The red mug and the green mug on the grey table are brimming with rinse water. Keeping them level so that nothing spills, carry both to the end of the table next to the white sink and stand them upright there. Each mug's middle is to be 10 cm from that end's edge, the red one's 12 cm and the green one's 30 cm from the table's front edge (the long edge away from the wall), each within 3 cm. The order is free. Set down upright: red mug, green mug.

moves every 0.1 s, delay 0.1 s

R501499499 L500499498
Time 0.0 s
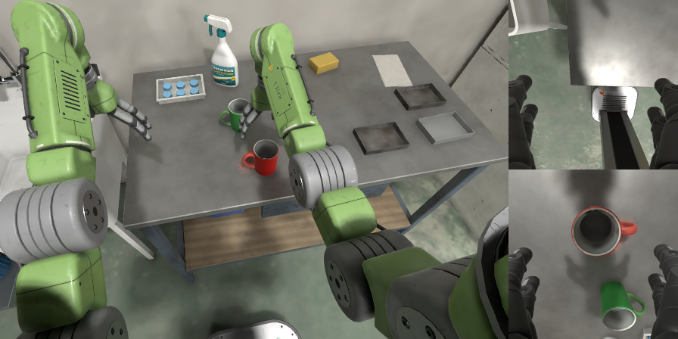C556 R510648389500600500402500480126t518426647i518574647m482574647r482426647e530601315 L419623359500600500598500520126t518574647i518426647m482426647r482574647e437584287

R500499499501499499500t500504500i500497500m500497500r500503500 L499500497
R498499500502497497500t500509503i500486504m500486504r500514504 L497502496500499500500
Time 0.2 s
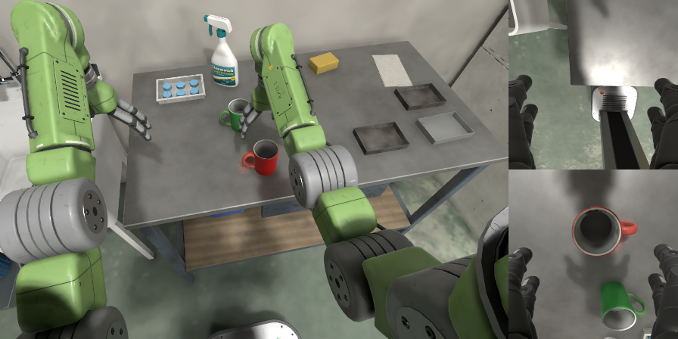C556 R510648389501600500402501479126t518427647i518573647m482573647r482427647e530601315 L418623359500600500598500520126t518574647i518426647m482426647r482574647e437584287

R496498503505495494500t500502500i500498500m500498500r500502500 L493505492500498500500
R494497506509492491500t500504501i500493502m500493502r500507502 L487507488500496500500
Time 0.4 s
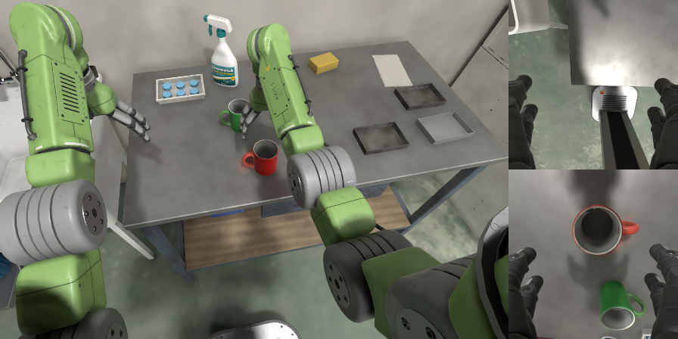C556 R509648389503600502403504477118t518432648i518567649m482567649r482433649e529601315 L417624358500600500598500521126t518574647i518426647m482426647r482574647e436584287

R490495509512487487500t500515502i500477503m500477503r500523503 L482511483500495500500
R487492513515484483500t500501500i500499500m500499500r500501500 L477515479500494500500e493509486
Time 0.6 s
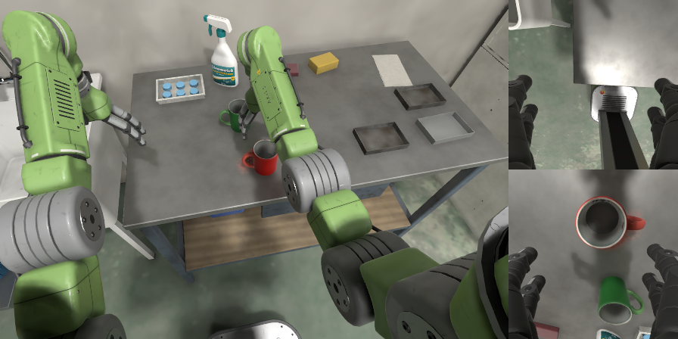C556 R507647392513598513407517468108t518436649i518561650m482561650r482439650e525602313 L413627354500600500597500525126t518574647i518426647m482426647r482574647e435587283

R485489516518482482500t500509501i500486501m500486501r500514501e488504495 L474517477500493500500e492510485
R485486518520481482500t500490497i500515496m500515496r500485496e483511486 L472518476500492500500e495505493
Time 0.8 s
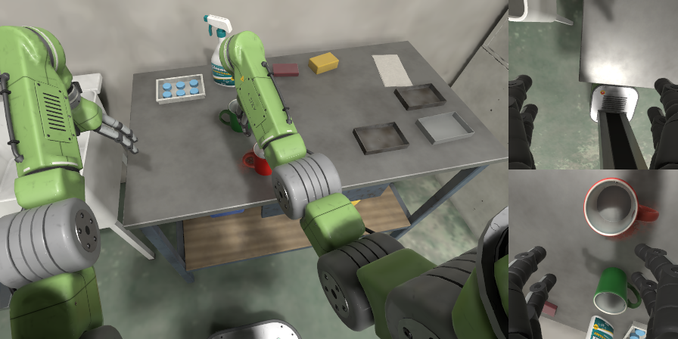C556 R505645397523593528415534459102t518438649i518557650m482557650r482443650e521604310 L407631349500600500595500530126t518574647i518426647m482426647r482574647e433589279

R487484520520480481500e491508491 L473518475500491500500e492515485
R490485521520480481500 L474518473500491501500
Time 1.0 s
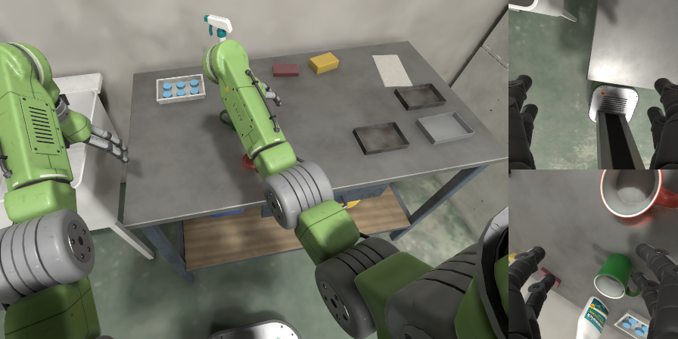C556 R502640402531584545428552453113t518434648i518563649m482563649r482437649e519605307 L401635344501600500593499537126t518574647i518426647m482426647r482574647e432592276

R492484522520480481500i500506498m500506498r500494498 L476517471500492501500
R496484522520480481500 L477516470500492500500
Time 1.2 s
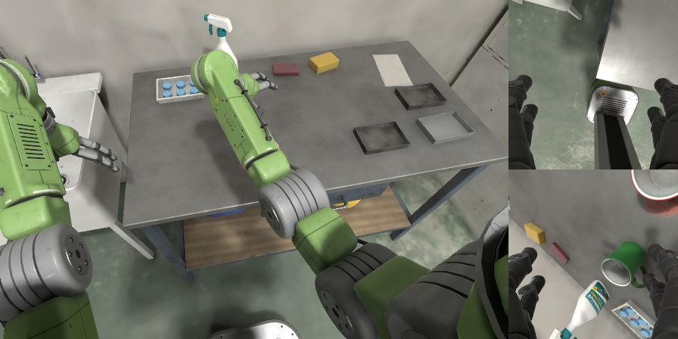C556 R500638406533575558440564452120t518431647i518568647m482568647r482432647e518607305 L397637340500600500591500541126t518574647i518426647m482426647r482574647e431594274

R499485522519479481500 L478516469500491500500
R502487521519479480500 L480516468499491501500
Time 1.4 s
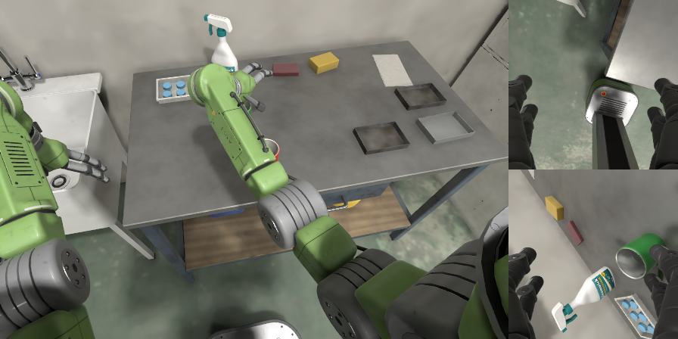C556 R499633413532557576462581455122t518431647i518569647m482569647r482431647e519613301 L390642332501600501587499549126t518574647i518426647m482426647r482574647e430598267

R505489520519480480500 L482515467499491501500
R508490519518480480500e509513492 L483514465500491500500e500515482
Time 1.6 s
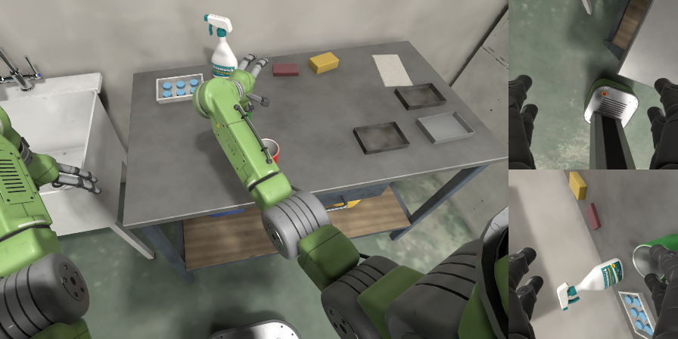C556 R499630418528541587482591463122t518431647i518569647m482569647r482431647e521617298 L386646324500600500584500555126t518574647i518426647m482426647r482574647e430601263

R509491516517479479500e510506494 L484514465500491500500e500517483
R510493512516478479500 L486513466499491500500e501514484
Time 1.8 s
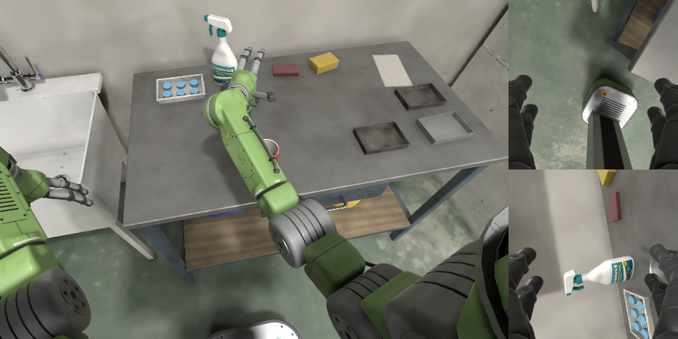C556 R500628423519526595502596473122t518431647i518569647m482569647r482431647e525620295 L382650317500600501580499560126t518574647i518426647m482426647r482574647e430606259

R510495508516478478500 L488511470499492500500
R509494506515479478500 L490509475500494501500
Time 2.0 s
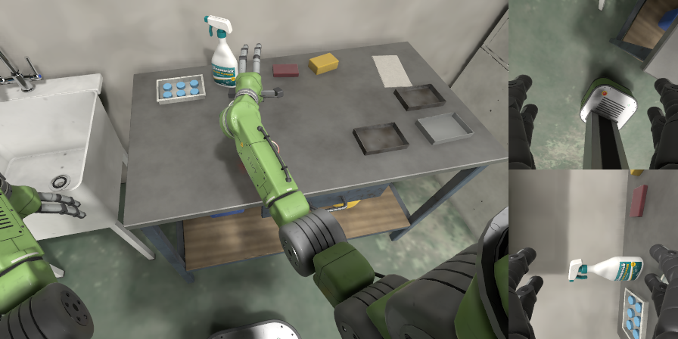C556 R501627424510516598516597482122t518431647i518569647m482569647r482431647e527621294 L379652312501600500577499564126t518574647i518426647m482426647r482574647e430607257

R506493504514479479500 L493505483500496501500
R503494501513479479500e517507496 L497504489499497500500
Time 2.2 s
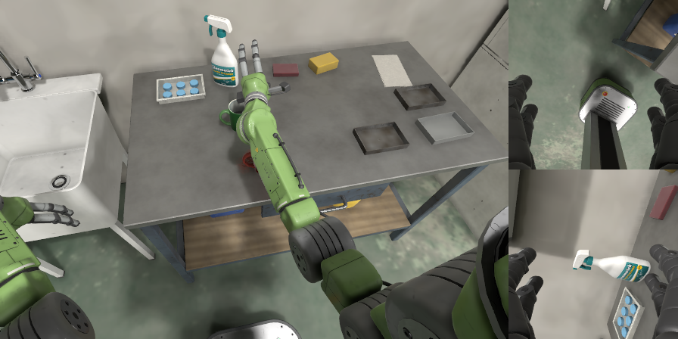C556 R501624426492503600538593501122t518431647i518569647m482569647r482431647e534625291 L377654306500600501573500568126t518574647i518426647m482426647r482574647e431609253

R501493499512481480500 L499502494
R501490498511484483500
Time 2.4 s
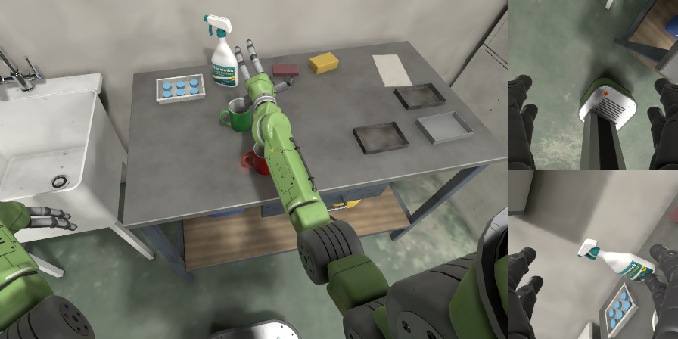C556 R501622426477496597551585515122t518431647i518569647m482569647r482431647e537623291 L376654305500600500572500569126t518574647i518426647m482426647r482574647e431609253

R499491497509485486500e509463507 Le499501501
R497491496509484485500
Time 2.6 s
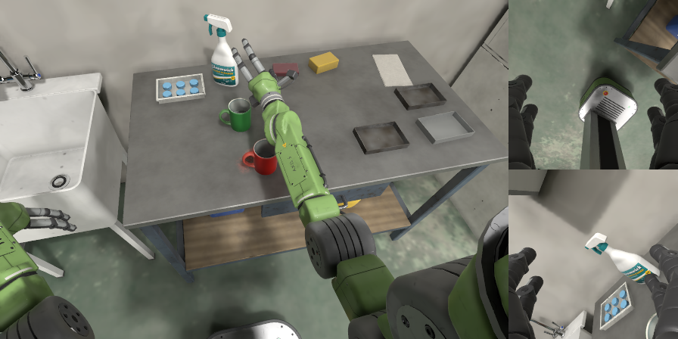C556 R500621425466493594558577527122t518431647i518569647m482569647r482431647e539615292 L376655305500600500573500569126t518574647i518426647m482426647r482574647e431610253

R493489496510481481500e509479514 L500499499e499501501
R492487496510479477500e510486517
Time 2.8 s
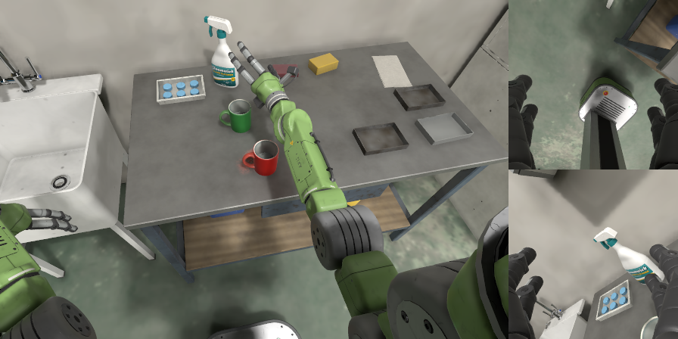C556 R499620425457491590562569537122t518431647i518569647m482569647r482431647e540613293 L376655305500600500573500569126t518574647i518426647m482426647r482574647e431610253

R493485497509478476500e510490520 Le500498500
R495484497508479475500e510489523
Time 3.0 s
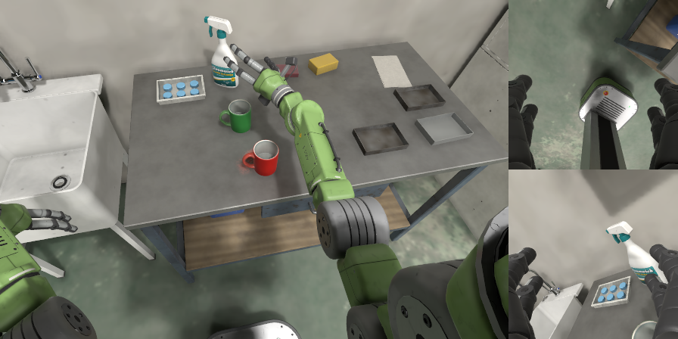C556 R495616424438495578566550556122t518431647i518569647m482569647r482431647e543609298 L376655305500600500573500569126t518574647i518426647m482426647r482574647e431610253

R498482498508480475500e509483526
R502480498507480474500e509478528
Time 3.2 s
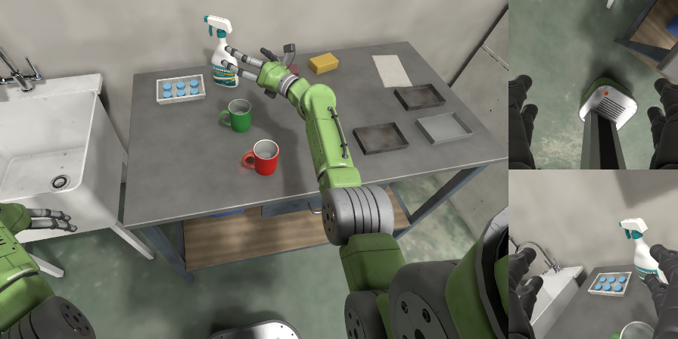C556 R494612423427504568565534568122t518431647i518569647m482569647r482431647e545605303 L376654305500600500573500569126t518574647i518426647m482426647r482574647e431610253

R506480499505482473500e509476528
R510481499504485475500
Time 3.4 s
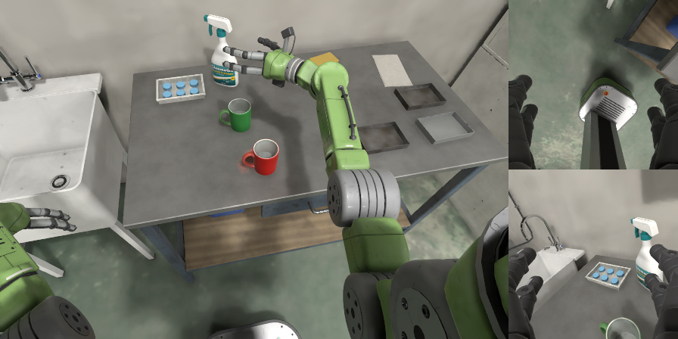C556 R495608423420517558560518578122t518431647i518569647m482569647r482431647e546599309 L376654305500600500573500569126t518574647i518426647m482426647r482574647e431609253

R513484498502488479500
R513487497501492483500
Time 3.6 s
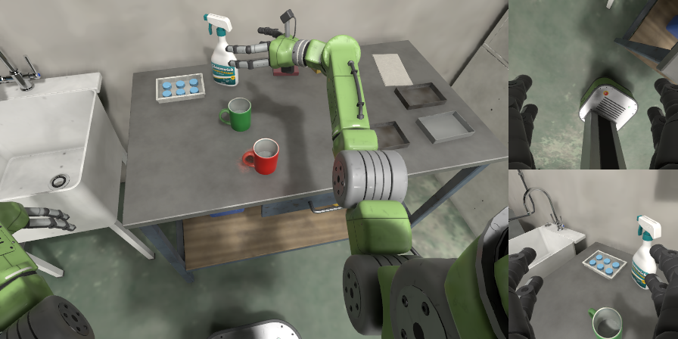C556 R497605422419526552556509582122t518431647i518569647m482569647r482431647e547596311 L376653305500600500573500569126t518574647i518426647m482426647r482574647e431609253

R510492498501495489500
R506495498500497494500
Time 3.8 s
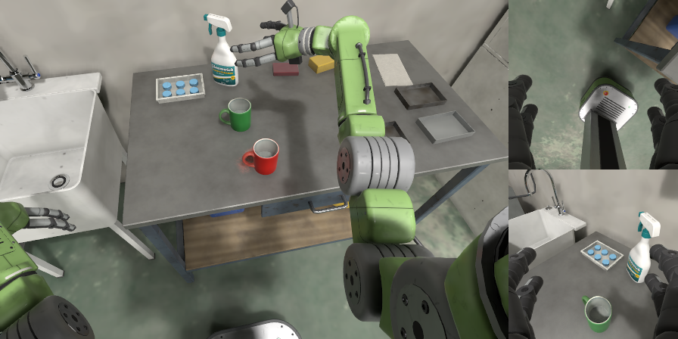C556 R500603422420536548552501586122t518431647i518569647m482569647r482431647e549590315 L376653305500600500573500569126t518574647i518426647m482426647r482574647e430609253

hold
hold
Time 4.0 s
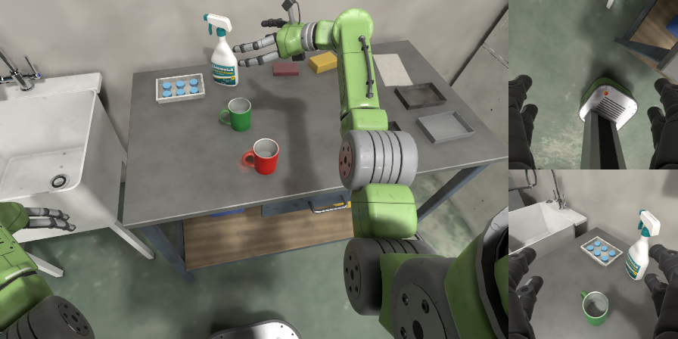C556 R501603422420537547551500586122t518431647i518569647m482569647r482431647e549589315 L376653305500600500573500569126t518574647i518426647m482426647r482574647e430609253

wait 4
R500498498 L501499498
R500498497
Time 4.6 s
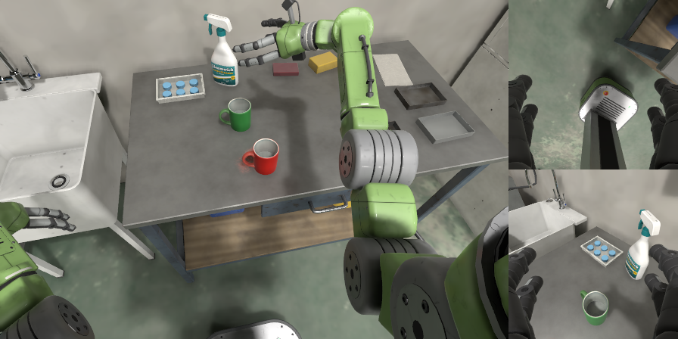C556 R501603422420537547551501586122t518431647i518569647m482569647r482431647e549589315 L376653305500600500573500569126t518574647i518426647m482426647r482574647e431609253

hold
hold
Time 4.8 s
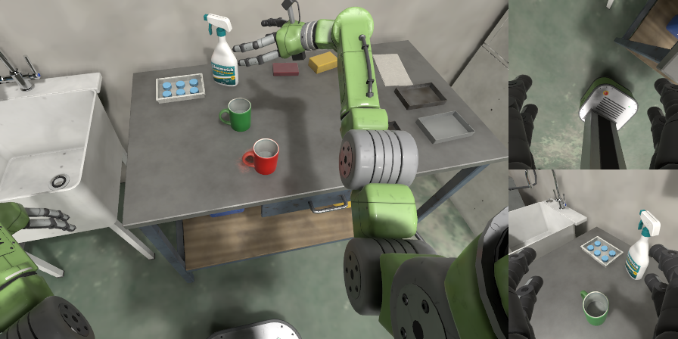C556 R500603421420537547551500586122t518431647i518569647m482569647r482431647e549589315 L376653304500600500573500569126t518574647i518426647m482426647r482574647e431609253

hold
R500500499 L501500499
R500503499 L501503499
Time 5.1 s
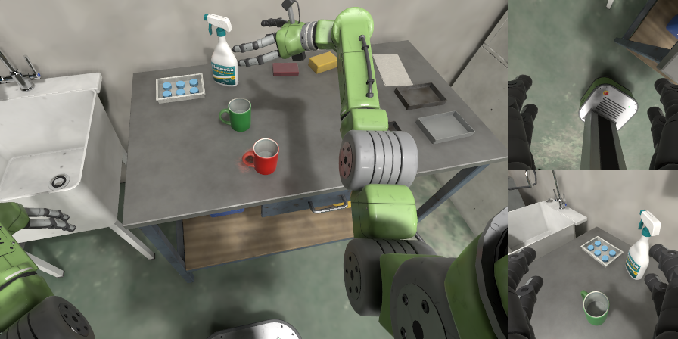C556 R500603421420537547551501586122t518431647i518569647m482569647r482431647e549589315 L376653304500600500573500569126t518574647i518426647m482426647r482574647e431609253

R501509499e500518503 L501509499e500507500
R501514499e500525502 L500514499e500513500
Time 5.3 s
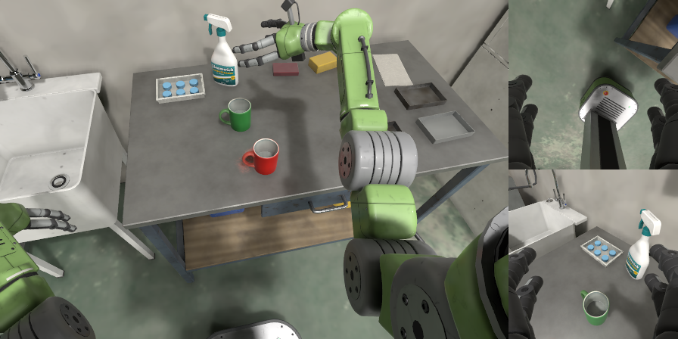C556 R500603422420537547551500586122t518431647i518569647m482569647r482431647e549589315 L376654304500600500572500569126t518574647i518426647m482426647r482574647e431609253

R501519499e499523501 L500519499e499519501
R500521499e500523501 L500522499e499523501
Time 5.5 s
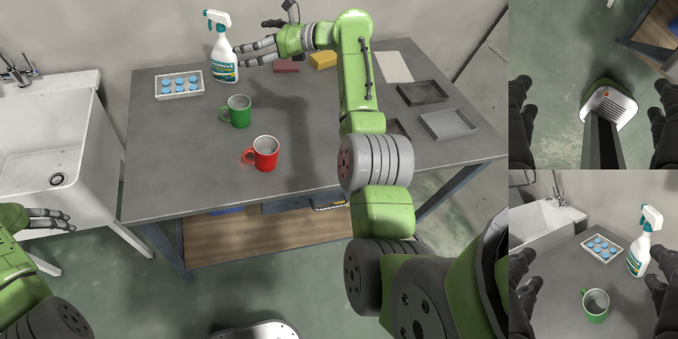C556 R501603422420537547551501586122t518431647i518569647m482569647r482431647e549590316 L376654304500600500573500569126t518574647i518426647m482426647r482574647e431607253

R500527498e500526501 L501527499e500527500
R500528498e500525501 L501528499e500527500
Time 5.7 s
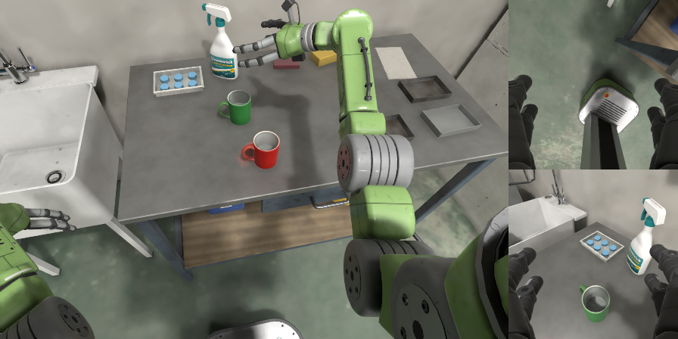C556 R500604422420537547551500586122t518431647i518569647m482569647r482431647e549592315 L376655304500600500572500569126t518574647i518426647m482426647r482574647e431609252

R501526499e500524501 L500526499e500525500
R501522499e500522501 L500522499e500523501
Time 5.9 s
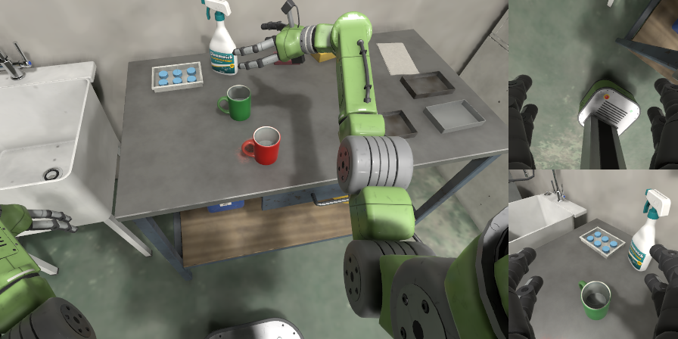C556 R500605422420537547551501586122t518431647i518569647m482569647r482431647e549592315 L376656304500600500573500569126t518574647i518426647m482426647r482574647e431610252

R501520499e500521501 L500520499e500522501
R500520498e500521501 L501520499e500522501
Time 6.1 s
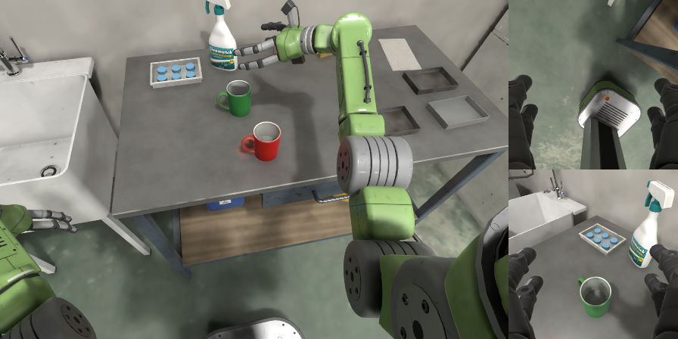C556 R501605422420537547551500586122t518431647i518569647m482569647r482431647e549592315 L376656304500600500573500569126t518574647i518426647m482426647r482574647e431610253

R500521498e500521501 L501521499e500522501
R500520499e500521501 L500521499e500521501
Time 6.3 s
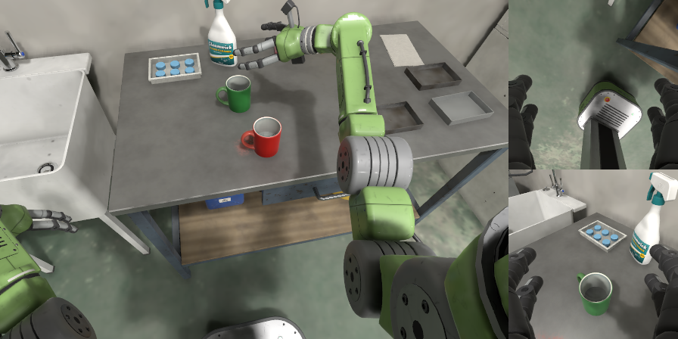C556 R500605421420537547551500586122t518431647i518569647m482569647r482431647e549592315 L376656304500600500573500569126t518574647i518426647m482426647r482574647e431610253

R501520499e500521502 L500520499e499521501
R501520499e500521501 L500520499e500521501
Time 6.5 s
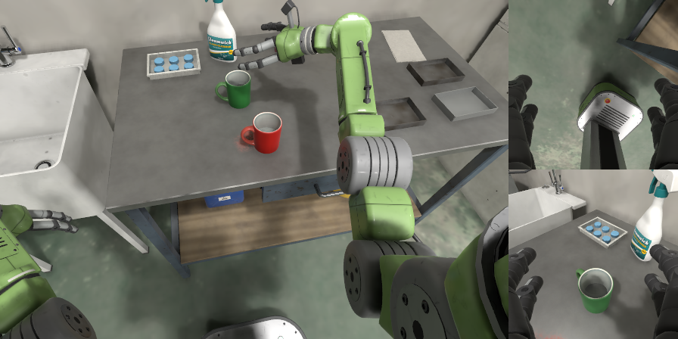C556 R500605422420537547551501586122t518431647i518569647m482569647r482431647e549592315 L376656304500600500573500569126t518574647i518426647m482426647r482574647e431610253

R500519499e500520501 L500519499e500520501
R500520499e500520501 L501520499e500521501
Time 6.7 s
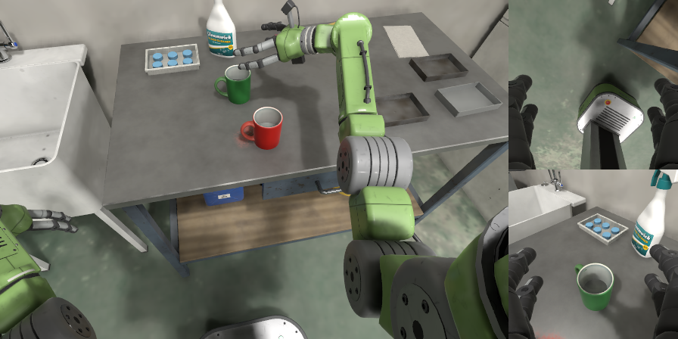C556 R500605422420537547551501586122t518431647i518569647m482569647r482431647e549593315 L376656304500600500573500569126t518574647i518426647m482426647r482574647e431610253

R500520499e500520501 L501520499e500521501
R501519499e500520501 L500519499e500520501
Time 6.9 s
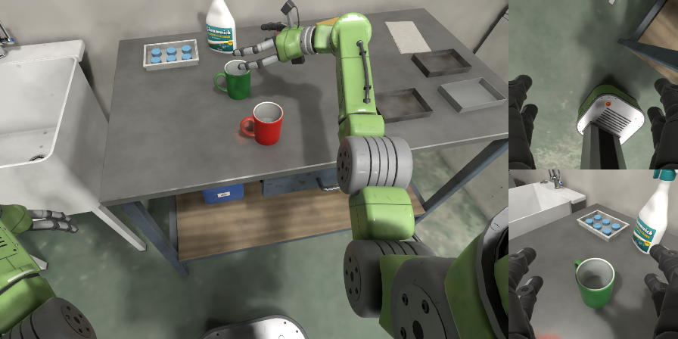C556 R500605422420537547551501586122t518431647i518569647m482569647r482431647e549593315 L376656304500600500573500569126t518574647i518426647m482426647r482574647e431610253

R501518499e500519501 L500519499e499520501
R500519498e500519501 L500520499e500520501
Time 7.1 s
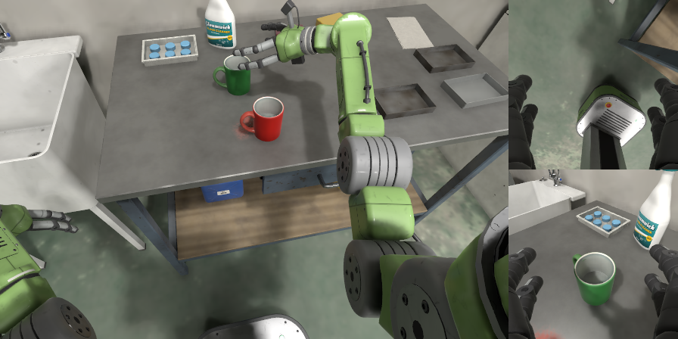C556 R501605422420537547551501586122t518431647i518569647m482569647r482431647e549593316 L376656304500600500573500569126t518574647i518426647m482426647r482574647e431610253

R500516498e500518501 L501517499e500518501
R500512499e500516502 L501512499e499515501
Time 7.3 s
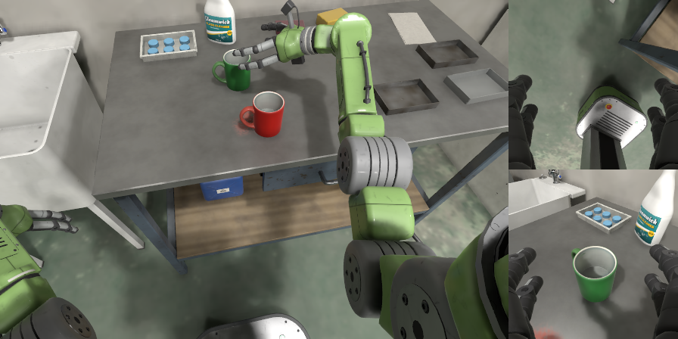C556 R500605421420537547551501586122t518431647i518569647m482569647r482431647e549593315 L376656304500600500573500569126t518574647i518426647m482426647r482574647e431610253

R501506499e500510502 L500506499e499510501
hold
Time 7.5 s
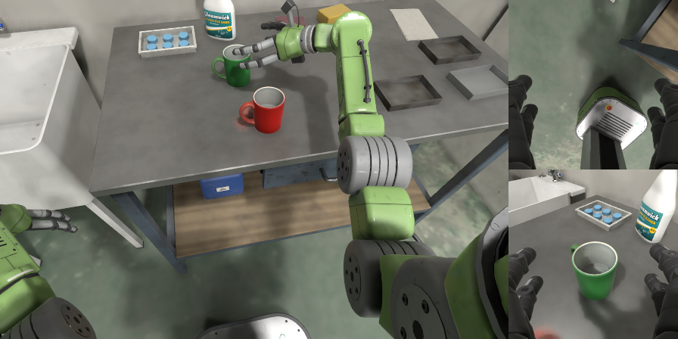C556 R500604422420537547551501586122t518431647i518569647m482569647r482431647e549592316 L376655304500600500573500569126t518574647i518426647m482426647r482574647e431609253

hold
hold
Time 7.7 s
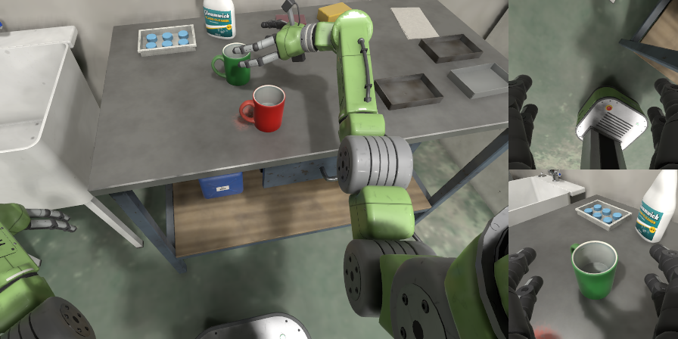C556 R501604422420537547551500586122t518431647i518569647m482569647r482431647e549592316 L376655304500600500573500569126t518574647i518426647m482426647r482574647e431609253

hold
R499503500t500503500i500499500m500499500r500501500
R498506500t500506500i500495500m500495500r500505500 L501500500
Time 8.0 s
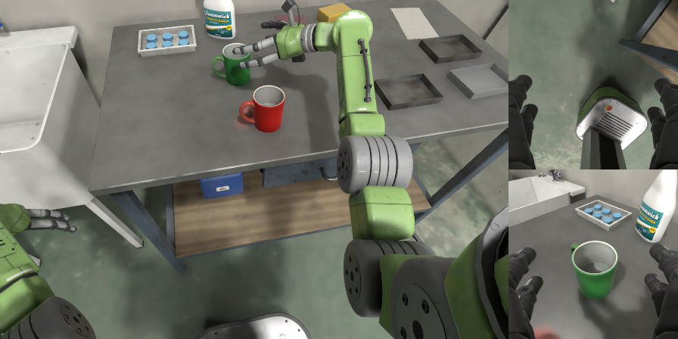C556 R500604422420537547551500586122t518431647i518569647m482569647r482431647e549593316 L376655304500600500573500569126t518574647i518426647m482426647r482574647e431610253

R497510501
R495514502i500496500m500496500r500504500
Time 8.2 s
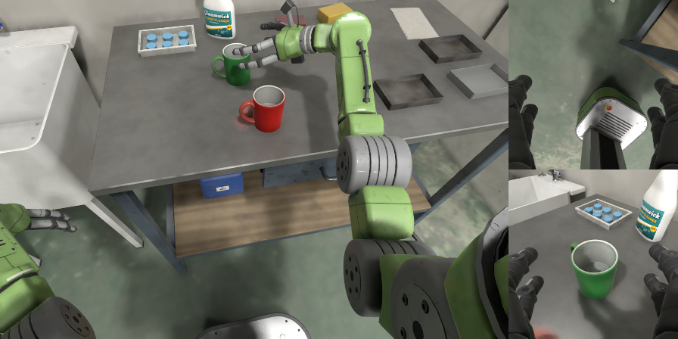C556 R500606422420537547551500586115t518435647i518566647m482566647r482434647e549593316 L376655304500600500573500569126t518574647i518426647m482426647r482574647e431610253

R492520504t500502500i500496500m500496500r500504500
R491524505i500496500m500496500r500504500
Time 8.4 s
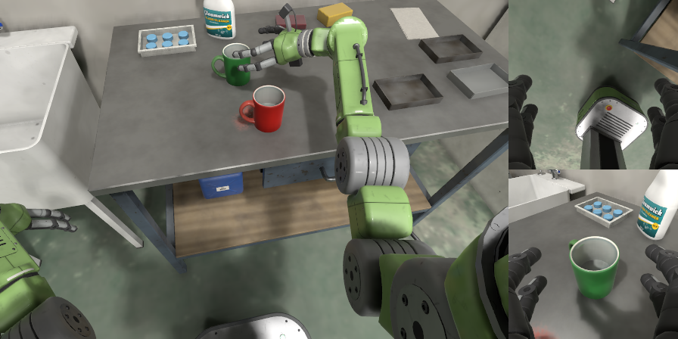C556 R498610423420537547551500586111t518437647i518564647m482564647r482436647e548595317 L376655305500600500573500569126t518574647i518426647m482426647r482574647e431610253

R489524507t500502500i500496500m500496500r500504500 L500500499
R487523507t500503500i500496500m500496500r500504500
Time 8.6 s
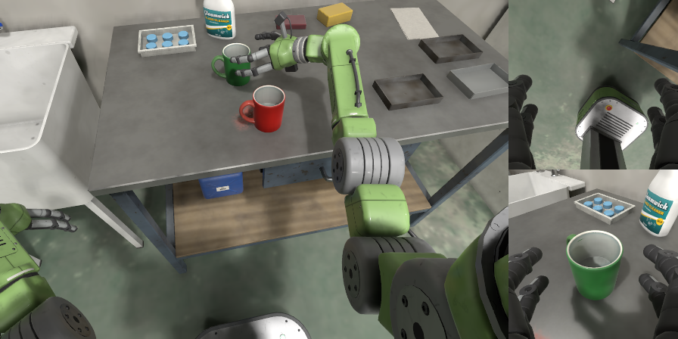C556 R497614424420537547551501586108t518438647i518562647m482562647r482438647e547595317 L376655305500600500573500569126t518574647i518426647m482426647r482574647e431610253

R487517507t500503500i500496500m500496500r500504500
R489511506t500503500i500496500m500496500r500504500
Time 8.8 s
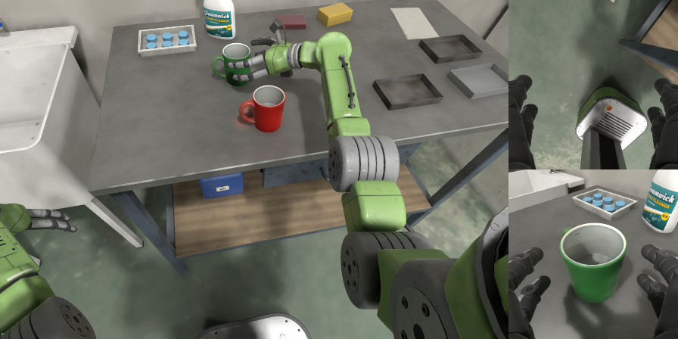C556 R493620426420537547551501586103t518440647i518559647m482559647r482441647e545596320 L376655304500600500573500569126t518574647i518426647m482426647r482574647e431610253

R492505504t500503500i500496500m500496500r500504500
R494503502t500503500i500495500m500495500r500505500
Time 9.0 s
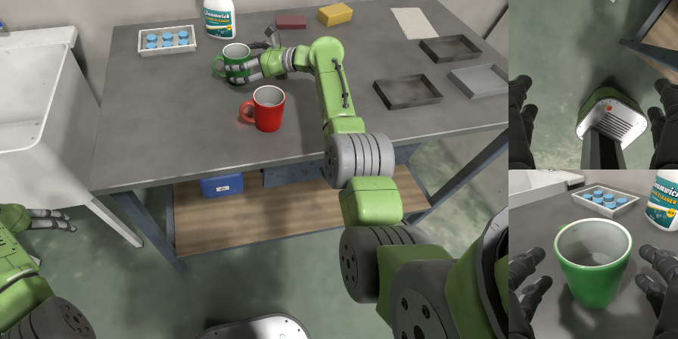C556 R491622427420537547551501586100t518441647i518557647m482557647r482443647e545596321 L376655304500600500573500569126t518574647i518426647m482426647r482574647e431610253

Rt500503500i500495500m500495500r500505500e498503502
Rt500504500i500495500m500495500r500505500
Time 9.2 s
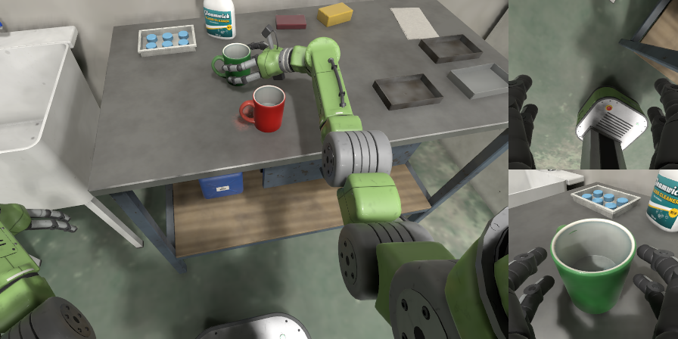C556 R489623428420537547551501586094t518444647i518554647m482554647r482446647e544596322 L376655304500600500573500569126t518574647i518426647m482426647r482574647e431610253

Rt500504500i500495500m500495500r500505500
Rt500504500i500495500m500495500r500505500
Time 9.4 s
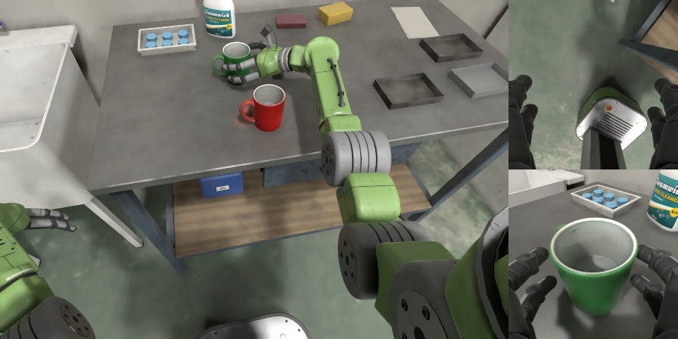C556 R489622428420537547551500586089t518446647i518551647m482551647r482449647e544596321 L376654304500600500573500569126t518574647i518426647m482426647r482574647e431609253

Rt500504500i500495500m500495500r500505500
Rt500504500i500495500m500495500r500505500
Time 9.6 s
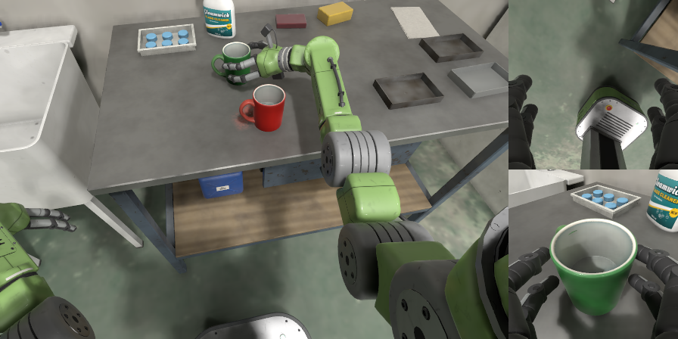C556 R489622428420537547551500586085t518448647i518549647m482549647r482451647e544596321 L376654304500600500573500569126t518574647i518426647m482426647r482574647e431609253

Rt500504500i500500499m500495500r500505500
Rt500504500i500501500m500495500r500505500
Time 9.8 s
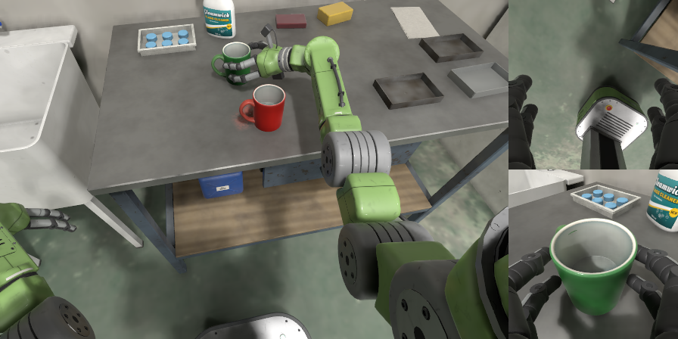C556 R490622428420537547551501586080t518451647i518547647m482545647r482455647e544596321 L376654304500600500573500569126t518574647i518426647m482426647r482574647e431609253

Rt500504500i500501500m500499500r500505500
Rt500504500m500501500r500501500
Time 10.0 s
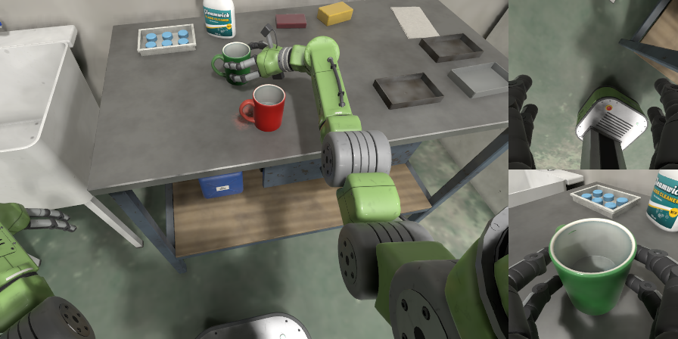C556 R490622428420537547551501586078t518453647i518548646m482544647r482457647e544596321 L376654304500600500573500569126t518574647i518426647m482426647r482574647e431609253

Rt500504500r500499500
Rt500499500i500499500m500499500r500501500
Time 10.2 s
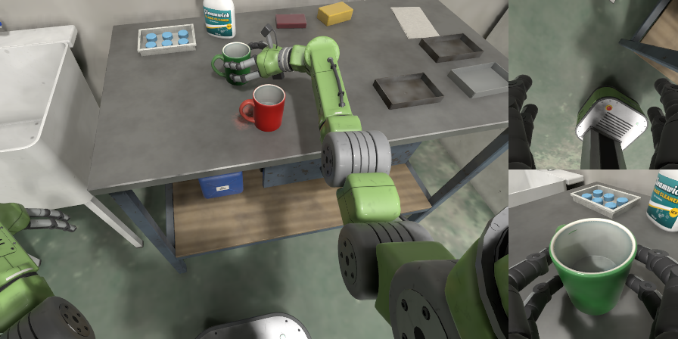C556 R490622428420537547551500586077t518455647i518548646m482545647r482457647e544596321 L376654304500600500573500569126t518574647i518426647m482426647r482574647e431609253

Rt500511499i500481499m500481498r500518498
Rt500524496i500463493m500463492r500536491
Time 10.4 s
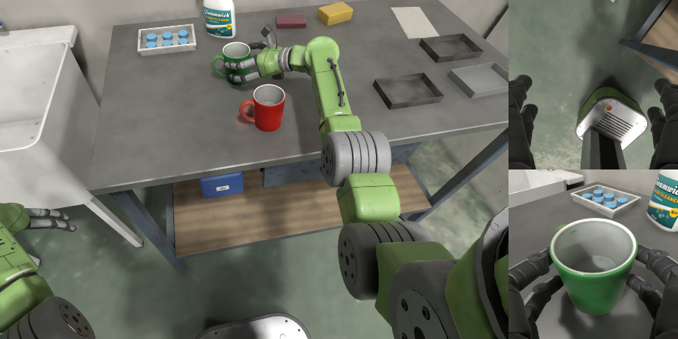C556 R489622428420537547551500586077t518455647i518548646m482545647r482457647e544596322 L376654304500600500573500569126t518574647i518426647m482426647r482574647e431609253

Rt500534492i500452487m500452485r500547484
Rm500454485
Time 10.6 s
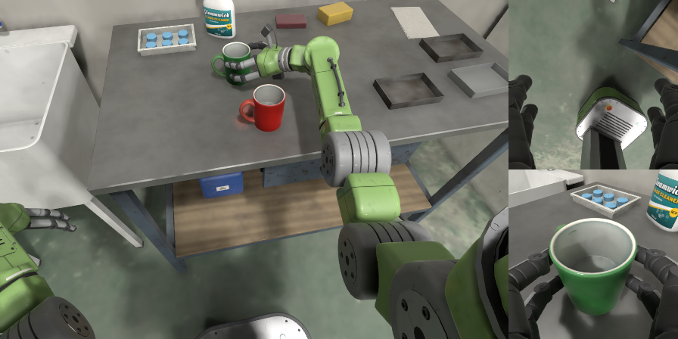C556 R489622428420537547551500586072t518457646i518545646m482542646r482459646e544596321 L376654304500600500573500569126t518574647i518426647m482426647r482574647e431609253

R501496498t500532492
R501494499e500502501 Le499499501
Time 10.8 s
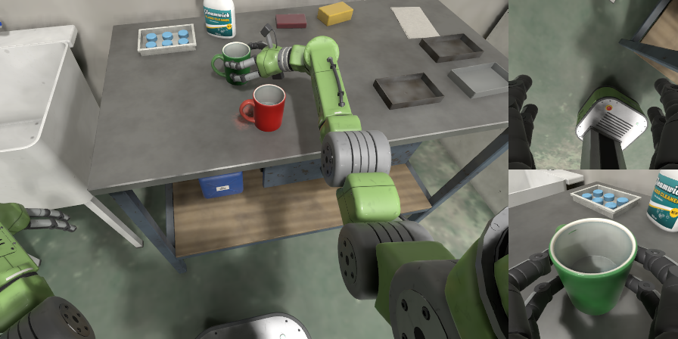C556 R489622428420538547551500586071t519458646i518545646m482542646r482460646e544596321 L376654304500600500573500569126t518574647i518426647m482426647r482574647e431609253

R501490499501500500500m500454485
R501485499
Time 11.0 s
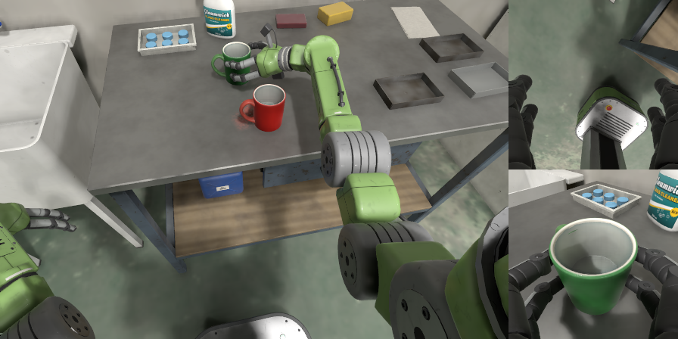C556 R489621428420538547551501586071t519458646i518545646m482542646r482460646e544596321 L376654304500600500573500569126t518574647i518426647m482426647r482574647e431608252

R501482498
R501483498
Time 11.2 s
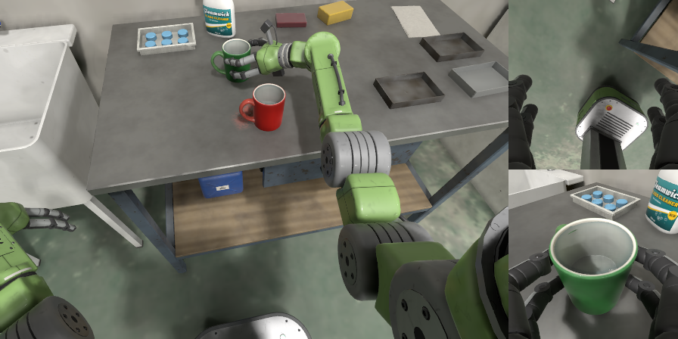C556 R489619428420538547551500586071t519458646i518545646m482542646r482460646e544596321 L376654304500600500573500569126t518574647i518426647m482426647r482574647e431608252

R501486498
R501490498
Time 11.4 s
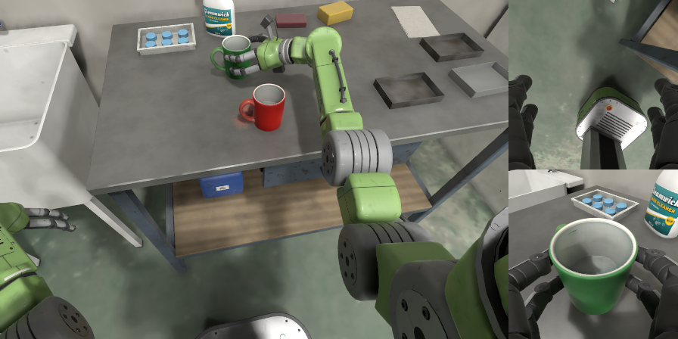C556 R490615428420538547551500586071t519458646i518545646m482542646r482460646e544594321 L376654304500600500573500569126t518574647i518426647m482426647r482574647e431608252

hold
hold
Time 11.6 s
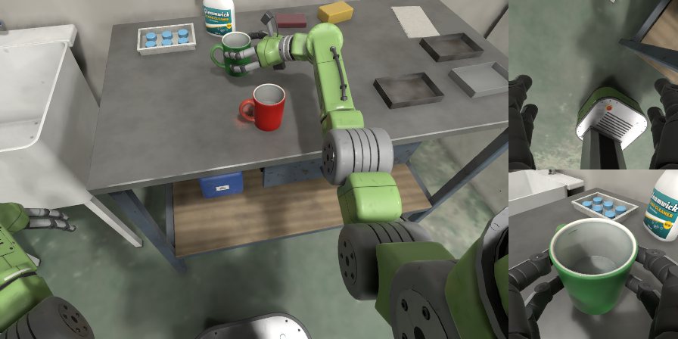C556 R490614428420538547551500586071t519458646i518545646m482542646r482460646e544594321 L376654304500600500573500569126t518574647i518426647m482426647r482574647e431608252

hold
hold
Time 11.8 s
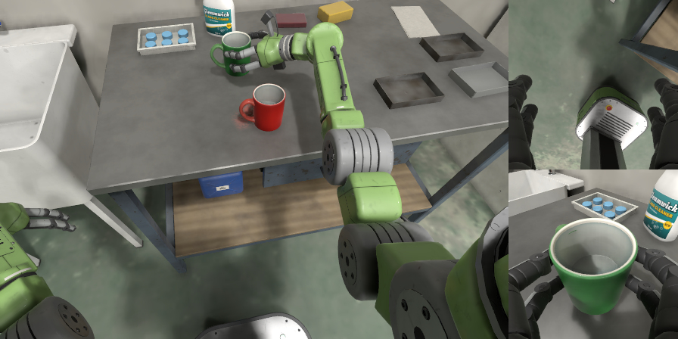C556 R490614428420538547551500586071t519458646i518545646m482542646r482460646e544594321 L376654304500600500573500569126t518574647i518426647m482426647r482574647e431608252

hold
hold
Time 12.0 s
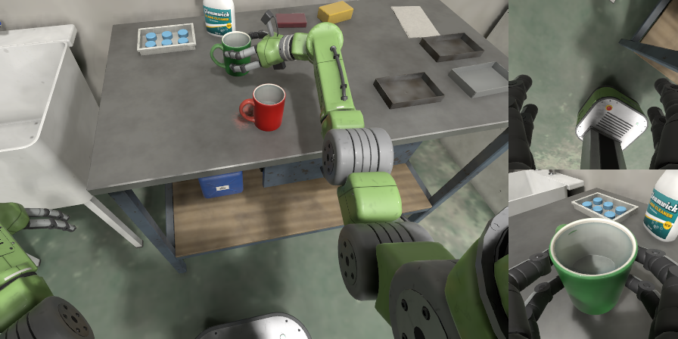C556 R490614428420538547551500586071t519458646i518545646m482542646r482460646e544594321 L376654304500600500573500569126t518574647i518426647m482426647r482574647e431608252

hold
hold
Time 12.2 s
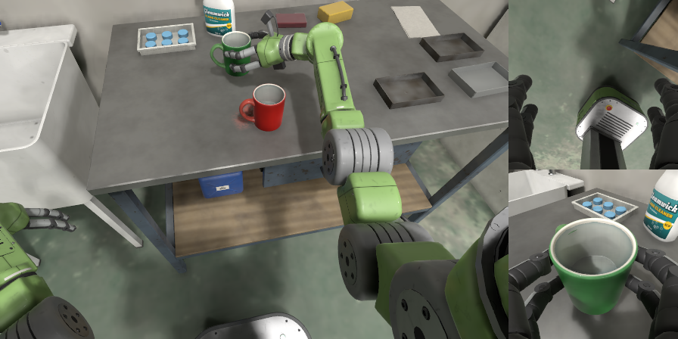C556 R490614428420538547551500586071t519458646i518545646m482542646r482460646e544594321 L376654304500600500573500569126t518574647i518426647m482426647r482574647e431608252

R500496498
R499495498500500498500
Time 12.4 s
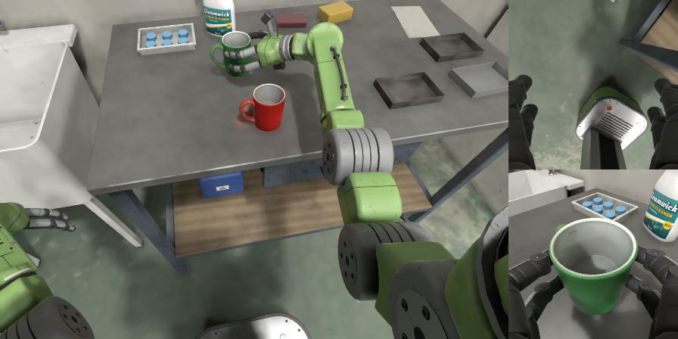C556 R490614428420538547551500586071t519458646i518545646m482542646r482460646e544594321 L376654304500600500573500569126t518574647i518426647m482426647r482574647e431608252

R496493497
R493491496500501498500
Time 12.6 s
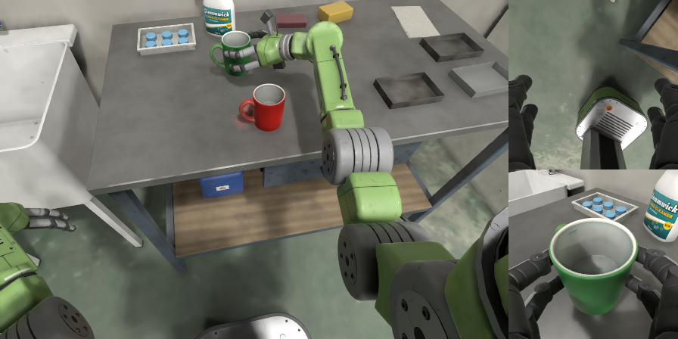C556 R489614428421539547551499586071t519458646i518545646m482542646r482460646e543593321 L376654304500600500573500569126t518574647i518426647m482426647r482574647e431608252

R488491495499501498500
R484491493499501499500
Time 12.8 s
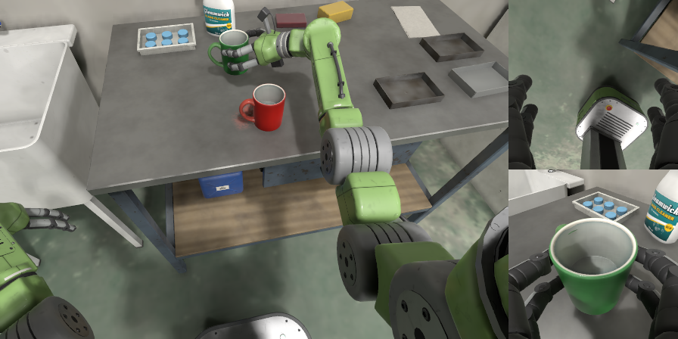C556 R488613427422540547551499586071t519458646i518545646m482542646r482460646e543593320 L376654304500600500573500569126t518574647i518426647m482426647r482574647e431608252

R479493492
R474495490500502500500
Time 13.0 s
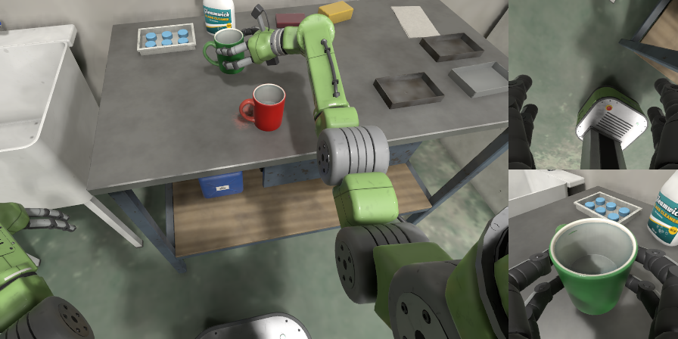C556 R483611426423542548552499585071t519458646i518545646m482542646r482460646e539593319 L376654304500600500573500569126t518574647i518426647m482426647r482574647e431608252

R469496489
R465497487501502501500
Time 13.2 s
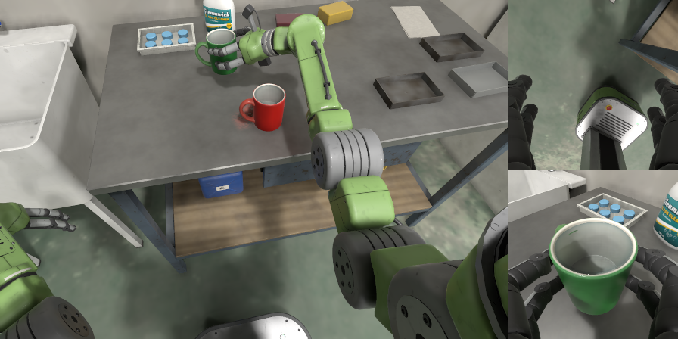C556 R477611424423542549553499585071t519458646i518545646m482542646r482460646e536594317 L376654304500600500573500569126t518574647i518426647m482426647r482574647e431608252

R460497486501503502500
R456498485500503502500
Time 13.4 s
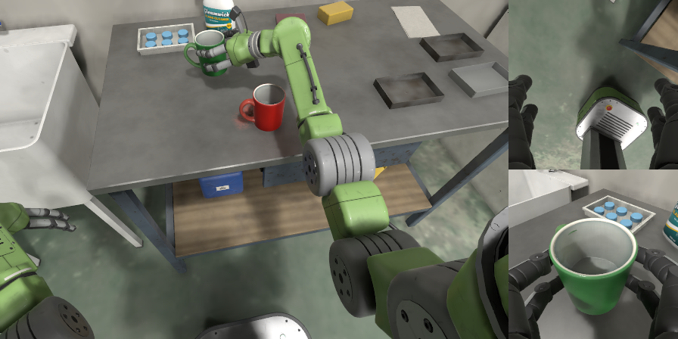C556 R471610422424542550554499584071t519458646i518545646m482542646r482460646e534594316 L376654304500600500573500569126t518574647i518426647m482426647r482574647e431608252

R453497484500503502500
R452497483500504502500
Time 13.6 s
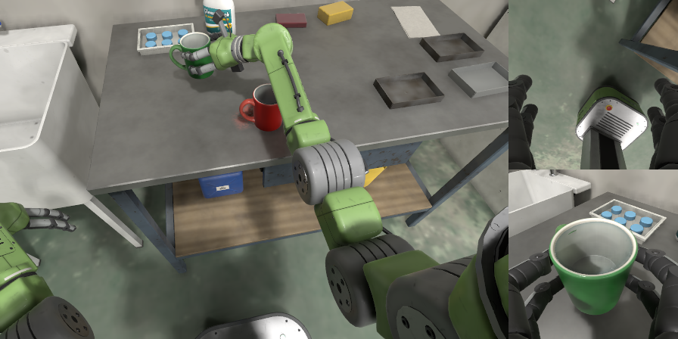C556 R458611419425541552557500582071t519458646i518545646m482542646r482460646e527596312 L376654304500600500573500569126t518574647i518426647m482426647r482574647e431608252

R453498484500504502500
R455497484500503502500
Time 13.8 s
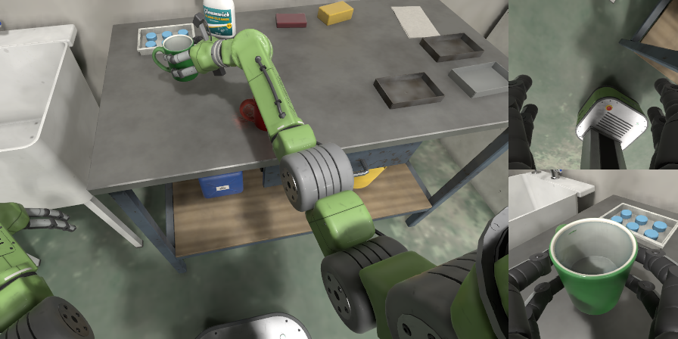C556 R447611416426540554560501580071t519458646i518545646m482542646r482460646e522596310 L376654304500600500573500569126t518574647i518426647m482426647r482574647e431608252

R459497485500502501500
R464498487500502501500
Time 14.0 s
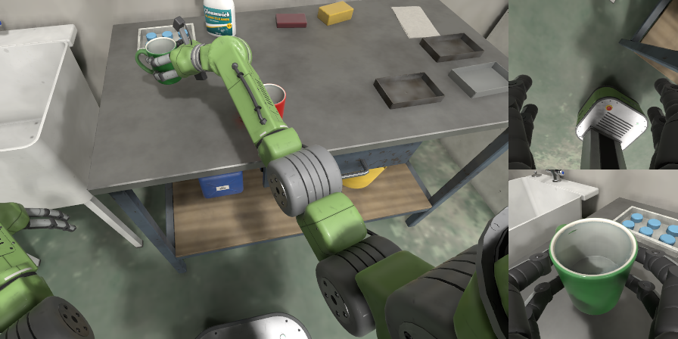C556 R437611413427539556561502579071t519458646i518545646m482542646r482460646e518595309 L376654304500600500573500569126t518574647i518426647m482426647r482574647e431608252

R469499489500502501500
R473502490500502500500
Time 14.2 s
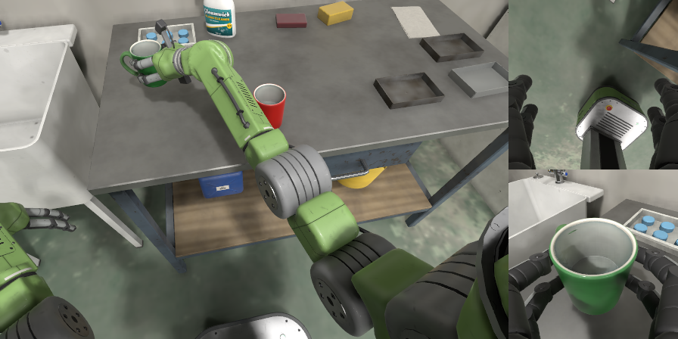C556 R431611411427539556562502578071t519458646i518545646m482542646r482460646e516594309 L376654304500600500573500569126t518574647i518426647m482426647r482574647e431608252

R479505491500502500500
R483506492
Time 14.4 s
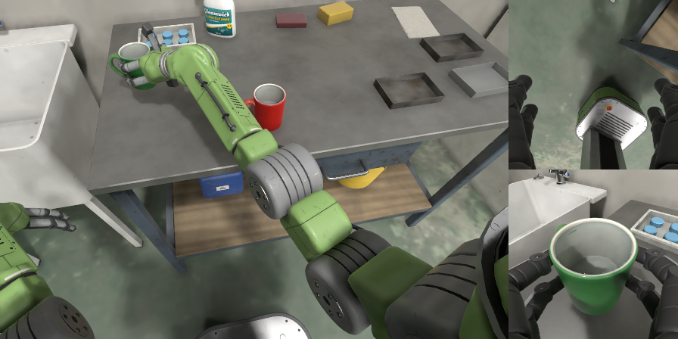C556 R423612409429540558564502577071t519458646i518545646m482542646r482460646e511593308 L376654304500600500573500569126t518574647i518426647m482426647r482574647e431608252

R488509494501501500500
R492508496
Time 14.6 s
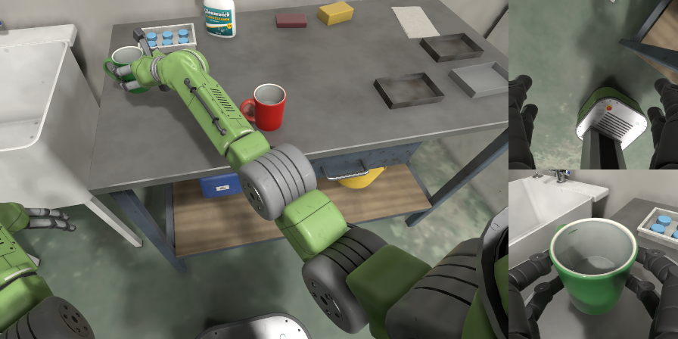C556 R420614408429540558564502577071t519458646i518545646m482542646r482460646e510593308 L377654304500600500573500569126t518574647i518426647m482426647r482574647e431608252

R497509497
R499507497500500499500
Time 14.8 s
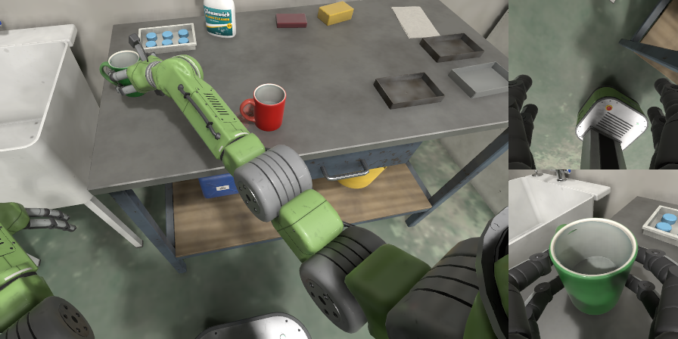C556 R418617407430539559565502576071t519458646i518545646m482542646r482460646e508594307 L377654304500600500573500569126t518574647i518426647m482426647r482574647e431608252

R501507498
R502504498
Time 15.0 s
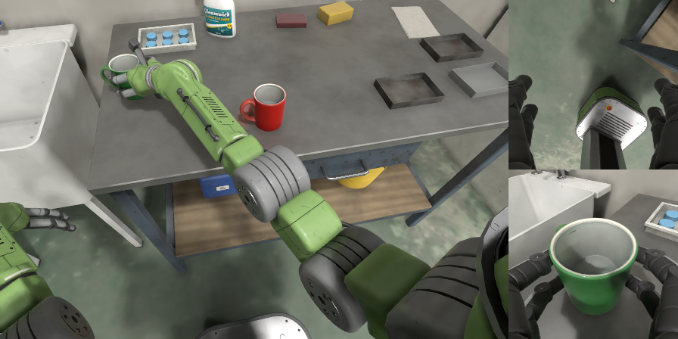C556 R417619407430540559565501576071t519458646i518545646m482542646r482460646e508594307 L377654304500600500573500569126t518574647i518426647m482426647r482574647e431608252

R502502498
R501500499
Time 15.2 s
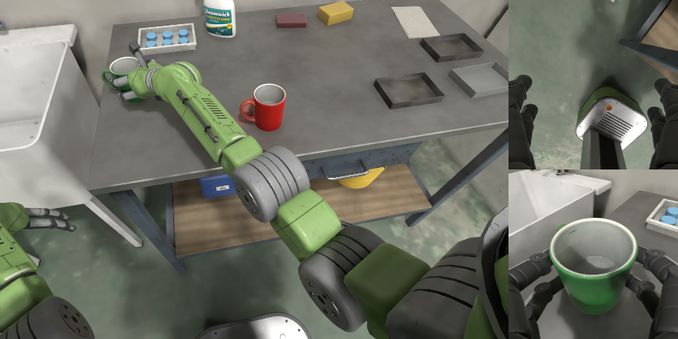C556 R418621407430541559565501576071t519458646i518545646m482542646r482460646e508594307 L377654304500600500573500569126t518574647i518426647m482426647r482574647e431608252

R501500499
R502499498
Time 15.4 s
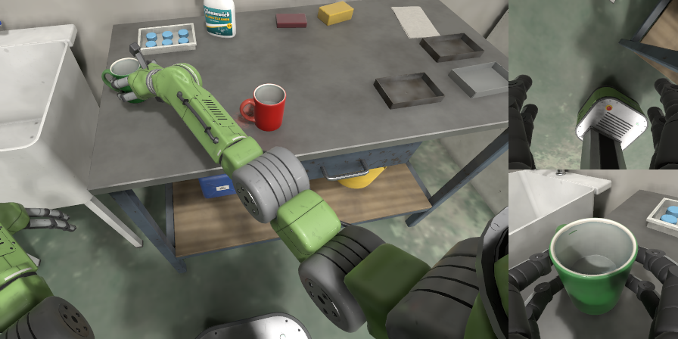C556 R417621407430541559565501576071t519458646i518545646m482542646r482460646e508594308 L377654304500600500573500569126t518574647i518426647m482426647r482574647e431608252

R502498498
hold
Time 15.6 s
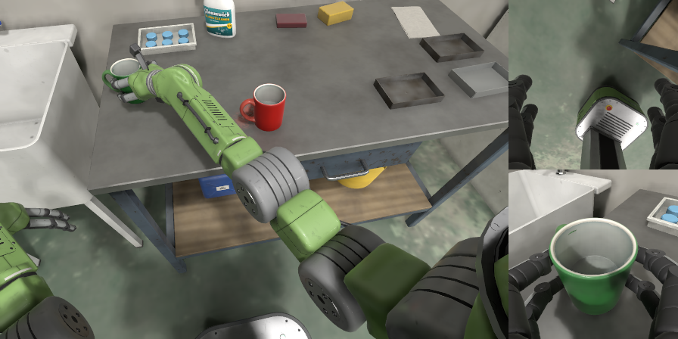C556 R417622407430540559565501576071t519458646i518545646m482542646r482460646e508595307 L377654304500600500573500569126t518574647i518426647m482426647r482574647e431608252

hold
hold
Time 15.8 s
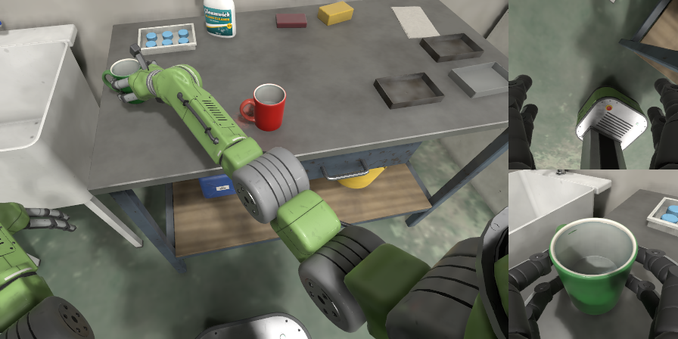C556 R417622407430540559565501576071t519458646i518545646m482542646r482460646e508595308 L377654304500600500573500569126t518574647i518426647m482426647r482574647e431608253

R502498499
R503498499
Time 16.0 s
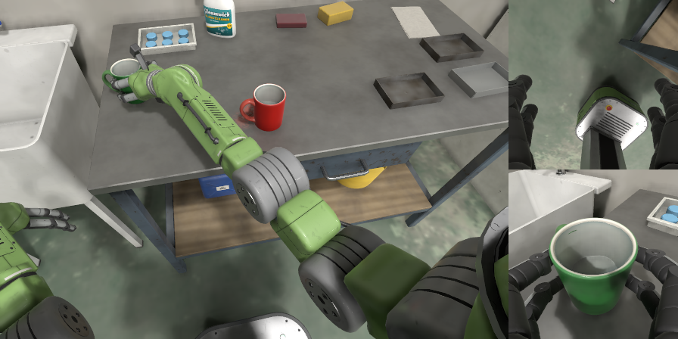C556 R417622407430540559565501576071t519458646i518545646m482542646r482460646e508595308 L377654304500600500573500569126t518574647i518426647m482426647r482574647e431608253

hold
hold
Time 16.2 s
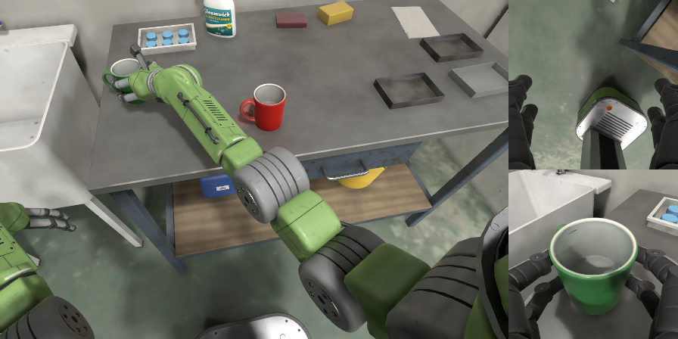C556 R418622407430540559565501576071t519458646i518545646m482542646r482460646e508595308 L377654304500600500573500569126t518574647i518426647m482426647r482574647e431608253

hold
hold
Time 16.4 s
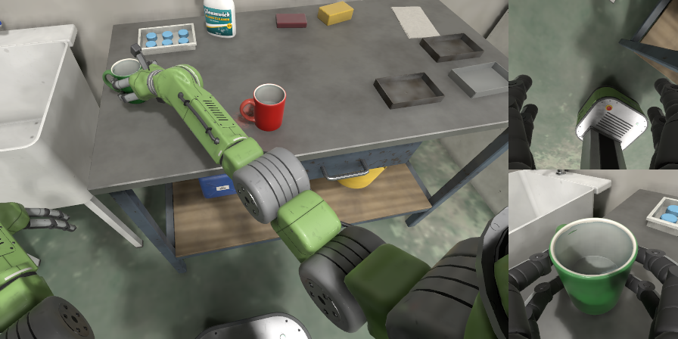C556 R418622407430540559565501576071t519458646i518545646m482542646r482460646e508595308 L377654304500600500573500569126t518574647i518426647m482426647r482574647e431608253

hold
hold
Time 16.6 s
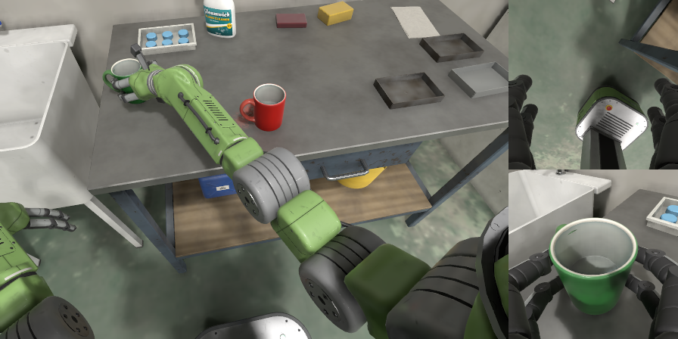C556 R418622407430540559565501576071t519458646i518545646m482542646r482460646e508595308 L377654304500600500573500569126t518574647i518426647m482426647r482574647e431608253

hold
hold
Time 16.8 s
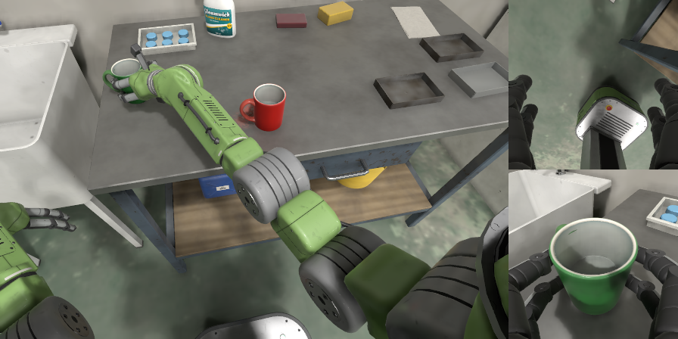C556 R418622407430540559565501576071t519458646i518545646m482542646r482460646e508595308 L377654304500600500573500569126t518574647i518426647m482426647r482574647e431608253

R502499499t500528494i500458489m500458488r500542487
R502500499t500513499i500480498m500480498r500520497
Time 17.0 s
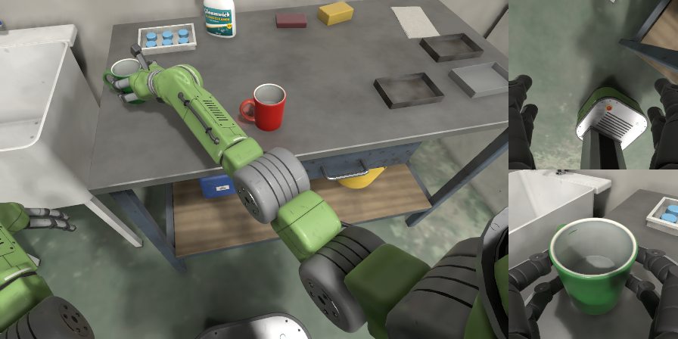C556 R418622407430540559565501576071t519458646i518545646m482542646r482460646e508595308 L376654304500600500573500569126t518574647i518426647m482426647r482574647e431608253

Rt500499500i500500501m500500501r500500501
Ri500501500m500501500r500499500
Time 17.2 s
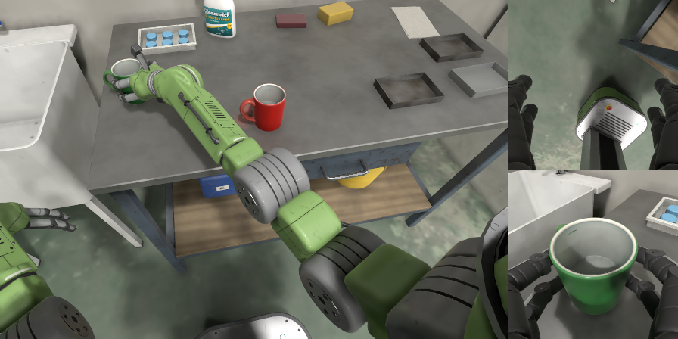C556 R418622407430540559565501576072t519457646i518545647m482543647r482459647e508595308 L376654304500600500573500569126t518574647i518426647m482426647r482574647e431608253

R503497498t500499500i500501500m500501500r500499500
R505492496t500499500i500502500m500502500r500499500
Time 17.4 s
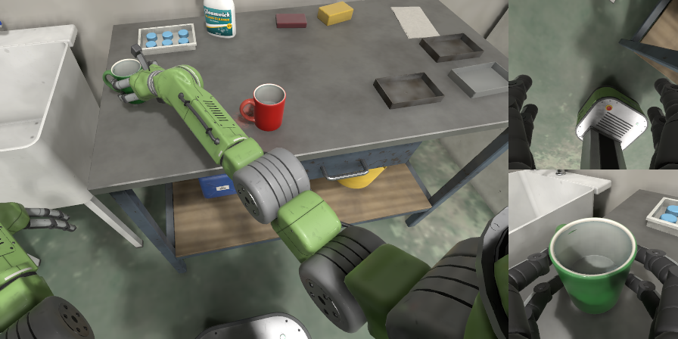C556 R418622407430540559565501576076t519455646i518547647m482544647r482457647e508595308 L376654305500600500573500569126t518574647i518426647m482426647r482574647e431608253

R509483493t500497500i500503500m500503500r500497500
R513475491t500491500i500509500m500509500r500489500
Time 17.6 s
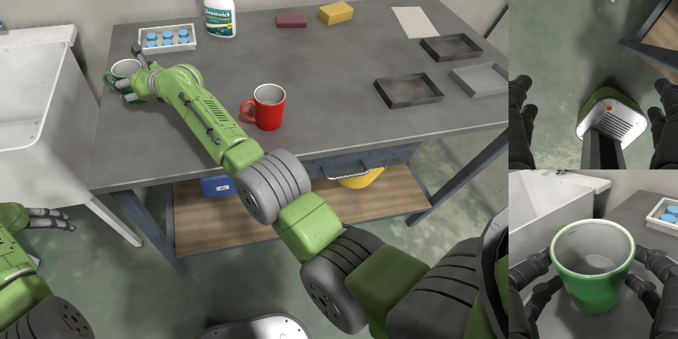C556 R419620406430540559565501576078t518454646i518548647m482545647r482457647e510595306 L377654304500600500573500569126t518574647i518426647m482426647r482574647e431608253

R520471489500500500500t500485500i500513500m500513500r500484500
R528470488t500485500i500517500m500517500r500482500
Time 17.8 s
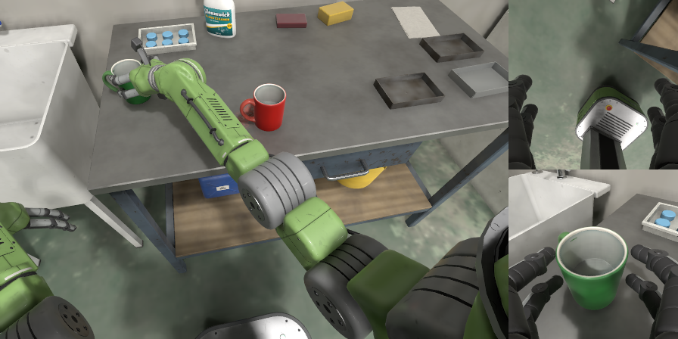C556 R422614404430540559565501576088t519448647i518552647m482550647r482451647e512595304 L377654304500600500573500569126t518574647i518426647m482426647r482574647e431608253

R538475487t500486500i500516499m500517499r500483499
R546483486i500510499
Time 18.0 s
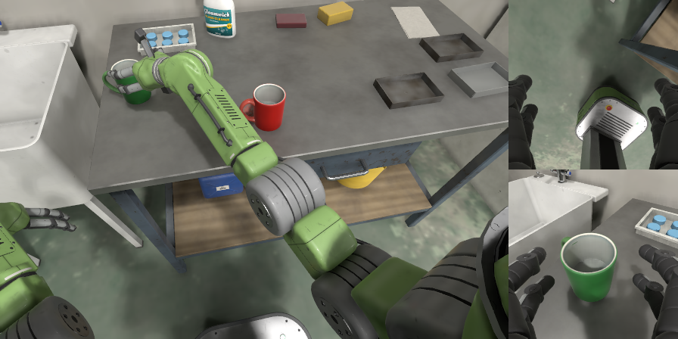C556 R427609402430540559565501576105t519439647i518560647m482558647r482442647e514595302 L376654305500600500573500569126t518574647i518426647m482426647r482574647e431608253

R550488486500499500500t500495500i500503499
R550490486500497500500m500502500r500498500
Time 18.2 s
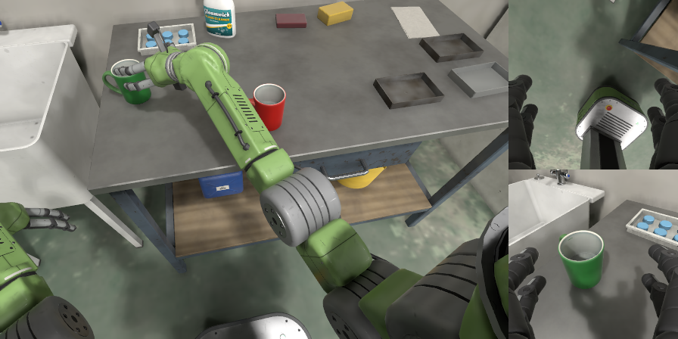C556 R437605399430540559565501576121t519432647i518569647m482567647r482433647e520597298 L376654305500600500573500569126t518574647i518426647m482426647r482574647e431608253

R551491487500496500500
R551492487500496500500
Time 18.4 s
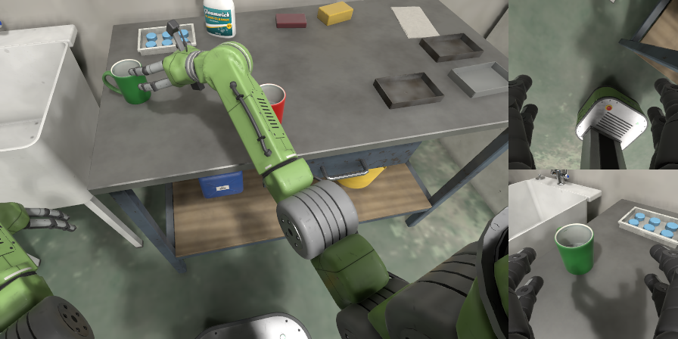C556 R450602395429540558563501578122t519430647i518569646m482569646r482431646e529600292 L376654305500600500573500569126t518574647i518426647m482426647r482574647e431608253

R551494487500495500500
R552496487500494501500
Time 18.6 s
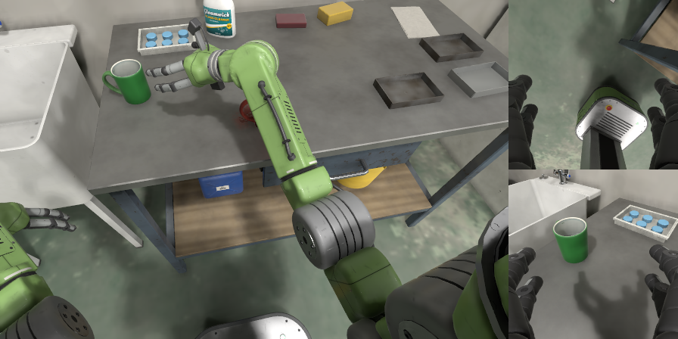C556 R461600393427540556561500579122t519430647i518569646m482569647r482431647e535601289 L376654305500600500573500569126t518574647i518426647m482426647r482574647e431608253

R552498486500494501500
R552500486501494500500
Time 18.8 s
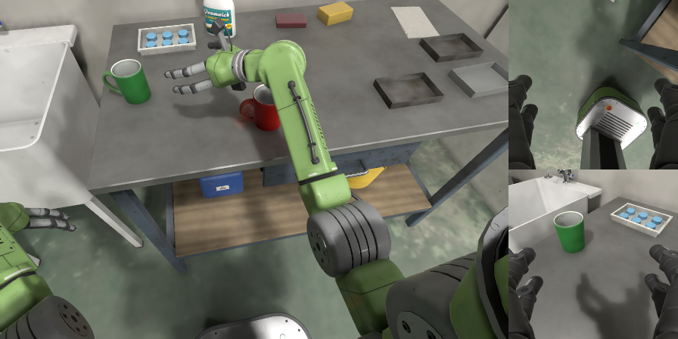C556 R472599390424539553557501582122t519430647i518569646m482569647r482431647e540602286 L376654305500600500573500569126t518574647i518426647m482426647r482574647e431608253

R551501487501494500500
R551503487500494501500
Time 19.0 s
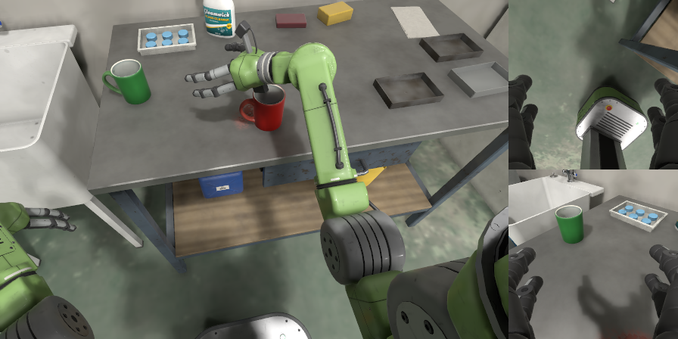C556 R483599387422538550554500584122t519430647i518569646m482569647r482431647e544603284 L376654305500600500573500569126t518574647i518426647m482426647r482574647e431608253

R552505486500494500500
R551505486500495500500
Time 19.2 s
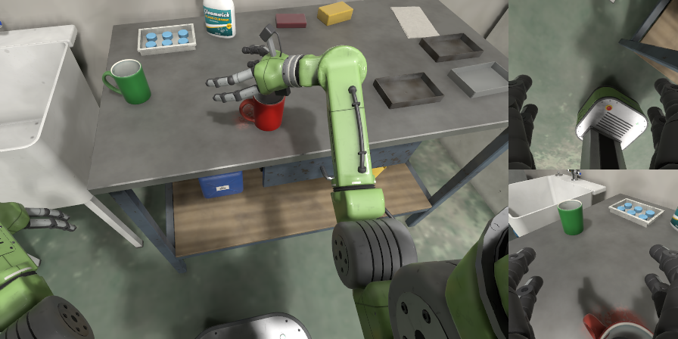C556 R494600384420538547550500586122t519430647i518569646m482569647r482431647e547603282 L376654305500600500573500569126t518574647i518426647m482426647r482574647e431608253

R550505487500496500500
R547506488500496500500
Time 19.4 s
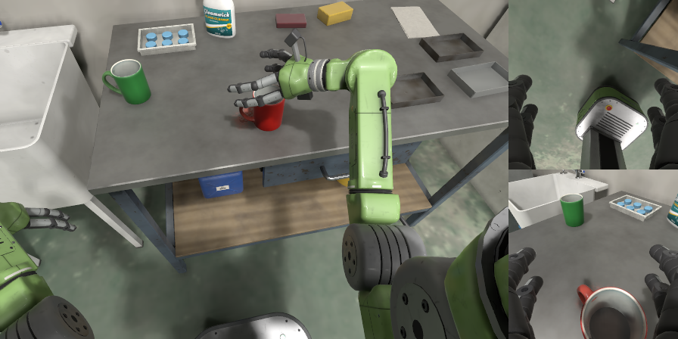C556 R505601381419538544548500588122t519430647i518569646m482569647r482431647e550604281 L376654305500600500573500569126t518574647i518426647m482426647r482574647e431608253

R540505489
R531504491
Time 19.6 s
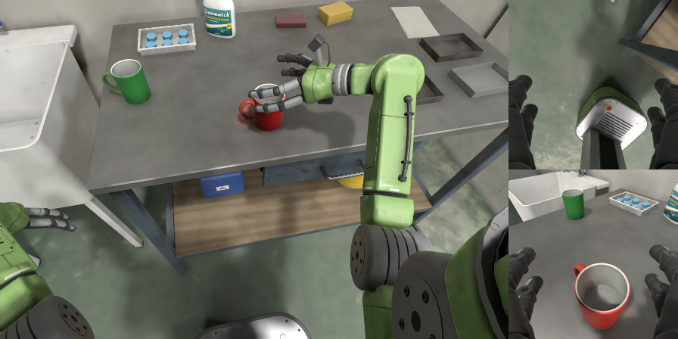C556 R515602379417537542545499589122t519430647i518569646m482569647r482431647e553604280 L376654305500600500573500569126t518574647i518426647m482426647r482574647e431608253

R521502494
R512501496
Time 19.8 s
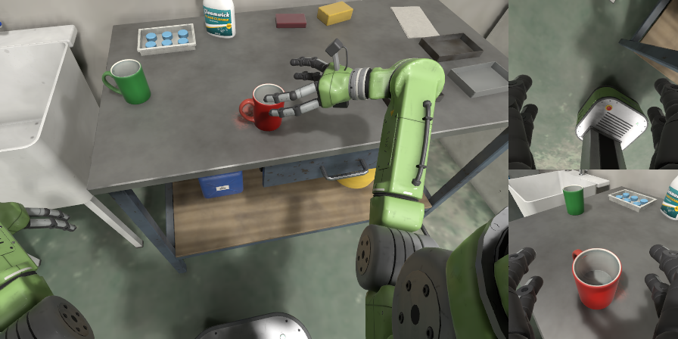C556 R521603377417538542545499589122t519430647i518569646m482569647r482431647e554604280 L376654305500600500573500569126t518574647i518426647m482426647r482574647e430608253

R506501498
hold
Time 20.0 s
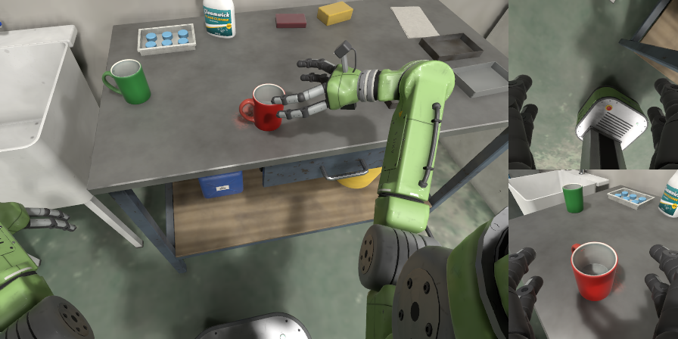C556 R523603376417538542545500589122t519430647i518569646m482569647r482431647e554604280 L376654305500600500573500569126t518574647i518426647m482426647r482574647e431608253

hold
hold
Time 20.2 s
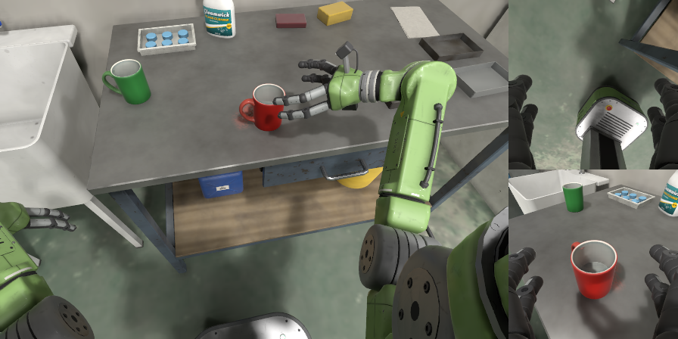C556 R523603376417538542545500589122t519430647i518569646m482569647r482431647e555604280 L376654305500600500573500569126t518574647i518426647m482426647r482574647e431608253

Re503523511
R500499499
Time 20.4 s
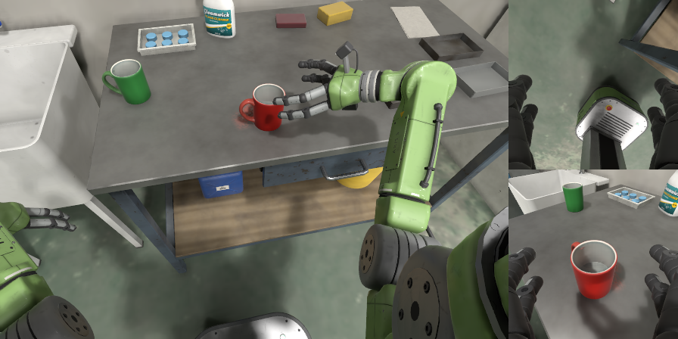C556 R523603376417538542545500589122t519430647i518569646m482569647r482431647e555604280 L376654305500600500573500569126t518574647i518426647m482426647r482574647e431608253

R499499499
hold
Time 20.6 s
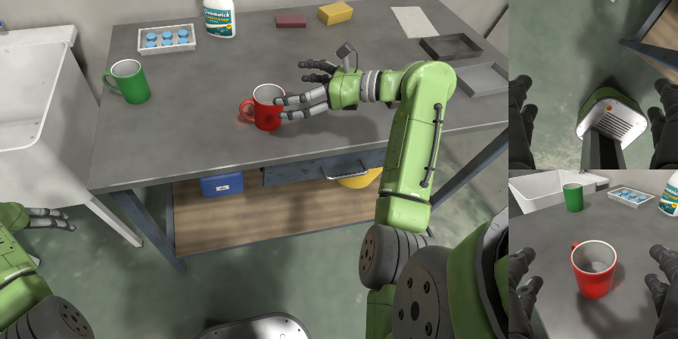C556 R523603376417538542545500589122t519430647i518569646m482569647r482431647e554604280 L376654305500600500573500569126t518574647i518426647m482426647r482574647e431608253

hold
Re504524511
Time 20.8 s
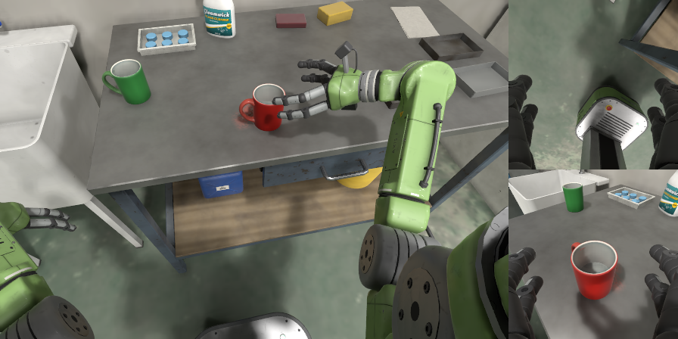C556 R523603376417538542545500589122t519430647i518569646m482569647r482431647e554604280 L376654305500600500573500569126t518574647i518426647m482426647r482574647e431608253

Re504524511
hold
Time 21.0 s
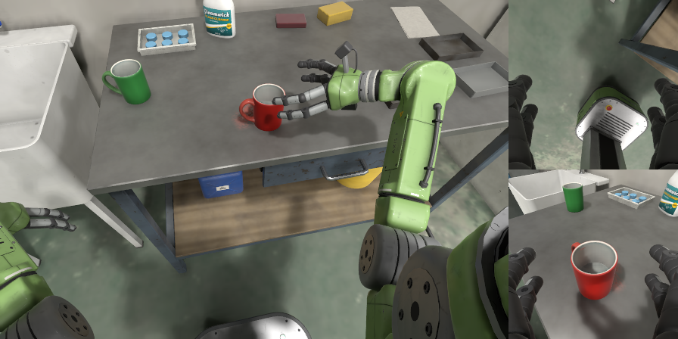C556 R523603376417538542545500589122t519430647i518569646m482569647r482431647e554604280 L376654305500600500573500569126t518574647i518426647m482426647r482574647e431608253

hold
R500502500t500504500i500496500m500497500r500503500e500505502
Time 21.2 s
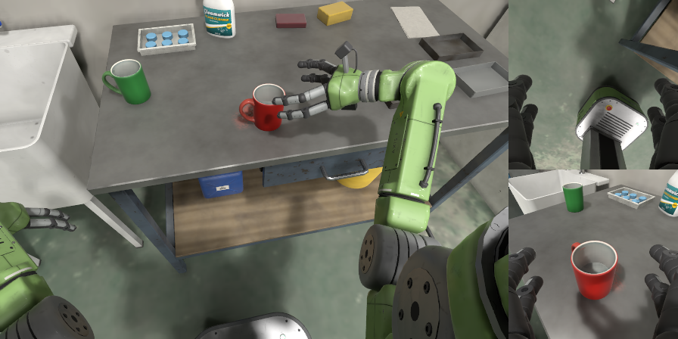C556 R523603376417538542545500589122t519430647i518569646m482569647r482431647e554604280 L376654305500600500573500569126t518574647i518426647m482426647r482574647e431608253

R498505500t500506500i500494500m500495500r500505500
R496510501i500494500m500495500r500505500
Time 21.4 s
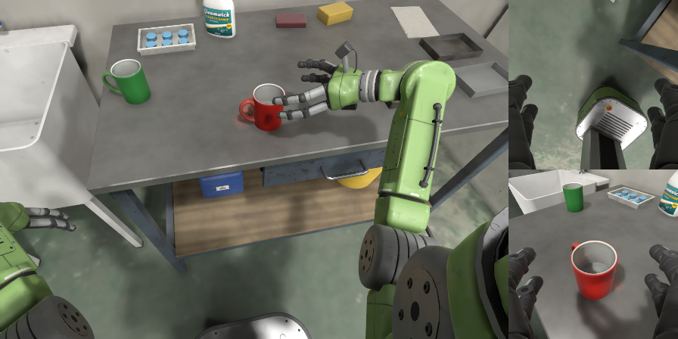C556 R522603377417538542545500589118t519433647i518566646m482567647r482433647e554605280 L376653305500600500573500569126t518574647i518426647m482426647r482574647e431608253

R495514502t500503500i500494500m500495500r500505500
R493520503t500502500i500494500m500495500r500505500
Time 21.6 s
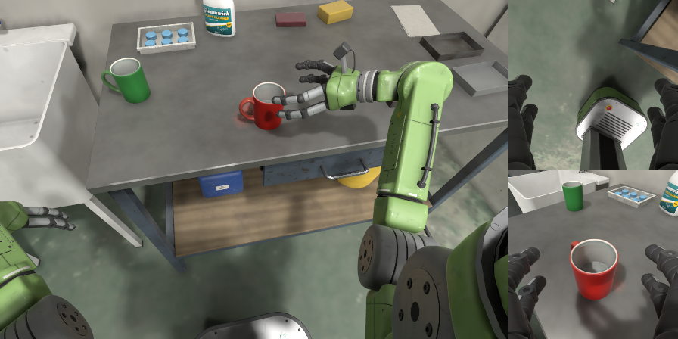C556 R522604377417538542545500589111t519436647i518563646m482565647r482436647e554605280 L376653305500600500573500569126t518574647i518426647m482426647r482574647e431608253

R491524504t500502500i500494500m500495500r500505500
R488526505t500503500i500494500m500495500r500505500
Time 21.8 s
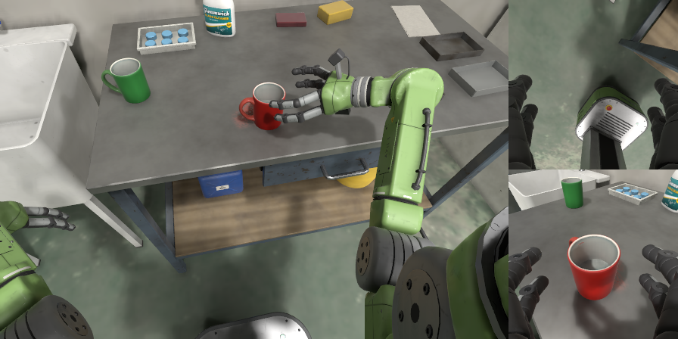C556 R520609378417538542545500589106t519437647i518560646m482562647r482438647e554607280 L376653305500600500573500569126t518574647i518426647m482426647r482574647e431608253

R487523506t500503500i500494500m500495500r500505500
R487517506t500504500i500494501m500495500r500505500
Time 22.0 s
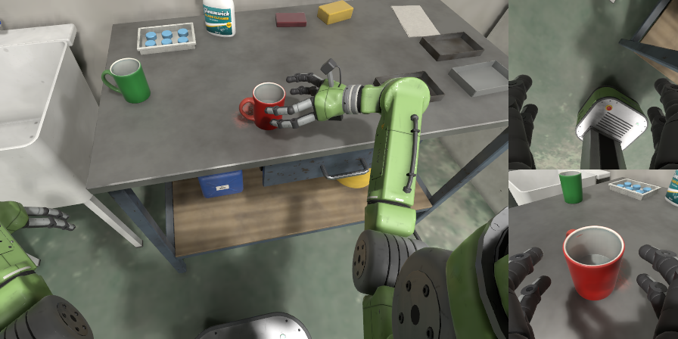C556 R517615379417538542545500589101t519439647i518556646m482559647r482441647e553609280 L376653305500600500573500569126t518574647i518426647m482426647r482574647e431608253

R488511506t500504500i500494501m500495500r500505500
R491506504t500504500i500494500m500495500r500505500
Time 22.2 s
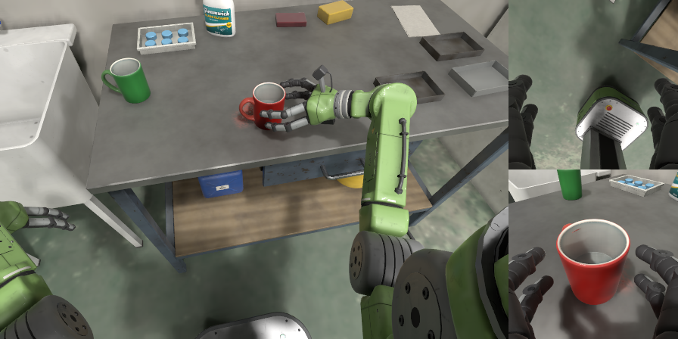C556 R514620381417538541545500589094t519442647i518552647m482555647r482445647e552611281 L376653305500600500573500569126t518574647i518426647m482426647r482574647e431608253

R494503502t500504500m500495500r500505500
Rt500504500i500496500m500495500r500505500
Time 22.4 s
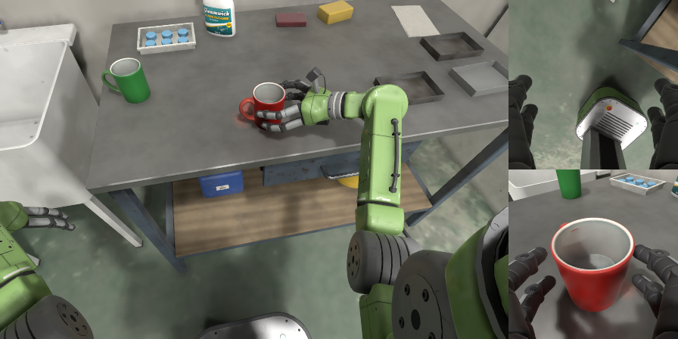C556 R512621382417538542545500589088t519444647i518548647m482552647r482448647e551611281 L376653305500600500573500569126t518574647i518426647m482426647r482574647e431608253

Rt500504500i500495500m500495500r500505500
Rt500504500i500495500m500495500r500505500
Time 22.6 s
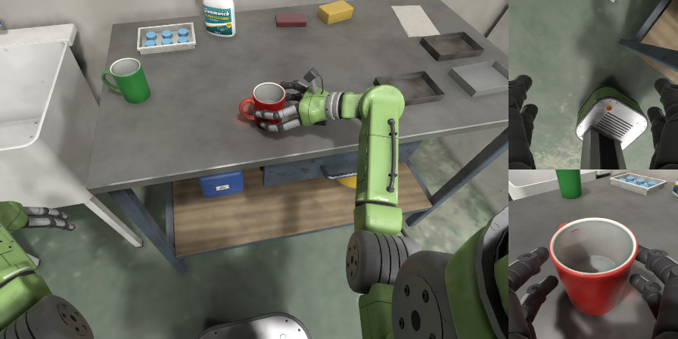C556 R511621382417538542545500589085t519446647i518547646m482550647r482450647e551611281 L376653305500600500573500569126t518574647i518426647m482426647r482574647e431608253

Rt500505500i500499500m500495500r500505500
Rt500505500i500501500m500495500r500505500
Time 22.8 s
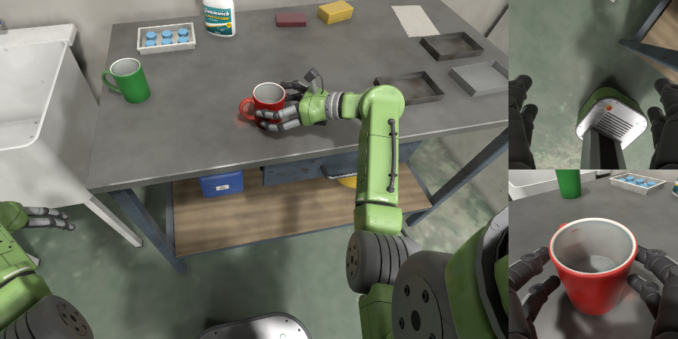C556 R511621382417538542545500589080t519449647i518546647m482546647r482454647e551611281 L376653305500600500573500569126t518574647i518426647m482426647r482574647e431608253

Rt500504500m500495500r500505500
Rt500504500m500495500r500505500
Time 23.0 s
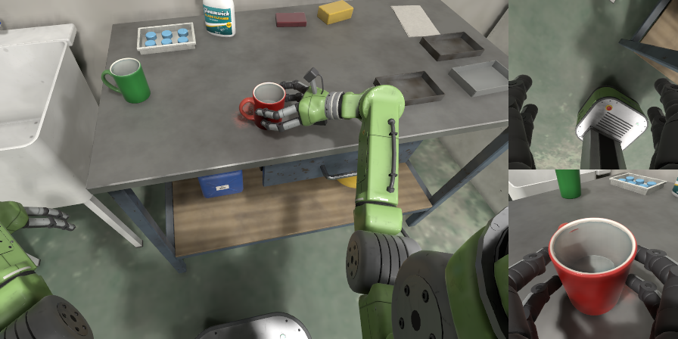C556 R511621382417538542545500589078t519453647i518547647m482544647r482456647e551611281 L376653305500600500573500569126t518574647i518426647m482426647r482574647e431608253

Rt500503500m500499500r500501500
Rt500504500m500501500
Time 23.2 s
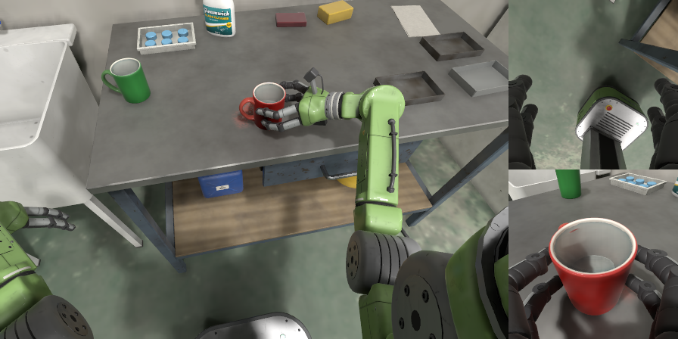C556 R511621382417538542545500589077t518454647i518547647m482544647r482457647e551611281 L376653305500600500573500569126t518574647i518426647m482426647r482574647e431608253

Rt500506500i500490500m500490499r500510499
Rt500518498i500471496m500471495r500528495
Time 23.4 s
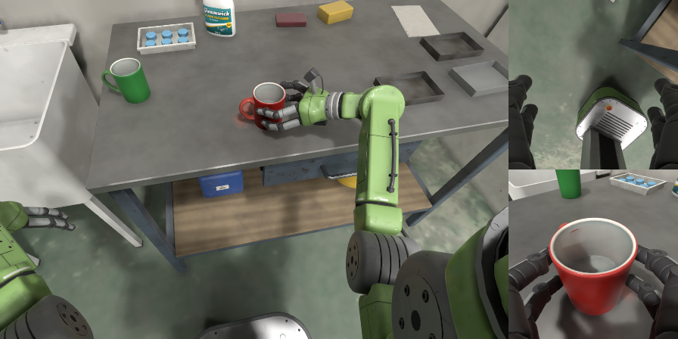C556 R511621382417538542545500589076t518455647i518547647m482545647r482457647e551611281 L376653305500600500573500569126t518574647i518426647m482426647r482574647e431608253

Rt500530494i500455489m500455487r500543487
Rt500532492i500453486m500452484r500546484
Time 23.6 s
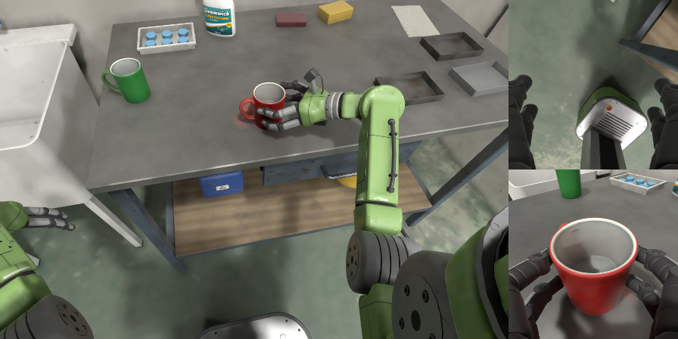C556 R511621382417538542545500589072t519457647i518545647m482542646r482459646e551611281 L376653305500600500573500569126t518574647i518426647m482426647r482574647e431608253

hold
Rm500454485
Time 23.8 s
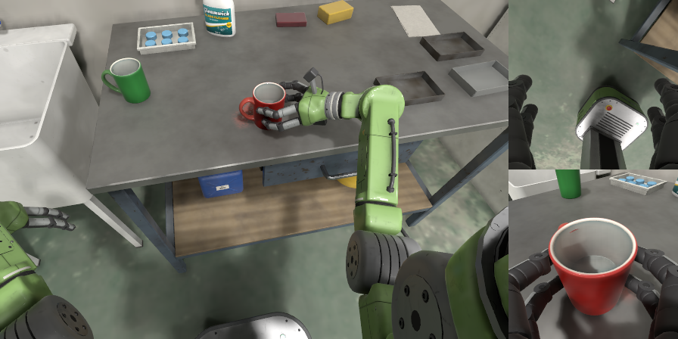C556 R511621382417538542545500589071t519457647i518544647m482542646r482459646e551611281 L376653305500600500573500569126t518574647i518426647m482426647r482574647e431608253

hold
R501497499
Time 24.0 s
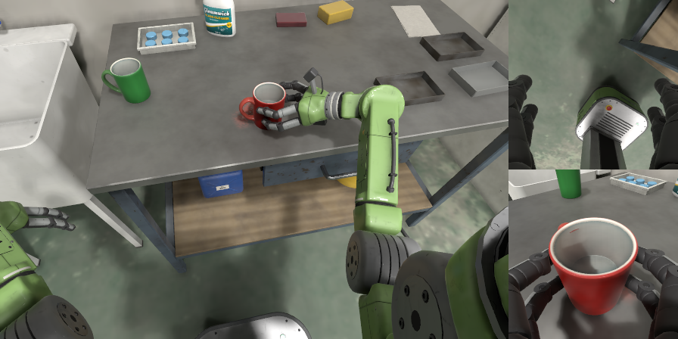C556 R511621382417538542545500589071t519457646i518544647m482542646r482460646e552611281 L376653305500600500573500569126t518574647i518426647m482426647r482574647e431608253

R501494499
R501490499
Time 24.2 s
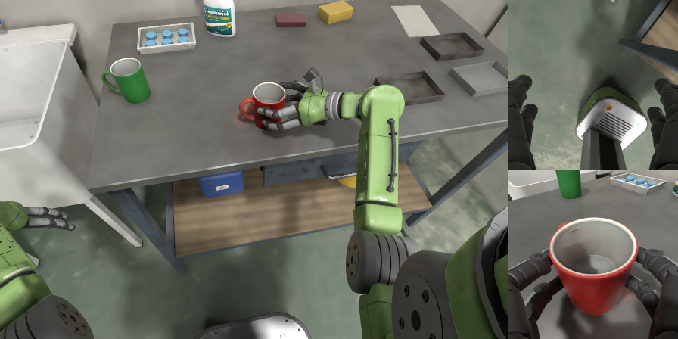C556 R511621382418538542545500589070t519458646i518544647m482542646r482460646e551611281 L376653305500600500573500569126t518574647i518426647m482426647r482574647e431608253

R501485499
R501484498
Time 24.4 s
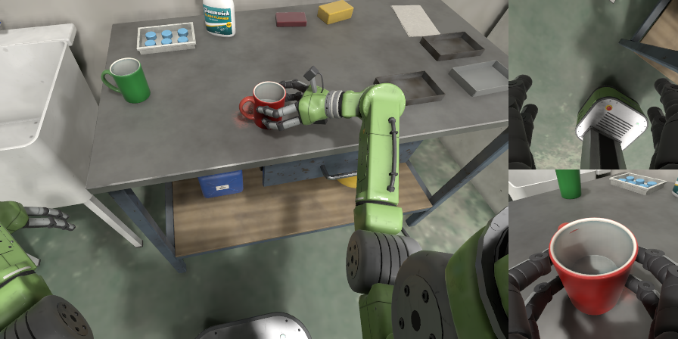C556 R511619382417538542545500589070t519458646i518544647m482542646r482460646e551610281 L376653305500600500573500569126t518574647i518426647m482426647r482574647e431608253

R501485498
R501488499
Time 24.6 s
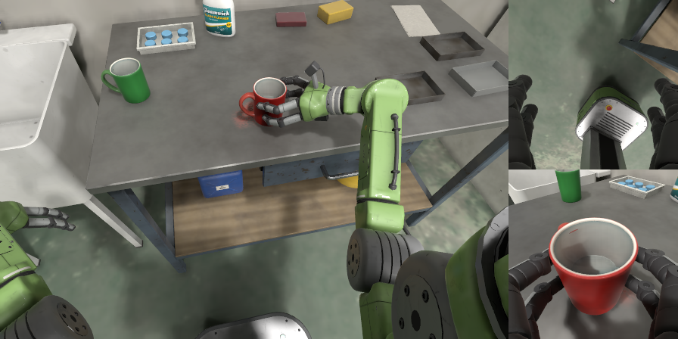C556 R511616382417538542545500589070t519458646i518544647m482542646r482460646e552609281 L376653304500600500573500569126t518574647i518426647m482426647r482574647e431608253

R500491499500499501500
hold
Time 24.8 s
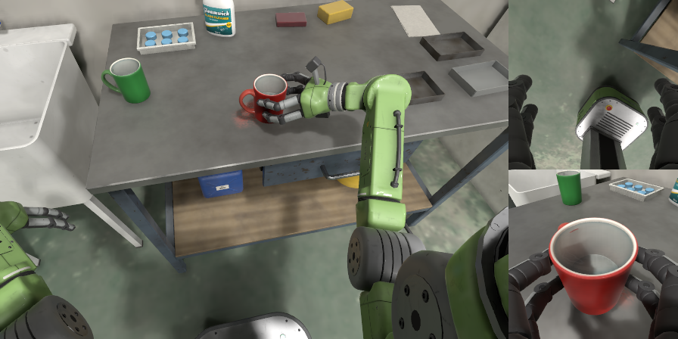C556 R512614382417538542545500589070t519458646i518544647m482542646r482460646e552609282 L376653305500600500573500569126t518574647i518426647m482426647r482574647e431608253

hold
hold
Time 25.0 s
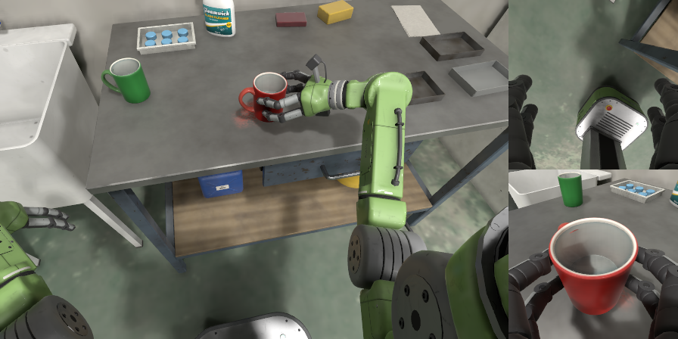C556 R511614382417538541544500590070t519458646i518544647m482542646r482460646e552608282 L376653304500600500573500569126t518574647i518426647m482426647r482574647e431608253

hold
hold
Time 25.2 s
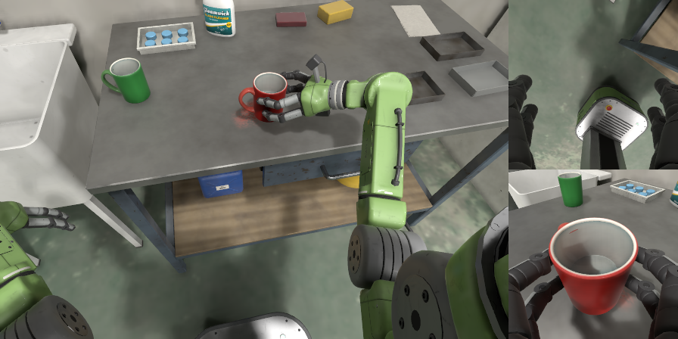C556 R511614382417538541544500590070t519458646i518544647m482542646r482460646e552608282 L376653304500600500573500569126t518574647i518426647m482426647r482574647e431608253

R500497499501500499500
R499497498501500498500e499502500
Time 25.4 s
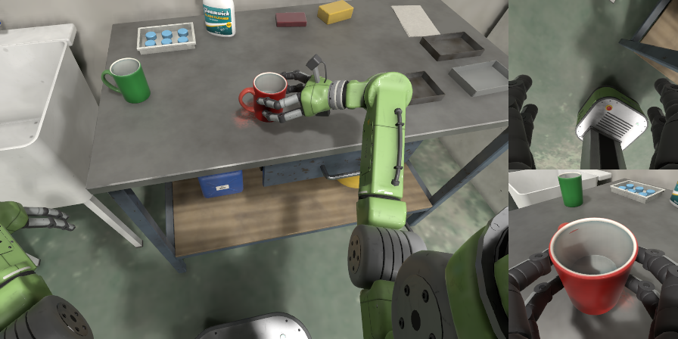C556 R511614382417538541544500590070t519458646i518544647m482542646r482460646e552608282 L376653304500600500573500569126t518574647i518426647m482426647r482574647e431608253

R496497497500500498500e498505501 Le499500501
R493498497499500498500
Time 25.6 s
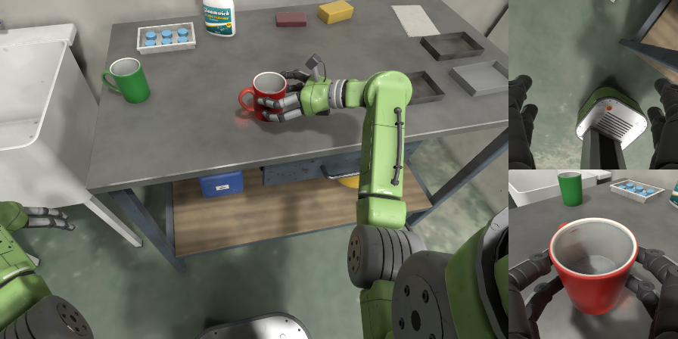C556 R511613382418539541544499590070t519458646i518544647m482542646r482460646e551609282 L376652305500600500573500569126t518574647i518426647m482426647r482574647e431607253

R488497496500500498500
R484498495
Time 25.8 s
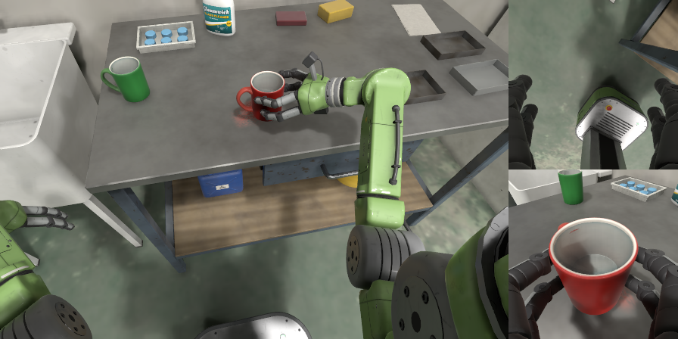C556 R509612381418541541544499590070t519458646i518544647m482542646r482460646e550608282 L376652305500600500573500569126t518574647i518426647m482426647r482574647e431607253

R479498493
R474497493
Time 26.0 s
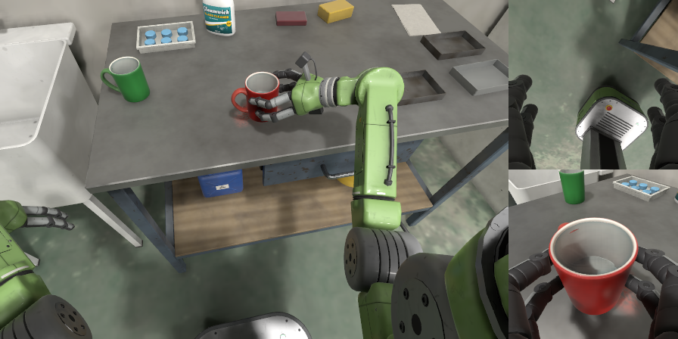C556 R506613381419542541544498590070t519458646i518544647m482542646r482460646e550609281 L376652305500600500573500569126t518574647i518426647m482426647r482574647e431607253

R469498492
R465498490
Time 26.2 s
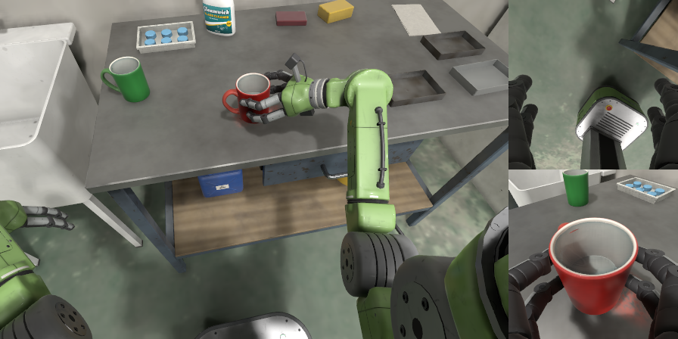C556 R498612379419542541544498590070t519458646i518544647m482542646r482460646e547610279 L376652305500600500573500569126t518574647i518426647m482426647r482574647e431607253

R460498489500500501500
R456498489
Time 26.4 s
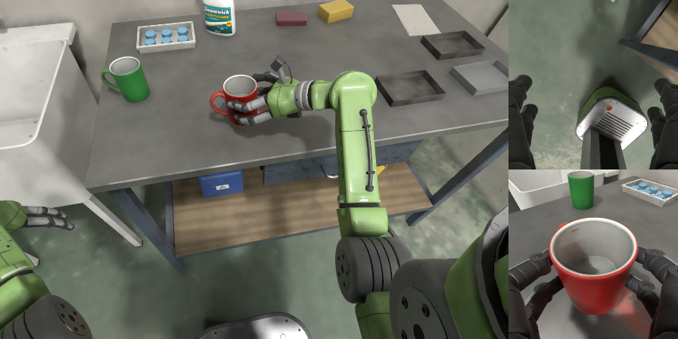C556 R490612377419541541544498590070t519458646i518544647m482542646r482460646e545610278 L376652305500600500573500569126t518574647i518426647m482426647r482574647e431607253

R453498488500500502500
R451498487
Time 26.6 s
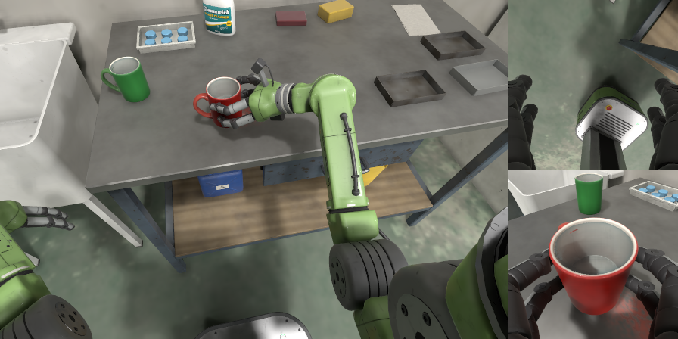C556 R480613375419541541545499590070t519458646i518544647m482542646r482460646e543611277 L376652305500600500573500569126t518574647i518426647m482426647r482574647e431607253

R450498487500500502500
R450497487
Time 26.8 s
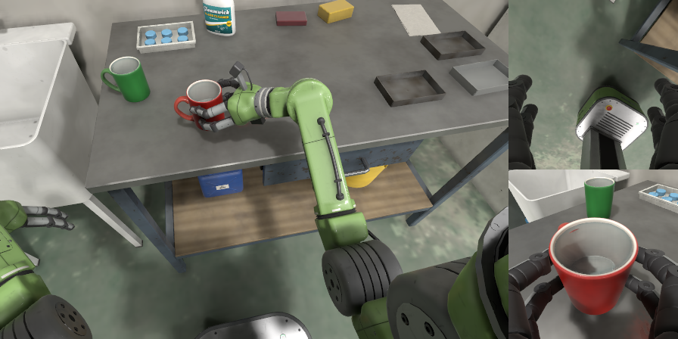C556 R468613372418540541545499589070t519458646i518544647m482542646r482460646e540611276 L376652305500600500573500569126t518574647i518426647m482426647r482574647e431607253

R452497487500500502500
R455498488
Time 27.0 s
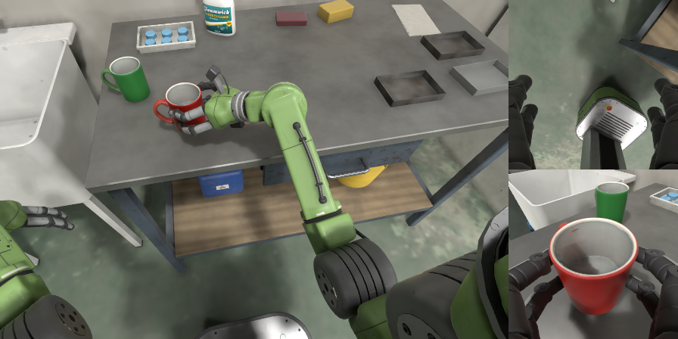C556 R457612370418540541545500589070t519458646i518544647m482542646r482460646e537611277 L376652305500600500573500569126t518574647i518426647m482426647r482574647e431607253

R459497489
R463497490500500501500
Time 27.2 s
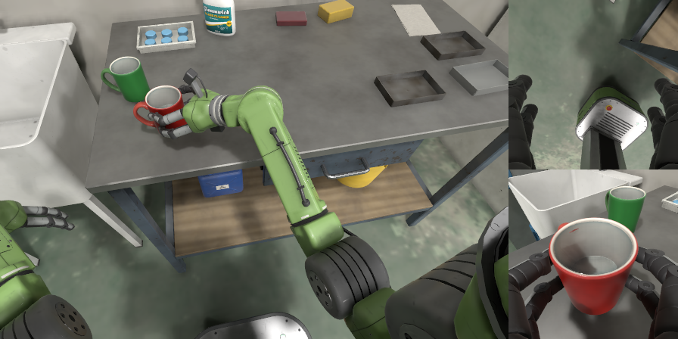C556 R449613368418539541545500589070t519458646i518544647m482542646r482460646e535611277 L376652305500600500573500569126t518574647i518426647m482426647r482574647e431607253

R468498491
R473498493
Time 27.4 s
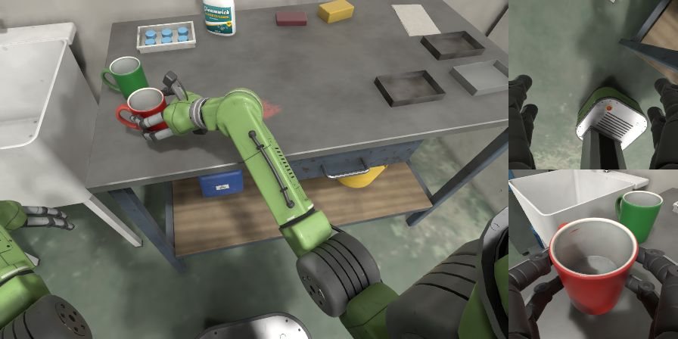C556 R441613366418539541545501589070t519458646i518544647m482542646r482460646e532610278 L376652305500600500573500569126t518574647i518426647m482426647r482574647e431607253

R478499494
R483502495
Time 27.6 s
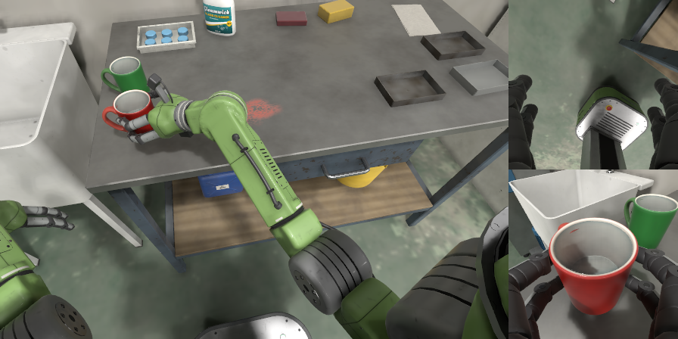C556 R433613364418539541545501589070t519458646i518544647m482542646r482460646e529610279 L376652305500600500573500569126t518574647i518426647m482426647r482574647e431607253

R488504496
R492505496
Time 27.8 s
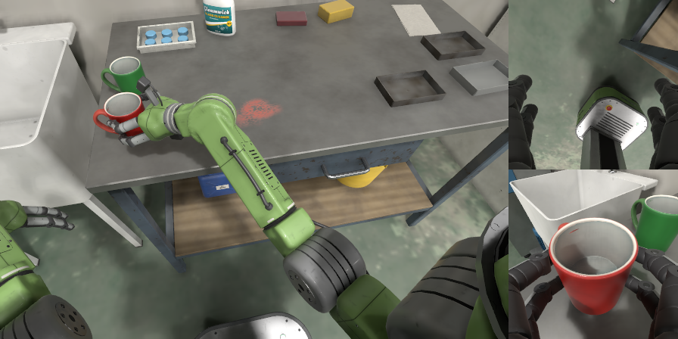C556 R429614363417539541545501589070t519458646i518544647m482542646r482460646e527610279 L376652305500600500573500569126t518574647i518426647m482426647r482574647e431607253

R496505498501500499500
R500504499
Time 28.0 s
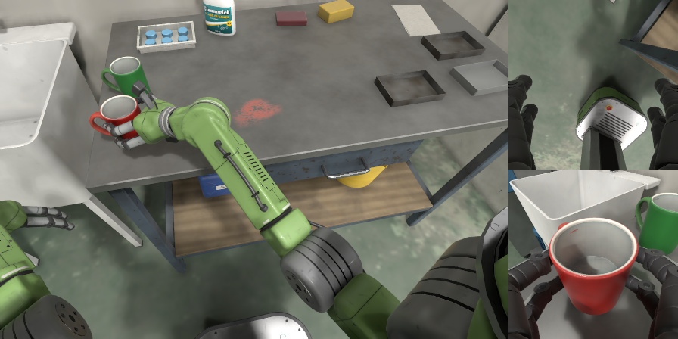C556 R427616363418539541545501589070t519458646i518544647m482542646r482460646e527610279 L376652305500600500573500569126t518574647i518426647m482426647r482574647e431607253

R501505499
R502505498500500500500
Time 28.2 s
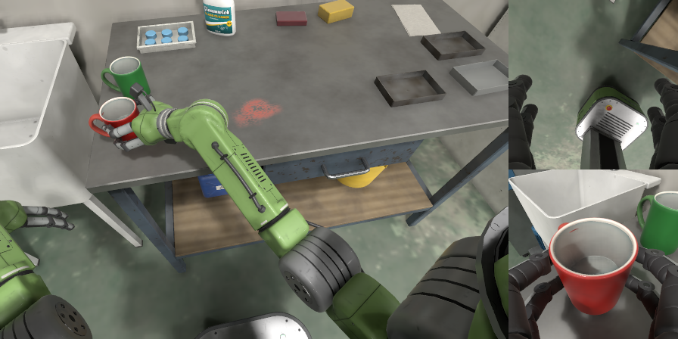C556 R427617363418540541545500589070t519458646i518544647m482542646r482460646e527611279 L376652305500600500573500569126t518574647i518426647m482426647r482574647e431607253

R502503499
R501502499
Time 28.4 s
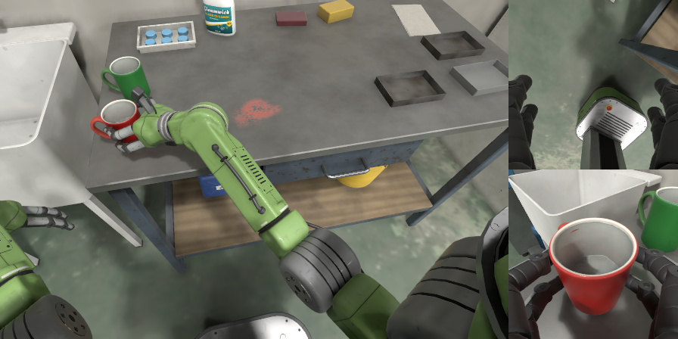C556 R427619363418540541545500589070t519458646i518544647m482542646r482460646e527611279 L376652305500600500573500569126t518574647i518426647m482426647r482574647e431607253

R501500499
R502499499
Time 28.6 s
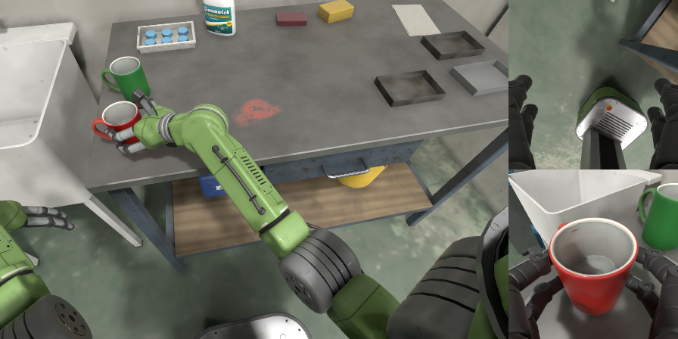C556 R427620363418540541545500589070t519458646i518544647m482542646r482460646e527611279 L376652305500600500573500569126t518574647i518426647m482426647r482574647e431607253

hold
hold
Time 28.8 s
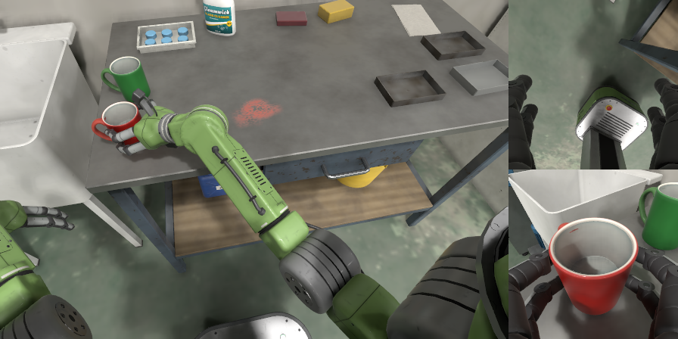C556 R427620363418540541545500589070t519458646i518544647m482542646r482460646e527611279 L376652305500600500573500569126t518574647i518426647m482426647r482574647e431607253

hold
hold
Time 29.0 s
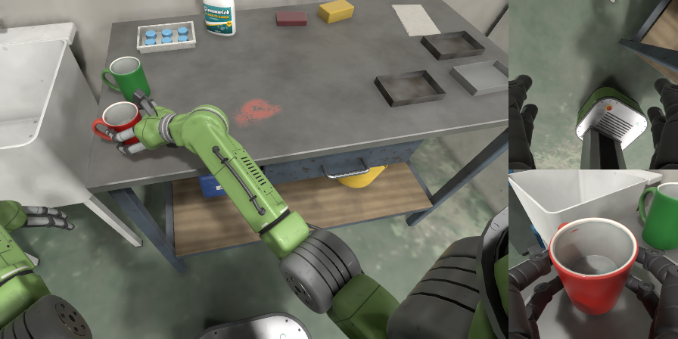C556 R427620363418540541545500589070t519458646i518544647m482542646r482460646e527611279 L376652305500600500573500569126t518574647i518426647m482426647r482574647e431607253

hold
hold
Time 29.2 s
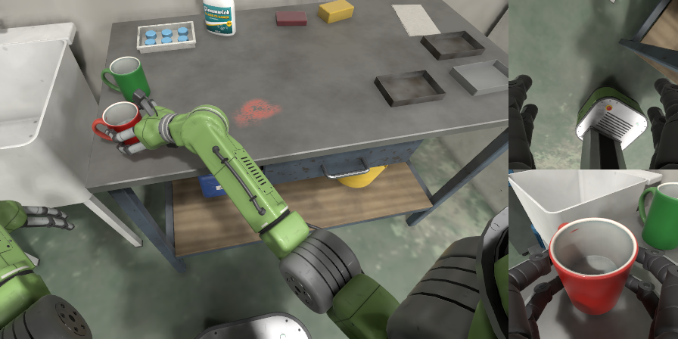C556 R427620363418540541545500589070t519458646i518544647m482542646r482460646e527611279 L376652305500600500573500569126t518574647i518426647m482426647r482574647e431607253

R502498499
hold
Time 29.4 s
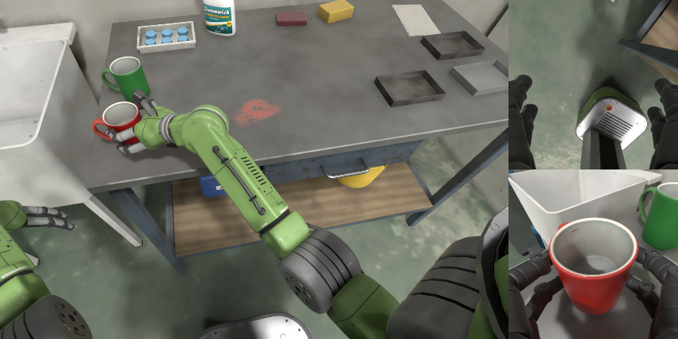C556 R427620363418540541545500589070t519458646i518544647m482542646r482460646e527611279 L376652305500600500573500569126t518574647i518426647m482426647r482574647e431607253

hold
R501500499500500500500t500524496i500464492m500464491r500535491
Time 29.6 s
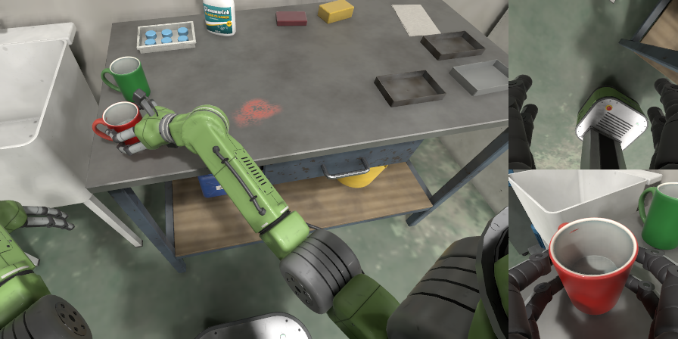C556 R427620363418540541545500589070t519458646i518544647m482542646r482460646e527611279 L376652305500600500573500569126t518574647i518426647m482426647r482574647e431607253

Rt500508499i500487499m500487499r500513499
Rt500499500i500501500m500501500r500499500
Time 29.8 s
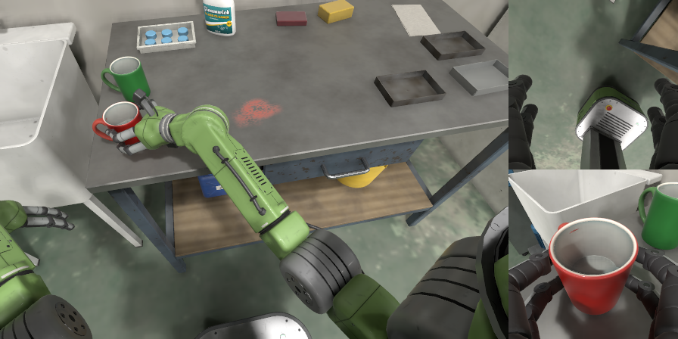C556 R427620363418540541545500589071t519457646i518544647m482542646r482459646e527612279 L376652305500600500573500569126t518574647i518426647m482426647r482574647e431607253

R502500499t500499500i500501500m500501500r500499500
R504499498t500499500i500501500m500501500r500499500
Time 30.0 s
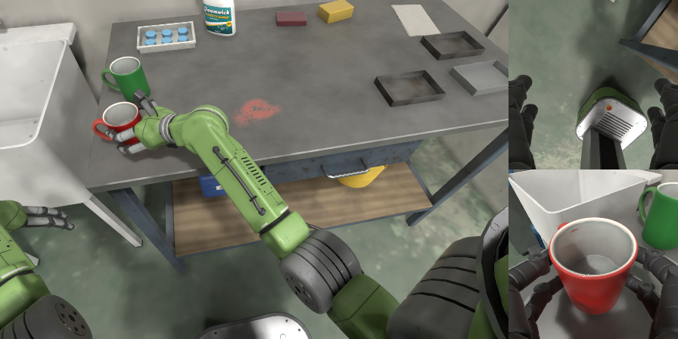C556 R427620363418540541545500589074t519455646i518546647m482544646r482458646e527612279 L376652305500600500573500569126t518574647i518426647m482426647r482574647e431607253

R508496496t500499500i500501500m500502500r500499500
R515492492t500495500i500505500m500505500r500493500
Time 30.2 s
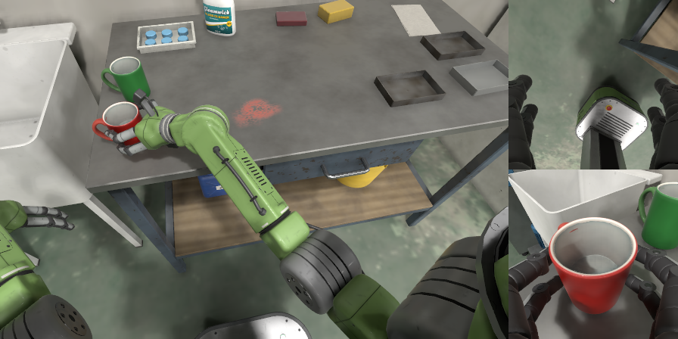C556 R428620363418540541545500589076t519455646i518547647m482544646r482457646e527612279 L376652305500600500573500569126t518574647i518426647m482426647r482574647e431607253

R521488489t500489500i500512500m500511500r500488500
R526483486t500485500i500516500m500515500r500484500
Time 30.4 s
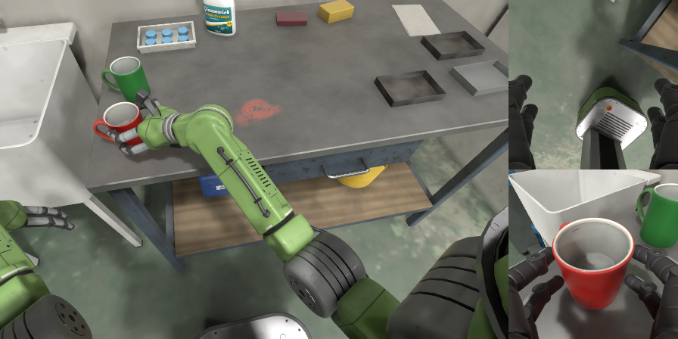C556 R430618361418540541545500589079t519453646i518548647m482546647r482456646e529612277 L376652305500600500573500569126t518574647i518426647m482426647r482574647e431607253

R530478484t500484500i500517500m500517500r500483500
R531475484t500487501i500516500m500518500r500482500
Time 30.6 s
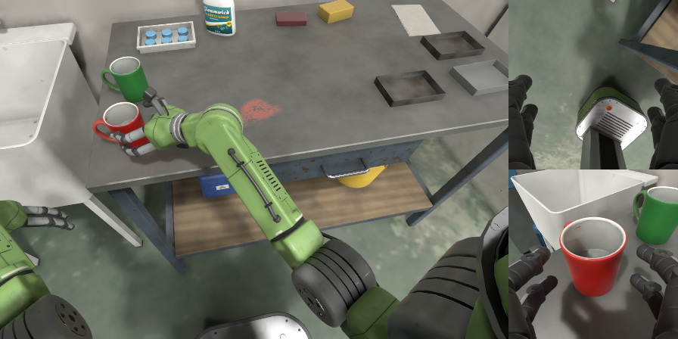C556 R437614358418540541545500589103t519441647i518560647m482557647r482444647e534611272 L376652305500600500573500569126t518574647i518426647m482426647r482574647e431607253

R530474485t500488501m500514500r500485500
R525477488t500493500
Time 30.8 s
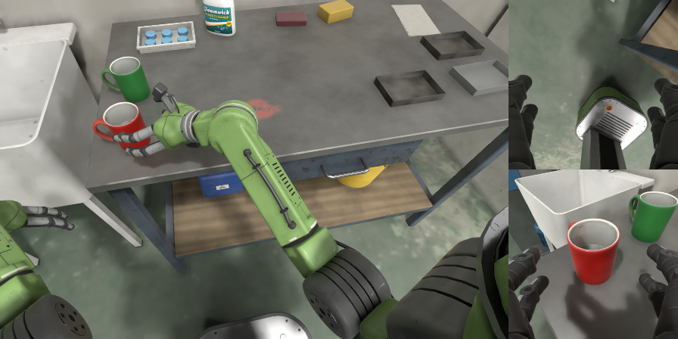C556 R444608355418540541545500589123t519432647i518571647m482569647r482432647e538610269 L376652305500600500573500569126t518574647i518426647m482426647r482574647e431607253

R519481490t500496499i500501500m500503500
R513487493
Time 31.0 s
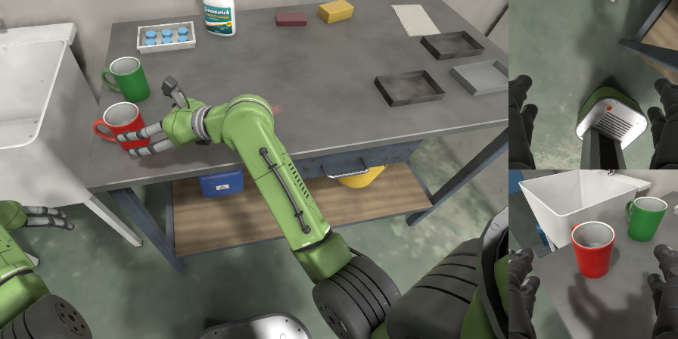C556 R449603352418540541545500589126t519427647i518574647m482574647r482426647e539609267 L376652305500600500573500569126t518574647i518426647m482426647r482574647e431607254

R507492496
R504496498
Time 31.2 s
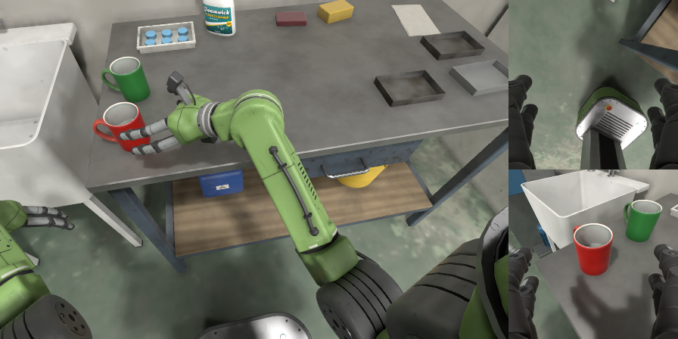C556 R451601351418540541545500589126t519426647i518574647m482574647r482426647e540610267 L376652305500600500573500569126t518574647i518426647m482426647r482574647e431607253

R502498499
hold
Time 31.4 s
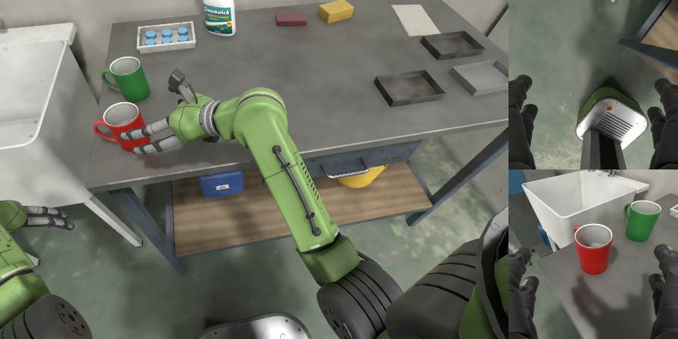C556 R452600351418540541545500589126t519426646i518574647m482574647r482426647e540610267 L376652305500600500573500569126t518574647i518426647m482426647r482574647e431607253

hold
hold
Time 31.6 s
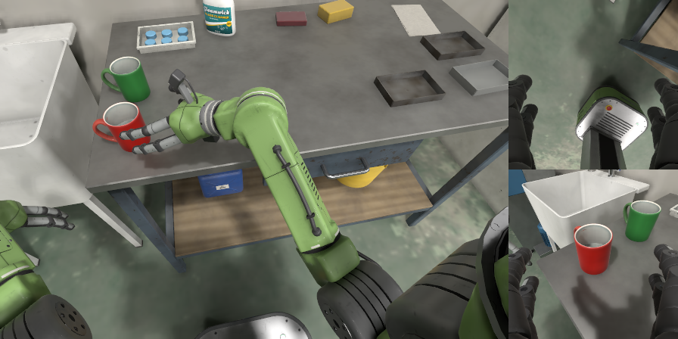C556 R452600351418540541545500589126t519426646i518574647m482574647r482426647e540610267 L376652305500600500573500569126t518574647i518426647m482426647r482574647e431607253

hold
hold
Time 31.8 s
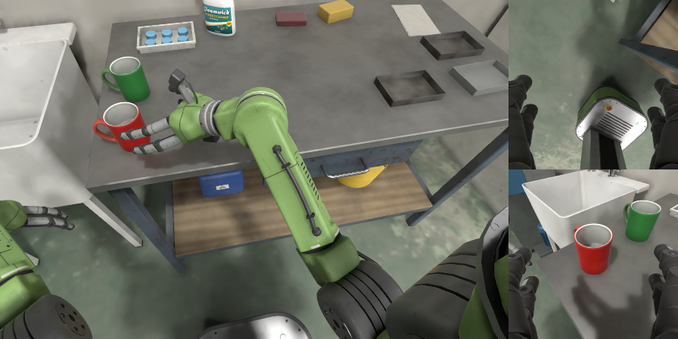C556 R452600351418540541545500589126t519426646i518574647m482574647r482426647e540610267 L376652305500600500573500569126t518574647i518426647m482426647r482574647e431607253

hold
hold
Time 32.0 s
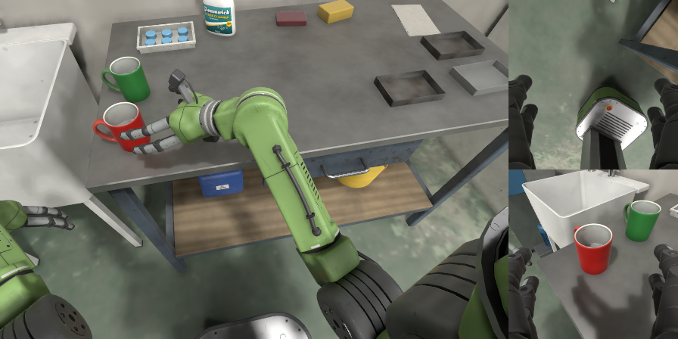C556 R452600351418540541545500589126t519426646i518574647m482574647r482426647e540610267 L376652305500600500573500569126t518574647i518426647m482426647r482574647e431607253

hold
hold
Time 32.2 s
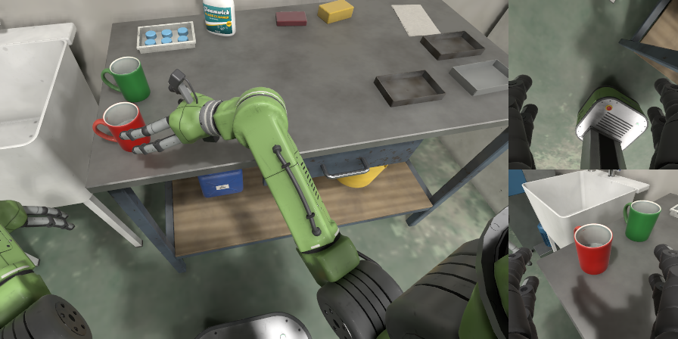C556 R452600351418540541545500589126t519426646i518574647m482574647r482426647e540610267 L376652305500600500573500569126t518574647i518426647m482426647r482574647e431607253

hold
hold
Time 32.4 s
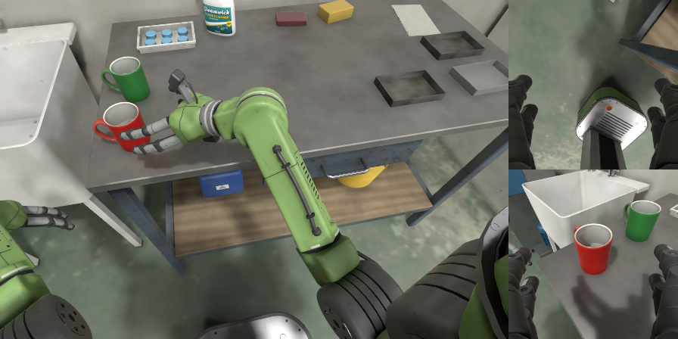C556 R452600351418540541545500589126t519426646i518574647m482574647r482426647e540610267 L376652305500600500573500569126t518574647i518426647m482426647r482574647e431607253

hold
hold
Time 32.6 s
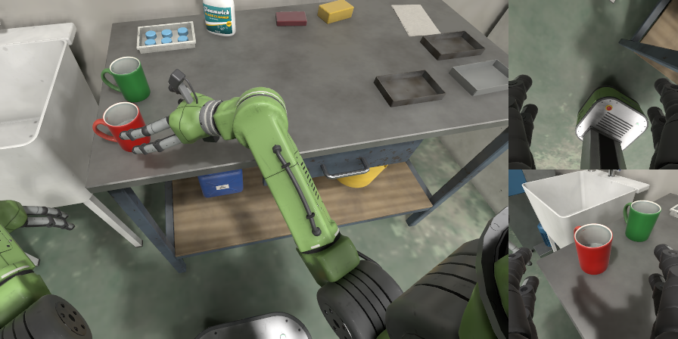C556 R452600351418540541545500589126t519426646i518574647m482574647r482426647e540610267 L376652305500600500573500569126t518574647i518426647m482426647r482574647e431607253

hold
hold
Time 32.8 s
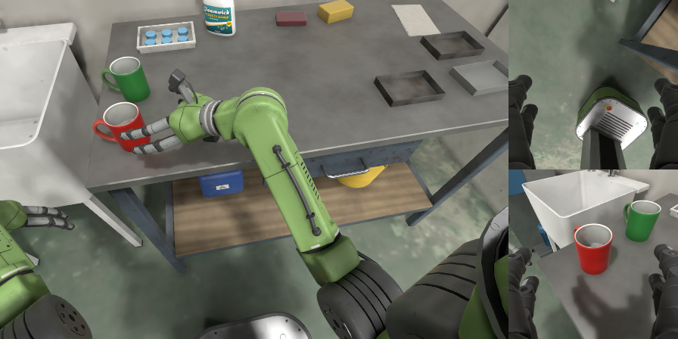C556 R452600351418540541545500589126t519426646i518574647m482574647r482426647e540610267 L376652305500600500573500569126t518574647i518426647m482426647r482574647e431607253

done
